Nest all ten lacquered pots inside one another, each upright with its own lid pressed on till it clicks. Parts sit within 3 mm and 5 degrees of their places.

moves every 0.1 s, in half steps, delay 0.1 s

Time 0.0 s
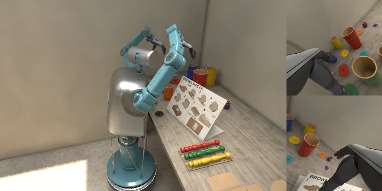C531 R572612560500600500599500514096t515488623i521606624m504606625e541591489 L529630646500600500401500486096t515512623i521394624m504394625e455630660

hold
R498494500 L498496500
R496482499e498488502 L496484499e496484499
R494468499e496476501 L496468499e492466499
R494454499500500498500e491466505 L496454499500500498500e490450499
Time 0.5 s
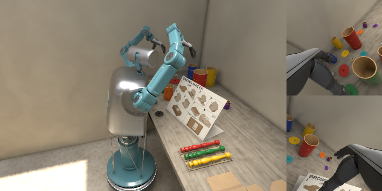C531 R571610560500600500599500514096t515488623i521606624m504606625e540590489 L529627646500600500401500486096t515512623i521394624m504394625e454629660

R498444500e487462508 L498444500e489440494
R502448500e487460508 L500446500e489438494
R500454500e487460504 L500454500e490444497
R500460500e490462502 L500460500e490450499
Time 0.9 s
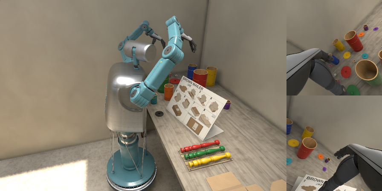C531 R570599560501600500599499514096t515488623i521606624m504606625e537582490 L528616646501600500401501486096t515512623i521394624m504394625e452617659

R502458500e489462504 L502458500e490448497
R502460500e489464504 L502458500e492450497
R502462500e491464505 L502462500e492454499
R502460502e491464505 L502460500e492450497
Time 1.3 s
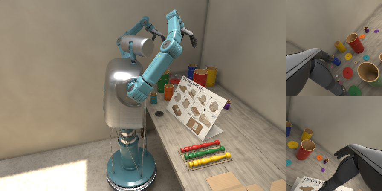C531 R571590560501600500599499514096t515488623i521606624m504606625e535574491 L528608646501600500401501486096t515512623i521394624m504394625e450606658

R502460502e491462505 L502458500e492446497
R502466500e494464501 L502464500e496454499
R504480499500500502500e498472498 L504478501500500502500e499470504
R506494499 L504494501e501488504
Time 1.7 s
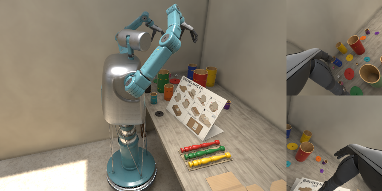C531 R571582560501600500599499514096t515488623i521606624m504606625e533567492 L529600646501600500401501486096t515512623i521394624m504394625e448596657

hold
hold
hold
hold
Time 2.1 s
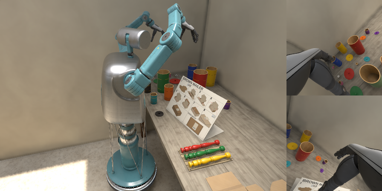C531 R572582560500600500599500514096t515488623i521606624m504606625e534565491 L529600646500600500401500486096t515512623i521394624m504394625e449594658

hold
Lm500503500
Li498500500m500520498
Li496500500m500547483
Li495500500m502556459
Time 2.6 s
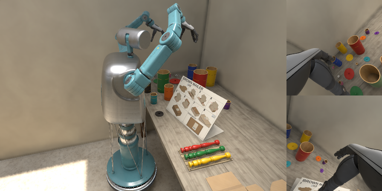C531 R572582560500600500599500514096t515488623i521606624m504606625e534565491 L529600646500600500401500486096t515512623i520394624m504407624e449594658

Lm502540454
Li498500500m502516467
hold
Lm500500495
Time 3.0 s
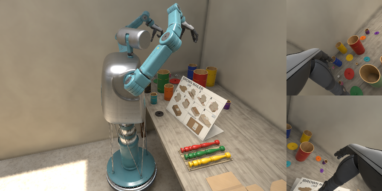C531 R572582560500600500599500514096t515488623i521606624m504606625e534565491 L529600646500600500401500486071t515512623i516396624m506456577e449594658

Lt500499500i499501500
R499504490 Lt500494501i499507501
R502508474e503492464 Lt500488501i500511501
R504518446e510490433 Lt500486500i500514498
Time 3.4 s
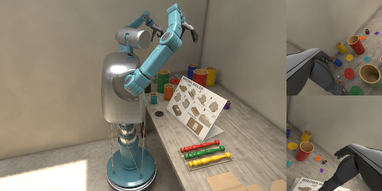C531 R571583559500600500599500514096t515488623i521606624m504606625e534565490 L529600646500600500401500486066t515508624i515400625m506456574e449594658

R505526422500502500500 Lt500487496i500513492
R508534406500504500500 Lt500488489i500513485
R509536398500504498500 Lt500488483i501512485
R507536396500504498500 Lt500491486i501510490
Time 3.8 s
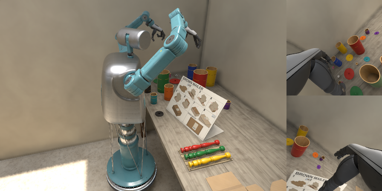C531 R573589542501600501599499513096t515488623i521606624m504606625e538564473 L529600646500600500401500486038t516490618i515419614m506456574e449594658

R505536396498506500500 Lt501489492i502510497
R507538396498506500500 Lt501489497i501506499
R507538396498504500500 Lt501489499i500505500
R507538396500506500500 Lt501494500i500503500
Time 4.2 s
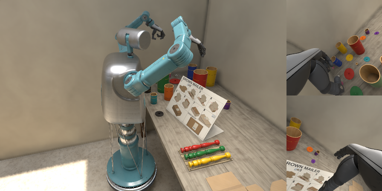C531 R575597520502600501600498509096t515488623i521606624m504606625e540570451 L529600646500600500401500486020t517477606i517430608m506456574e449594658

R507536396500506500500 Lt500500499i501506498m500500499
R507536396498506498500e471538411 Lt500505500i501503500m500501500
R507538396498506498500e464540414 Lt500499500i500502500m500500501
R507536396 L500500500m500500501
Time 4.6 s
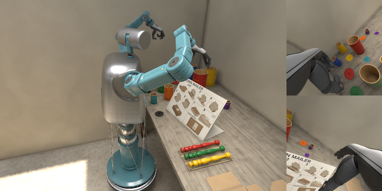C531 R577604498504600500600496505096t515488623i521606624m504606625e536578431 L529600646500600500401500486016t517476606i518434607m506457574e449594658

R507538396500506500500
R507538396 Lt500494498i501507498m500500498
R507538398498506498500 Lt500501500i500500501m500500499
R507536396 Lt500500501m500500501
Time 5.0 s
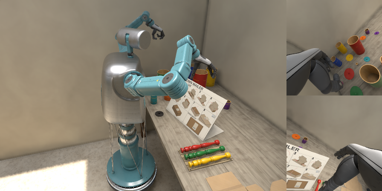C531 R579612477504600501600496501096t515488623i521606624m504606625e528590414 L529600646500600500401500486009t517471606i518437607m506457573e449594658

R507536396498504500500 Lt500502501i499497501
R507536400500504500500 Lm500500501
R506534404500504498500
R505528422
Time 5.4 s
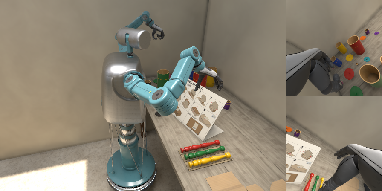C531 R581620455505600500600495498096t515488623i521606624m504606625e516602402 L529600646500600500401500486012t517472607i517434608m506457574e449594658

R504518446498502500500
R502510472
R501504490
hold
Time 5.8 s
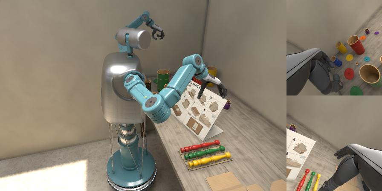C531 R582624445506600500600494497096t515488623i521606624m504606625e509608398 L529600646500600500401500486012t517472606i517434608m506457574e449594658

hold
B500501497
B500506486
B501514468
B502520454
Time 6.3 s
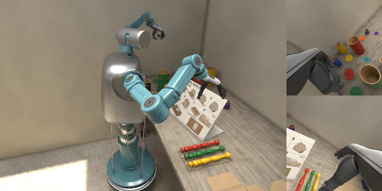C531 R580624444506600499600494496096t515488623i521606624m504606625e506608398 L531599646500600500401500487012t517472606i517434608m506457574e451594659

B503522450
B502519457
B501512474
hold
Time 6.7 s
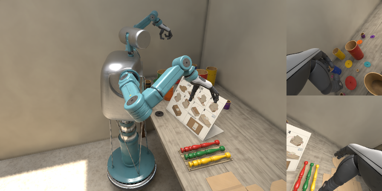C531 R568624437506600499598494482096t515488623i521606624m504606625e488608402 L547600644500600500400500501012t517472606i517434608m506457574e469594667

hold
hold
hold
hold
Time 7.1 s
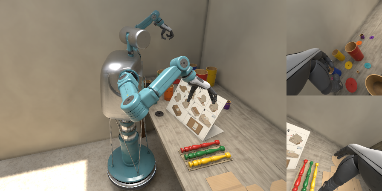C531 R566624436506600499598494481096t515488623i521606624m504606625e486608402 L548600643500600500400500503012t517472606i517434608m506457574e471594668

L505512509
L511526520
L521546535500496500500e520554515
L529562549500490500500e502544510
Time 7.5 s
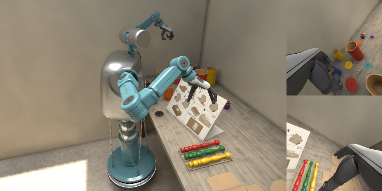C531 R566624436505600499598494481096t515488623i521606624m504606625e486608402 L549602645500600500400500503012t517472606i517434608m506457574e472597669

L534572556502486498500e477518503
L534576560502484498500
L533580562500482498500
L535580564500482498500
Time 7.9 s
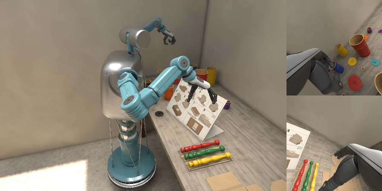C531 R566624436505600499598494481096t515488623i521606624m504606625e486608402 L556616656501600500400501494012t517472606i517434608m506457574e470603671

L537580564502480498500
L535580562502478498500
L536580560500478498500
L535580562500478498500
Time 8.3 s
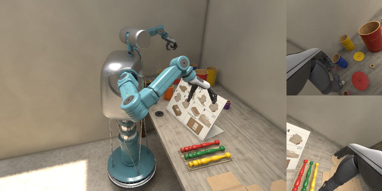C531 R566624436505600499598494481096t515488623i521606624m504606625e486608402 L563633670501600500402501480012t517472606i517434608m506457574e469603670

L535580562502478498500
L536580560502478498500
L536582560502478498500
L536584558502476498500
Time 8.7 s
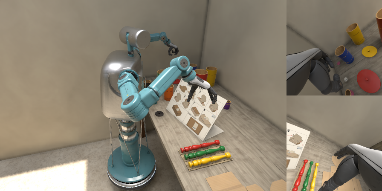C531 R566624436505600499598494481096t515488623i521606624m504606625e486608402 L570650683502600501406502465012t517472606i517434608m506457574e474606671

L534584558500478498500
L532586555500478498500
L531588553502478498500
L529590549503480496500
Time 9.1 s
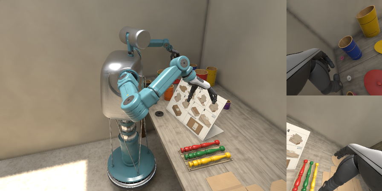C531 R566624436505600499598494481096t515488623i521606624m504606625e486608402 L577667695503600501413503450012t517472606i517434608m506457574e483615672

L528592545502482498500
L526594540502484498500
L521594533500486498500
L515588524500488498500
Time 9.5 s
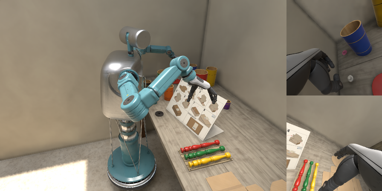C531 R566624436505600499598494481096t515488623i521606624m504606625e486608402 L583686704503600503420504440012t517472606i517434608m506457574e492626670

L508570515502492498500
L503548507
L500524502
hold
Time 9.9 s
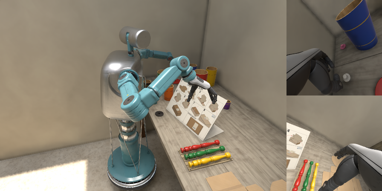C531 R566624436505600499598494481096t515488623i521606624m504606625e486608402 L585701708504600504424505435012t517472606i517434608m506457574e498635667

hold
hold
L502508500
L502516500
L500528498
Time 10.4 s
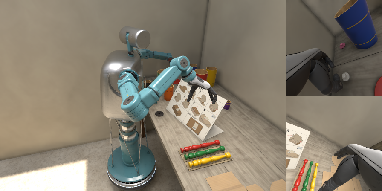C531 R566624436505600499598494481096t515488623i521606624m504606625e487608402 L585703708504600504424506435012t517472606i517434608m506457574e499636666

L500536498
L500540498
L500538500t500497500i500503500
L500530500498500500500t501495500i501505500
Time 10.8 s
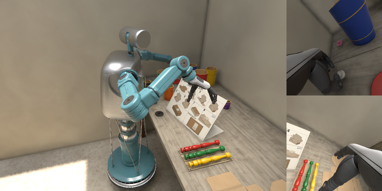C531 R566624436505600499598494481096t515488623i521606624m504606625e487608402 L585710708504600504424505435012t517472606i517434608m506457574e501639665

L500522500i501505500
L500512500t500497500i500505500
Lt500498500i500505500
Li501505500
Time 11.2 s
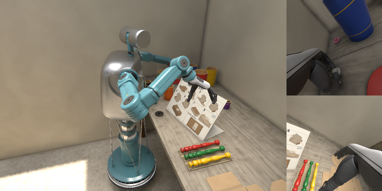C531 R566624436505600499598494481096t515488623i521606624m504606625e487608402 L585715708504600503424505435005t518468607i518439608m506457574e502642663

Lt500501499i500501499
Lt500502499m500500499
Lm500500498
Lt500499500i500502500
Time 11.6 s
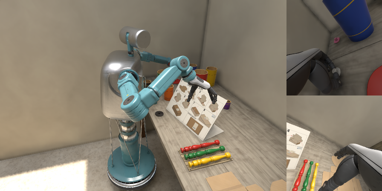C531 R566624436505600499598494481096t515488623i521606624m504606625e487608402 L585715708504600503424505435004t518468606i518442608m506457574e502642663

hold
Lm500500499
L500492500
L500478498500502500500
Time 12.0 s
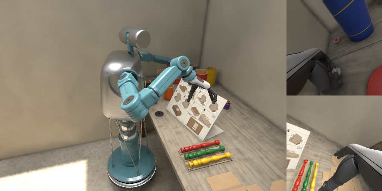C531 R566624436505600499598494481096t515488623i521606624m504606625e487608402 L585715708504600503424505435004t517468606i518442608m506457572e502642663

L501464490500510500500
L502456476500522500500
L500460460500532502500
L499470449500536502500
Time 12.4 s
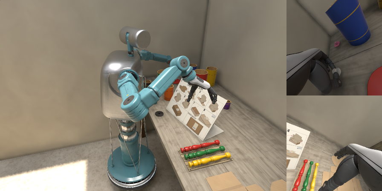C531 R566624436505600499598494481096t515488623i521606624m504606625e487608402 L585708706504600503419505441003t517468606i518442608m506457572e499638666

L500480445500536500500
L502486446500538500500
L502490448498538500500
L501492450498538500500
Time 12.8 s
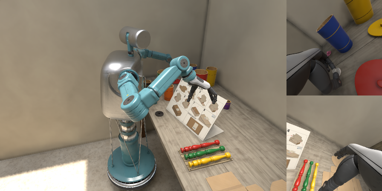C531 R566624436505600499598494481096t515488623i521606624m504606625e487608402 L585703695504600502407505464003t517468606i518442608m506457572e494633668

L501496452498536500500e497488504
L501498452500536500500
L501498454500538500500
L501500452500538500500
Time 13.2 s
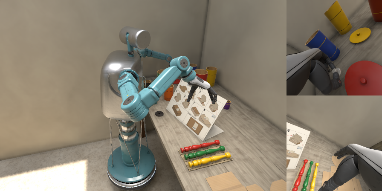C531 R566624436505600499598494481096t515488623i521606624m504606625e487608402 L586702684505600501401505490003t518468606i518442608m506457572e493631669

L501500452498538500500
L501500454500538500500
L501502454500538500500
L501502452500538500500
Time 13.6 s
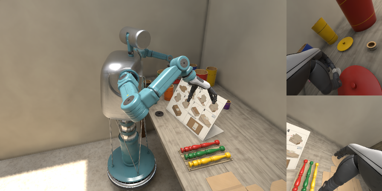C531 R566624436505600499598494481096t515488623i521606624m504606625e487608402 L586702674505600499402505517003t518468606i518442608m506457572e494633669

L501502452500536500500
L501500452500536500500
L501500450498538502500
L501500450500538502500
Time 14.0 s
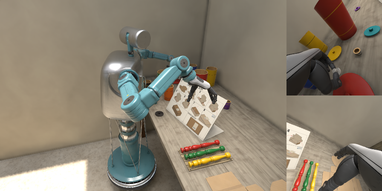C531 R566624436505600499598494481096t515488623i521606624m504606625e487608402 L587702664505600498410505543003t518468606i518442608m506457572e496635667

L500502445500536500500
L501502441500536500500
L501502439500536500500
L501504437500534500500
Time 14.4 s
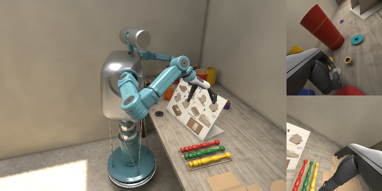C531 R566624436505600499598494481096t515488623i521606624m504606625e487608402 L587703653504600497425505566003t518468606i518442608m506457572e500639665

L500508443498528500500
L498516455498518502500
L500514474
hold
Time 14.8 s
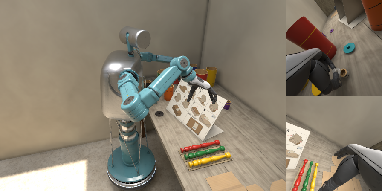C531 R566624436505600499598494481096t515488623i521606624m504606625e487608402 L587704641503600496439505579003t518468606i518442608m506457572e505643662

L501502496500500500500
hold
L500500500
L500500502
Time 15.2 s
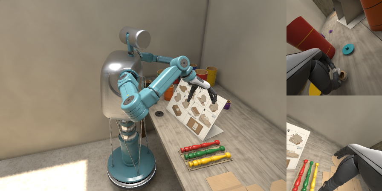C531 R566624436505600499598494481096t515488623i521606624m504606625e487608402 L587705639503600496440505580003t518468606i518442608m506457572e505643662

L498508500
L498518498
L498526498
L500526500
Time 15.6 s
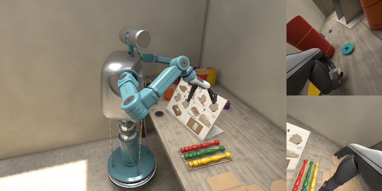C531 R566624436505600499598494481096t515488623i521606624m504606625e487608402 L587707639503600496440505580003t518468606i518442608m506457572e505644661

L500520502
L500514500
L500510500
L500512500
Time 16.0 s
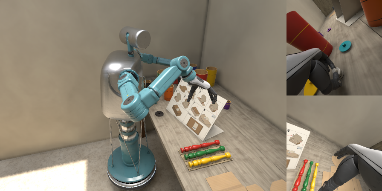C531 R566624436505600499598494481096t515488623i521606624m504606625e487608402 L587711639503600496440505580003t518468606i518442608m506457572e505646660

L500516500
L500520500502500500500
hold
hold
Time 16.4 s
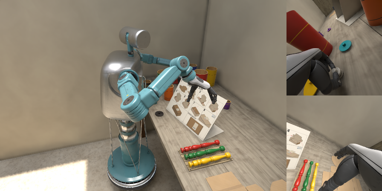C531 R566624436506600499598494481096t515488623i521606624m504606625e487608402 L587712639503600496440505580003t518467605i518443607m506457572e506647660

hold
L498502500500498502500
L497484504500494502500i500501500e490480511
L494462515500484500500
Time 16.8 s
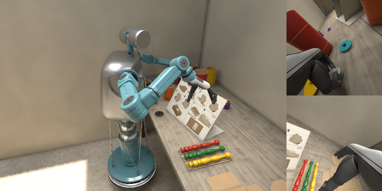C531 R566624436505600499598494481096t515488623i521606624m504606625e487608402 L587711639503600496439505579003t518468606i518442608m506457572e506646660

L490446529500472498500
L484452542500466500500
L482464554500464500500
L483474558500462500500
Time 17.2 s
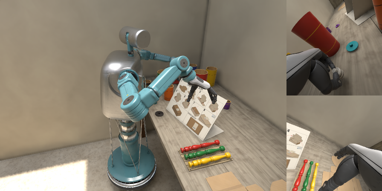C531 R566624436505600499598494481096t515488623i521606624m504606625e486608402 L585702646504600497424505565003t518468606i518442608m506457572e499638666

L481480558500460500500
L482484556500462500500
L482488556500462500500
L482490554500462500500
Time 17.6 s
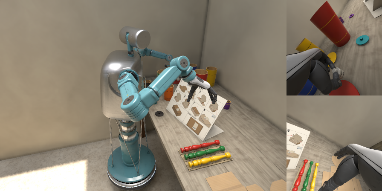C531 R566624436505600499598494481096t515488623i521606624m504606625e486608402 L581698658504600498409505542003t518468606i518442608m506457572e491629670

L482490552500462498500
L482490552500462498500
L484490552500460500500
L484490552500460500500
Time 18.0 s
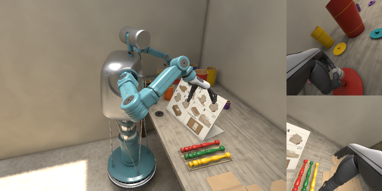C531 R566624436505600499598494481096t515488623i521606624m504606625e486608402 L577696669505600499401506515003t518468606i518442608m506457572e486621672

L482490552500462500500
L482490552500462500500
L482490554500460500500
L482490556500460500500
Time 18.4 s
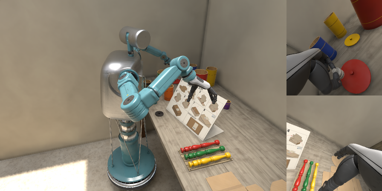C531 R566624436505600499598494481096t515488623i521606624m504606625e486608402 L573694680505600501401505487003t518468606i518442608m506457572e482615672

L481490558500460500500
L479494560500460500500
L479496564502462500500
L478502568502464500500
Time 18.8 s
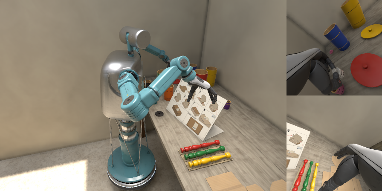C531 R566624436505600499598494481096t515488623i521606624m504606625e486608402 L569692693505600502409505459003t518468606i518442608m506457572e481612672

L480510566500466500500
L485522548500476500500
L490528529500488500500
L496518514
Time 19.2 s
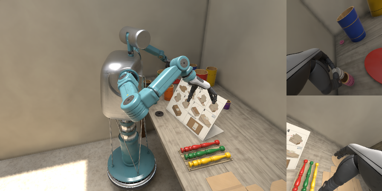C531 R566624436505600499598494481096t515488623i521606624m504606625e486608402 L565695704504600503419505442003t518468606i518442608m506457572e481613672

L499506504
hold
hold
hold
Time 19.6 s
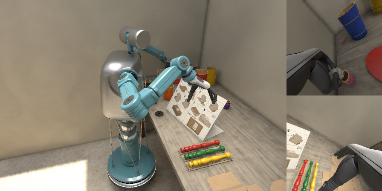C531 R566624436505600499598494481096t515488623i521606624m504606625e486608402 L564696705504600503419505441003t518468606i518442608m506457572e482614672

L500508498
L503514496
L503518496
L500518498
L500518500
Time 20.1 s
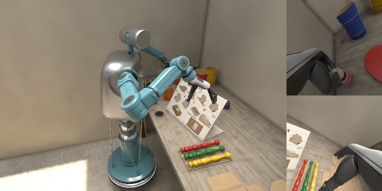C531 R566624436505600499598494481096t515488623i521606624m504606625e486608402 L565699704504600503419505441003t518468606i518442608m506457572e482616672

L500518500
L500520502
L500520502498500500500
L500520500
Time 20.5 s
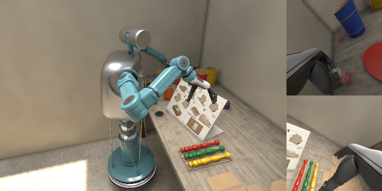C531 R566624436505600499598494481096t515488623i521606624m504606625e486608402 L565703705504600503419505441003t518468606i518442608m506457572e483618672

L500520500498500502500
L500512500498500502500
hold
hold
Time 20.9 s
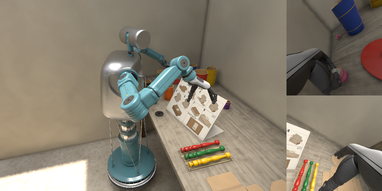C531 R566624436505600499598494481096t515488623i521606624m504606625e486608402 L565707705504600502419504441003t518468606i518442608m506457572e484621672

hold
Li500501500
Lt500501500i500499500
Lt500502500i500498500
Lt500502500
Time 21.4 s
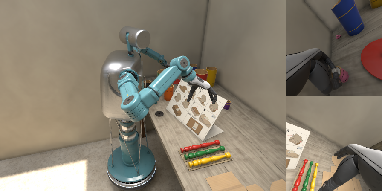C531 R566624436505600499598494481096t515488623i521606624m504606625e486608402 L565706705504600501419504441004t517468606i518442608m506457572e484621672

hold
Li499497500m500500501
Lt500498500m500500502
L500498502
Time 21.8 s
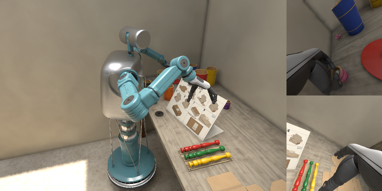C531 R566624436505600499598494481096t515488623i521606624m504606625e486608402 L565706705504600501419504441007t517470606i518440608m506457572e484621672

L500486500
L502470500
L503446496
L505426493t500503500i500498500
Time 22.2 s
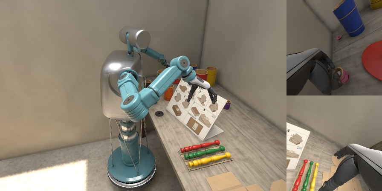C531 R566624436505600499598494481096t515488623i521606624m504606625e486608402 L565703705504600501419504441006t517468606i518438608m506457574e484619672

L514412488t499508500i499492500
L521408481t499513501i499487500
L524406475500500498500t498514504i498484504
L526408472502500498500t497516511i498483512e490490501
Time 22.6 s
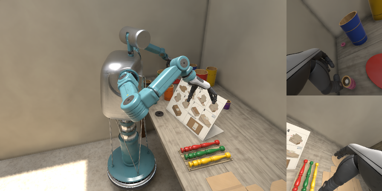C531 R566624436505600499598494481096t515488623i521606624m504606625e486608402 L567686702504600502419504441017t517475607i517431608m506457574e480611672

L531408470t499515515i499482516e500500500
L533412468t501519513i500486512e510506499
L531420468t501519507i500484504e516514500
L529424470t501516501i500487499e518526503
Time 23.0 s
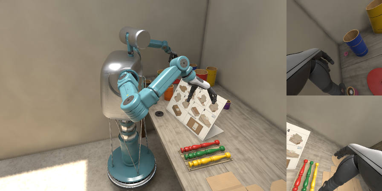C531 R566624436505600499598494481096t515488623i521606624m504606625e487609402 L573667696504600503419505441049t515496622i515407624m506457574e480609672

L521442479t499509499e520526499
L516464486t499505499e519520497
L509486493
hold
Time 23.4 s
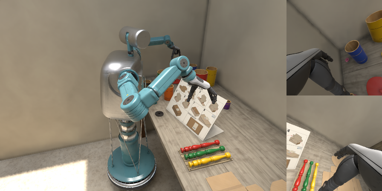C531 R566624436505600499598494481096t515488623i521606624m504606625e486608402 L578655692504600503419505441071t515511623i515394623m506457574e484614672

L500500500
hold
hold
hold
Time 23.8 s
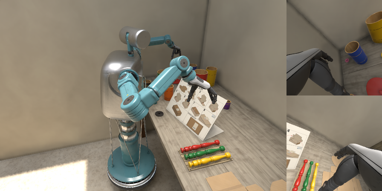C531 R566624436505600499598494481096t515488623i521606624m504606625e486608402 L579654691504600503419505441072t515513623i515394623m506457574e484615672

hold
B499501498
B497505489
L498500500 B493510477
B490516464
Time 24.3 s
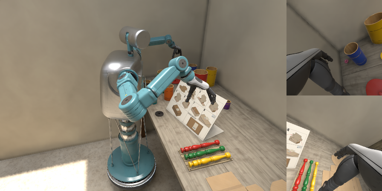C531 R563624435505600499597494478096t515488623i521606624m504606625e484608403 L581654690504600503418505443072t515513623i515394623m506457574e485615672

B487522453
B484527443
B482531435
B480533430
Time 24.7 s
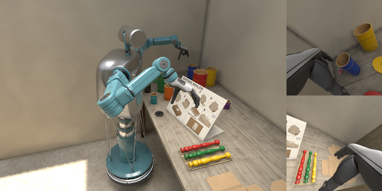C531 R541624431505600498593494464096t515488623i521606624m504606625e461608410 L598654680505600502410505456072t515513623i515394623m506457574e498614677

B480535426
B480535425
B480534426
B481533430
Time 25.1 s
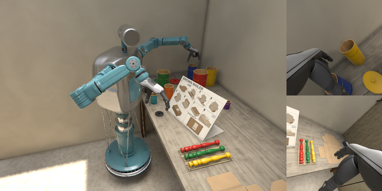C531 R507624431505600497582494444096t515488623i521606624m504606625e424608428 L618654661505600501403505477072t515513623i515394623m506457574e521614680

B483530436
B485526444
B487521454
B490516465
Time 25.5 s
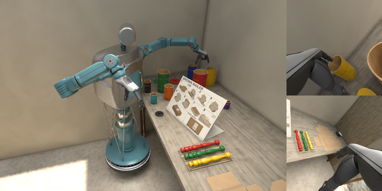C531 R480624437504600496570494429096t515488623i521606624m504606625e397608451 L632654642505600500400505496072t515513623i515394623m506457574e541614678

B493511477
B497505489
hold
hold
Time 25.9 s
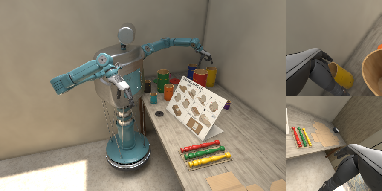C531 R471624440504600495566494425096t515488623i521606624m504606625e387608461 L636654635505600499400505502072t515513623i515394623m506457574e549614677

hold
hold
hold
hold
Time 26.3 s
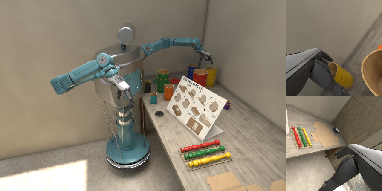C531 R472624439503600496566494425096t515488623i521606624m504606625e388608460 L636654635505600500400505502072t515513623i515394623m506457574e548614677

hold
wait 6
L496502516500498500500
L493506535500494500500
L487510561500486500500
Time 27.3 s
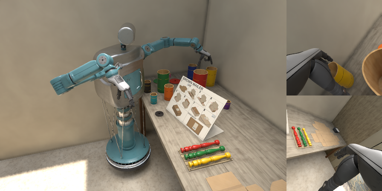C531 R472624439503600496566494425096t515488623i521606624m504606625e387608461 L635655637505600500400505501072t515513623i515394623m506457574e548613677

L482514580500478500500
L478516594500470500500
L478516596500464500500
L480516594500462500500
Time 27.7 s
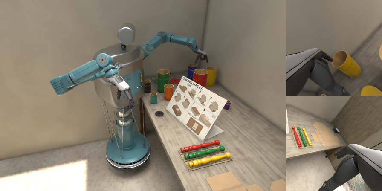C531 R472624439504600496566494425096t515488623i521606624m504606625e387608461 L631658654505600500402505483072t515513623i515394623m506457574e540603682

L480516592500462500500
L478516594500462500500
L478518596502464500500
L480520594502468500500
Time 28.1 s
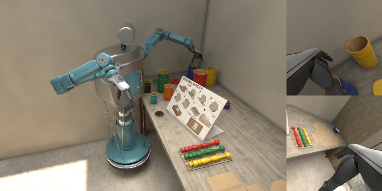C531 R472624439504600496566494425096t515488623i521606624m504606625e387608461 L626661674505600502410505457072t515513623i515394623m506457574e534596684

L481522586502472500500
L484522564500480500500
L490520541500490500500
L495512519
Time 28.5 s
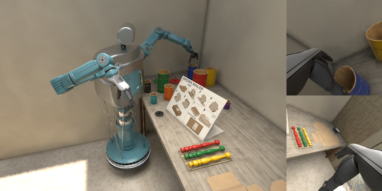C531 R472624440504600496566494425096t515488623i521606624m504606625e387608461 L622666689505600503419505442072t515513623i515394623m506457574e532594685

hold
hold
hold
hold
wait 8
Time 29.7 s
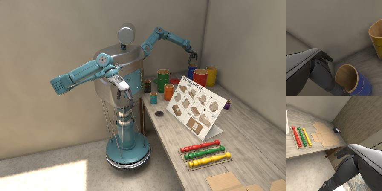C531 R472624439503600496566494425096t515488623i521606624m504606625e387608461 L622667691505600503419505442072t515513623i515394623m506457574e531595685

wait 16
L502508498500500502500
L502518498
L503530496497500506500
L502538498495500507500
L500544498497500506500
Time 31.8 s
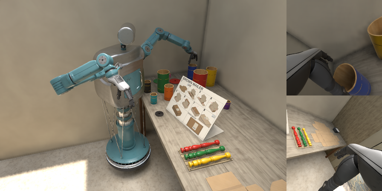C531 R472624439503600496566494425096t515488623i521606624m504606625e387608461 L622670690503600502419503442072t515513623i515394623m506457574e533596685

L500542498
L500534498500500502500
L500522500
L500512500
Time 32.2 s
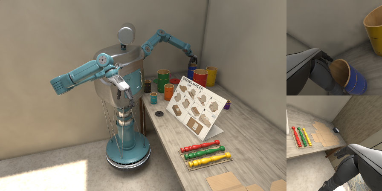C531 R472624439503600496566494425096t515488623i521606624m504606625e387608461 L622678690499600501419500442072t515513623i515394623m506457574e536600684

hold
hold
Lt500492502i500509502
Lt500490502i500511502
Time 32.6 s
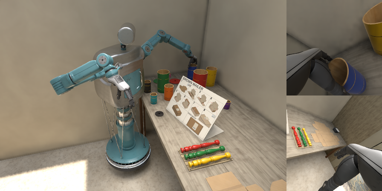C531 R472624439503600496566494425096t515488623i521606624m504606625e387608461 L622680690499600500419500442072t515512623i515394623m506457574e537601684

Lt500491501i500510501
Lt500495500i500501500
Lt500497501i500504501
Lt500492502i500510502m500500498
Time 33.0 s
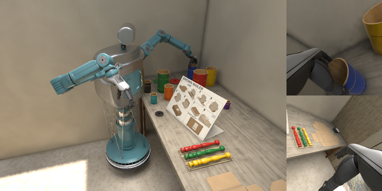C531 R472624439503600496566494425096t515488623i521606624m504606625e387608461 L622680690499600500419500442060t515504624i515402625m506457574e537601684

Lt500488502i500516502m500500497
Lt500486502m500500497
Lt500486502m500500497
Lm500500497
Lm500500497
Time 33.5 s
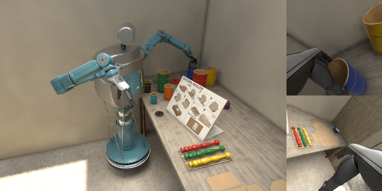C531 R472624439503600496566494425096t515488623i521606624m504606625e387608461 L622680690499600500419500442059t515504625i515404625m506457570e537601684

hold
Lm500500497
hold
hold
L505490497m500499497
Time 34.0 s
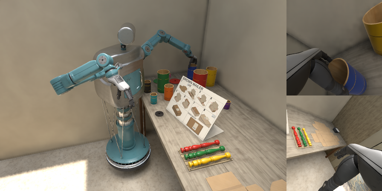C531 R472624439503600496566494425096t515488623i521606624m504606625e387608461 L622680690499600500419500442059t515504625i515404625m506456566e537601684

L509482493
L520478485
L530480474
L539488467
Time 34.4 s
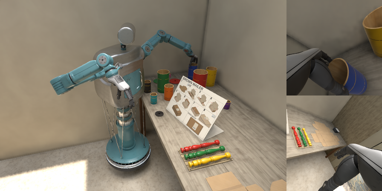C531 R472624440503600496566494425096t515488623i521606624m504606625e387608461 L624677689499600500419500442059t515504625i515404625m506455563e537601684

L543496466
L541506468
L537514471
L525520479500500498500
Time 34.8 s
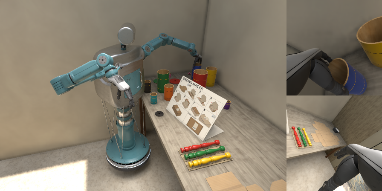C531 R472624439503600496566494425096t515488623i521606624m504606625e387608461 L633676682499600500419499442059t515504625i515404625m506455563e543609681

L514520488
L505512495
hold
L500500500
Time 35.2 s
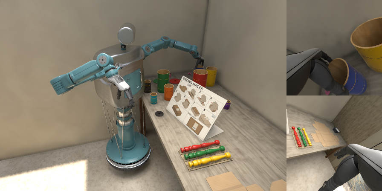C531 R472624440503600496566494425096t515488623i521606624m504606625e387608461 L637680679500600500419500441059t515504625i515404625m506455563e547614678

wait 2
Lt500493501i501507501
Lt499500500i500501500
Lt500501500i500499500
Lt500501500i499499500
Lt501501500i500498500
Lt500502500i500498500
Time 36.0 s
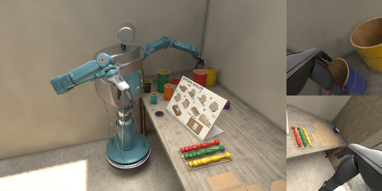C531 R472624439503600496566494425096t515488623i521606624m504606625e387608461 L637680679500600500419500442063t515506624i515402625m506455563e547614678

L500502500t500505499i500493499m500501504
Lm500500506
Lt500502499i500497499m500500506
Li501500500m500500506
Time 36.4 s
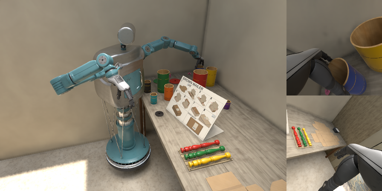C531 R472624439503600496566494425096t515488623i521606624m504606625e387608461 L637680679500600500419500442070t515511624i515395624m506456567e547614678

Lm500501505
Lm500500504
hold
Lm500500501
hold
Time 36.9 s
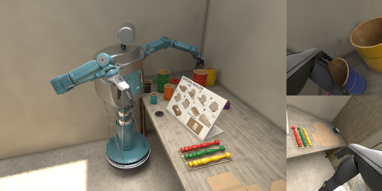C531 R472624439503600496566494425096t515488623i521606624m504606625e387608461 L637680679500600500419500442070t515511623i515396624m506457574e547614678

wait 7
L500494500
L500484500
L500472500
L500462500
L497462506t500490501i500511501
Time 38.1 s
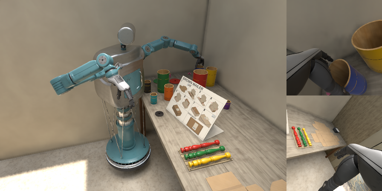C531 R472624439503600496566494425096t515488623i521606624m504606625e387608461 L637677679500600500419500442070t515511623i515396624m506457574e546613679

L496470512t500486501i499516499
L493482523t500485496i500515495
L489492535t500487489i500513487
L485498548t501487483i501512484
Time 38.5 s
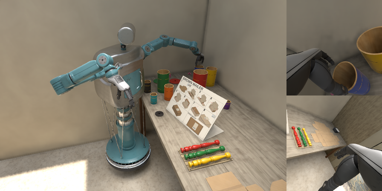C531 R472624439503600496566494425096t515488623i521606624m504606625e387608461 L636671681500600500419500442049t515498624i515411623m506457574e545610680

L481502558500502498500t501490486i501510488
L478508566t501488492i501510495
L477514571500502498500t501489497
L477522571502502498500t501489499
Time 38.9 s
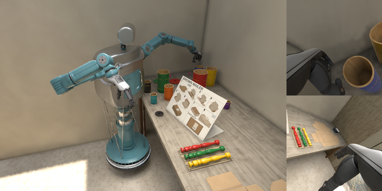C531 R472624439504600496566494425096t515488623i521606624m504606625e387608461 L632671693501600501418501442027t516483607i516426608m506457574e540605682

L478530568502502498500i501505500
L480536564500502498500t499504500i500502500
L481544558500502498500t499504499i500504498m500500498
L483554550502502498500t500501500i500502500m500500501
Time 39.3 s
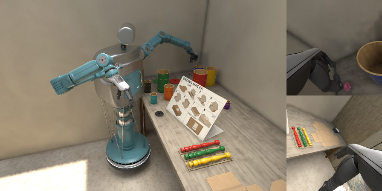C531 R472624439504600496566494425096t515488623i521606624m504606625e387608461 L627677707502600501417502444014t517474606i517432608m506457574e538604684

L486562542502504498500t501497500m500500501
L491566533t501496501
L493568523500502498500t500499500i500502500
L496566516t500497499i501505499m500500498
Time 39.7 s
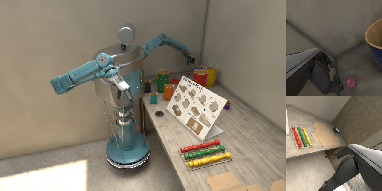C531 R472624439504600496566494425096t515488623i521606624m504606625e387608461 L624689716503600502416504446014t517474606i517434608m506457574e540609683

L496558512t500500499i500501500m500499500
L499548506t500499500i500498500m500500501
L499538504502500498500m500500501
L500526502
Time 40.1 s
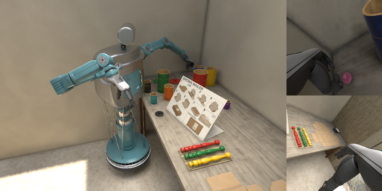C531 R472624439504600496566494425096t515488623i521606624m504606625e387608461 L623702719504600502416504446012t517473606i518435608m506456574e544617681

hold
hold
hold
L500510498
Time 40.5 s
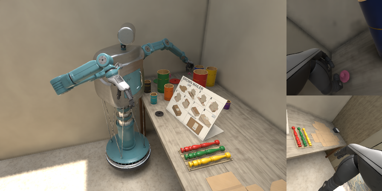C531 R472624439503600496566494425096t515488623i521606624m504606625e387608461 L623705719505600503416505446012t517472606i518434608m506457574e545619680

L500520498
L500534498
L500540500t500497500i500503500
L500536498t500495500i500505500
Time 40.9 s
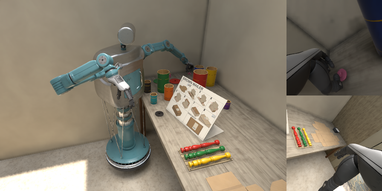C531 R472624439503600496566494425096t515488623i521606624m504606625e387608461 L623710718505600503416505446012t517472606i518434608m506457574e546622679

L500526500
L500514502i501505500
L500506500i501505500
Lt501499500i501505500
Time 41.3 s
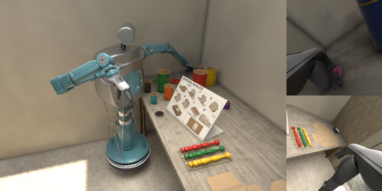C531 R472624439503600496566494425096t515488623i521606624m504606625e387608461 L623715718505600503416505446004t517467606i518439608m506457574e548627676

Li500503500
Lt501501499i500500499m500500499
Lt500501499m500500498
hold
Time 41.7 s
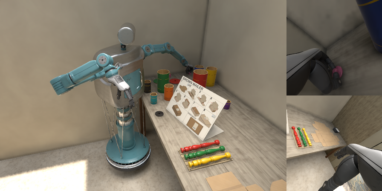C531 R472624439503600496566494425096t515488623i521606624m504606625e387608461 L623715718505600503416505446004t518468606i518441608m506457574e548627676

Lt500499500i500501500
Li500502500m500500499
L500492500
L500476500
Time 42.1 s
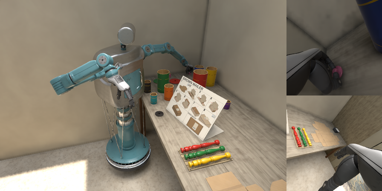C531 R472624439503600496566494425096t515488623i521606624m504606625e387608461 L623715718505600503416505446003t518468606i518442608m506457572e548627676

L503452496
L505426491
L511408479498500502500
L519400470
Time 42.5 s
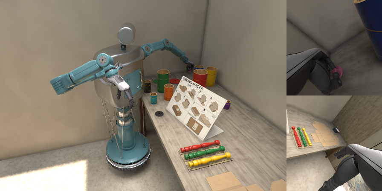C531 R472624440503600496566494425096t515488623i521606624m504606625e387608461 L624703717505600503416505446003t518468606i518442608m506457572e545619680

L524402461e471460518
L529404454
L530410450
L530420448
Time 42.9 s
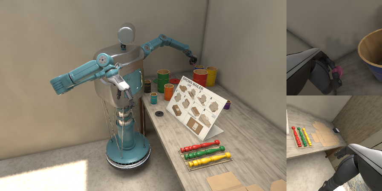C531 R472624440503600495566494425096t515488623i521606624m504606625e387608461 L630682708504600502416504446003t518468606i518442608m506457572e540610683

L527434455
L521454467
L513472480
hold
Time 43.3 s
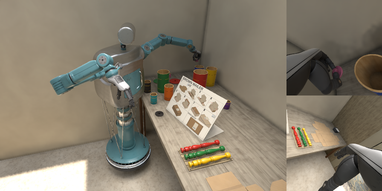C531 R472624439503600496566494425096t515488623i521606624m504606625e387608461 L635670700504600502416504446003t518468606i518442608m506457572e540609683

hold
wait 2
L500500500 B500499500
B498493503
B494482507
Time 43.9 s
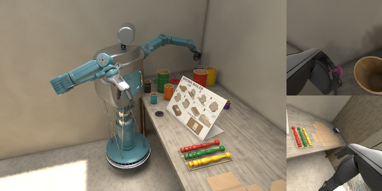C531 R472624439503600496566494425096t515488623i521606624m504606625e387608461 L635669700504600502416504446003t518468606i518442608m506457572e540609683

B489469511
B485458515
L496496497502500498500 B483449518
B481444520
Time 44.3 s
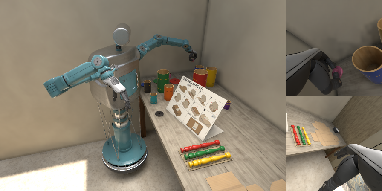C531 R465624434503600496569494427096t515488623i521606624m504606625e380608452 L621669699504600502418504443003t518468606i518442608m506457572e527609679

B481442520
B481443520
B483448519
B485455516
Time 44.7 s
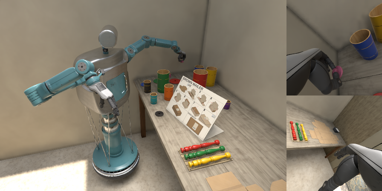C531 R452624420504600496573494432096t515488623i521606624m504606625e367608433 L591669694504600503421505438003t518468606i518442608m506457572e498609669

B488465512
B492477508
B496490504
hold
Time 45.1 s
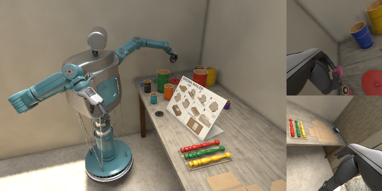C531 R444624411504600496575494435096t515488623i521606624m504606625e358608421 L572669690504600504424505435003t518468606i518442608m506457572e481609662

hold
hold
hold
hold
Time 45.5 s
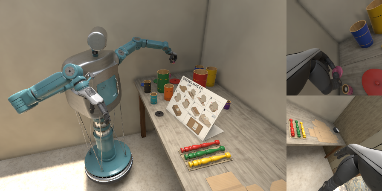C531 R445624411504600496576494435096t515488623i521606624m504606625e358608421 L572669691504600503424505435003t518468606i518442608m506457572e480609662

hold
L497512508
L491524517500502500500
L483542530500506500500
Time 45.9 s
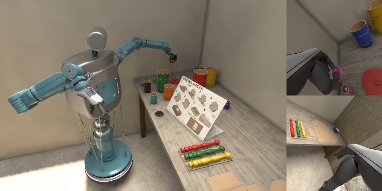C531 R445624411504600496576494435096t515488623i521606624m504606625e358608421 L572670691504600503424505435003t518468606i518442608m506457572e480609661

L480558540500508500500
L477574545500512500500
L477584543500514500500
L481584536500512500500
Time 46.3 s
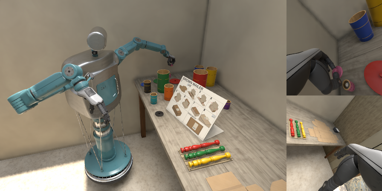C531 R445624411504600496576494435096t515488623i521606624m504606625e358608421 L568682699504600503420505440003t518468606i518442608m506457572e481611661

L486576526500510500500
L494558515500506498500
L499540508
L500520502
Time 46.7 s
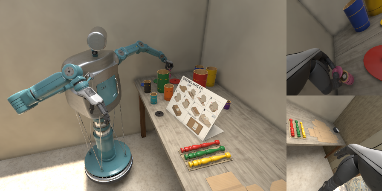C531 R445624411504600496576494435096t515488623i521606624m504606625e358608421 L564697704505600503416505446003t518468606i518442608m506457572e485618659

hold
hold
L500500500
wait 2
L500510500
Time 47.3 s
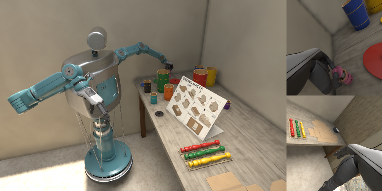C531 R445624411504600496576494435096t515488623i521606624m504606625e358608421 L564700705505600503416506446003t518468606i518442608m506457572e486620658

L500520502500502500500
L500526502
L502524502
L500520500
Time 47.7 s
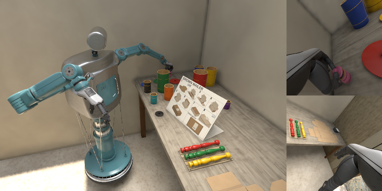C531 R445624411504600496576494435096t515488623i521606624m504606625e358608421 L564703705505600503416506447003t518468606i518442608m506457572e488623657

L500514500
L500512500
L500512500
L500514498
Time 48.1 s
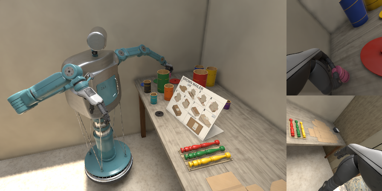C531 R444624411504600496576494435096t515488623i521606624m504606625e358608421 L564706705505600503416506447003t518467606i518442608m506457572e489625656

L500518498500500502500
hold
hold
hold
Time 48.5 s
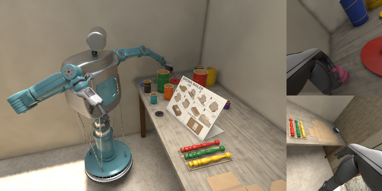C531 R444624411504600496576494435096t515488623i521606624m504606625e358608421 L564706705505600503416506446003t518467605i519442607m506457572e490627655

L501500496t499500501m500500499
L501482494
L500458486500502500500i500502500
L499436478500504500500m500500499
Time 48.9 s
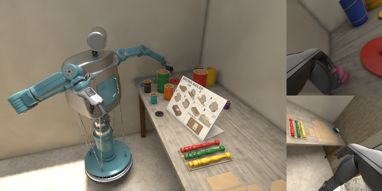C531 R445624411504600496576494435096t515488623i521606624m504606625e358608421 L565705705504600503416505447003t518467606i518442608m506457571e489624656

L500430460500506500500
L503432438500508500500
L506436418500508500500
L508442406500510500500
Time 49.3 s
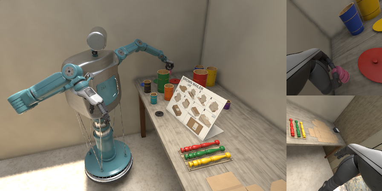C531 R445624411504600496576494435096t515488623i521606624m504606625e358608421 L565692696504600503414505450003t517467606i518442608m507457570e481613662

L507452400500510500500
L505460398500512500500
L505464398498512500500
L505464396498512500500
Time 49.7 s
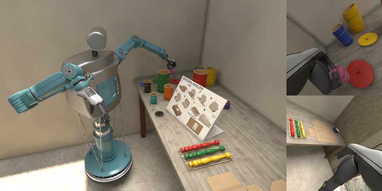C531 R445624411504600496576494435096t515488623i521606624m504606625e358608421 L567681676505600503410506456003t517467606i518442608m507457570e476605663

L507464396500512502500
L507466396500512502500
L505468396498512500500
L505466398498512500500
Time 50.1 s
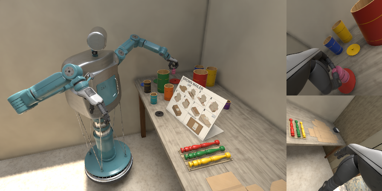C531 R445624411504600496576494435096t515488623i521606624m504606625e358608421 L568674654505600503407505464003t517467606i518442608m507457570e476604663

L505466396500512500500
L507466396500510502500
L507466396500510502500
L507466396500510500500
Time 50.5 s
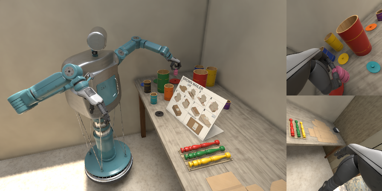C531 R445624411504600496576494435096t515488623i521606624m504606625e358608421 L570666633505600502404505472003t517467606i518442608m507457570e481608661

L505472400500508500500
L504480406498506500500
L505492422498506500500
L504506448
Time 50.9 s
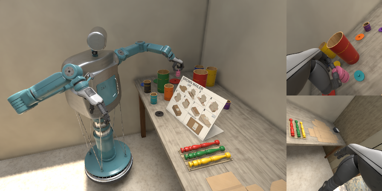C531 R445624411504600496576494435096t515488623i521606624m504606625e358608421 L571660612505600501403505477003t517467606i518442608m507457570e491617655

L502514472
hold
hold
hold
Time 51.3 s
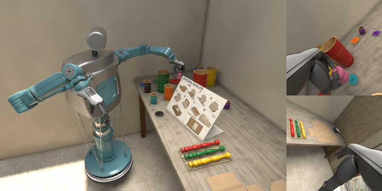C531 R445624411504600496576494435096t515488623i521606624m504606625e358608421 L572662604505600501402505479003t517467606i518442608m507457570e495621652

hold
hold
B503502497
B511508490
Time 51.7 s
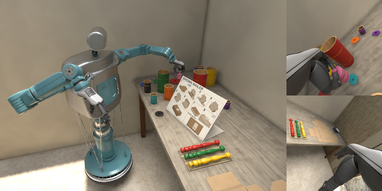C531 R445624411504600496576494435096t515488623i521606624m504606625e358608421 L572662604505600501402505479003t517467606i518442608m507457570e495621652

B523516480
B534523471
B543528464
B548531459
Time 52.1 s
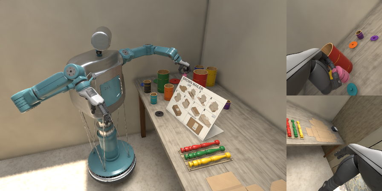C531 R447624409504600496572494431096t515488623i521606624m504606625e362608424 L585662595505600501401505484003t517467606i518442608m507457570e511621647

B550532456
B549531457
B545528461
B537523468
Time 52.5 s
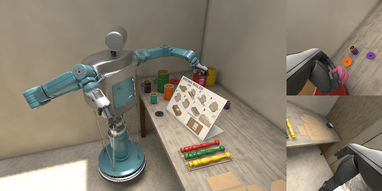C531 R454624405503600495562494422096t515488623i521606624m504606625e371608430 L615662571505600500400505497003t517467606i518442608m507457570e548621632

L496498499 B527517476
B515510486
hold
hold
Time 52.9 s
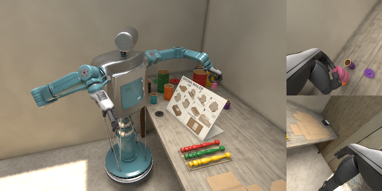C531 R458624401503600495556495417096t515488623i521606624m504606625e377608433 L631662554505600500400505505003t517467606i518442608m507457570e569621621

hold
hold
hold
hold
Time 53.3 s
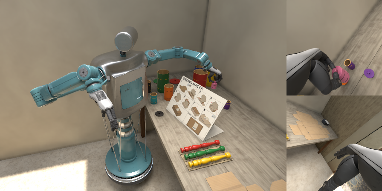C531 R457624401503600495556494417096t515488623i521606624m504606625e377608433 L630662555505600500400505505003t517467606i518442608m507457570e568621621

hold
L512508498
L529520494
L548536489
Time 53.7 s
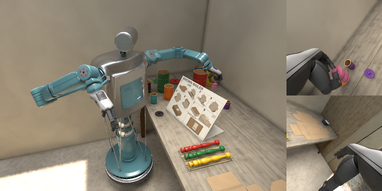C531 R458624401503600495556494417096t515488623i521606624m504606625e377608433 L631662555505600500400505505003t517467606i518442608m507457570e569621620

L565548483
L578556481
L584560480
L582560482
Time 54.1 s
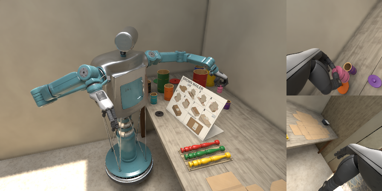C531 R458624401503600495556494417096t515488623i521606624m504606625e377608433 L644672552504600500400504505003t517467606i518442608m507457570e573629612

L571556484
L552546489
L531534493
L515518496
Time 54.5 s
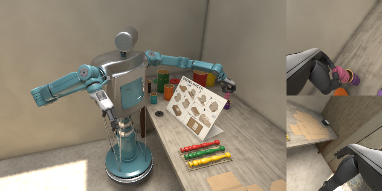C531 R458624401503600495556494417096t515488623i521606624m504606625e377608433 L659683549504600500400504505003t517467606i518442608m507457570e576636598

hold
L500500500500498498500
hold
hold
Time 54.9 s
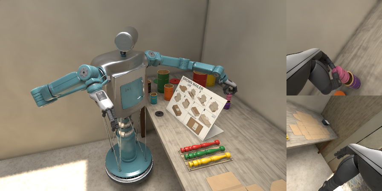C531 R458624401503600495556494417096t515488623i521606624m504606625e377608433 L661686548505600500400505505003t517467606i518442608m507457570e577637596

hold
L500508500
L500516500
L500520500
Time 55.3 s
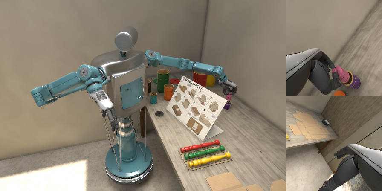C531 R458624401503600495556494417096t515488623i521606624m504606625e377608433 L660687548505600500400505504003t517467606i518442608m507457570e577637596

L502518500
L500518500
L500518500
L500522500
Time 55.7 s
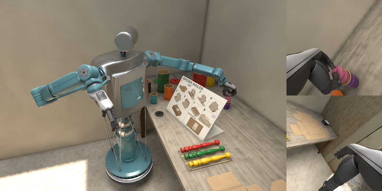C531 R458624401503600495556494417096t515488623i521606624m504606625e377608433 L661691548505600500400505504003t517467606i518442608m507457570e576639595

L500526500
L500534500498500500500
L500536500
L500532502
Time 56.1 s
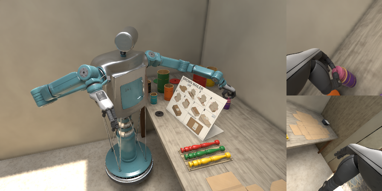C531 R458624401503600495556494417096t515488623i521606624m504606625e377608433 L661697548505600499400505504003t517467606i518442608m507457570e576641595

L500524500
L500514500
hold
hold
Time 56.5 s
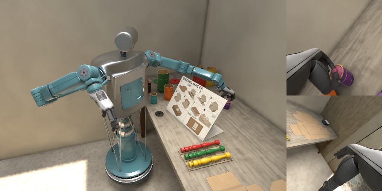C531 R458624401503600495556494417096t515488623i521606624m504606625e377608433 L661701549505600499400506504003t517467606i518442608m507457570e575643593

hold
Lt501500500
Lt501500500i500501500
Lt500501500i500499500
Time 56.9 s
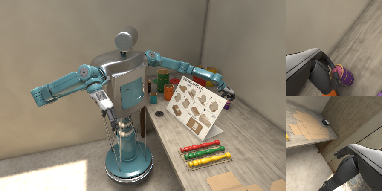C531 R458624401503600495556494417096t515488623i521606624m504606625e377608433 L661701549505600499400506504003t518467606i518442608m507457570e575643594

Lt499501500
Lt499502500i500498499
Li500498500
Li500498500
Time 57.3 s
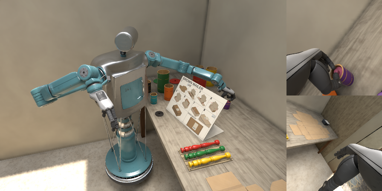C531 R458624401503600495556494417096t515488623i521606624m504606625e377608433 L661701549505600499400506504006t517469606i518441608m507457570e575643594

Lt500499500i499498500m500500502
L500498500500502500500m500500503
L500486500500504500500i500499500
L498472500500508500500m500500502
L489470494500514500500
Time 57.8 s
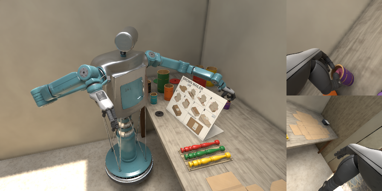C531 R458624401503600495556494417096t515488623i521606624m504606625e377608433 L661700549505600499400506505006t517469606i518438608m507457573e575643594

L475476488500518500500t500502500i499498500
L460492482500526500500t500504500i499496500e494484538
L449508476500532500500
L441518475500536502500t500502500
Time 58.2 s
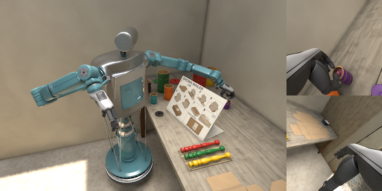C531 R458624401503600495556494417096t515488623i521606624m504606625e377608433 L656695546506600498402506519009t517470606i518436608m507457574e575640600

L439522473500536502500
L441524473500536500500
L441526473500534500500
L453526479500524502500
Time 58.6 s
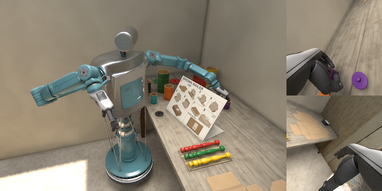C531 R458624401503600495556494417096t515488623i521606624m504606625e377608433 L644700540505600497410506543012t517472606i517434608m507457574e573639607

L468526485500514502500
L483518491500508500500
hold
hold
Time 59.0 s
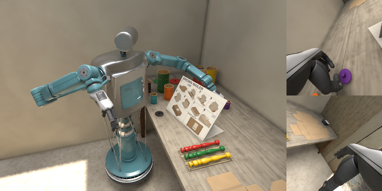C531 R458624401503600495556494417096t515488623i521606624m504606625e377608433 L636705537505600497416506555012t517472606i517434608m507457574e572640608

hold
L502510500
L502522500
L500536500
L500540500502500502500t500497500i500503500
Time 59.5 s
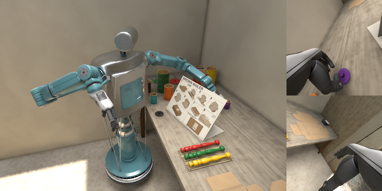C531 R458624401503600495556494417096t515488623i521606624m504606625e377608433 L636707537505600497417506555012t517472606i517434608m507457574e571641608

L500536500t501495500i501505500
L500528500i501505500
L500516500t500497500i501505500
Li501505500
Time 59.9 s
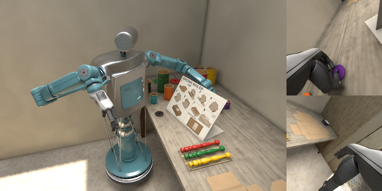C531 R458624401503600495556494417096t515488623i521606624m504606625e377608433 L636714537504600498417504555006t518468606i518438608m507457574e571644605

Lt500498500i501505500
Lt500502499i500501499
Lm500500499
Lt500501499
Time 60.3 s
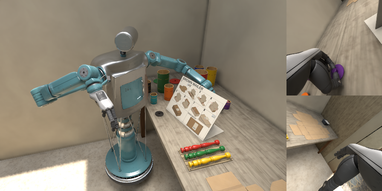C531 R458624401503600495556494417096t515488623i521606624m504606625e377608433 L636715537504600497417504555003t518468607i519442608m507457574e571645605

Lt500499500i500502500m500500498
Lt500498500
hold
L500492500500498500500
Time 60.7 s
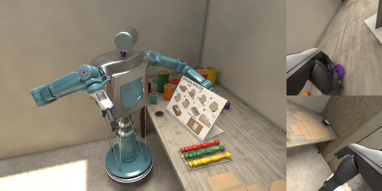C531 R458624401503600495556494417096t515488623i521606624m504606625e377608433 L636715537504600497417504555004t518468606i519442608m507457572e571645605

L500478500500496500500
L504454501500488500500
L508434503500478500500
L519424509500472498500
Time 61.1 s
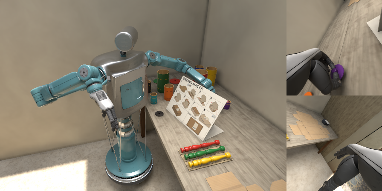C531 R458624401503600495556494417096t515488623i521606624m504606625e377608433 L637710537504600498414504552003t518468606i519442608m507457572e571643606

L530428515500468498500
L545442523500464500500
L559460527500464500500e514490476
L570478531500466500500
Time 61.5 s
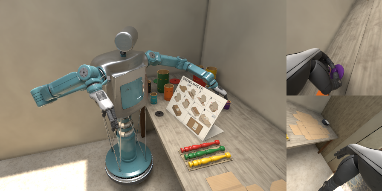C531 R458624401503600495556494417096t515488623i521606624m504606625e377608433 L643696540505600499405505531003t518468606i519442608m507457572e573639606

L576490533500468500500
L566500530500474498500
L545508521500484498500
L527510512500492498500
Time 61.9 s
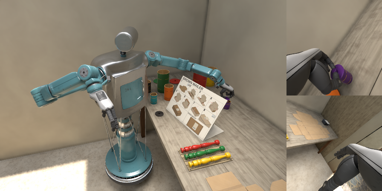C531 R458624401503600495556494417096t515488623i521606624m504606625e377608433 L657693547505600499400505508003t518468606i519442608m507457572e576640598

L511506506
hold
hold
L500510500
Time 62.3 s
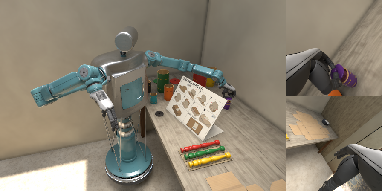C531 R458624401503600495556494417096t515488623i521606624m504606625e377608433 L660694549506600500400506505003t518468606i519442608m507457572e576640595

L502520500
L500528498
L500528500
L500522500
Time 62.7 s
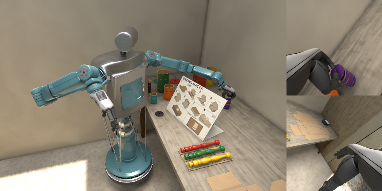C531 R458624401503600495556494417096t515488623i521606624m504606625e377608433 L661698548506600500400506505003t518468606i519442608m507457572e576642594

L500514500
L500510500
L500512500
L500516500
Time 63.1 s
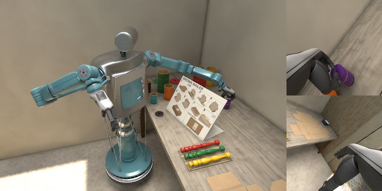C531 R457624401503600495556494417096t515488623i521606624m504606625e377608433 L661700548506600499400506505003t518467606i519442608m507457572e575643594

L500520500
hold
hold
L500518500
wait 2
L500504500i500503499m500500499
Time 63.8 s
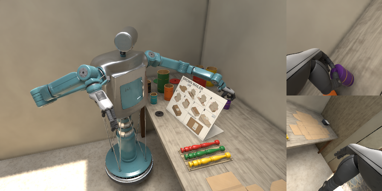C531 R457624401503600495556494417096t515488623i521606624m504606625e377608433 L661701548506600499400506505003t517467605i519442608m507457572e575643593

L498486502m500500498
L494454501m500500497
L483422504t500499500
L469408507
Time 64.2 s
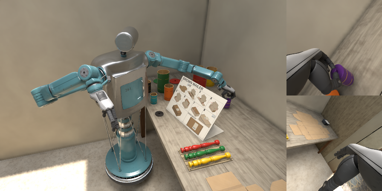C531 R458624401503600495556494417096t515488623i521606624m504606625e377608433 L660695549506600500400506505003t517468606i518443608m507457569e576642595

L456408510
L448412512
L441416514
L437418515
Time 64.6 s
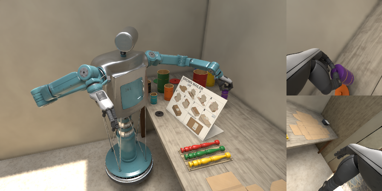C531 R458624401503600495556494417096t515488623i521606624m504606625e377608433 L650676551506600500400506505003t517467607i518443608m507457569e574634606

L435422515
L435428515
L439434513
L454450511
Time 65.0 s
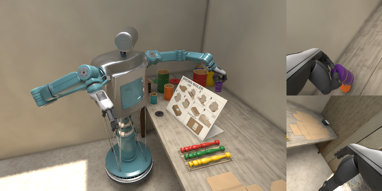C531 R458624401503600495556494417096t515488623i521606624m504606625e377608433 L637660553506600500400506505003t517467607i518443608m507457569e571626616

L469466507
L485484504
hold
hold
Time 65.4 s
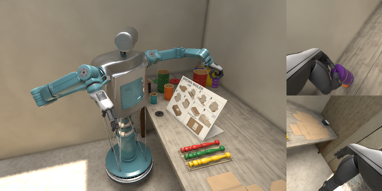C531 R458624401503600495556494417096t515488623i521606624m504606625e377608433 L631654555506600500400506505003t517467607i518443608m507457569e569621620

hold
B500499501
B499495505
B499488512
B498478522
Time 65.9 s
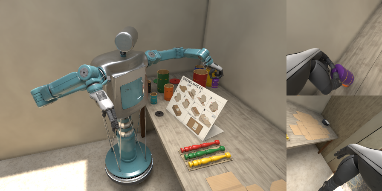C531 R458624401503600495557494418096t515488623i521606624m504606625e377608432 L631654555506600500400506504003t517467607i518443608m507457569e568622620

B498468532
B498460541
B498453549
B497446556
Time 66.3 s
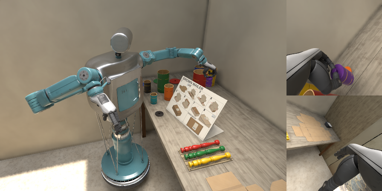C531 R462624394503600495564494423096t515488623i521606624m504606625e378608417 L620654563506600500400506495003t517467607i518443608m507457569e551621622

B497440561
B498436565
B498434568
B498433570
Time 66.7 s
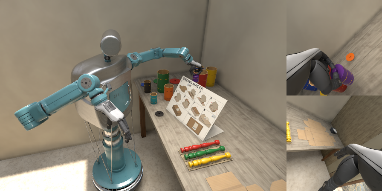C531 R471624380504600496577494436096t515488623i521606624m504606625e385608388 L595654576506600501403506477003t517467607i518443608m507457569e518621621

B498432570
B498433569
B498436566
B498440561
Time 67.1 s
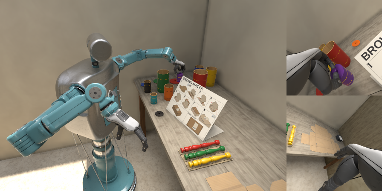C531 R485624367505600497589494454096t515488623i521606624m504606625e399608357 L565654585505600502410506457003t517467607i518443608m507457569e479621613

B498446556
B498452550
L502500500500500502500 B498460542
B498468533
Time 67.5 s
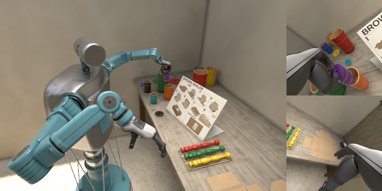C531 R499624359505600498595495470096t515488623i521606624m504606625e416608334 L539654587505600503419506442003t517467607i518443608m507457569e450621600

B498476524
B499486515
hold
L499502504
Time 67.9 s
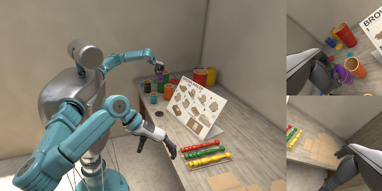C531 R505624356505600499597494478096t515488623i521606624m504606625e425608324 L528654587504600503424505436003t517467607i518443608m507457569e438622592

hold
hold
hold
hold
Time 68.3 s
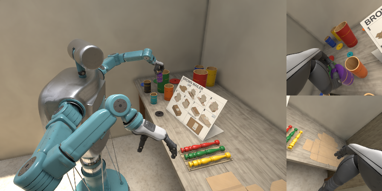C531 R506624357505600498597494478096t515488623i521606624m504606625e425608325 L527654587504600503424505436003t517467607i518443608m507457569e438622592

hold
hold
L498500498
L491510493500498500500
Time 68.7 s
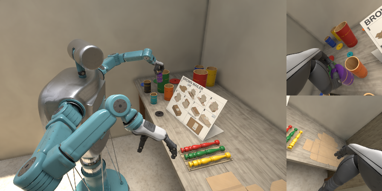C531 R506624357505600498597494478096t515488623i521606624m504606625e425608325 L527654587504600503424505436003t517467607i518443608m507457569e438622592

L482524487500496500500
L469542477500492500500
L458556468500488500500
L453566463500486500500
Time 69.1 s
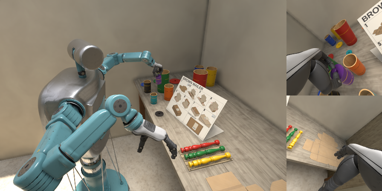C531 R506624357505600498597494478096t515488623i521606624m504606625e425608324 L524659585504600504426505433003t517467607i518443608m507457569e435620593

L457566465500486500500
L467554475500488500500
L482538485
L493520493
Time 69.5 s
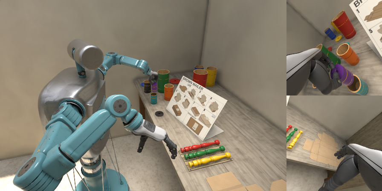C531 R506624357505600498597494478096t515488623i521606624m504606625e425608324 L515672578504600504432506426003t517467607i518443608m507457569e433620594

hold
hold
hold
L498506500
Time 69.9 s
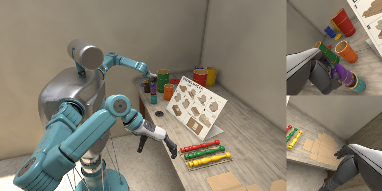C531 R506624357505600498597494478096t515488623i521606624m504606625e425608324 L514675577503600504433505426003t517467607i518443608m507457569e433620594

L498514498
L498520498
L498520498
L500518500
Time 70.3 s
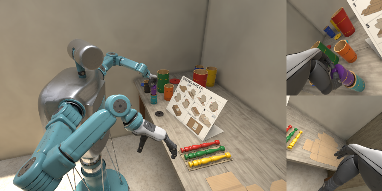C531 R506624357505600498597494478096t515488623i521606624m504606625e425608324 L514677576503600504433505426003t517467607i518443608m507457569e433621593

L500518500
L500522502498500500500
L502526502498500502500t500498498i500502499m500499499
L502536502495500503500
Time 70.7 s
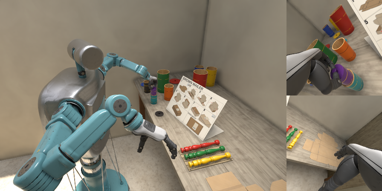C531 R506624357505600498597494478096t515488623i521606624m504606625e425608324 L514681576503600504433505426003t517467607i518443608m507457569e433622593

L502544502495500503500
L502546502
L500546500
L500538500
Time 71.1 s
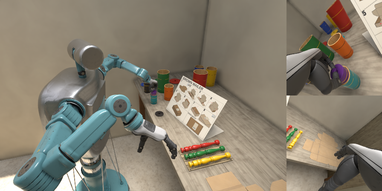C531 R506624357505600498597494478096t515488623i521606624m504606625e425608324 L514690577501600501433502426003t517467606i518442608m507456568e434625593

L500526500
L500512500
hold
hold
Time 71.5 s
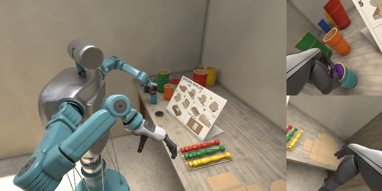C531 R506624357505600498597494478096t515488623i521606624m504606625e425608324 L514696577501600501433502426003t517467606i518442608m507456568e435627592

Lt500500499i500502499
Lt500499500i500501500
Lt500501500i500499500
Lt500501500
Lt500502500i500498499
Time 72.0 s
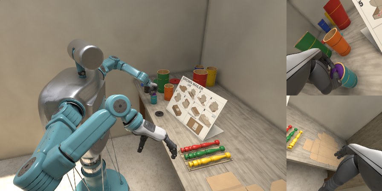C531 R506624357505600498597494478096t515488623i521606624m504606625e425608324 L514696577502600501433502426004t517467606i518441608m507456568e435627592

Lt500502500
Lt500501500i499497500m500500502
Lt500499500m500501504
L500498500m500501505
L500484500500498500500
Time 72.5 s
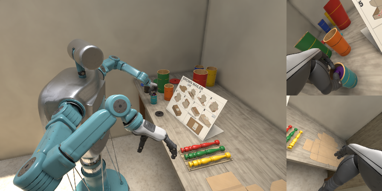C531 R506624357505600498597494478096t515488623i521606624m504606625e425608324 L514696577502600501433502426007t517469606i518438608m507456570e435627592

L502464500500496500500
L510436501500490498500m499500502
L522416503502484498500t500503500i500497500
L538410506504482499500t500504501i500496500
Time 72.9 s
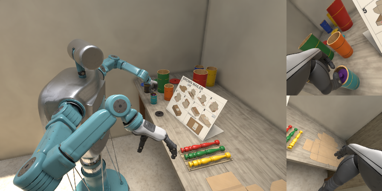C531 R506624357505600498597494478096t515488623i521606624m504606625e425608324 L515688577502600501436502424006t517468606i518438608m506457573e435626593

L548418505504484499500
L544436504502488498500t500502500
L532458505500492500500
L516480502
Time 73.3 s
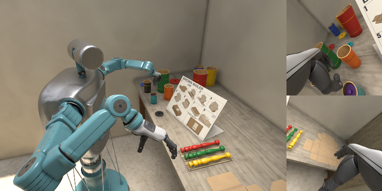C531 R506624357505600498597494478096t515488623i521606624m504606625e425608324 L524672578503600504445505417012t517472607i518434608m506457574e443630590

hold
hold
hold
B503502500
B511507500
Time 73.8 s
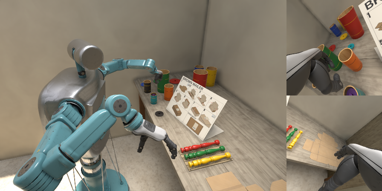C531 R506624357505600498597494478096t515488623i521606624m504606625e425608324 L526669579503600504446504416012t518472606i518434608m506457574e446631589

B522514501
B533521502
B542527503
B548531503
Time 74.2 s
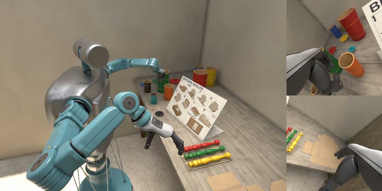C531 R515624362506600499597494478096t515488623i521606624m504606625e434608330 L534669584503600504446505416012t518472606i518434608m506457574e454631594

B551533503
B551533502
B549531502
B544528502
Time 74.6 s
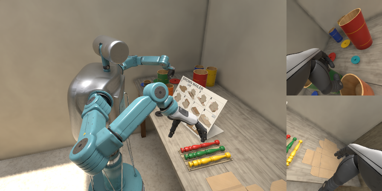C531 R538624376505600498598494479096t515488623i521606624m504606625e458608343 L556669598503600504447505415012t518472606i518434608m506457574e475631608

B536523502
B526517502
B514509501
hold
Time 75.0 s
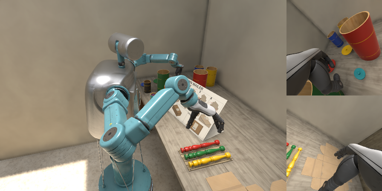C531 R556624387505600498598495480096t515488623i521606624m504606625e476608353 L572669609502600504447504415012t518472606i518434608m506457574e492631618

hold
hold
hold
L502502502
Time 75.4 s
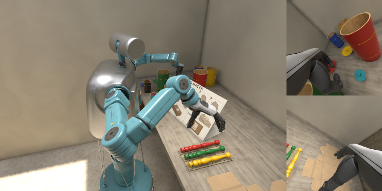C531 R556624387506600499598494480096t515488623i521606624m504606625e476608354 L572669609503600504447505415012t518472606i518434608m506457574e492631618

hold
hold
hold
L508514503
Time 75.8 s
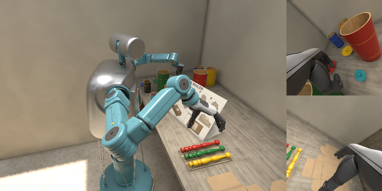C531 R557624387505600499598494480096t515488623i521606624m504606625e477608354 L573669609503600504447505415012t518472606i518434608m506457574e492631618

L518528505500498500500
L527552506500494500500
L535572507500490500500
L533590509502486500500
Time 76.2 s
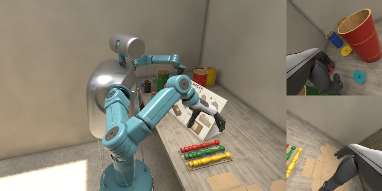C531 R557624387505600499598494480096t515488623i521606624m504606625e477608354 L576675610503600504449504414012t518472606i518434608m506457574e495634617

L529596508502486498500
L521596505502486498500
L514588502500488498500
L508568501500492500500
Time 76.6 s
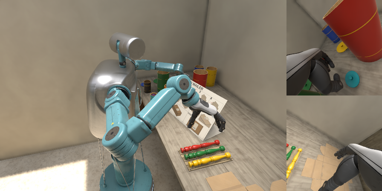C531 R557624387505600499598494480096t515488623i521606624m504606625e477608354 L582694612502600504458505409012t518472606i518434608m506457574e501644611

L502546502
L500522500
hold
hold
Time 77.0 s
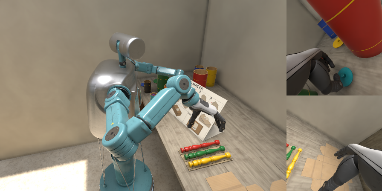C531 R557624387505600499598494480096t515488623i521606624m504606625e477608354 L583705612502600504461505408012t518472606i518434608m506457574e502648608

hold
L500510500
L500522500
L500534498e503508494
L502538498t500497500i500503500e505510491
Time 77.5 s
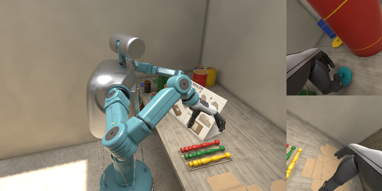C531 R557624387505600499598494480096t515488623i521606624m504606625e477608354 L583707612502600505461505408012t518472606i518434608m506457574e502649607

L502534500500500498500t500495500i500505500e503510492
L500528500i500505500
L498516500i500505500
Li501505500
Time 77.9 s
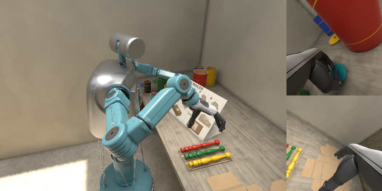C531 R557624387505600499598494480096t515488623i521606624m504606625e477608354 L583714612502600505461505408006t518468606i518438608m506457574e503651606

Lt500499500i501506500
Lt500498500i501506499
Lt500501499i500501498
Lm500500498
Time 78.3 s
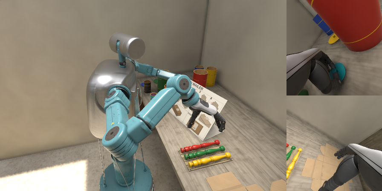C531 R557624387505600499598494480096t515488623i521606624m504606625e477608354 L583715612502600505461505408003t517467607i519442609m506457574e503652606

Li500500499
Lt500498500i500501500m500500497
hold
L500492500
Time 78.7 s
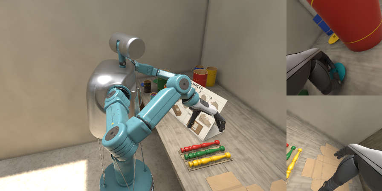C531 R557624387505600499598494480096t515488623i521606624m504606625e477608354 L583715612502600505461505408004t517468606i519442608m506457572e503652606

L500478500
L498458502
L492436501
L488416502
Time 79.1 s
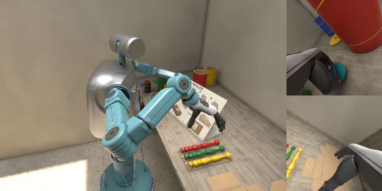C531 R557624387505600499598494480096t515488623i521606624m504606625e477608354 L583710612502600505461505408003t517467606i518442608m506457571e502650607

L486406502500502500500
L483402504
L483402504500502502500
L483404504500502502500
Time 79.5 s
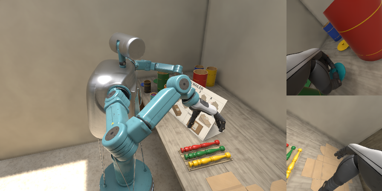C531 R557624387505600499598494480096t515488623i521606624m504606625e477608354 L580691613503600505460506408003t517467606i518442608m506457571e499643612

L486410502e491460517
L488426502500502500500
L492448503
L494470501
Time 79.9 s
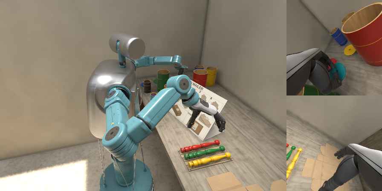C531 R557624387505600499598494480096t515488623i521606624m504606625e477608354 L577673613503600505459506409003t517467606i518442608m506457571e497635616

hold
L500498500
hold
hold
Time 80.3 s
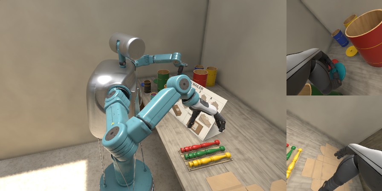C531 R557624387505600499598494480096t515488623i521606624m504606625e477608354 L576669613503600505459505409003t517467606i518442608m506457571e497633616

B499499500
B497494504
B494484510
B490471517
B486460523
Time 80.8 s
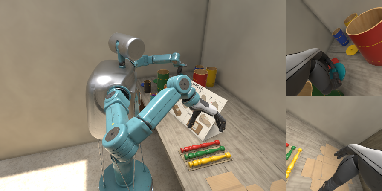C531 R557624386505600498598494481096t515488623i521606624m504606625e477608351 L573669613502600505460505409003t517467606i518442608m506457571e494633614

L499496496502500500500 B482452529
B480446533
B479442535
B479441536
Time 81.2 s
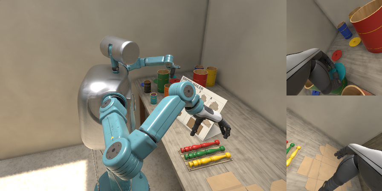C531 R557624375506600499599494489096t515488623i521606624m504606625e481608334 L554669602502600505468506406003t517467606i518442608m506457571e476634597

B479442535
B481445533
B483451529
B486460524
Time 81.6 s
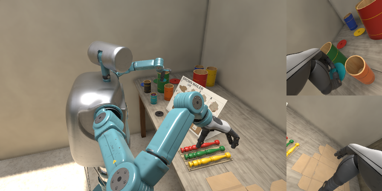C531 R559624361506600500600494500096t515488623i521606624m504606625e488608313 L532669587501600506478506403003t517467606i518442608m506457571e455633574

B489471518
B493482512
B497493505
hold
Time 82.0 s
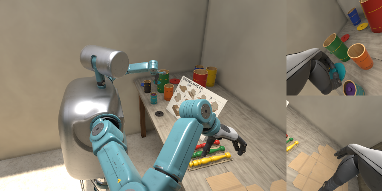C531 R561624354506600500600494506096t515488623i521606624m504606625e493608301 L521669578501600506484506402003t517467606i518442608m506457571e444633560

hold
L492510499 B500499500
L484520496
L476540497500502500500
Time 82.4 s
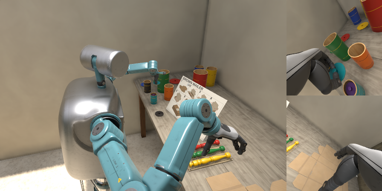C531 R561624355506600500600494506096t515488623i521606624m504606625e493608301 L520670578501600506484506401003t517467606i518442608m506457571e444633560

L474558498498504500500
L476568500498506500500
L482566497498506500500
L490552497500504500500
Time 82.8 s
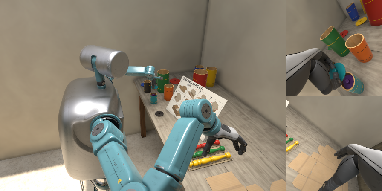C531 R561624354506600500600494506096t515488623i521606624m504606625e493608301 L515681577501600505481505402003t517467606i518442608m506457571e437633560

L496536499
L500520500
hold
hold
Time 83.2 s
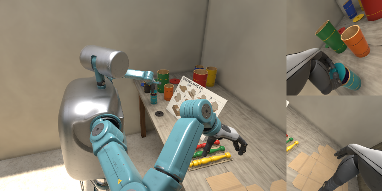C531 R561624354506600500600494506096t515488623i521606624m504606625e493608301 L514689577501600505480505402003t517467606i518442608m506457571e436635560

hold
L502508500498500500500
L502516500
L500522498496500499500
L500524500
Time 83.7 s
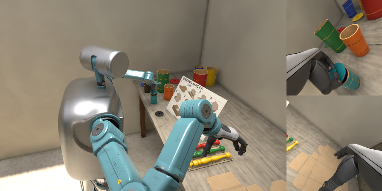C531 R561624354506600500600494506096t515488623i521606624m504606625e493608301 L514691577501600504480504402003t517467606i518442608m506457571e436635560

L500520500
L500514500
L500512500
L500514500
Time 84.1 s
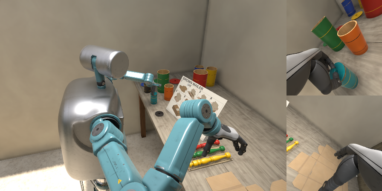C531 R561624354506600500600494506096t515488623i521606624m504606625e493608301 L514694577502600503480503402003t517467606i518442608m506457571e436637559

L500514500
L500518500
hold
hold
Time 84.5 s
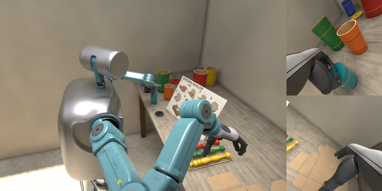C531 R561624354506600500600494506096t515488623i521606624m504606625e493608301 L514695576502600503480504402002t517467605i518442607m506457571e436637559

L498508500t501499500i500502500
L498500500t501498500i500504500m500499498
L500482502t501498499m501500497
L499460504500502502500
L498436512t501496498i501504498m500500497
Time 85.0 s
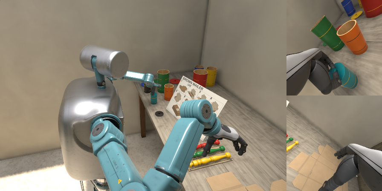C531 R562624354506600500600494506096t515488623i521606624m504606625e493608301 L514694577501600503480503402002t518467606i518442608m506456569e436637559

L495424523500504500500t500496498m500500497
L492418539500504500500
L488418553500504500500m500499498
L486426569502504500500
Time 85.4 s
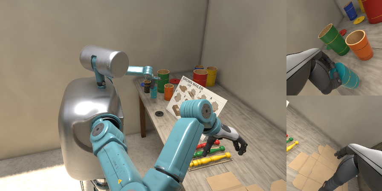C531 R561624354506600500600494506096t515488623i521606624m504606625e493608301 L513680581501600503477503403002t518466606i519442608m507457566e433630561

L482438580502506500500
L481450590502506500500
L480458594502506500500
L480466596502506498500
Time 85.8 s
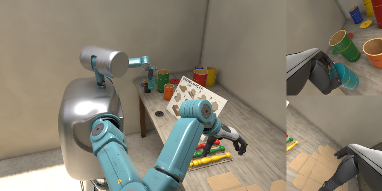C531 R561624354506600500600494506096t515488623i521606624m504606625e493608301 L509666597501600504474504404002t518466606i519442608m506455565e429624562

L480474596
L481484590502504500500
L482494578
L487506559502502500500
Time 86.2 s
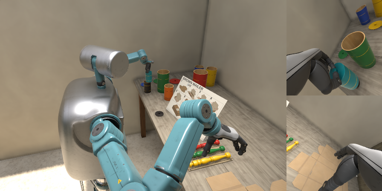C531 R561624354506600500600494506096t515488623i521606624m504606625e493608301 L505661617501600504470504405002t518466606i519442608m506455565e430623562

L492510541502502498500
L497514524
L498512512
L499508504
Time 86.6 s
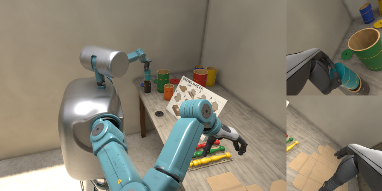C531 R561624354506600500600494506096t515488623i521606624m504606625e493608301 L503662627502600505469505405002t518466606i519442608m506455565e433625562

hold
hold
hold
hold
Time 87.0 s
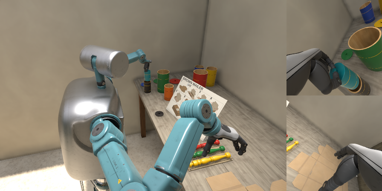C531 R561624354506600500600494506096t515488623i521606624m504606625e493608301 L502663627502600505469505405002t518466606i519442608m506455565e433625561

hold
L498500500
hold
hold
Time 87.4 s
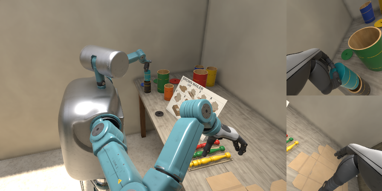C531 R561624354506600500600494506096t515488623i521606624m504606625e493608301 L502664627502600505469505405002t518466606i519442608m506455565e433625561

hold
L500502500
L498506500
L496510499
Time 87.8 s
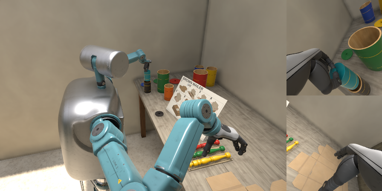C531 R561624354506600500600494506096t515488623i521606624m504606625e493608301 L502664627502600505469505405002t518466606i519442608m506455565e433625562

L498510500
L498510502
L498512502
L498514500
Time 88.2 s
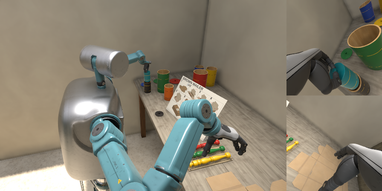C531 R561624354506600500600494506096t515488623i521606624m504606625e493608301 L502666627502600505469505405002t518466606i519442608m506455565e432625561

L498516500
L500518500
L500524498500500502500
L503532496502500502500e502500500
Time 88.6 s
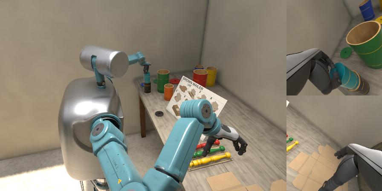C531 R561624354506600500600494506096t515488623i521606624m504606625e493608301 L501669628502600505469505405002t518466606i519442608m506455565e432626561

L503540496504500503500
L500548498
L500560498502500500500
L500558500
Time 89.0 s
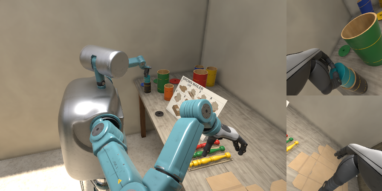C531 R561624354506600500600494506096t515488623i521606624m504606625e493608301 L502678627500600507469506405002t518466606i519442608m506455565e432627561

L500552498
L500538500
L500526500
L500514500
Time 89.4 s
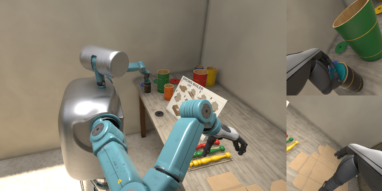C531 R561624354506600500600494506096t515488623i521606624m504606625e493608301 L502689627500600507469507405002t518466606i519442608m506455565e433630561

hold
hold
hold
Lt500498499i500502499
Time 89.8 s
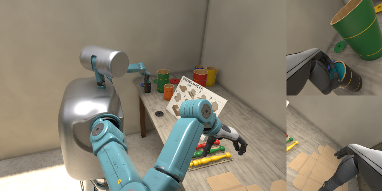C531 R561624354506600500600494506096t515488623i521606624m504606625e493608301 L502691627500600507469507405002t518466606i519442608m506455565e433631561

Lt500500499i500501500
Lt500501500i500499500
Lt500502500i500498500
Lt500503500i500498499
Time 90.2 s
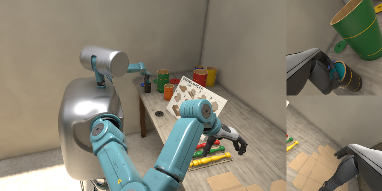C531 R561624354506600500600494506096t515488623i521606624m504606625e493608301 L502691627500600507469507405004t518467606i518441609m506455565e433631561

Lt500502500i500496499m500500502
Lt499500500m500501505
Lt500499500i500498500m500500506
Lm500500506
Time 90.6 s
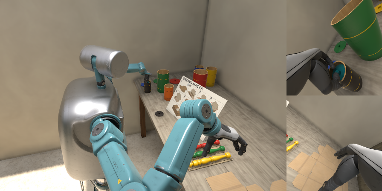C531 R561624354506600500600494506096t515488623i521606624m504606625e493608301 L502690627500600507469507405008t518469606i518438608m506456567e433631561

Lm500500505
L500492500
L500476500
L501468490500502500500
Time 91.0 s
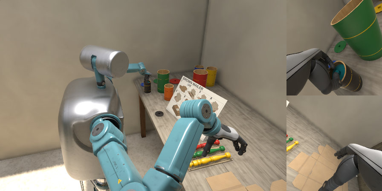C531 R561624354506600500600494506096t515488623i521606624m504606625e493608301 L502690627500600507469507405007t518468606i518437608m506456573e433631561

L504470472500506500500
L510484449500510500500t500504500i499497500
L515500423498514502500
L520514406498516502500
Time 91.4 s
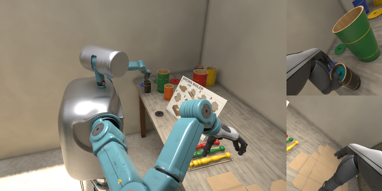C531 R561624354506600500600494506096t515488623i521606624m504606625e493608301 L503684621501600508465507407008t518469606i518437608m506456574e430627561

L521520398498518500500
L521522396498522500500
L522522394498524500500
L521522396498524500500
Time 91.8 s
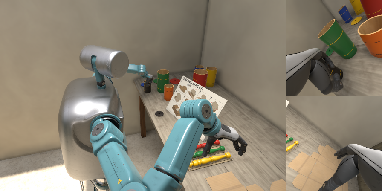C531 R561624354506600500600494506096t515488623i521606624m504606625e493608301 L508688601501600507453506412012t518472606i517434608m506456574e426623561

L521522396498524500500
L521522396496524499500
L522522394496524499500
L521522396498524500500
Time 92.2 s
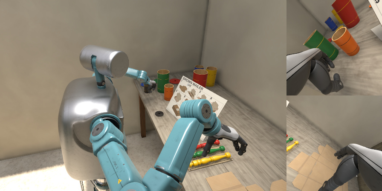C531 R561624354506600500600494506096t515488623i521606624m504606625e493608301 L513692579503600505439506421012t518472606i517434608m506456574e426624561

L521522396498524500500
L521522396498522500500
L522522394498520500500e532548491
L521522398500518500500e534550489
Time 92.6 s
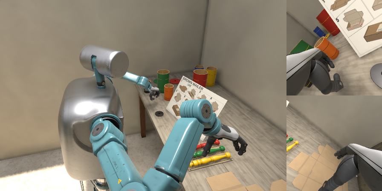C531 R561624354506600500600494506096t515488623i521606624m504606625e493608301 L517697557504600504426505433012t518472606i517434608m506456574e429632560

L522522404500516500500
L518524422498512500500
L510524447
L504520470
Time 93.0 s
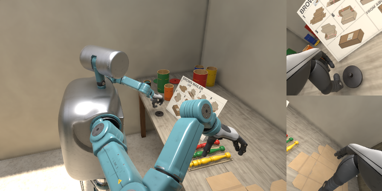C531 R561624354506600500600494506096t515488623i521606624m504606625e493608301 L522702537504600503419505441012t518472606i517434608m506456574e436643557

L502510488
hold
hold
hold
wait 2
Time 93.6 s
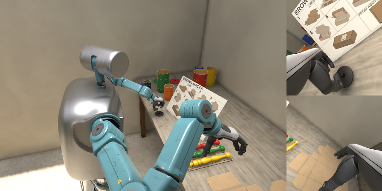C531 R561624354506600500600494506096t515488623i521606624m504606625e493608301 L523704533504600503419505442012t518472606i517434608m506456574e438646556

L502500502
hold
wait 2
L500510500
L502522502
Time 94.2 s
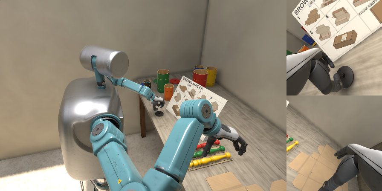C531 R561624354506600500600494506096t515488623i521606624m504606625e493608301 L523704534504600503419505442012t518472606i517434608m506456574e438646556

L502536502
L502542502502502500500t500498501i501503500
L500540500t500495500i501505500
L500530500i501505500
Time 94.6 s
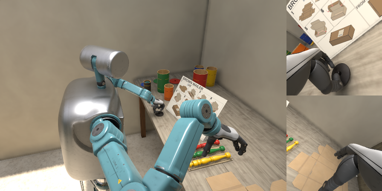C531 R561624354506600500600494506096t515488623i521606624m504606625e493608301 L523712534504600503418505443010t518471607i518436608m506456574e438649555

L500516500i500505500
Lt500498500i500505500
Li500505500
Lt500502500i500501499
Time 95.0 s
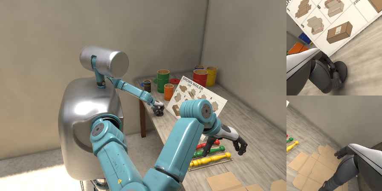C531 R561624354506600500600494506096t515488623i521606624m504606625e493608301 L523715534504600503418505443003t518467606i518441608m506456574e438651554

Lt500501499m500500499
Lt500498499i500502499m500500498
Lm500500497
hold
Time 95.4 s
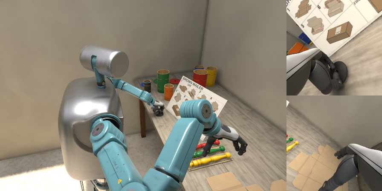C531 R561624354506600500600494506096t515488623i521606624m504606625e493608301 L523715534504600503418505443004t518468606i518442608m507456573e438651554

Lt500499500m500500498
L500492502
L499476504500498500500
L497460520500496500500
L491450545500492500500
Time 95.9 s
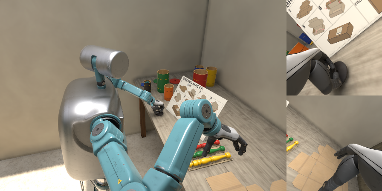C531 R561624354506600500600494506096t515488623i521606624m504606625e493608301 L523713534504600503419505442003t518467607i518442608m507456570e438650554

L484448570500488500500
L481452588500484500500
L479460598500480500500
L479464600500478500500
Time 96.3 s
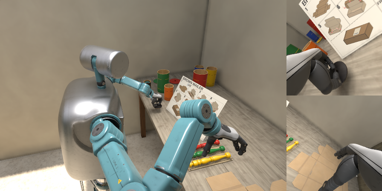C531 R561624354506600500600494506096t515488623i521606624m504606625e493608301 L520702548504600504424506436003t518467607i518442608m507456570e433640559

L477466602500478500500
L477466602500478500500
L477468602500476500500
L479466602500476500500
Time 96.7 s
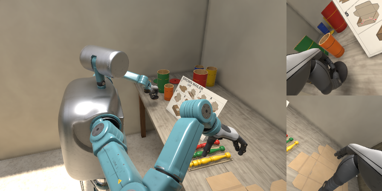C531 R561624354506600500600494506096t515488623i521606624m504606625e493608301 L515695569503600504435505425003t518467607i518442608m507456570e427628561

L479466602500476500500
L479466600500476500500
L477466600502476500500
L477468600502478500500
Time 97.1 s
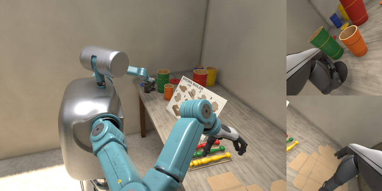C531 R561624354506600500600494506096t515488623i521606624m504606625e493608301 L510688590503600504449505414003t518467607i518442608m507456570e425623561

L479468602502480500500
L479470602500480500500
L479478598500482500500
L481490590502486500500e528520500
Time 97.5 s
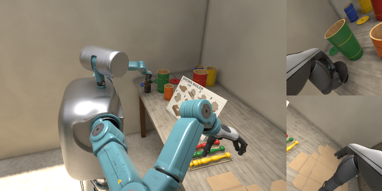C531 R561624354506600500600494506096t515488623i521606624m504606625e493608301 L505681611502600504463505407003t518467607i518442608m507456570e426624561

L486506571502490500500
L491518545
L495522521
L497512508
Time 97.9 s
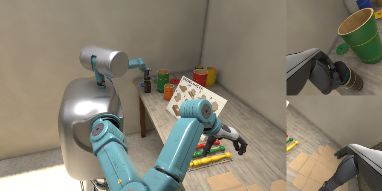C531 R561624354506600500600494506096t515488623i521606624m504606625e493608301 L502682626502600504470505405003t518467607i518442608m507456570e432628561

hold
hold
hold
L504508501
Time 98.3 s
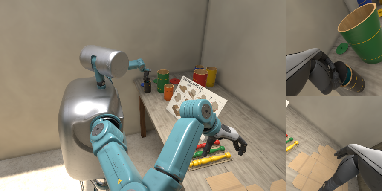C531 R561624354506600500600494506096t515488623i521606624m504606625e493608301 L501683627502600505470505405003t518467607i518442608m507456570e432629561

L506518499
L504524499
L500526500
L500520500
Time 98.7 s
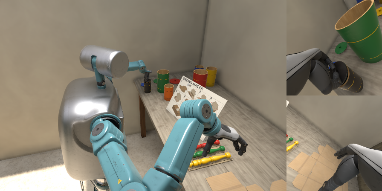C531 R561624354506600500600494506096t515488623i521606624m504606625e493608301 L502687627502600505470505405003t518467607i518442608m507456570e433630561

L500514500
L500512500
L500514500
L500516500
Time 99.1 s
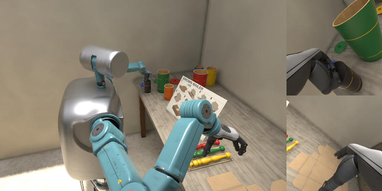C531 R561624354506600500600494506096t515488623i521606624m504606625e493608301 L502689627502600505470506405003t518467606i518442608m507456570e434631561

L500520500
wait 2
Lt501498499i501504499
Lt501492496i502510495m500500499
L500510500t502484492i503516491m500500498
L502502500t502480488i504520487m500500497
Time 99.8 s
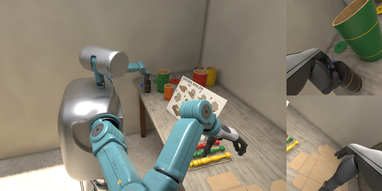C531 R561624354506600500600494506096t515488623i521606624m504606625e493608301 L502690627502600505470506405002t518466605i519442607m507456570e434632560

L502484500m500500497
L502464498500502500500i504521487m500500497
L501436496500504500500t503479487i504520486m500500497
L503420490500504500500m500500497
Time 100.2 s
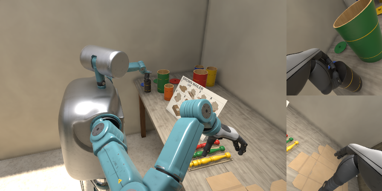C531 R562624354506600500600494506096t515488623i521606624m504606625e493608301 L502687627502600505469505405002t518466606i519443608m507456566e433630561

L507408483500504500500
L510406471500506500500
L514412458500508500500m500499499
L523424443500508500500
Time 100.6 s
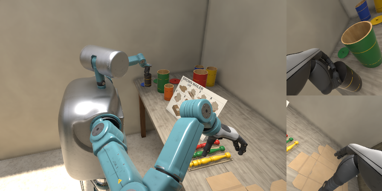C531 R561624354506600500600494506096t515488623i521606624m504606625e493608301 L504669623502600505466505406002t518466607i518443609m507456564e430624562

L530442432500508500500
L538454423500508500500
L548466420498508500500
L560472424498508500500
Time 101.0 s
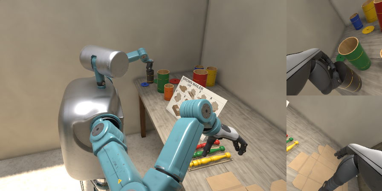C531 R561624354506600500600494506096t515488623i521606624m504606625e493608301 L510656610502600506461506408002t518466607i518443609m507455563e430622562

L574476436498508500500e572530492
L585476448500508500500e585522488
L591480461500508500500e598516482
L591484471500508500500
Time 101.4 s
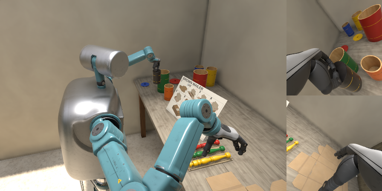C531 R561624354506600500600494506096t515488623i521606624m504606625e493608301 L525650596503600505455505411002t518466607i518443609m507455563e444628561

L585494482500506500500
L574502489502504500500
L556512492
L539516494500502500500
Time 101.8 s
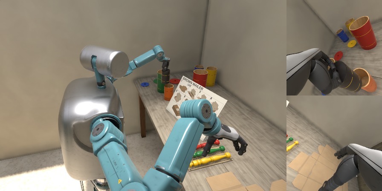C531 R561624354506600500600494506096t515488623i521606624m504606625e493608301 L542649592502600504452505413002t518466607i518443609m507455563e462629555

L521516497
L510512499
L502508500
hold
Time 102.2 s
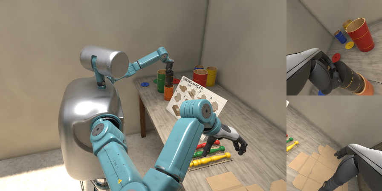C531 R561624354506600500600494506096t515488623i521606624m504606625e493608301 L548652592502600504451505413002t518466607i518443609m507455563e468630553

hold
hold
L500502498
L500506498
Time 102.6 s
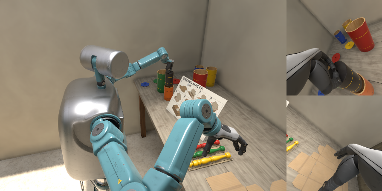C531 R561624354506600500600494506096t515488623i521606624m504606625e493608301 L548653592502600504451505413002t518466607i518443609m507455563e467630553

L502510498
L502510500
L500510500
L500510500
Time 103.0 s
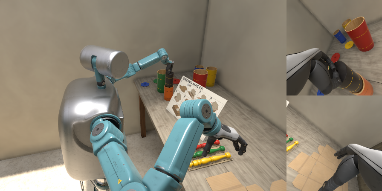C531 R561624354506600500600494506096t515488623i521606624m504606625e493608301 L548655591502600504451505413002t518466607i518443609m507455563e467631553

L500510500
L500510498
L500510498
L500508500
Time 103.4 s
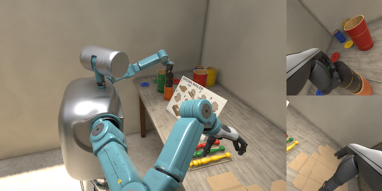C531 R561624354506600500600494506096t515488623i521606624m504606625e493608301 L548657591502600504451505413002t518466607i518443609m507455563e467632553

hold
hold
hold
L500506500
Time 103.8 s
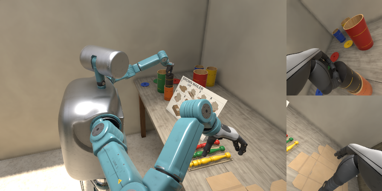C531 R561624354506600500600494506096t515488623i521606624m504606625e493608301 L549658591502600504451505413002t518466607i518443609m507455563e467633553

L498516500500500498500
L498530500
L498540502
L498550502500500498500
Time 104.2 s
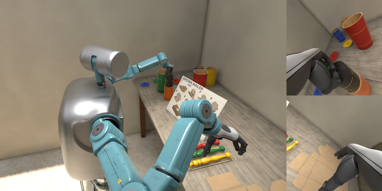C531 R561624354506600500600494506096t515488623i521606624m504606625e493608301 L548663591503600504451505413002t518466607i518443609m507455563e465634553

L498558502
L498564500
L500562500
L500556500
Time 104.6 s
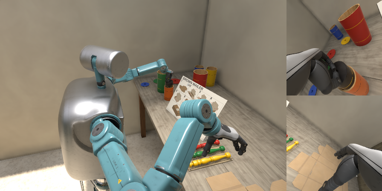C531 R561624354506600500600494506096t515488623i521606624m504606625e493608301 L548675592504600505451506413002t518466607i518443609m507455563e463639552

L500546500
L500532498
L500522498
L500510500
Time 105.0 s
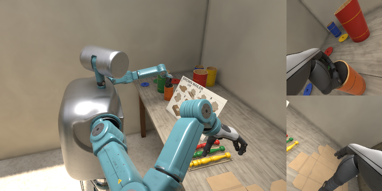C531 R561624354506600500600494506096t515488623i521606624m504606625e493608301 L548684592504600505451506413002t518466607i518443609m507455563e463643551

L500504500
hold
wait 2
Lt501489494i502511493
Lt501500500i500501500
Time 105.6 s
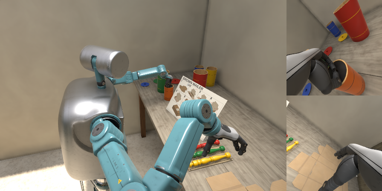C531 R561624354506600500600494506096t515488623i521606624m504606625e493608301 L548685592504600505451506413002t518466607i518443609m507455563e463644551

Lt500501500i500499500
Lt500502500i500498500
Lt500502499i500498499
Lt500503500i500495500m500501503
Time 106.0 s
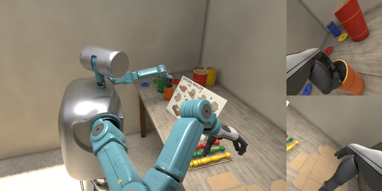C531 R561624354506600500600494506096t515488623i521606624m504606625e493608301 L548685592504600505451506413004t518467607i518442609m507455563e463644551

Lt500501500i500496499m500501507
Li500498499m500502507
Lt499499500m500500506
Lm500500505
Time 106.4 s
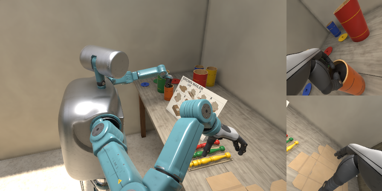C531 R561624354506600500600494506096t515488623i521606624m504606625e493608301 L548685592504600505451506413007t518469607i518437608m507457569e463644551

L500494500
L500480500
L498456502500498500500e501478508
L493434503500496500500
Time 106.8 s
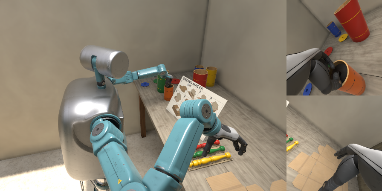C531 R561624354506600500600494506096t515488623i521606624m504606625e493608301 L548683592504600505451506413007t517469607i518438608m507457574e463643551

L483418508500492500500t500503500i499496500
L468412513500490502500
L457416518500492502500t500503500
L450426523500492502500i500499500
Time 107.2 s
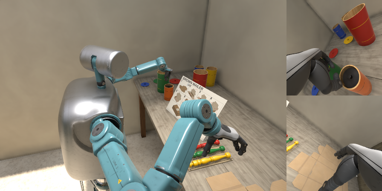C531 R561624354506600500600494506096t515488623i521606624m504606625e493608301 L545668593504600505455506411010t517471607i518435608m507457574e461637554

L454442522
L467460515
L480478509500498500500
hold
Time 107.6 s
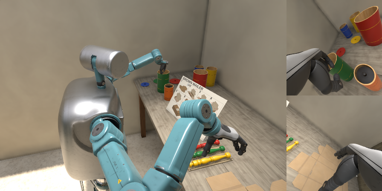C531 R561624354506600500600494506096t515488623i521606624m504606625e493608301 L535655597503600505458506409012t517472607i517434608m507457574e456632557

hold
hold
L500500500
hold
B501505495
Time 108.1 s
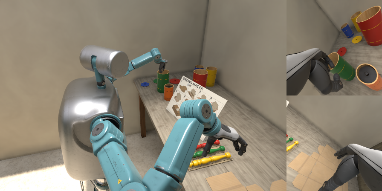C531 R561624354506600500600494506096t515488623i521606624m504606625e493608301 L534654598503600505459506409012t517472607i517434608m507457574e455631557

B503513485
B505522472
B508530462
B510537452
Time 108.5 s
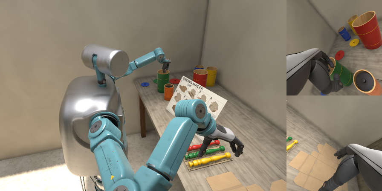C531 R557624353506600500600494500096t515488623i521606624m504606625e487608303 L544654598503600505454506411012t517472607i517434608m507457574e461631561

B513544444
B515550436
B516554430
B517557426
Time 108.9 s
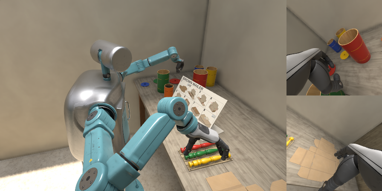C531 R544624353506600499598494482096t515488623i521606624m504606625e468608315 L575654596504600504439506421012t517472607i517434608m507457574e485631574

B518559424
B518559423
B518558424
B518557426
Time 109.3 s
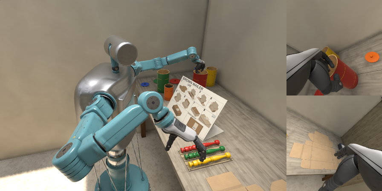C531 R527624356505600497591494460096t515488623i521606624m504606625e445608336 L614654585505600503422505438012t517472607i517434608m507457574e521631584

B516554430
B514549436
B513544444
B511537452
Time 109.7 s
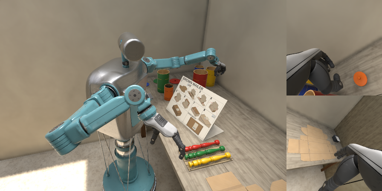C531 R514624361505600496581494442096t515488623i521606624m504606625e428608360 L646654567505600502411505455012t517472607i517434608m507457574e556631586

B508530461
B505522472
B503513483
hold
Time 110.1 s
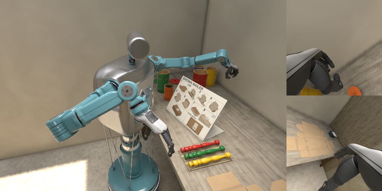C531 R507624365504600496575494434096t515488623i521606624m504606625e421608376 L661654556505600502407505465012t517472607i517434608m507457574e576631584

hold
hold
hold
hold
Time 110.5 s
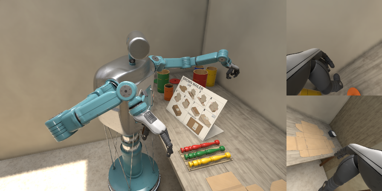C531 R507624365504600496574494433096t515488623i521606624m504606625e421608377 L661654555506600502406506465012t517472607i517434608m507457574e577631583

hold
hold
L497514508
L493534519
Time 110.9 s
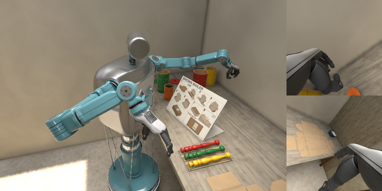C531 R507624365504600496574494433096t515488623i521606624m504606625e421608377 L661654555506600502406506465012t517472607i517434608m507457574e577631583

L489560533500496500500
L484580542500494500500
L481594544500494500500
L483600544500494500500
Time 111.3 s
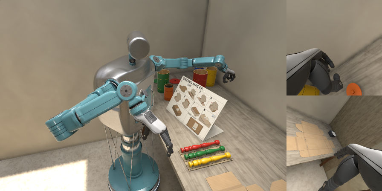C531 R507624365504600496574494433096t515488623i521606624m504606625e421608377 L659668562506600502407506463012t517472607i517434608m507457574e573634590

L486604540500492500500
L487606536500492502500
L488604529500492502500
L491598521500494500500
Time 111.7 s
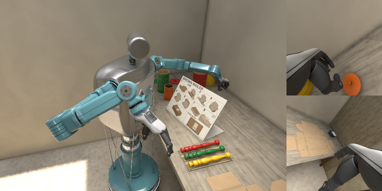C531 R507624365504600496574494433096t515488623i521606624m504606625e421608377 L655690570505600502409505458012t517472607i517434608m507457574e567638596

L496578512
L497554504500498500500e499514492
L498526502
hold
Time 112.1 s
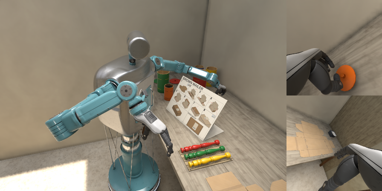C531 R507624365504600496574494433096t515488623i521606624m504606625e421608377 L654704572504600502411505455012t517472607i517434608m507457574e566643594

L500500500
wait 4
L500500498
hold
L500500498
hold
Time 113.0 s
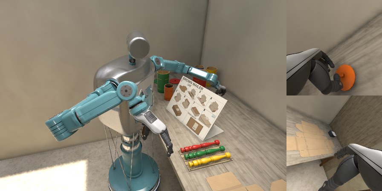C531 R507624365504600496574494433096t515488623i521606624m504606625e421608377 L654705572505600502411505455012t517472607i517434608m507457574e566643594

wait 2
L500510500
L500520502
L499534504
L501542504t500497500i500503500
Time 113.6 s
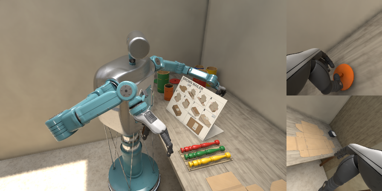C531 R507624365504600496574494433096t515488623i521606624m504606625e421608377 L654707572505600502411505455012t517472607i517434608m507457574e566644594

L502538500t500495500i500505500
L500528500
L500514500502500498500i501505500
Li501505500
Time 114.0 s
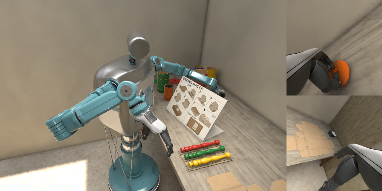C531 R507624365504600496574494433096t515488623i521606624m504606625e421608377 L655714572505600502411505456005t517468607i518438608m507457574e566647591

L500500500500500500500t500499500i501505500
Li499500500
Lt500500499i500501499m500500499
Lm500500498
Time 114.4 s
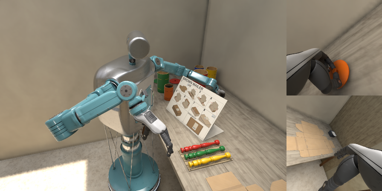C531 R507624365504600496574494433096t515488623i521606624m504606625e421608377 L655715572505600503411505456004t517467607i518441608m507457574e566648591

Lt501499499i501503499m500500497
Lm500500497
hold
L500492500
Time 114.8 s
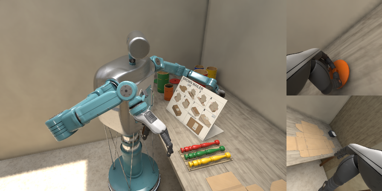C531 R507624365504600496574494433096t515488623i521606624m504606625e421608377 L655715572505600503411505456003t518467606i519442608m507456570e566648591

L500476500i500502499m500500499
L498450498
L495426493500502500500
L492406489500504500500
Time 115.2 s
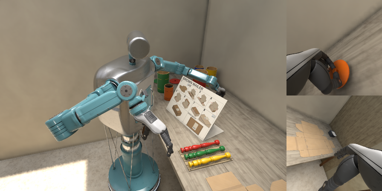C531 R507624365504600496574494433096t515488623i521606624m504606625e421608377 L654707572505600503411506456003t518467606i519442608m507456569e566645593

L488398486500504500500
L485396482500504500500
L481394479500506502500
L479394477500506502500
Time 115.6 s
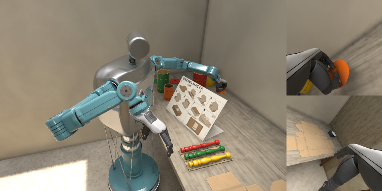C531 R507624365504600496574494433096t515488623i521606624m504606625e421608377 L652686569506600503409506459003t518467606i519442608m507456569e565637598

L479396475500504502500
L478400472500504500500
L478406472500504500500
L481422477
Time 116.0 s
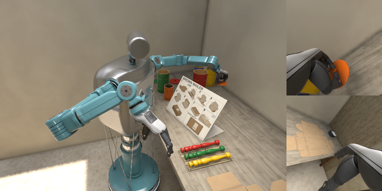C531 R507624365504600496574494433096t515488623i521606624m504606625e421608377 L647665563505600502408506462003t518467606i519442608m507456569e566630600

L486444484500502502500e509488493
L491466491
hold
L500498498
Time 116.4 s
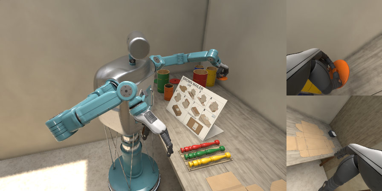C531 R507624365504600496574494433096t515488623i521606624m504606625e421608377 L644654560505600502407505463003t518467606i519442608m507456569e568628599

hold
hold
hold
B495499500
Lt499499499 B486498500
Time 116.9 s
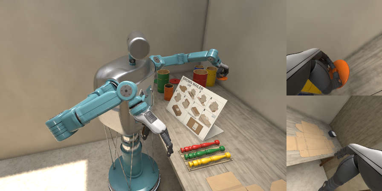C531 R507624365504600496574494433096t515488623i521606624m504606625e421608377 L644654560505600502407505463003t518467606i519442608m507456569e568628598

B475497501
B465497501
B456496501
B449495501
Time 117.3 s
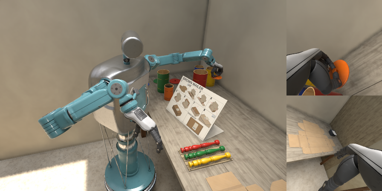C531 R496624371504600496574495433096t515488623i521606624m504606625e412608381 L633654566505600502407505463003t518467606i519442608m507456569e559628603

B444494501
B439494501
B435493501
B433493501
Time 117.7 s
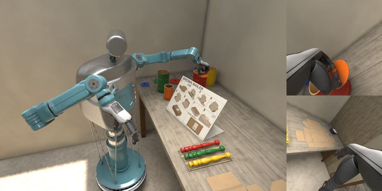C531 R473624382504600496575495434096t515488623i521606624m504606625e391608392 L610654578505600502407505462003t518467606i519442608m507456569e537628614

B433493502
B435493502
B438494501
B443494501
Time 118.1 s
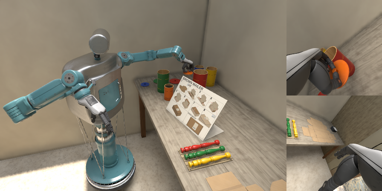C531 R447624395504600496575494434096t515488623i521606624m504606625e364608404 L583654592505600502408505462003t518467606i519442608m507456569e509628627

B449495501
B456496501
B464496501
B473497500
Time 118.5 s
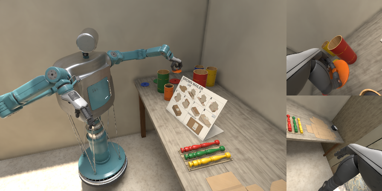C531 R428624405504600496575494434096t515488623i521606624m504606625e344608414 L563654602505600502408505462003t518467606i519442608m507456569e488628638

B483498500
B493499500
hold
hold
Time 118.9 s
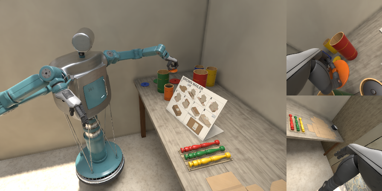C531 R422624408504600496575494434096t515488623i521606624m504606625e336608418 L557654604505600502408505462003t518467606i519442608m507456569e480628642

hold
hold
hold
hold
L493512491
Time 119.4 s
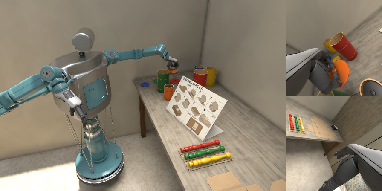C531 R423624407504600496575494434096t515488623i521606624m504606625e337608418 L558654604505600502408505462003t518467606i519442608m507456569e481628641

L485526482500502500500
L474548468500506500500
L466566459500508500500
L464578456500508500500
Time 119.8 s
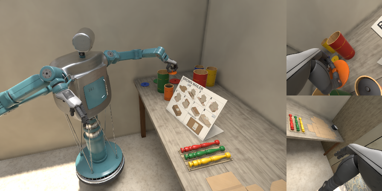C531 R423624407504600496575494434096t515488623i521606624m504606625e337608418 L555659600505600502407505463003t518467606i519442608m507456569e480629642

L469578461498508500500
L480564473498506500500
L488546486500504500500
L495524495
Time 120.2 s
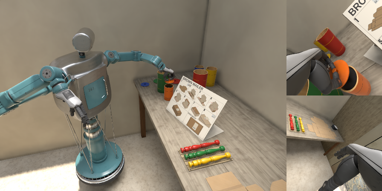C531 R423624407504600496575494434096t515488623i521606624m504606625e337608418 L549675593505600502405506468003t518467606i519442608m507456569e478633643

hold
hold
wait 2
L502500500
hold
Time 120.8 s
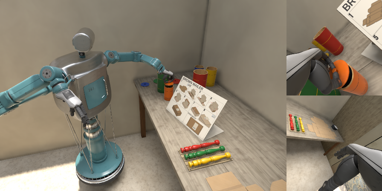C531 R423624407504600496575494434096t515488623i521606624m504606625e337608418 L548678592505600502405506469003t518467606i519442608m507456569e478633643

L502500500
hold
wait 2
L500508498
L500518498
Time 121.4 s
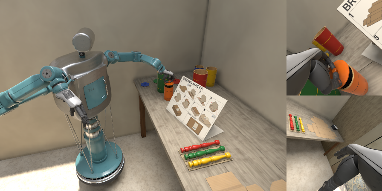C531 R423624407504600496575494434096t515488623i521606624m504606625e337608418 L549678592505600502405506469003t518467606i519442608m507456569e478634643

L500524500
L500524500
L500520500
L500514498
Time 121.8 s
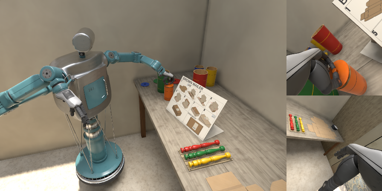C531 R423624407504600496575494434096t515488623i521606624m504606625e337608418 L549683592505600502405506469003t518467606i519442608m507456569e478635642

L500512500
L498512500
L500514500
L500518500
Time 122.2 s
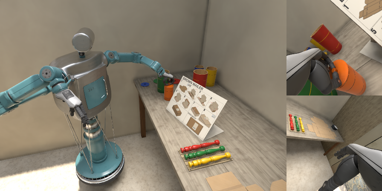C531 R422624407504600496575494434096t515488623i521606624m504606625e337608418 L549684592506600502405506469002t517466605i519442607m507456569e478636642

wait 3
Lt500496499i501507497
Lt502488496i503514493m500500499
L500508500t502481491i504520488m500500497
L502502502t503481490i505520487
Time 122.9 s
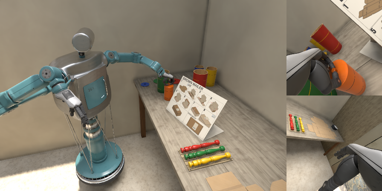C531 R422624407504600496575494434096t515488623i521606624m504606625e337608418 L549684592506600502405506469002t517466605i518442607m507456569e478636642

L505490505t503480489i505520486m500500497
L511476508i505520485m500500497
L524458514500498500500
L536448519500496500500
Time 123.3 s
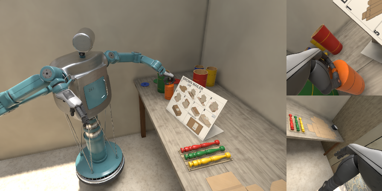C531 R423624407504600496575494434096t515488623i521606624m504606625e337608418 L550681593505600502405505469002t517466606i518443608m507456565e478635642

L551442526500496500500m500499498
L562442535500496500500
L564444546500494500500
L563444552500494498500
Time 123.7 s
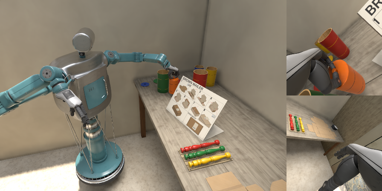C531 R423624407504600496575494434096t515488623i521606624m504606625e337608418 L561670599504600502406505466002t517466606i518443608m507455563e481634639

L558440559500494498500
L549440566500492498500
L538442574500492498500
L529442579500494500500
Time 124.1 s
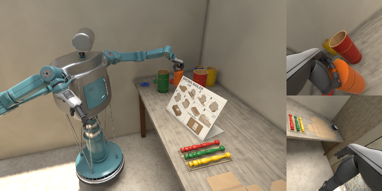C531 R423624407504600496575494434096t515488623i521606624m504606625e337608418 L572658613505600502408505461002t517466606i518443608m507455563e485632635

L520442582500494500500e503468505
L514444581500494498500
L509448578500494498500
L504456569
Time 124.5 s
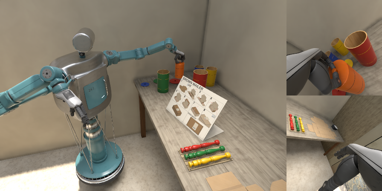C531 R423624407504600496575494434096t515488623i521606624m504606625e337608418 L576647630505600502410505457002t517466606i518443608m507455563e486626636

L502464555502498500500
L502472541502498500500
L500482526
L500488516
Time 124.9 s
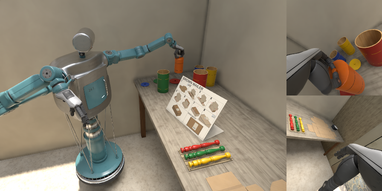C531 R423624407504600496575494434096t515488623i521606624m504606625e337608418 L577640641504600502410505456002t517466606i518443608m507455563e486622636

hold
L500496502
hold
hold
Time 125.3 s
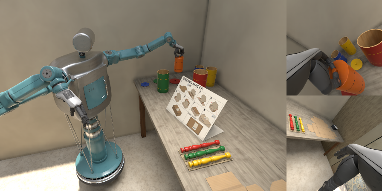C531 R423624407504600496575494434096t515488623i521606624m504606625e337608418 L576639642504600502410505456002t517466606i518443608m507455563e486622636

hold
B503505500
B508514500
B513525500
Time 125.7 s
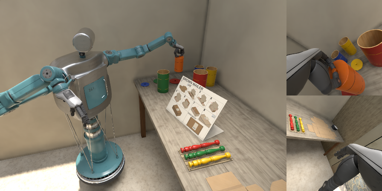C531 R424624408504600496575494434096t515488623i521606624m504606625e337608418 L577638642505600503410505456002t517466606i518443608m507455563e487622636

B518535499
B523544499
B526550499
B528554499
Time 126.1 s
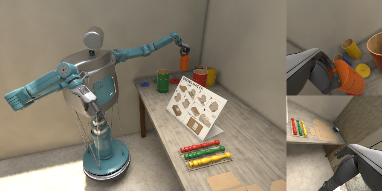C531 R439624418504600496575494434096t515488623i521606624m504606625e351608427 L594639652504600502410505456002t517466606i518443608m507455563e501622644

B529556499
B529556500
B528554500
B526550499
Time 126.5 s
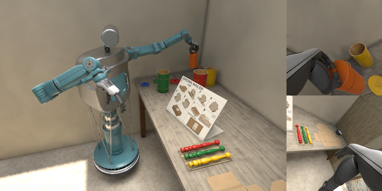C531 R463624432504600496575494434096t515488623i521606624m504606625e374608441 L618639666504600502410505456002t517466606i518443608m507455563e525622658

B523543499
B518535499
B513525500
B508515500
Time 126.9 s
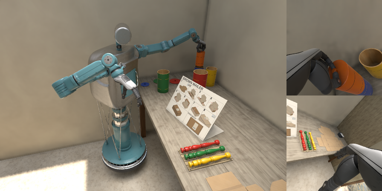C531 R481624442504600496575495434096t515488623i521606624m504606625e393608452 L636640676504600502410505456002t517466606i518443608m507455563e544622669

hold
hold
hold
hold
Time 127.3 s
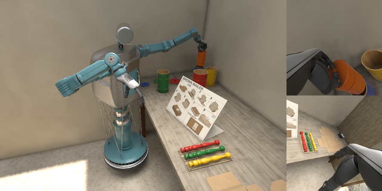C531 R482624443504600496575494434096t515488623i521606624m504606625e397608454 L638639677504600502410505456002t517466606i518443608m507455563e548622671

hold
hold
hold
hold
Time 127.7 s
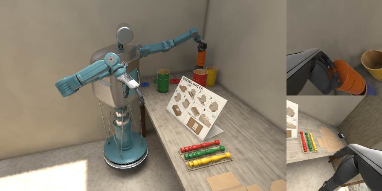C531 R483624443504600496575494434096t515488623i521606624m504606625e397608454 L638639677504600502410505456002t517466606i518443608m507455563e547622671

hold
hold
hold
L498500500
L498504502
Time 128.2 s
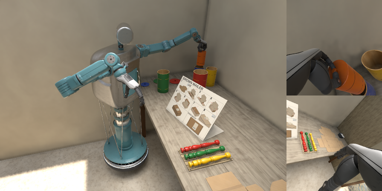C531 R483624443504600496575494434096t515488623i521606624m504606625e397608454 L638639677504600502410505456002t517466606i518443608m507455563e547622671

L497510504
L497512504
L495512505
L495512505
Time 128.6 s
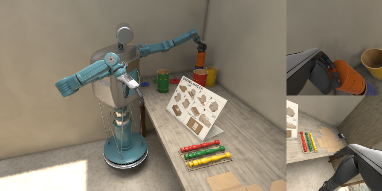C531 R483624443504600496575494434096t515488623i521606624m504606625e397608454 L637642678504600502410505456002t517466606i518443608m507455563e546622673

L497510504
L497510504
L497508504
L497508504
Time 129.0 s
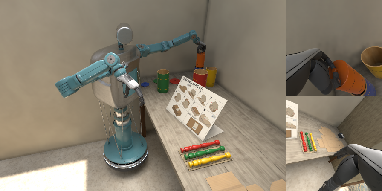C531 R483624443504600496575494434096t515488623i521606624m504606625e397608454 L637644679504600502410505456002t517466606i518443608m507455563e545623674

L498508502
L498508500
L500508500
L500506500
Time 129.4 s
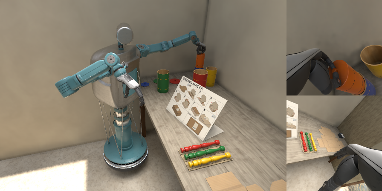C531 R483624443504600496575494434096t515488623i521606624m504606625e397608454 L637646679504600502410505456002t517466606i518443608m507455563e544624675

L500504500
hold
hold
hold
hold
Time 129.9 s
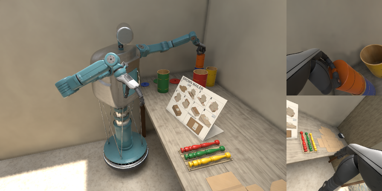C531 R483624443504600496575494434096t515488623i521606624m504606625e397608454 L637647679504600502410505456002t517466606i518443608m507455563e544624676

L498498500
L496498499
hold
hold
hold
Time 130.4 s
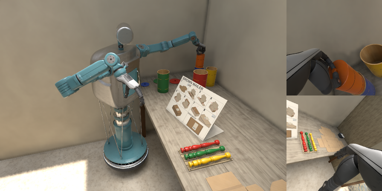C531 R483624443504600496575494434096t515488623i521606624m504606625e397608454 L636647679504600502410505456002t517466606i518443608m507455563e543624676

L500506500
L500516500
L500526500498500502500
L500536502
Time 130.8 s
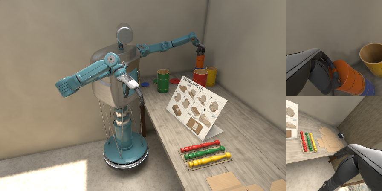C531 R483624443504600496575494434096t515488623i521606624m504606625e397608454 L636650679504600502410505456002t517466606i518443608m507455563e543624677

L502548502
L502556502498500500500
L500560502
L498562502
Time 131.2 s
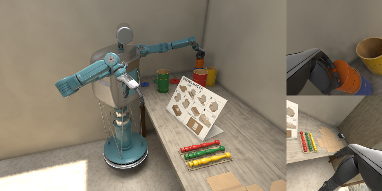C531 R483624443504600496575494434096t515488623i521606624m504606625e397608454 L637661679504600501410503456002t517466606i518443608m507455563e542626678

L498562500
L500560500
L500552500
L500542500
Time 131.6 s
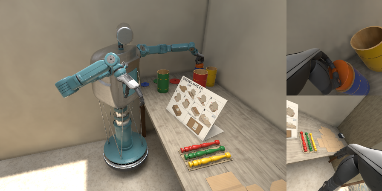C531 R483624443504600496575494434096t515488623i521606624m504606625e397608454 L637674680504600501410504456002t517466606i518443608m507455563e540629679

L500530500t503480489i505520484
L498522500
hold
hold
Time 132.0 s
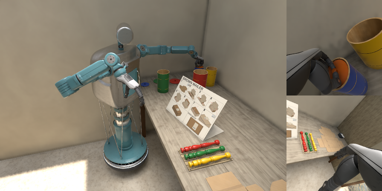C531 R483624443504600496575494434096t515488623i521606624m504606625e397608454 L636680680504600501410503456002t517466607i518443608m507455563e540631678

hold
L500498498
hold
L500500500t501489495i502512493
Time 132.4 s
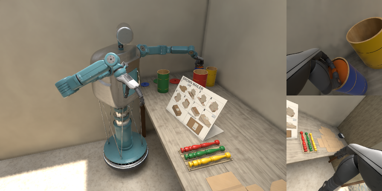C531 R483624443504600496575494434096t515488623i521606624m504606625e397608454 L636680679504600501410504456002t517466607i518443608m507455563e540632678

Lt500500501i500501500
L500498500t500501500i500499500
Lt500502500i500498500
Lt500502499i500497499m500500501
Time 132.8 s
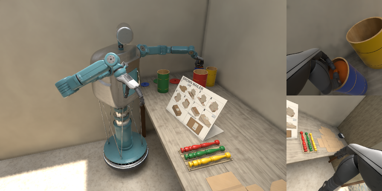C531 R483624443504600496575494434096t515488623i521606624m504606625e397608454 L637680679504600501410504456003t517467607i518442608m507455563e540632678

Li499496500m500501505
Lt500501500m500502507
Li500498500m500502507
Lm499500506
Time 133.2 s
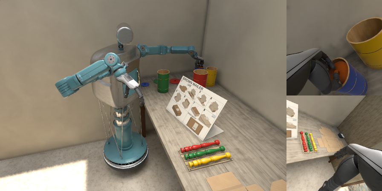C531 R483624443504600496575494434096t515488623i521606624m504606625e397608454 L637680679504600501410504456006t517469607i518438608m507457568e540632678

Lm499499505
L500494500
L500484500
L500470500502500500500
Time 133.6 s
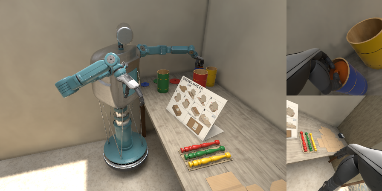C531 R483624443504600496575494434096t515488623i521606624m504606625e397608454 L637680679504600501410504456007t517469607i518437608m506457574e540632678

L500456500502500498500
L500454500502500498500t500503500i499497500
L500462500502500498500
L500476500
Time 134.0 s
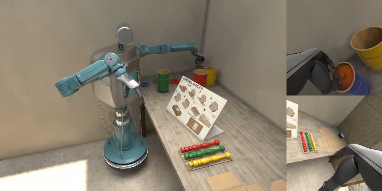C531 R483624443504600496575494434096t515488623i521606624m504606625e397608454 L636671679504600502410505456009t517470607i518436608m506457574e540629679

hold
hold
hold
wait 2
B499495504
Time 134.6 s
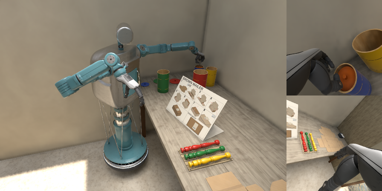C531 R483624443504600496575494434096t515488623i521606624m504606625e397608454 L637669680505600502410505456011t517472607i517434608m506456574e540628679

B498487510
B496477517
B495467523
B494459530
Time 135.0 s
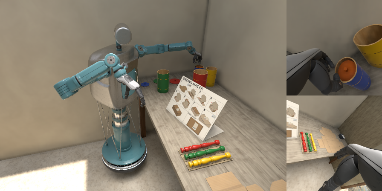C531 R483624440504600496577494437096t515488623i521606624m504606625e397608449 L628669682505600502412505453011t517472607i517434608m506456574e534629678

B494452536
B493446540
B493441544
B492437547
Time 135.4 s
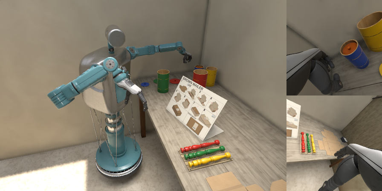C531 R486624428504600497584494446096t515488623i521606624m504606625e399608429 L603669685504600503418505443011t517472607i517434608m506456574e511629671

B492434549
B492433550
B492433550
B492435549
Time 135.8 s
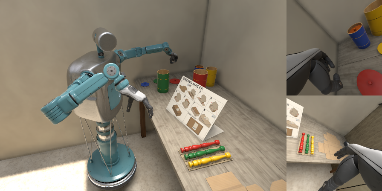C531 R491624413505600497591494459096t515488623i521606624m504606625e405608402 L568669684504600504427505432011t517472607i517434608m506456574e480628657

B493437547
B493441543
B493447539
B494454535
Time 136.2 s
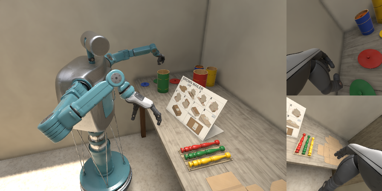C531 R498624400505600498596494472096t515488623i521606624m504606625e415608376 L536669679504600504438505422011t517472607i517434608m506456574e452628640

B495461530
B495469524
B496477517
B498487510
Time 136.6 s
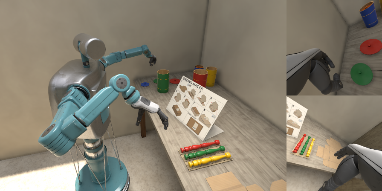C531 R503624393505600499598495480096t515488623i521606624m504606625e423608360 L517669674503600505445506417011t517472607i517434608m506456574e435628627

hold
hold
hold
hold
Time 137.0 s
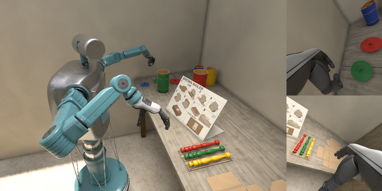C531 R504624393505600499598494481096t515488623i521606624m504606625e425608358 L515669674503600504445505416011t517472607i517434608m506456574e432629624

hold
hold
hold
hold
L489512494
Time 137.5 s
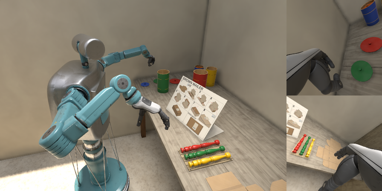C531 R504624392505600499598494481096t515488623i521606624m504606625e425608358 L515669674503600504445505416011t517472607i517434608m506456574e432629624

L478528487
L461550476500498500500
L450568468500496500500
L443582463500494500500
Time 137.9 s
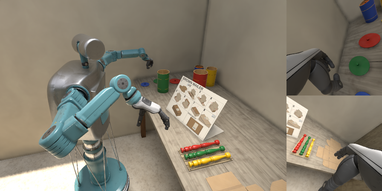C531 R504624392505600499598494481096t515488623i521606624m504606625e425608358 L509677670503600505446506416011t517472607i517434608m506456574e426625626

L443590463498494500500
L450594468498494500500
L459590476498494500500
L476572486
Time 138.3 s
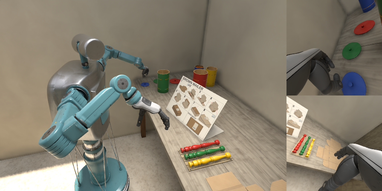C531 R504624392505600499598494481096t515488623i521606624m504606625e425608358 L499695663503600505450506414011t517472607i517434608m506456574e420617627

L489550492
L496526497
hold
hold
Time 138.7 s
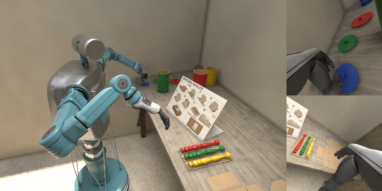C531 R504624392505600499598494481096t515488623i521606624m504606625e425608358 L496705662503600504451505413011t517472607i517434608m506456574e420620627

L500500500
hold
hold
hold
L502500502
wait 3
L501510496
L501522496
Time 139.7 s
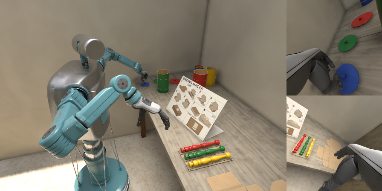C531 R504624392505600499598494481096t515488623i521606624m504606625e425608358 L496705662503600504451505413011t517472607i517434608m506456574e420621627

L501536496
L500540498t500497500i500503500
L500538498t501495500i501506500
L500528498
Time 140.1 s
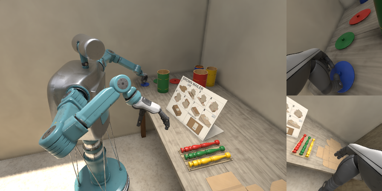C531 R504624392505600499598494481096t515488623i521606624m504606625e425608358 L496711661503600504451505413011t517471607i517435608m506456574e421626627

L500514500t500497500i501506500
L500506500i501506500
Li500501499
Lt500501499i500502498m500500499
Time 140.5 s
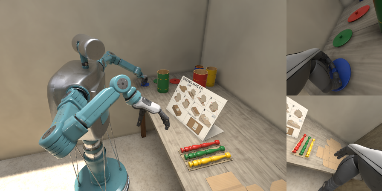C531 R504624392505600499598494481096t515488623i521606624m504606625e425608358 L496715661503600504451505413003t518467607i519442609m506457574e422629626

Lm500500497
L500500500t500499499i500504499
Li500503499m500500497
Lm500500497
hold
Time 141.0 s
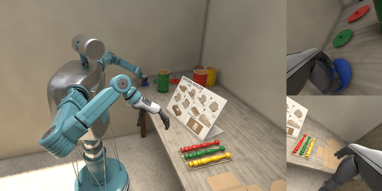C531 R504624392505600499598494481096t515488623i521606624m504606625e425608358 L496715661503600504451505413003t518467606i518442608m506456570e422629626

L500490500500498500500
L500474500
L500450502500494500500
L497426506500490500500
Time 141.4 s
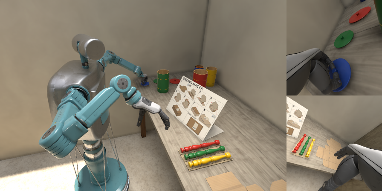C531 R504624392505600499598494481096t515488623i521606624m504606625e425608358 L496711661503600504452505413003t518467606i518442608m506456569e421627626

L495406509500486500500
L490396515500482502500
L487394520500480502500
L484394524500480500500
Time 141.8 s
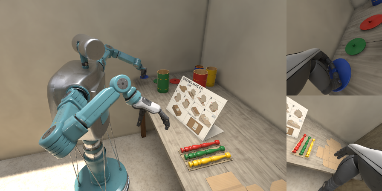C531 R504624392505600499598494481096t515488623i521606624m504606625e425608358 L495692664502600505462505408003t518467606i518442608m506456569e419615627

L482398526500482500500
L482402526500484500500e481460495
L484420524500488500500e484472496
L487442520500492500500
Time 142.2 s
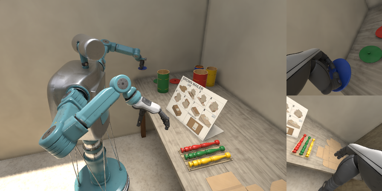C531 R504624392505600499598494481096t515488623i521606624m504606625e425608358 L491671669502600505474506404003t518467606i518442608m506456569e415604626

L492466513
hold
hold
L500500500
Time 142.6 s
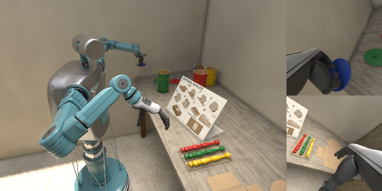C531 R504624392505600499598494481096t515488623i521606624m504606625e425608358 L490665671501600505476506403003t518467606i518442608m506456569e414600626

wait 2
B501505496
B503513488
B505522480
B507531473
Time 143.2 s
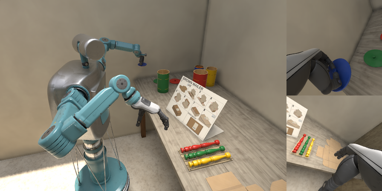C531 R503624393506600499598494480096t515488623i521606624m504606625e423608360 L493664671501600506475506403003t518467606i518442608m506456569e416600628

B509539465
B511546458
B512552453
B514557449
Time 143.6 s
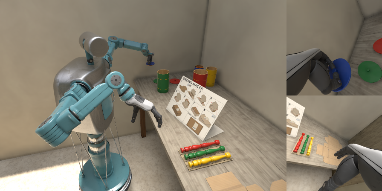C531 R497624398505600498595494470096t515488623i521606624m504606625e414608374 L515664677502600505465506407003t518467606i518442608m506456569e435600641

B515561445
B516564441
B517566440
B517567440
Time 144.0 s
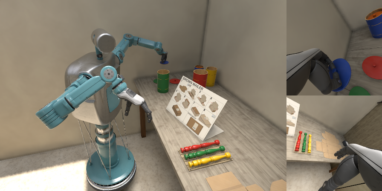C531 R487624409505600497589494454096t515488623i521606624m504606625e401608398 L552664681503600505450506414003t518467606i518442608m506456569e467600659

B517566441
B516563442
B515559445
B514555449
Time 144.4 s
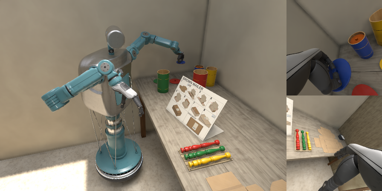C531 R480624423504600496579494439096t515488623i521606624m504606625e393608427 L593665678503600504435505424003t518467606i518442608m506456569e505600671

B512550455
B510544461
B509537467
B507529474
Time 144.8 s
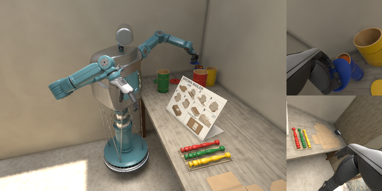C531 R476624434504600496570494428096t515488623i521606624m504606625e391608450 L624665670504600504425505434003t518467606i518442608m506456569e536600676

B504520482
B502510490
hold
hold
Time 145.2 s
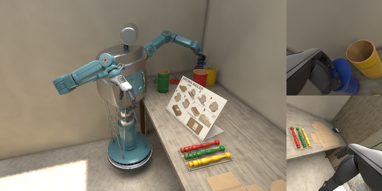C531 R475624438503600495565494424096t515488623i521606624m504606625e391608460 L637665665504600503421505439003t518467606i518442608m506456569e549600677

hold
hold
hold
hold
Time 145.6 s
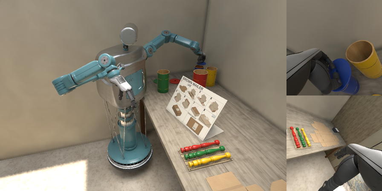C531 R474624438503600496565494424096t515488623i521606624m504606625e390608460 L636665665504600503421506439003t518467606i518442608m506456569e548600677

hold
L500504512500496500500
L500508524500490500500
L501514535500482500500
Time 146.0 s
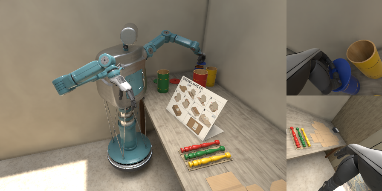C531 R474624438503600496565494424096t515488623i521606624m504606625e390608460 L636665667504600504422506437003t518467606i518442608m506456569e549600677

L502518541500476500500
L502520545500474500500
L502522543500474500500
L501522533500478500500
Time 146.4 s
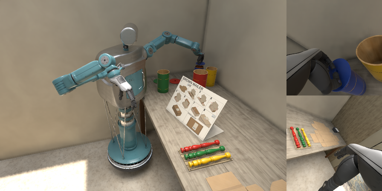C531 R474624438503600496565494424096t515488623i521606624m504606625e391608460 L636669675504600504434505425003t518467606i518442608m506456569e550603676

L501520522500486500500
L500512512502494500500
hold
hold
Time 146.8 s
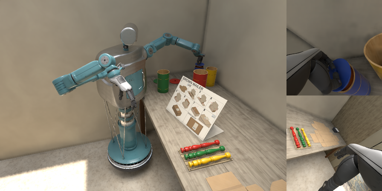C531 R474624438503600496565494424096t515488623i521606624m504606625e390608460 L636672679503600505441505420003t518467606i518442608m506456569e551606676

hold
hold
hold
L500500498
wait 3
L500510500
L500520502498500500500
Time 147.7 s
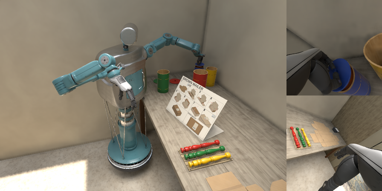C531 R474624438503600496565494424096t515488623i521606624m504606625e391608460 L636672679503600505441506420003t518467606i518442608m506456569e551606676

L500526502
L500526502
L498520500
L500514500
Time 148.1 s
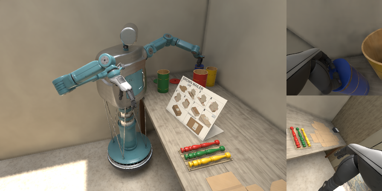C531 R474624438503600496565494424096t515488623i521606624m504606625e391608460 L636677679503600504441505420003t518467606i518442608m506456569e552608676

L500512498t501498499i500502500
L500512498
L500516498
L500520500
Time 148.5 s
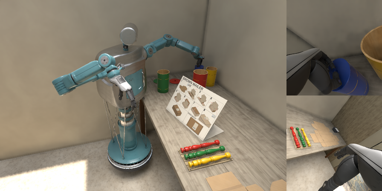C531 R474624438504600496565494424096t515488623i521606624m504606625e390608460 L636678679504600504441505420002t518466606i518442608m506456569e552609676

hold
hold
L500518498
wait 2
Lt501495497i501507497
Lt502488494i503513493m500500499
L500512498t503481489i504519488m500499498
L500502498t503480489i504520488m500500497
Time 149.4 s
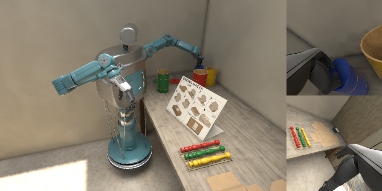C531 R474624438504600496565494424096t515488623i521606624m504606625e390608460 L636679679504600504441506420002t518466605i518442608m506456568e552609676

L500486498500502502500t503480488m500500497
L500468498500506502500i504520487m500500497
L500440500500508500500
L500418500500512498500
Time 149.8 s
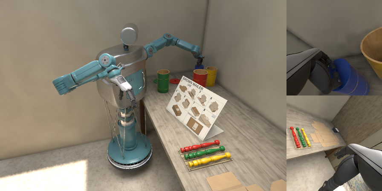C531 R474624438503600495565494424096t515488623i521606624m504606625e391608460 L636675679503600504439504421002t518466607i519443609m506456564e552607676

L502402498500516500500t503479486i504520485m500499499
L505396497500518500500
L505392495500520500500
L507392491500522500500
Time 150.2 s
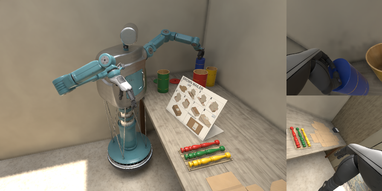C531 R474624438503600495565494424096t515488623i521606624m504606625e391608460 L637655679504600503430505429002t518466607i519443609m506455563e548599677

L513394484500524500500
L517398478500524500500
L523408469500524500500e515484480
L528420462500522500500e525478469
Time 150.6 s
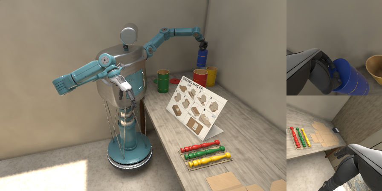C531 R474624438503600495565494424096t515488623i521606624m504606625e391608460 L640634675504600503419505442002t518466607i519443609m506455563e546594676

L538436451500522500500e532474458
L545450442498520500500e536470447
L548472436498520498500e536474445
L546492436498518498500e534482446
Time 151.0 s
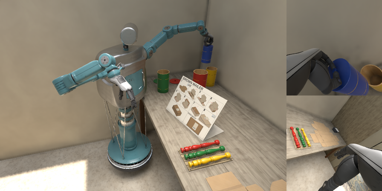C531 R474624438503600495565494424096t515488623i521606624m504606625e390608460 L648622665504600502411504455002t519466607i519443609m506455563e553589668

L541512443500514498500
L533524454500510500500
L523530469498508500500
L515528480498506498500
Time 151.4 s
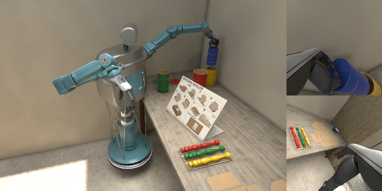C531 R474624438503600495565494424096t515488623i521606624m504606625e391608460 L657626654504600502407504463002t519466607i519443609m506455563e560587658

L508522489
L503514494500502500500
L498506500
L498500500
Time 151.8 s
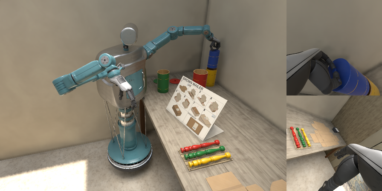C531 R474624438503600495565494424096t515488623i521606624m504606625e391608460 L658631652505600501406505466002t519466607i519443609m506455563e561589657

hold
hold
hold
hold
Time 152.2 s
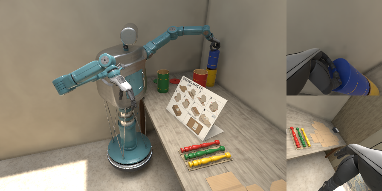C531 R474624438503600496565494424096t515488623i521606624m504606625e391608460 L658631652505600501406505466002t519466607i519443609m506455563e561589657

hold
L498494502
hold
hold
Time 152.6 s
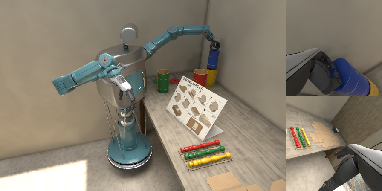C531 R474624438503600496565494424096t515488623i521606624m504606625e391608460 L658630652505600501406505466002t519466607i519443609m506455563e561589657

hold
hold
L500502500
L500506500
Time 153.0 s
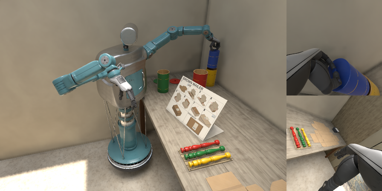C531 R474624438503600496565494424096t515488623i521606624m504606625e391608460 L658630652505600501406505466002t519466607i519443609m506455563e561589657

L500510500
L500510500
L500508500
L500508500
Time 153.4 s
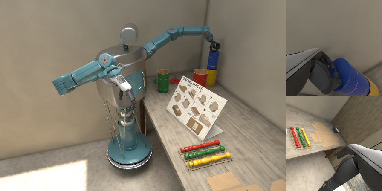C531 R474624438503600496565494424096t515488623i521606624m504606625e391608460 L658633652505600501406505466002t519466607i519443609m506455563e561590658

L500508500
L498510500
L498508500
L500506500
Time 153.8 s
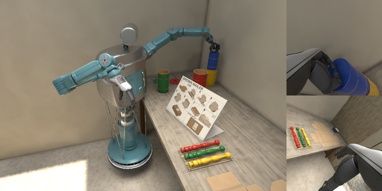C531 R474624438503600496565494424096t515488623i521606624m504606625e391608460 L658636652504600501406505466002t519466607i519443609m506455563e561591658

L500502500
hold
hold
hold
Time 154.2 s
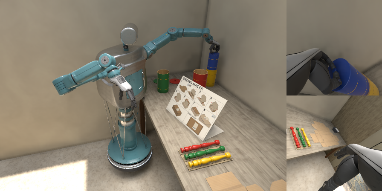C531 R474624438503600496565494424096t515488623i521606624m504606625e391608460 L658637652505600501406505466002t519466607i519443609m506455563e561591658

L498506498
L498518498
L498534498
L498546498
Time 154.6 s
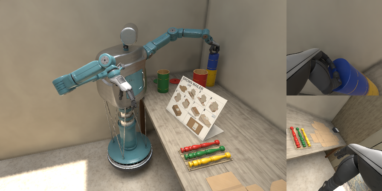C531 R474624438503600496565494424096t515488623i521606624m504606625e391608460 L658639652505600501406505466002t519466607i519443609m506455563e561592659

L500558500502500498500
L500566500
L498572500
L498574500
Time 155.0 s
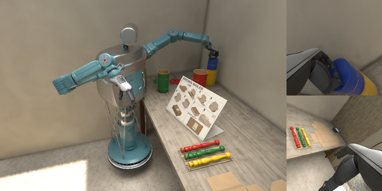C531 R474624438503600496565494424096t515488623i521606624m504606625e391608460 L658653652505600503406506466002t519466607i519443609m506455563e562596660

L500572498
L500570500
L500562500
L498552500
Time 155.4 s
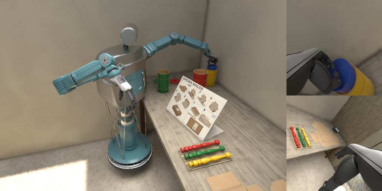C531 R474624438503600496565494424096t515488623i521606624m504606625e391608460 L658668652505600503406506466002t519466607i519443609m506455563e564601660

L500536500
L500524500
L500510500
hold
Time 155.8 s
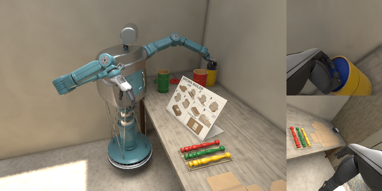C531 R474624438503600495565494424096t515488623i521606624m504606625e391608460 L658676652505600502406506466002t519466607i519443609m506455563e566604658

hold
hold
hold
L500500500t501485492i503515490
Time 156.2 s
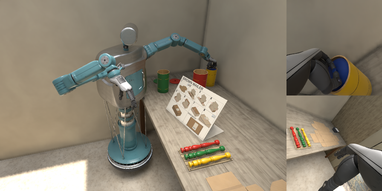C531 R474624438503600496565494424096t515488623i521606624m504606625e391608460 L658676652505600502406506466002t519466607i519443609m506455563e566604658

Lt500495498i501505498
Lt500501500i500499500
Lt500502500
Lt501502499i500498499
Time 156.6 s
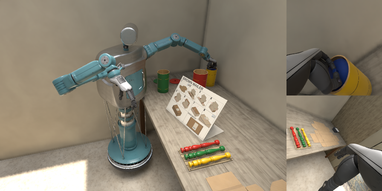C531 R474624438503600496565494424096t515488623i521606624m504606625e391608460 L659677652505600502406506466004t518467607i519442609m506455563e566604658

Lt501503500i500497500
Lt500503500i500496500
Lt499500500i499496500m500500502
L498500500i499498499m500501505
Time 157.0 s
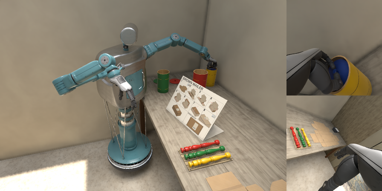C531 R474624438503600496565494424096t515488623i521606624m504606625e391608460 L659676652505600502406506466009t519470607i519438609m506455563e566604658

hold
L500496500m500501505
L500482500i500501500m500501505
L498466498m500501504
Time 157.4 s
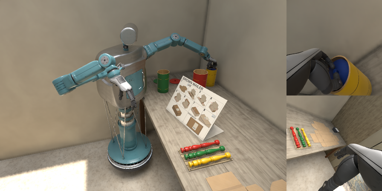C531 R474624438503600496565494424096t515488623i521606624m504606625e391608460 L658676652505600502406506466007t518469607i518437608m506456569e566604658

L489454490500502500500m500500503
L479454479500506500500t500503500i500497500m500500502
L459472460500508502500t499503500e476482529
L439496445500508502500m500499502e473492534
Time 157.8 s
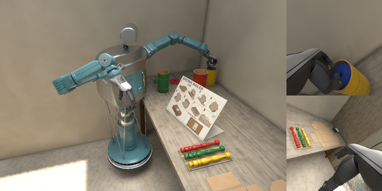C531 R474624438503600496565494424096t515488623i521606624m504606625e391608460 L655667649506600502405506468009t518470607i518436608m506457573e563601662

L423516444500510500500i500499499e470504542
L418526456500512500500e468506542
L420528482500512500500e465474529
L424528507500510502500e463446517
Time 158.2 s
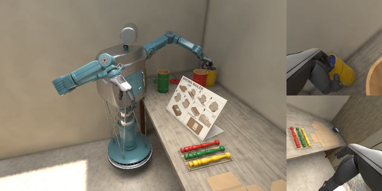C531 R474624438503600496565494424096t515488623i521606624m504606625e390608460 L640670638506600502403506476012t517472607i518434608m506456574e556600670

L427534532500510502500
L429548546500510502500
L441568546498512502500
L456590536500512502500
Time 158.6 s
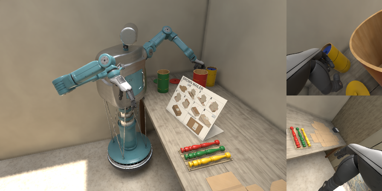C531 R474624438503600496565494424096t515488623i521606624m504606625e390608460 L625678644506600501402506483012t517472607i518434607m506456574e548591673

L472600522500510502500
L484600514500508502500
L493584507500506500500
L495560503
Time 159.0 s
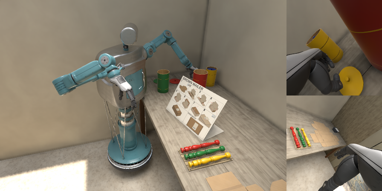C531 R474624438503600496565494424096t515488623i521606624m504606625e390608460 L619699648505600500401505490012t517472607i518434607m506456574e549600677

L498534502
hold
hold
L500500500
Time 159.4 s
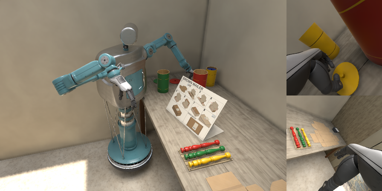C531 R474624438503600496565494424096t515488623i521606624m504606625e390608460 L619705649506600500401506491012t517472607i518434607m506456574e550607677

hold
L500502500
L502510500
L502522500
L500534500
L500540500502500500500t500496500i500503500
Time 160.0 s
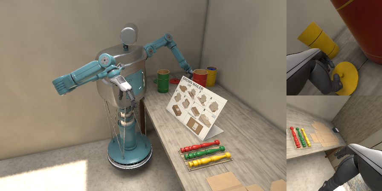C531 R474624438503600496565494424096t515488623i521606624m504606625e390608460 L619707649506600500401506491012t517472607i518434607m506456574e551609677

L500536500t500495500i500505501
L500526502i500505500
L500514502i500505500
Li501506500
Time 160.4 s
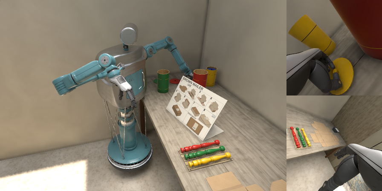C531 R474624438503600496565494424096t515488623i521606624m504606625e390608460 L619714649505600501401505491006t517468607i518438608m506456574e552615676

Lt501499500
Lt500502499i500501499
Lt500500498i500501498m500500498
Lm500500497
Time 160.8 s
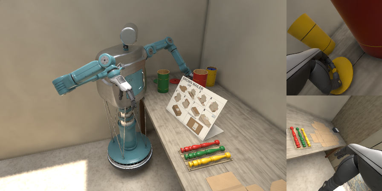C531 R474624438503600496565494424096t515488623i521606624m504606625e390608460 L619715649505600501401505491004t518468607i518442609m506456574e552615676

Lt500497499i500502499m500500497
Lm500500497
Lm500500497
L500490500m500500497
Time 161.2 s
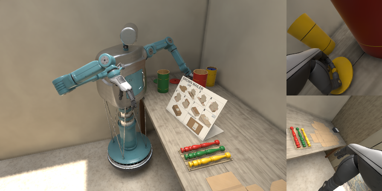C531 R474624438503600496565494424096t515488623i521606624m504606625e390608460 L619715649505600501401505491003t517467606i518442607m506456571e552615676

L500476500
L500454500
L500438500498500502500
L500436500
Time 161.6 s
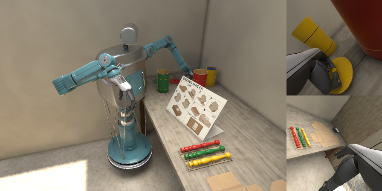C531 R474624438503600496565494424096t515488623i521606624m504606625e390608460 L619710649505600501401505491003t517466606i518442608m506456568e551611677

L500448500
L500470500
hold
L500498500
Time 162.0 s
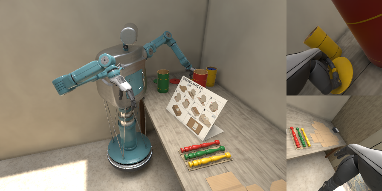C531 R474624438503600496565494424096t515488623i521606624m504606625e390608460 L619699649505600500401505491003t517466606i518442608m506456568e549602677

hold
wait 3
L500502500
hold
L502502500
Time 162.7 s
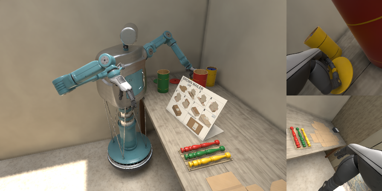C531 R474624438503600496565494424096t515488623i521606624m504606625e390608460 L619699649505600500401505491003t517466606i518442608m506456568e549602677

hold
L500500500
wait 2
Le495506505
Le490518513
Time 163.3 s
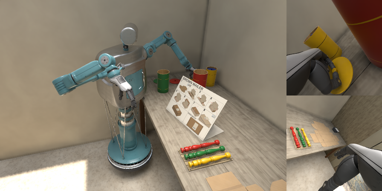C531 R474624438503600496565494424096t515488623i521606624m504606625e390608460 L619699649505600500401505491003t517466606i518442608m506456568e549602677

Le488520514
Le488516512
Le490518511
Le488518512
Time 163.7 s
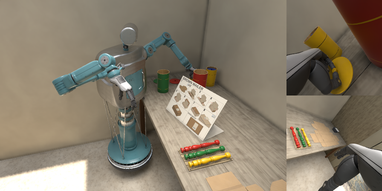C531 R474624438503600496565494424096t515488623i521606624m504606625e391608460 L619699649505600500401505491003t517466606i518442608m506456568e547606679

Le490520511
Le488516510
Le491518509
Le491518509
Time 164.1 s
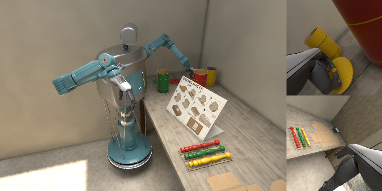C531 R474624438503600496565494424096t515488623i521606624m504606625e391608460 L620699649505600500401505491003t517466606i518442608m506456568e545610682

Le491518509
Le491516507
Le491518507
Le489518508
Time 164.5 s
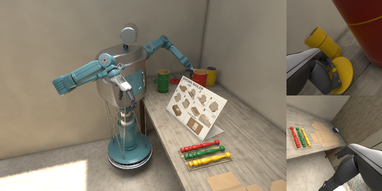C531 R474624438503600495565494424096t515488623i521606624m504606625e391608460 L619699649505600500401505491003t517466606i518442608m506456568e543613683

Le489518508
Le491516507
hold
hold
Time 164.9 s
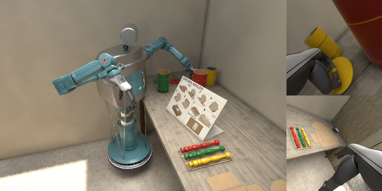C531 R474624438503600495565494424096t515488623i521606624m504606625e391609460 L619699649505600500401505491003t517466606i518442608m506456568e541617685

hold
hold
L500486498
L500468498500496500500
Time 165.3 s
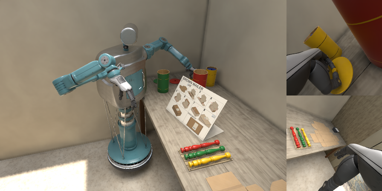C531 R474624438503600496565494424096t515488623i521606624m504606625e391609460 L619699649505600500401505491003t517466606i518442608m506456568e540617685

L502442500500490500500
L506420501500482500500t501500500i500503499m500500499
L512406502500476500500e491502505
L518402501500472500500
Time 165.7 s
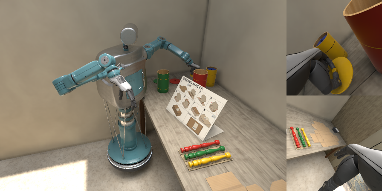C531 R474624438503600496565494424096t515488623i521606624m504606625e391609460 L620686649505600501402505482003t518466606i518442608m506456568e538616686

L530404502500468500500
L542410502502466500500
L561430501502466500500
L575452501500468500500
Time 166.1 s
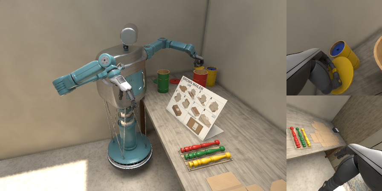C531 R474624438503600495565494424096t515488623i521606624m504606625e391609460 L627666650505600502409505460003t518467606i518442608m506456567e542616684

L589480503500468498500
L596500504502470498500
L596512504502472498500
L588516505502478498500e563502418
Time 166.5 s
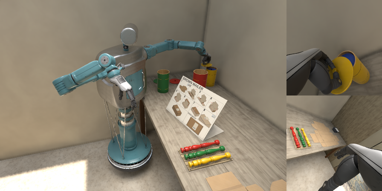C531 R474624438503600495565494424096t515488623i521606624m504606625e391609460 L646663651504600502420504440003t518467606i518442608m506456567e557618672

L564520505502486498500
L540518504
L518516503
hold
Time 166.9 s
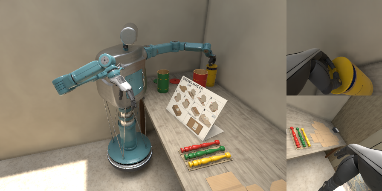C531 R474624438503600496565494424096t515488623i521606624m504606625e390608460 L658666652503600503426504433003t518467606i518442608m506456567e567619658

hold
hold
L501508504
L501518506
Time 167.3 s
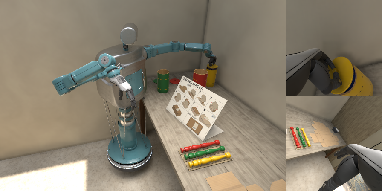C531 R474624438503600496565494424096t515488623i521606624m504606625e390608460 L658667652504600504425505434003t518467606i518442608m506456567e568619657

L501526504
L500526502t499499499
L500520500
L500514500
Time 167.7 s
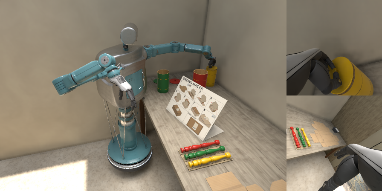C531 R474624438503600496565494424096t515488623i521606624m504606625e390608460 L658672653504600504425505434003t518467606i518442608m506456567e568620657

L500510500
L500512500
L500516500
L502518500
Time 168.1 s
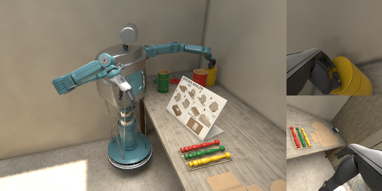C531 R474624438504600496565494424096t515488623i521606624m504606625e390608460 L658673652504600503425506434002t518466605i518442607m506456567e568621657

L502518502
hold
L502516502
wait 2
Lt500495499i501508497m500500501
Lt501488495i503514492m500501500
L502508502t502481490i504520487m500500498
L502500502m500500497
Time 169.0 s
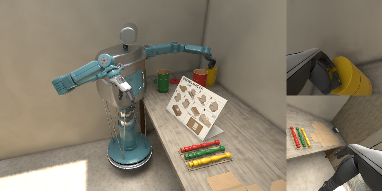C531 R474624438504600496565494424096t515488623i521606624m504606625e390608460 L658673652505600503425506434002t518466605i518442607m506456568e568621657

L502482502500502500500t502480490
L500462500500506500500t502480489i504520486m500499498
L498432498500508500500t502480488i504520485m500499498
L495414491500512500500
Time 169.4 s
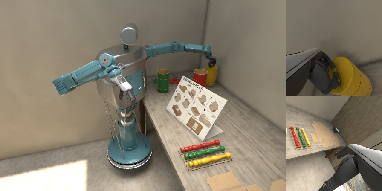C531 R475624438503600495565494424096t515488623i521606624m504606625e390608460 L658669653504600503424505436002t517466607i519443609m506456564e567620658

L494396489500516500500
L490390486500520500500
L487388480500524500500
L482390471500526500500
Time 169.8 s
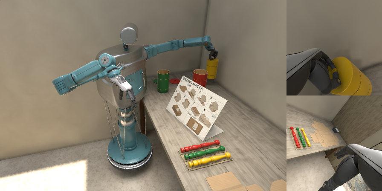C531 R474624438503600495565494424096t515488623i521606624m504606625e390608460 L657648650504600503416505445002t517466607i519443609m506455563e566616660

L477392462500526500500e498472500
Re497496504 L472398455500526500500e501470496
L467406447500526500500
L462414440500526500500
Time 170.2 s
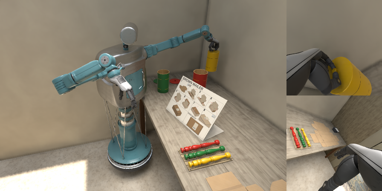C531 R474624438503600495565494424096t515488623i521606624m504606625e390607460 L652627642505600502408506462002t517466607i519443609m506455563e566610660

L458422429500526500500
L453430424500524500500
L451442422500522500500
L451454424500520500500
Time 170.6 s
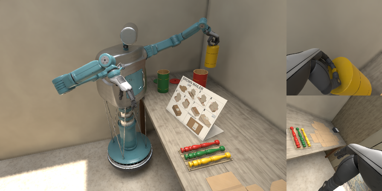C531 R474624438503600495565494424096t515488623i521606624m504606625e390608460 L643612627506600501402506480002t517466607i519443609m506455563e567606657

L456472431500516502500e504484484
L462484442500512502500e501486490
L472496455500510500500
L481500467
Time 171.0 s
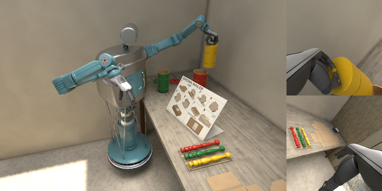C531 R474624438503600496565494424096t515488623i521606624m504606625e390608460 L635607613506600501401506491002t517466607i519443609m506455563e568603654

L488508482
L493508491498502502500
L496506497
hold
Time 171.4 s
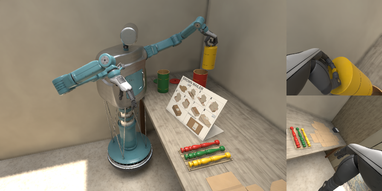C531 R474624438503600496565494424096t515488623i521606624m504606625e390608460 L633609610506600500400506493002t517466607i519443609m506455563e568604654

hold
hold
hold
hold
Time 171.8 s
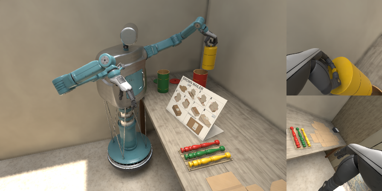C531 R474624438503600496565494424096t515488623i521606624m504606625e390608460 L633609610505600500400505493002t517466607i519443609m506455563e568604655

L498494500
hold
hold
hold
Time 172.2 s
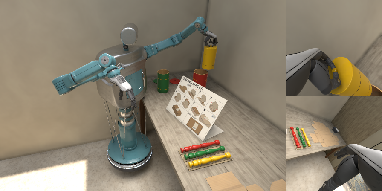C531 R474624438503600496565494424096t515488623i521606624m504606625e390608460 L633609610505600500400505493002t517466607i519443609m506455563e568604655

hold
B498495503
B493487510
B488477518
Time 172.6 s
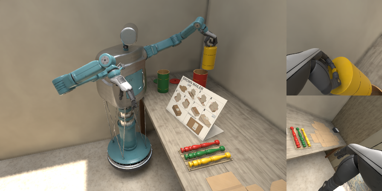C531 R475624438503600495566494425096t515488623i521606624m504606625e390608460 L632609611505600500400505492002t517466607i519443609m506455563e567604654

B484467524
B480459530
B477452536
B475447540
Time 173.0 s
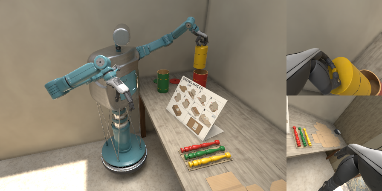C531 R470624433504600496572495430096t515488623i521606624m504606625e385608449 L613609618505600501401505484002t517466607i519443609m506455563e548604656

B473443542
B472441544
B473441544
B474442543
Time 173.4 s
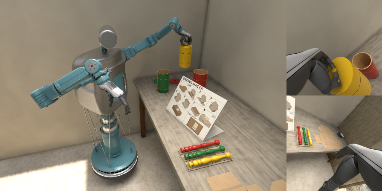C531 R465624424504600496580494440096t515488623i521606624m504606625e379608430 L582609626505600501404506472002t517466607i519443609m506455563e514604656

L500496498502500500500t504480488i505520483 B475446541
L500496498 B476451537
B479457532
B483465526
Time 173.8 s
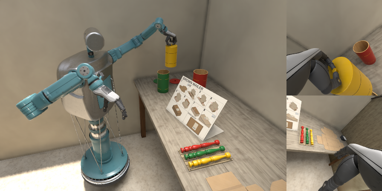C531 R461624415505600497587494450096t515488623i521606624m504606625e375608410 L553609630505600503408506460002t518466607i518443609m506455563e481604651

B487474520
B492484513
B497493505
hold
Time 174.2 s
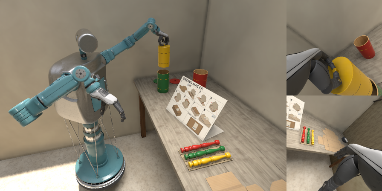C531 R460624411505600497589494455096t515488623i521606624m504606625e374608400 L540609630505600503411506455002t519466607i518443609m506455563e464604647

hold
hold
hold
hold
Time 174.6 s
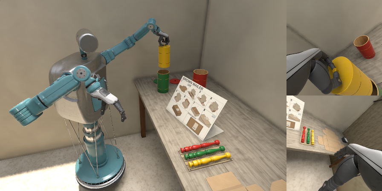C531 R460624411505600497589494455096t515488623i521606624m504606625e374608399 L541609630505600503411506456002t519466607i518443608m506455563e464604647

hold
hold
hold
hold
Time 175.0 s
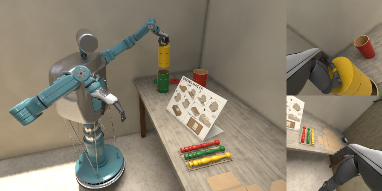C531 R460624411505600497589494455096t515488623i521606624m504606625e374608399 L540609630505600503411506456002t519466607i518443608m506455563e464604647

hold
L498504500
L498512498
L498520498
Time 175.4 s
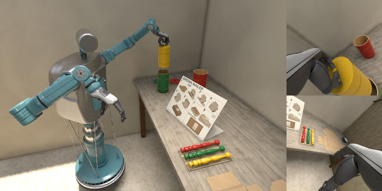C531 R460624411505600497589494455096t515488623i521606624m504606625e374608399 L540610630505600503411506456002t519466607i518443608m506455563e464604647

L498524498
L496528499
L496528497498500500500
L498524500
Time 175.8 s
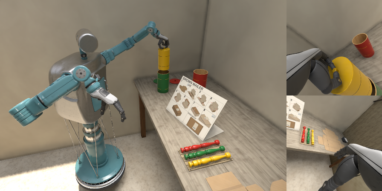C531 R460624411505600497589494455096t515488623i521606624m504606625e374608399 L540616630505600503411506456002t519466607i518443608m506455563e462607649

L500516498
hold
L498500500
hold
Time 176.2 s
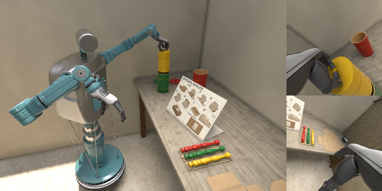C531 R460624411505600497589494455096t515488623i521606624m504606625e374608399 L540620629505600502411505455002t519466607i518443608m506455563e461608650

hold
hold
Lt501480488
hold
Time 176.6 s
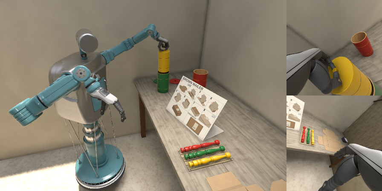C531 R460624411505600497589494455096t515488623i521606624m504606625e374608399 L540620630505600502411505455002t519466607i518443608m506455563e460609650

hold
hold
hold
hold
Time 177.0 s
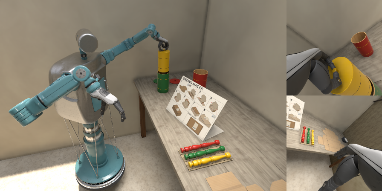C531 R460624411505600497589494455096t515488623i521606624m504606625e374608399 L540620630505600502411505455002t518466607i518443608m506455563e460609650

hold
hold
hold
hold
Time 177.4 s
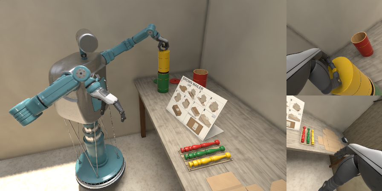C531 R460624411505600497589494455096t515488623i521606624m504606625e374608399 L540620630505600502411505455002t518466607i518443608m506455563e460609650

hold
L498498500
L498502500
L498506500
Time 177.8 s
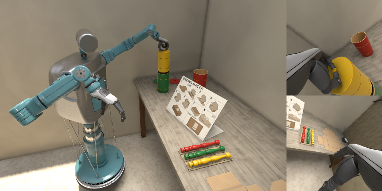C531 R460624411505600497589494455096t515488623i521606624m504606625e374608399 L540620630505600502411505456002t518466607i518443608m506455563e460609650

L498508500
L498506498
L496506497
L498506500
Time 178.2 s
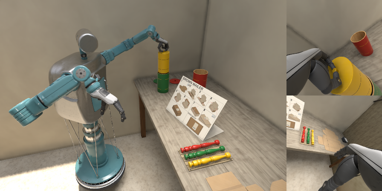C531 R460624411505600497589494455096t515488623i521606624m504606625e374608399 L540622629505600502411505456002t518466607i518443608m506455563e460609651

L498508500
L498506500
L498504500
L500502500
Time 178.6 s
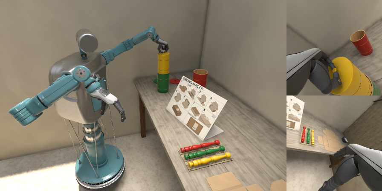C531 R460624411505600497589494455096t515488623i521606624m504606625e374608399 L539625629505600502411505455002t518466607i518443608m506455563e459610651

hold
hold
hold
L498504500
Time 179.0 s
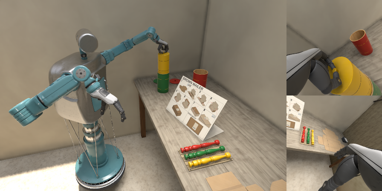C531 R460624411505600497589494455096t515488623i521606624m504606625e374608399 L540625630505600502411505455002t518466607i518443608m506455563e459610652

L500516500
L500530500500498502500
L500542500
L500554502
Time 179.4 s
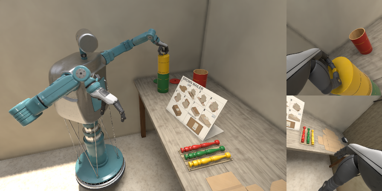C531 R460624411505600497589494455096t515488623i521606624m504606625e374608399 L540630630504600502411505455002t518466607i518443608m506455563e458611652

L500564502
L500568500
L498570500
L498570500
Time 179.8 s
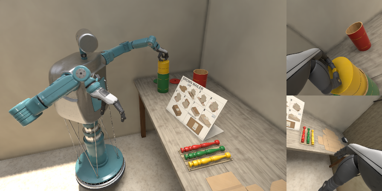C531 R460624411505600497589494455096t515488623i521606624m504606625e374608399 L540645630504600502411504455002t518466607i518443608m506455563e455615654

L498570500498500500500
L500570500
L500566500
L498558500
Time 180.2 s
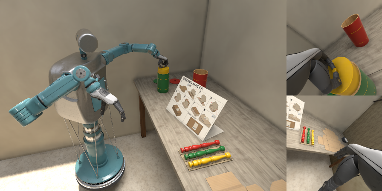C531 R460624411505600497589494455096t515488623i521606624m504606625e374608399 L540660630504600502411504455002t518466607i518443608m506455563e453617656

L498548500
L498534500
L498522500
L500510500
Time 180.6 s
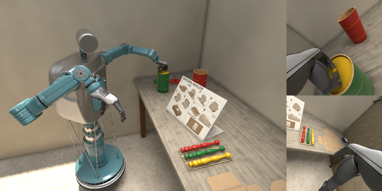C531 R460624411505600497589494455096t515488623i521606624m504606625e374608399 L540670630504600501411504455002t518466607i518443608m506455563e452619656

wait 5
L500494498
hold
hold
L500496500
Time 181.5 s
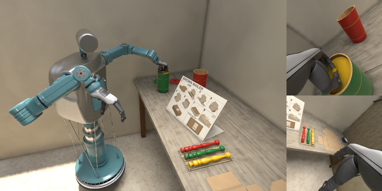C531 R460624411505600497589494455096t515488623i521606624m504606625e374608399 L540671630504600501411504455002t518466607i518443608m506455563e453619656

hold
hold
hold
hold
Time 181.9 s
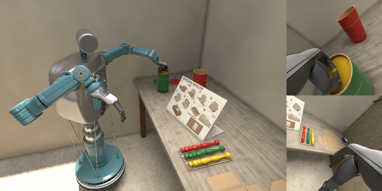C531 R460624411505600497589494455096t515488623i521606624m504606625e374608399 L540671630504600501411504455002t518466607i518443608m506455563e453619656

hold
hold
L500498500t500483490i504518486
Lt500493497i502508495
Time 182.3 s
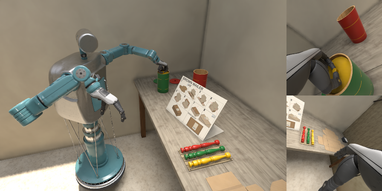C531 R460624411505600497589494455096t515488623i521606624m504606625e374608399 L540672630504600501411504455002t518466607i518443608m506455563e453619656

Lt500501500i500499500
hold
Lt501502500i499498500
L498500500t500502500i499498500
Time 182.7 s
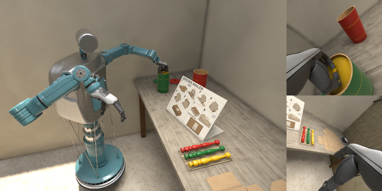C531 R460624411505600497589494455096t515488623i521606624m504606625e374608399 L540671630504600501411504455004t518467607i518441609m506455563e453619656

Lt500503500i499497499
hold
Lt500500499i500498500m500501502
Li500499500m500501506
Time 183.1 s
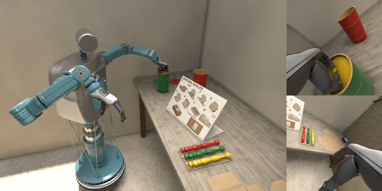C531 R460624411505600497589494455096t515488623i521606624m504606625e374608399 L540671630504600501411504455008t518470607i518438608m506455563e453619656

L500500500m500502507
L500488500t500499500m500501507
L500474500m500500505
L498470512m500500502
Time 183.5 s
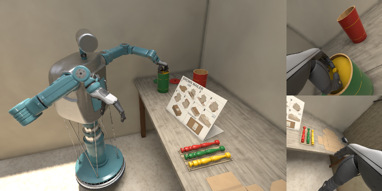C531 R460624411505600497589494455096t515488623i521606624m504606625e374608399 L540671630504600501411504455007t518469606i518438608m506457570e453619656

L496474528500498500500t500501500i500499500m500499502
L492490553500496500500t499503500i499497500
L489506575500496500500
L487520591500494500500i500498499m500500501
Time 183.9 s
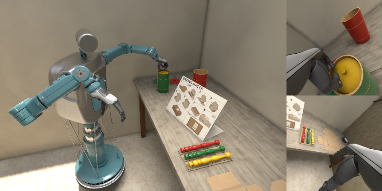C531 R460624411505600497589494455096t515488623i521606624m504606625e374608399 L539666635504600502412504454008t518470607i518436608m506457573e450618657

L486526597502494500500t500501500
L487532599502492500500
L488538597500492500500
L487548589500492500500
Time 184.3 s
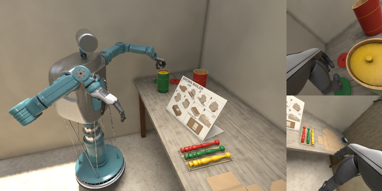C531 R460624411505600497589494455096t515488623i521606624m504606625e374608399 L536671655504600502414504450011t517472607i518434607m506457574e442617660

L488560581500492498500
L490576567502492498500
L492586553502492498500
L495590536
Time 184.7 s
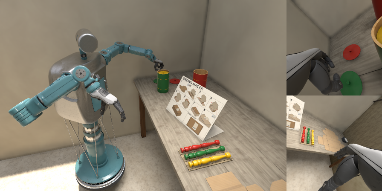C531 R460624411505600497589494455096t515488623i521606624m504606625e374608399 L533683672504600503417505445011t517472607i518434607m506457574e440618661

L497588522500496500500
L498572512500496500500
L499550506
L500526502
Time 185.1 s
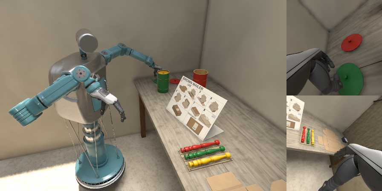C531 R460624411505600497589494455096t515488623i521606624m504606625e374608399 L532701678504600503419505442011t517472607i518434607m506457574e445621659

hold
hold
hold
L500510500
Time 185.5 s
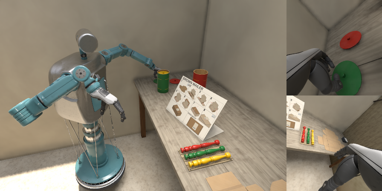C531 R460624411505600497589494455096t515488623i521606624m504606625e374608399 L532704678504600503419505442011t517472607i518434607m506457574e446623658

L500522498
L500536498
L502540500t500497500i500502500
L500538500t500495500i500505500
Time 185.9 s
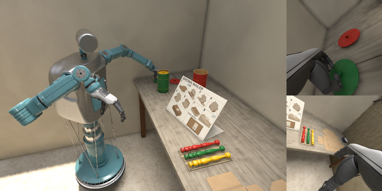C531 R460624411505600497589494455096t515488623i521606624m504606625e374608399 L532710678504600503419505442011t517472607i518434607m506457574e448624658

L500528500
L500516500i500505500
Li500505500
Lt500499500i500505500
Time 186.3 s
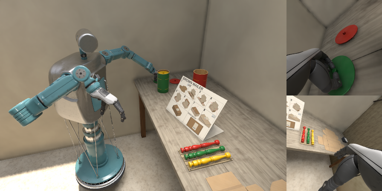C531 R460624411505600497589494455096t515488623i521606624m504606625e374608399 L533715678504600503419505442004t517467607i518440608m506457574e451627656

Lt501500500i500501500
Lt500500499i500501499m500500499
Lm500500497
Lt500497499i500503499
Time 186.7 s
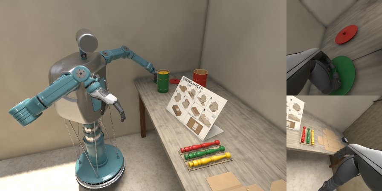C531 R460624411505600497589494455096t515488623i521606624m504606625e374608399 L533715678504600503419505442004t517467606i518441608m506457572e451627656

Lm500500497
Lm500500497
L500492500m500500497
L500476500i501503499m500500497
L500452498
L499426496500498500500
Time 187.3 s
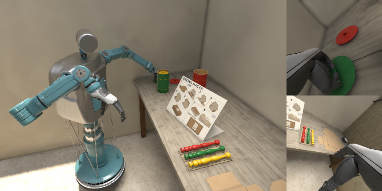C531 R460624411505600497589494455096t515488623i521606624m504606625e374608399 L533713678504600503419505442002t517467607i518442608m507456568e450626657

L495406491
L492396487500498500500
L491394480500496500500
L488396472
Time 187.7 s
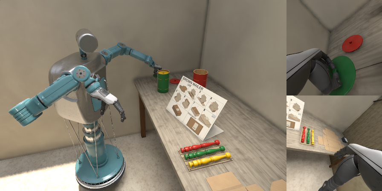C531 R460624411505600497589494455096t515488623i521606624m504606625e374608399 L532694676504600503420506441002t517467607i519442608m507456567e442619660

L483402461500496500500
L477406452
L472414441500496500500
L468424431e481498505
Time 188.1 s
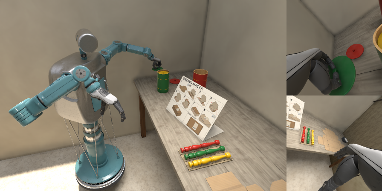C531 R460624411505600497589494455096t515488623i521606624m504606625e374608399 L528673668505600504421506439002t517467607i519442608m507456567e435615663

L465436422500496502500
L462446416
L461456409498496502500
L459462405
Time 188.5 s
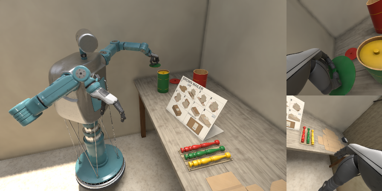C531 R460624411505600497589494455096t515488623i521606624m504606625e374608399 L521659653504600504423506437002t517467607i519442608m507456567e432614663

L461476409500498500500
L464494418500498500500
L473510435
L483524461
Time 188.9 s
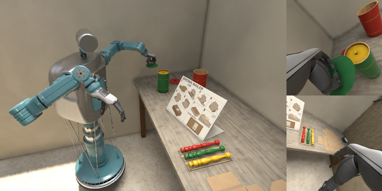C531 R460624411505600497589494455096t515488623i521606624m504606625e374608399 L513654634505600504424507435002t517467607i519442608m507457567e435614663

L492526483
hold
L500504498500500502500
hold
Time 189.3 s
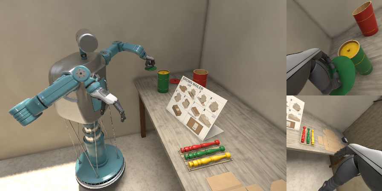C531 R460624411505600497589494455096t515488623i521606624m504606625e374608399 L511658629505600504424506435002t517467607i519442608m507456567e437615662

hold
hold
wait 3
L500502500
hold
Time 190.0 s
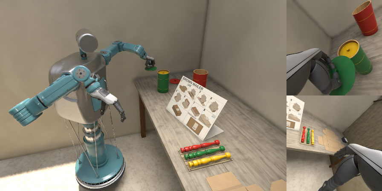C531 R460624411505600497589494455096t515488623i521606624m504606625e374608399 L511658629504600504424506435002t517467607i519442608m507457567e437615662

hold
hold
B502499501
B508497506
B516492513
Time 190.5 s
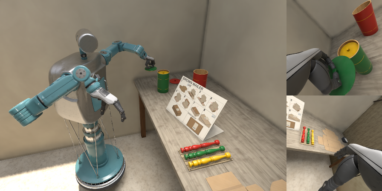C531 R460624411505600497589494455096t515488623i521606624m504606625e374608399 L511658629504600504425506435002t517467607i519442608m507457567e437615662

L504500499 B525488520
B533484527
Lt501497499 B540481532
B546478537
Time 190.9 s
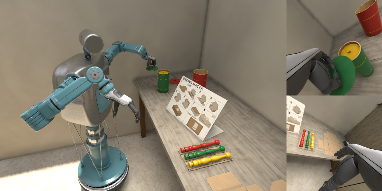C531 R479624408505600497592494462096t515488623i521606624m504606625e390608391 L514658629504600504429506430002t517467607i519442608m507456567e438615657

B552476541
B556474545
B559473548
B561472549
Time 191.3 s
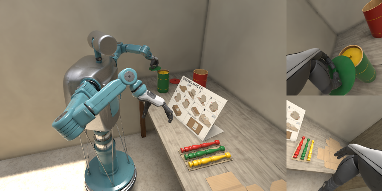C531 R514624404505600498596494474096t515488623i521606624m504606625e427608378 L521658628503600505439506421002t518467607i519442608m507457567e441615647

B562472549
B562472549
B560473548
B556474546
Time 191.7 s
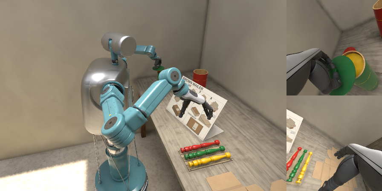C531 R556624407505600499599495489096t515488623i521606624m504606625e474608367 L529658629503600505451506413002t518467607i519442608m507457567e447615636

B552476542
B547478538
B541481533
B534484528
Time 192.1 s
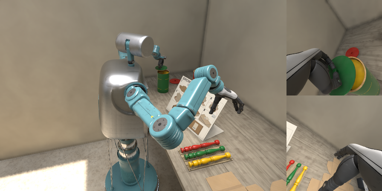C531 R590624413505600500600495501096t515488623i521606624m504606625e515608364 L535658631502600505463506407002t518467607i519442608m507456567e453615627

B527487522
B519491515
B510495508
hold
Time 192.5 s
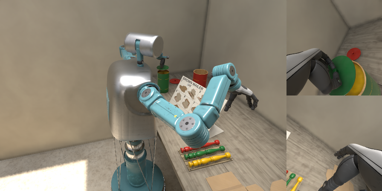C531 R606624418505600500600495507096t515488623i521606624m504606625e537608364 L538658632501600505468506405002t518467607i519442608m507456567e457615622

hold
hold
hold
hold
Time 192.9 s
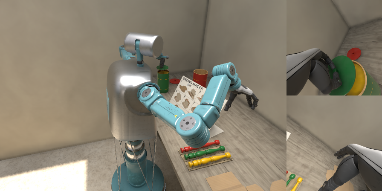C531 R606624418506600500600494507096t515488623i521606624m504606625e538608364 L537658632501600505469506405002t518467607i519442608m507457567e457615622

hold
hold
L503508494
L507516491
L508524489
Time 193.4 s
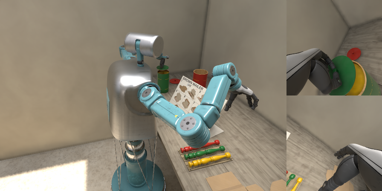C531 R606624418506600500600494507096t515488623i521606624m504606625e538608364 L538658632501600505469506405002t518467607i519442608m507457567e457615622

L508530489
L505532493
L503528496
L500520500
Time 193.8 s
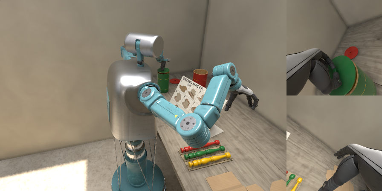C531 R606624418506600500600494507096t515488623i521606624m504606625e538608364 L539664629501600506469506405002t518467607i519442608m507456567e460616623

L500514500
L500510500
L500512500
L500516500
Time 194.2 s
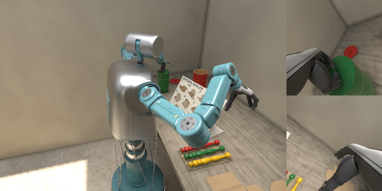C531 R606624418506600500600494507096t515488623i521606624m504606625e538608364 L539667629502600506469506405002t518466606i519442608m507456567e460616623

L500518500
hold
hold
hold
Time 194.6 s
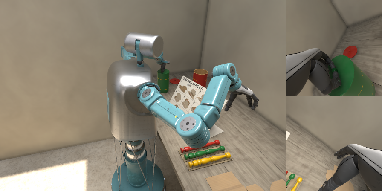C531 R606624418506600500600494507096t515488623i521606624m504606625e538608364 L539668629502600506469506405002t518466605i519442608m507456567e460616623

Lt502494498i501508496
Lt502486494i502515492
L500508500t503480489i504520487m500499498
L500498500
L502482500500502502500i503520486m500500497
L502460500500504500500m500499497
L506432499500508498500t504479487
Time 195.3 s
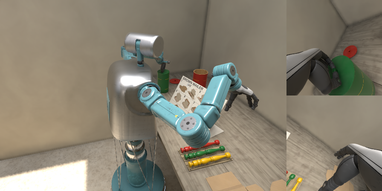C531 R606624419506600500600494507096t515488623i521606624m504606625e538608364 L539667629501600505468505405002t518466606i518442608m507456565e460616623

L509414495500510498500
L517402494500512500500
L525390494500516500500
L536386491500518500500
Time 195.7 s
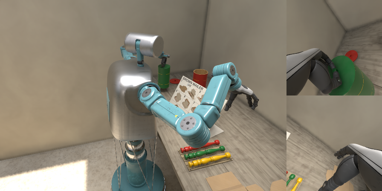C531 R606624419506600500600494507096t515488623i521606624m504606625e538608364 L541652629502600505462505408002t519466607i519442609m507455563e461615623

L544390486500520500500
L557400484500522500500
L567408482500522500500e595484500
L578418479500522500500
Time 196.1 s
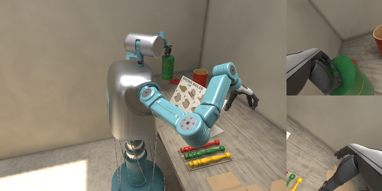C531 R606624419506600500600494507096t515488623i521606624m504606625e538608364 L551630627502600504449505414002t519466607i518442609m507455563e474615625

L584424476502524498500
L591436473502524498500
L595442472500524498500
L599450472500522498500
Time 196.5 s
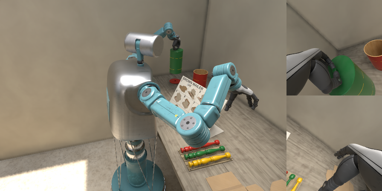C531 R606624419506600500600494507096t515488623i521606624m504606625e538608364 L568615623503600504435505424002t520466607i518442609m507455563e495610622

L603456471500522498500
L605462471500522498500e580464453
L605468471502520498500t501480486i505520484e575464446
L601474472502518498500e571470442
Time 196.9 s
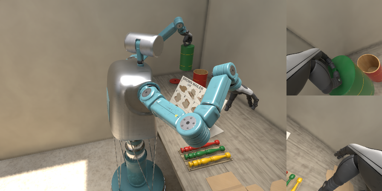C531 R606624419506600500600494507096t515488623i521606624m504606625e538608364 L590606617503600503424504436002t520466607i518442609m507455563e514604614

Re496498499 L595484472500516498500e564472439
L584498476500514498500e553474443
Re502502500 L572506480500510498500
L553510486501508496500
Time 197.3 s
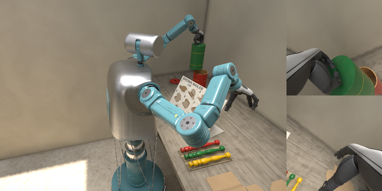C531 R606624418506600500600494507096t515488623i521606624m504606625e538607364 L610604612503600503416504445002t519466607i518442609m507455563e528598601

L536516491
L521514495500502498500
L508510497
L502504498
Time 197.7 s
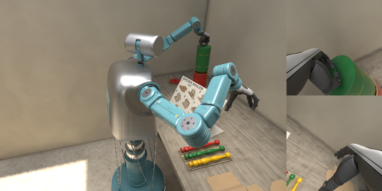C531 R606624419506600500600494507096t515488623i521606624m504606625e538608364 L619608610504600503414505449002t519466607i518442609m507455563e533598595

hold
hold
hold
hold
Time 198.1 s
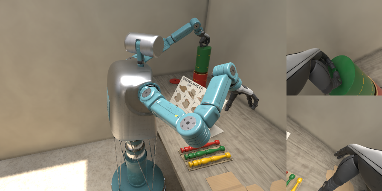C531 R606624419506600500600494507096t515488623i521606624m504606625e538608364 L619609610504600503414505449002t519466607i518442609m507455563e533599596

Lt500480487
L496494497
L494492497
hold
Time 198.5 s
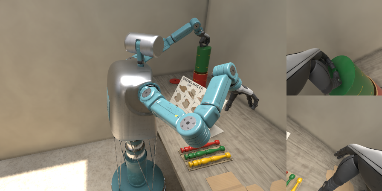C531 R606624419506600500600494507096t515488623i521606624m504606625e538608364 L619609610505600503414505449002t518465607i518442609m507455563e533599596

hold
hold
hold
hold
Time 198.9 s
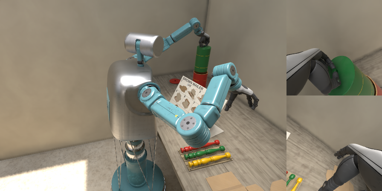C531 R606624419506600500600494507096t515488623i521606624m504606625e538608364 L619609610505600503414505449002t517465607i518442609m507455563e533599596

hold
hold
hold
hold
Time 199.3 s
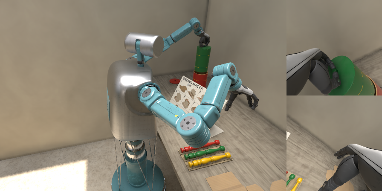C531 R606624419506600500600494507096t515488623i521606624m504606625e538608364 L619608610505600503414505449002t517465607i518442609m507455563e533599596

hold
L500500498
L500504498
L500506498
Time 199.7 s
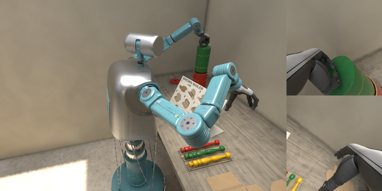C531 R606624419506600500600494507096t515488623i521606624m504606625e538608364 L619609610505600503414505449002t517465607i518442609m507455563e533599596

L500506498
L501506496
L501506496
L498504498
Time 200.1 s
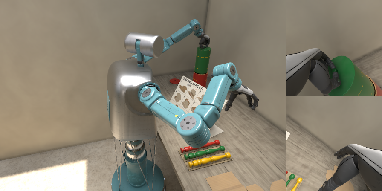C531 R606624419506600500600494507096t515488623i521606624m504606625e538608364 L619611609505600503414505449002t517465607i518442609m507455563e533601597

L498504500
L498506498
L498506498
hold
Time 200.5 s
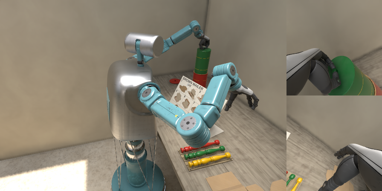C531 R606624419506600500600494507096t515488623i521606624m504606625e538608364 L619614609505600503414505449002t517465607i518442609m507455563e533602598

hold
hold
L498502500
L498514500
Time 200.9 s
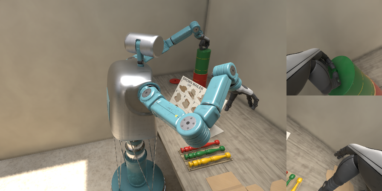C531 R606624419506600500600494507096t515488623i521606624m504606625e538608364 L619614609505600503414505449002t517465607i518442609m507455563e533603598

L498528502
L498538502498500500500
L498550502
L498560502
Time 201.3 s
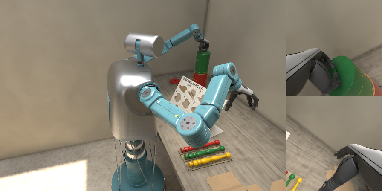C531 R606624419506600500600494507096t515488623i521606624m504606625e538608364 L619621609505600502414505449002t517465607i518442609m507455563e531607600

L498566500e483538520
L498566500e483536518
L498566498e482534515
L498566500e486532512
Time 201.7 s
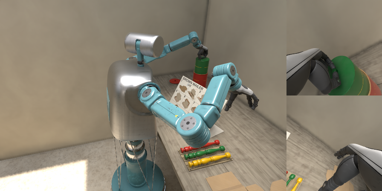C531 R606624419506600500600494507096t515488623i521606624m504606625e538608364 L619635610505600502414505449002t517465607i518442609m507455563e528615604

L498566500
L498566500
L498564498
L498562500
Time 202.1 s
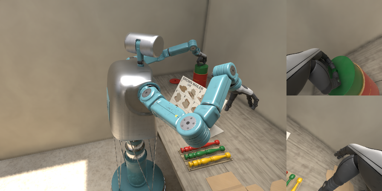C531 R606624419506600500600494507096t515488623i521606624m504606625e538608364 L619650610505600502414505449002t517465607i518442609m507455563e526623607

L500554500
L500544500
L498530498
L498518498
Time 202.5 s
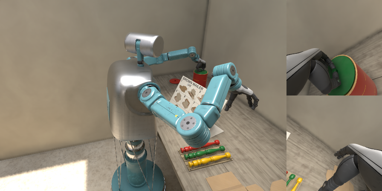C531 R606624419506600500600494507096t515488623i521606624m504606625e538608364 L619663610505600502414505449002t517465607i518442609m507455563e524629607

L498506500
hold
hold
L500496498
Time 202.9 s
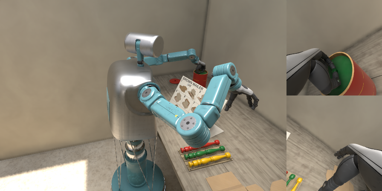C531 R606624418506600500600494507096t515488623i521606624m504606625e538608364 L619666610505600502414505448002t517465607i518442609m507455563e524630607

hold
L500500498t502489494i503512492
Lt501500500i500501500
Lt499501500i498499500
L498500500500500500500t499502500i496498500
L498502502t499502500i498498500
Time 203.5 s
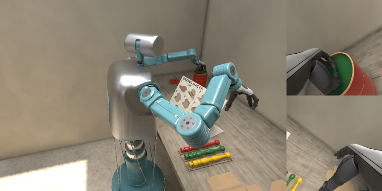C531 R606624418506600500600494507096t515488623i521606624m504606625e538608364 L619666609505600502414505449003t517466607i519441609m507455563e524630607

Lt500503500i499497499
hold
Lt501501500i500497500m500501502
Li500499500
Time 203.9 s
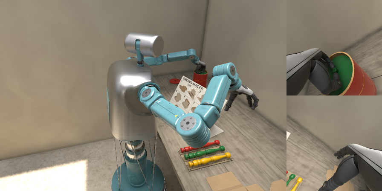C531 R606624418506600500600494507096t515488623i521606624m504606625e538608364 L619666610505600502414505448008t517470607i518438608m507455563e524630607

Lt500499500
L500492500
L500478500
L497470506500498500500m500500503
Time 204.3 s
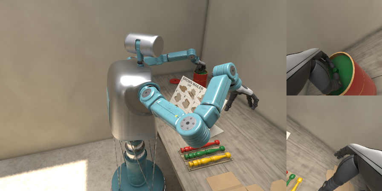C531 R606624418506600500600494507096t515488623i521606624m504606625e538608364 L619665610505600502414505448008t517469607i518437609m507456565e524630607

L487472518500496500500m500501506
L474488539500494500500t500504499i499497499m500500506e477488521
L463506559500490500500i500497499m500500506
L453522574500488500500
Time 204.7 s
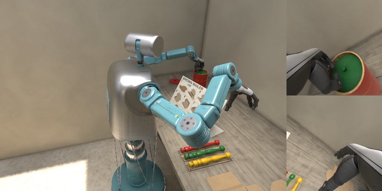C531 R606624418506600500600494507096t515488623i521606624m504606625e538608364 L615661615505600502416505446009t517470607i518436608m507456571e522628609

L448532581500486500500i500499500
L445534585500484500500
L445536585500482500500m500500501
L445534585500480500500
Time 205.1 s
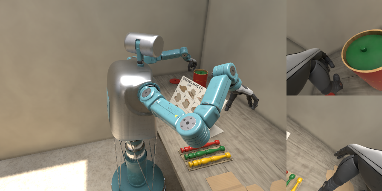C531 R606624418506600500600494507096t515488623i521606624m504606625e538608364 L604667632505600503423505437012t517472606i518434608m507456573e511630615

L445534585502480500500
L445538583502482502500
L448542581500482502500e466500513
L448546579500480500500e470500512
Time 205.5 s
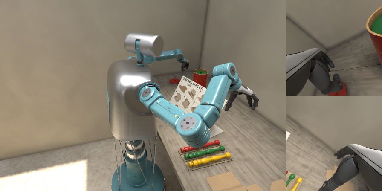C531 R606624418506600500600494507096t515488623i521606624m504606625e538608364 L592675649504600504432505427012t517472606i518434608m507456574e502631619

L450550580502480500500
L453558574502482500500
L456566568500484500500
L463574557500486500500
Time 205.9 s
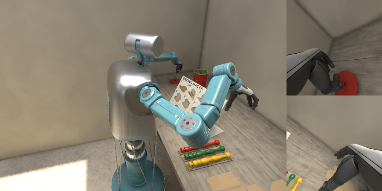C531 R606624418506600500600494507096t515488623i521606624m504606625e538608364 L582686665503600504443505418012t517472606i518434608m507456574e497633620

L472578542500488500500
L482572528502492500500
L490554515502496500500
L497534504
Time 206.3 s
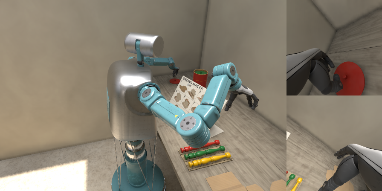C531 R606624418506600500600494507096t515488623i521606624m504606625e538608364 L576702673502600504449505414012t517472606i518434608m507456574e498638619

hold
hold
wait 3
L502500500
hold
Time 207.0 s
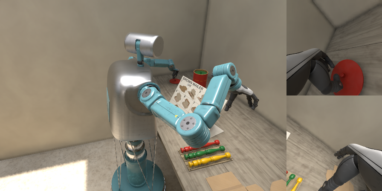C531 R606624418506600500600494507096t515488623i521606624m504606625e538608364 L576704674502600505449505414012t517472606i518434608m507456574e499640618

L502500500
hold
hold
L500510500
L500522502
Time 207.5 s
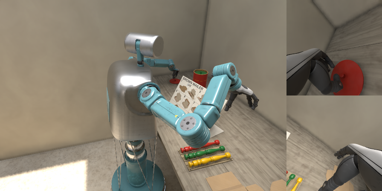C531 R606624418506600500600494507096t515488623i521606624m504606625e538608364 L576704674502600505449505414012t517472606i518434608m507456574e499640618

L500536502
L500542500t500498500i500503500
L500538500t501495500i501505500
L500528500
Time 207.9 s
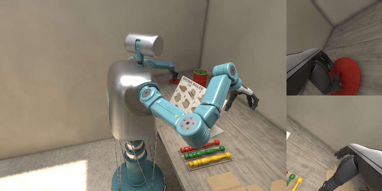C531 R606624418506600500600494507096t515488623i521606624m504606625e538608364 L576711674502600505449505414012t517472606i518435608m507456574e502643616

L500514500i500505500
Lt500498500i500505500
L500500500i500505500
Lt500498500i500501500
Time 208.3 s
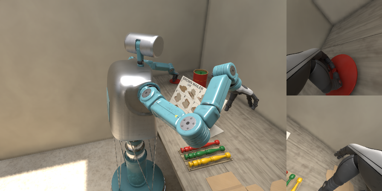C531 R606624418506600500600494507096t515488623i521606624m504606625e538608364 L576715674502600505449505414004t518468606i518441608m507456574e503645615

Lt500500499i500501499m500500499
Lt500499499i500502498m500500497
hold
Lt501498499i501504499m500500497
Lt500498499m500500497
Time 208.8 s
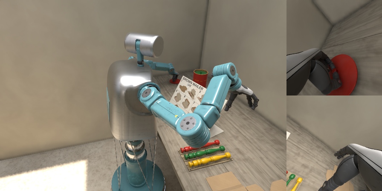C531 R606624418506600500600494507096t515488623i521606624m504606625e538608364 L576715674502600505449505414003t518467606i518442608m507456572e503645615

L500490500m500500497
L500476500m500500497
L502452500498502500500m500500497
L502426498498506500500
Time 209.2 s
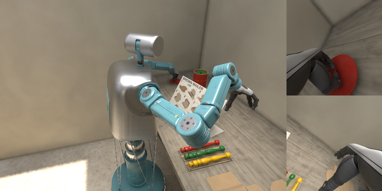C531 R606624418506600500600494507096t515488623i521606624m504606625e538608364 L576713674503600505449505414002t518466606i519442608m507456568e502644615

L505406493500508500500e470456524
L506396489500510500500e472450524
L511394481500512500500
L516396476500514500500
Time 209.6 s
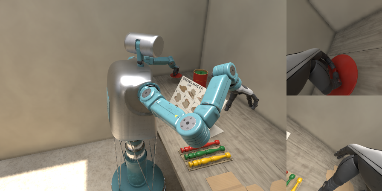C531 R606624418506600500600494507096t515488623i521606624m504606625e538608364 L577695673503600504445505417002t518466606i519442608m507456566e496635620

L521398469498514500500
L528404460498516500500
L534412448500516500500
L540422437500516500500
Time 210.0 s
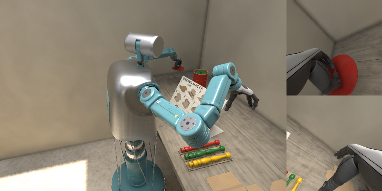C531 R606624418506600500600494507096t515488623i521606624m504606625e538608364 L581673666504600504436505423002t518466606i519442608m507456566e495629622

L547432430500516500500
L552444423498516500500
L554456419500516500500e542488486
L555468413500516500500e545488484
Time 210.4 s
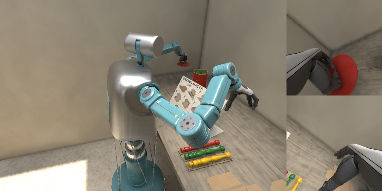C531 R606624418506600500600494507096t515488623i521606624m504606625e538608364 L591659652504600503428505431002t518466606i519442608m507456566e501626620

L558476411500516500500e545490480
L558480409498516500500
L560482410498514500500
L560484410500512500500
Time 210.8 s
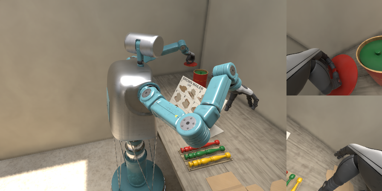C531 R606624418506600500600494507096t515488623i521606624m504606625e538608364 L603653634505600503420505440002t518466606i519442608m507456566e510624617

L558492411500512500500
L552502419500510500500
L540514437500508500500
L526524459
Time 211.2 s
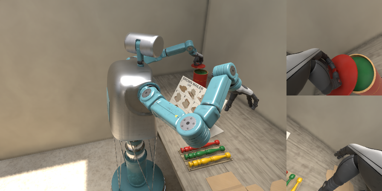C531 R606624418506600500600494507096t515488623i521606624m504606625e538608364 L615651616505600502415505447002t518466606i519442608m507456566e522624609

L511526481
L503514494
hold
hold
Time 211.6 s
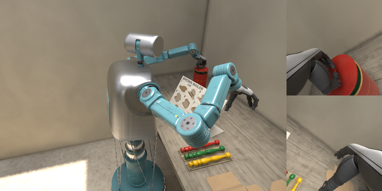C531 R606624418506600500600494507096t515488623i521606624m504606625e538608364 L619655610505600502414505449002t518466606i519442608m507456566e525625607

hold
L500506500
L500512498
L500518498
L500520498
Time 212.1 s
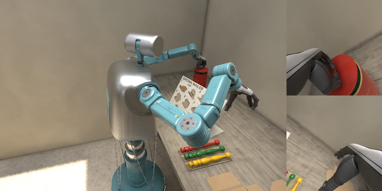C531 R606624418506600500600494507096t515488623i521606624m504606625e538608364 L619656610505600502414505449002t518466606i519442608m507456566e525626607

L500520500502500498500
L500518502
L500514500t501499500i500504498
L500512500
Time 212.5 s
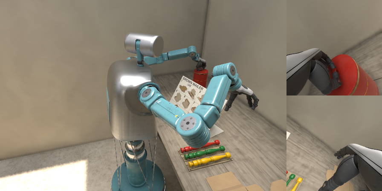C531 R606624418506600500600494507096t515488623i521606624m504606625e538608364 L619660610505600503414506449002t518466606i519442608m507456566e524628607

L500510500
L500514500
L500516500
L500520500
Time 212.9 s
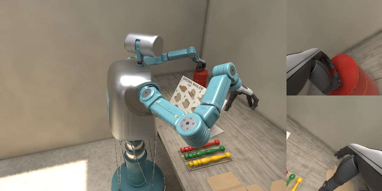C531 R606624418506600500600494507096t515488623i521606624m504606625e538608364 L619662610506600503414507449002t518467606i518443608m507456566e524629607

hold
hold
hold
L500524500
L500528500
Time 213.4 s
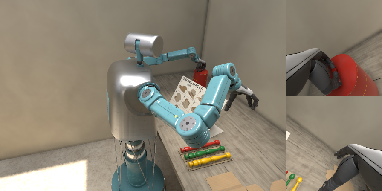C531 R606624418506600500600494507096t515488623i521606624m504606625e538608364 L619662610506600503414507449002t518466606i518442608m507456566e524629607

hold
Lt500499500
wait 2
L502514502e498496502
L502502502i501503499
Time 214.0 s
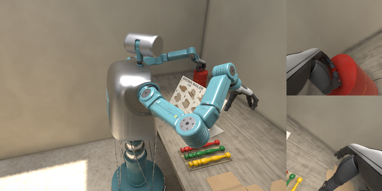C531 R605624418506600500600494507096t515488623i521606624m504606625e538608364 L619662610507600503415507449002t518466605i518442607m507456566e524629607

L500500502i500501500
Lt500500499i500499500
L500502500t500501500i500498500
Lt500503501i500498500
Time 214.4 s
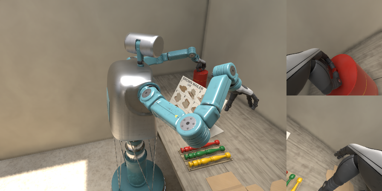C531 R606624418506600500600494507096t515488623i521606624m504606625e538608364 L619662610505600503414506449003t518466606i518441608m507456566e524628607

Lt500503501i500497500
Lt499506502i499494500m500500501
Lt499507502m500500504
L500502500t499507502m500500506
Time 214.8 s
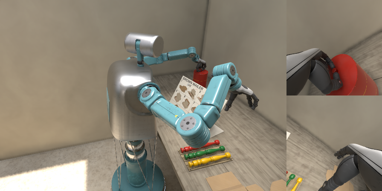C531 R606624418506600500600494507096t515488623i521606624m504606625e538608364 L619662610505600503414506449009t518470606i518436608m507456567e524628607

Lt499506500m500500506
hold
hold
Lt499507500i500496500
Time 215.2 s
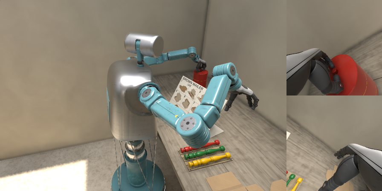C531 R606624418506600500600494507096t515488623i521606624m504606625e538608364 L619662610505600503414506449015t517475606i517434608m507456573e524628607

L500498500t498510500i499493500m500500501
L498492500
L487466494t499507501
L470440487t501499500
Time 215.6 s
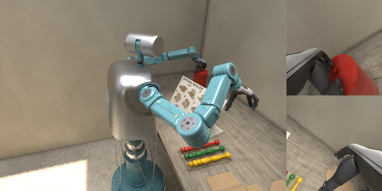C531 R606624418506600500600494507096t515488623i521606624m504606625e538608364 L619661610505600503414506449026t515483607i517428608m507456574e524628607

L446428480t501496500
L429430473
L424438469t500497500
L428444469
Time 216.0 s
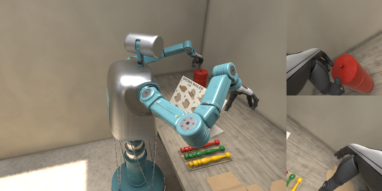C531 R606624418506600500600494507096t515488623i521606624m504606625e538608364 L607647605506600503414507449024t516480607i517427608m507456574e518624612

L443456475e469478520
L460470484e482482512
L479486493
hold
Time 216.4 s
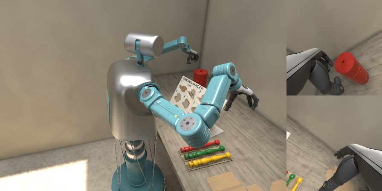C531 R606624418506600500600494507096t515488623i521606624m504606625e538608364 L596638600506600503414507449023t516480607i517427608m507456574e512620616

hold
hold
hold
hold
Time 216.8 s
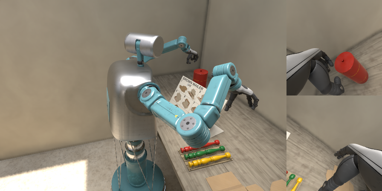C531 R606624418506600500600494507096t515488623i521606624m504606625e538608364 L596638600505600503414506449023t516480607i517427608m507456574e512620616

hold
hold
hold
hold
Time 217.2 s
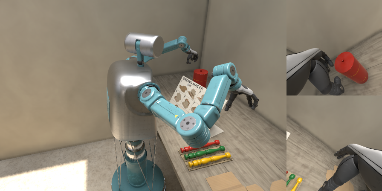C531 R606624418506600500600494507096t515488623i521606624m504606625e538608364 L596638600505600503414506449023t516480607i517427608m507456574e512620616

done
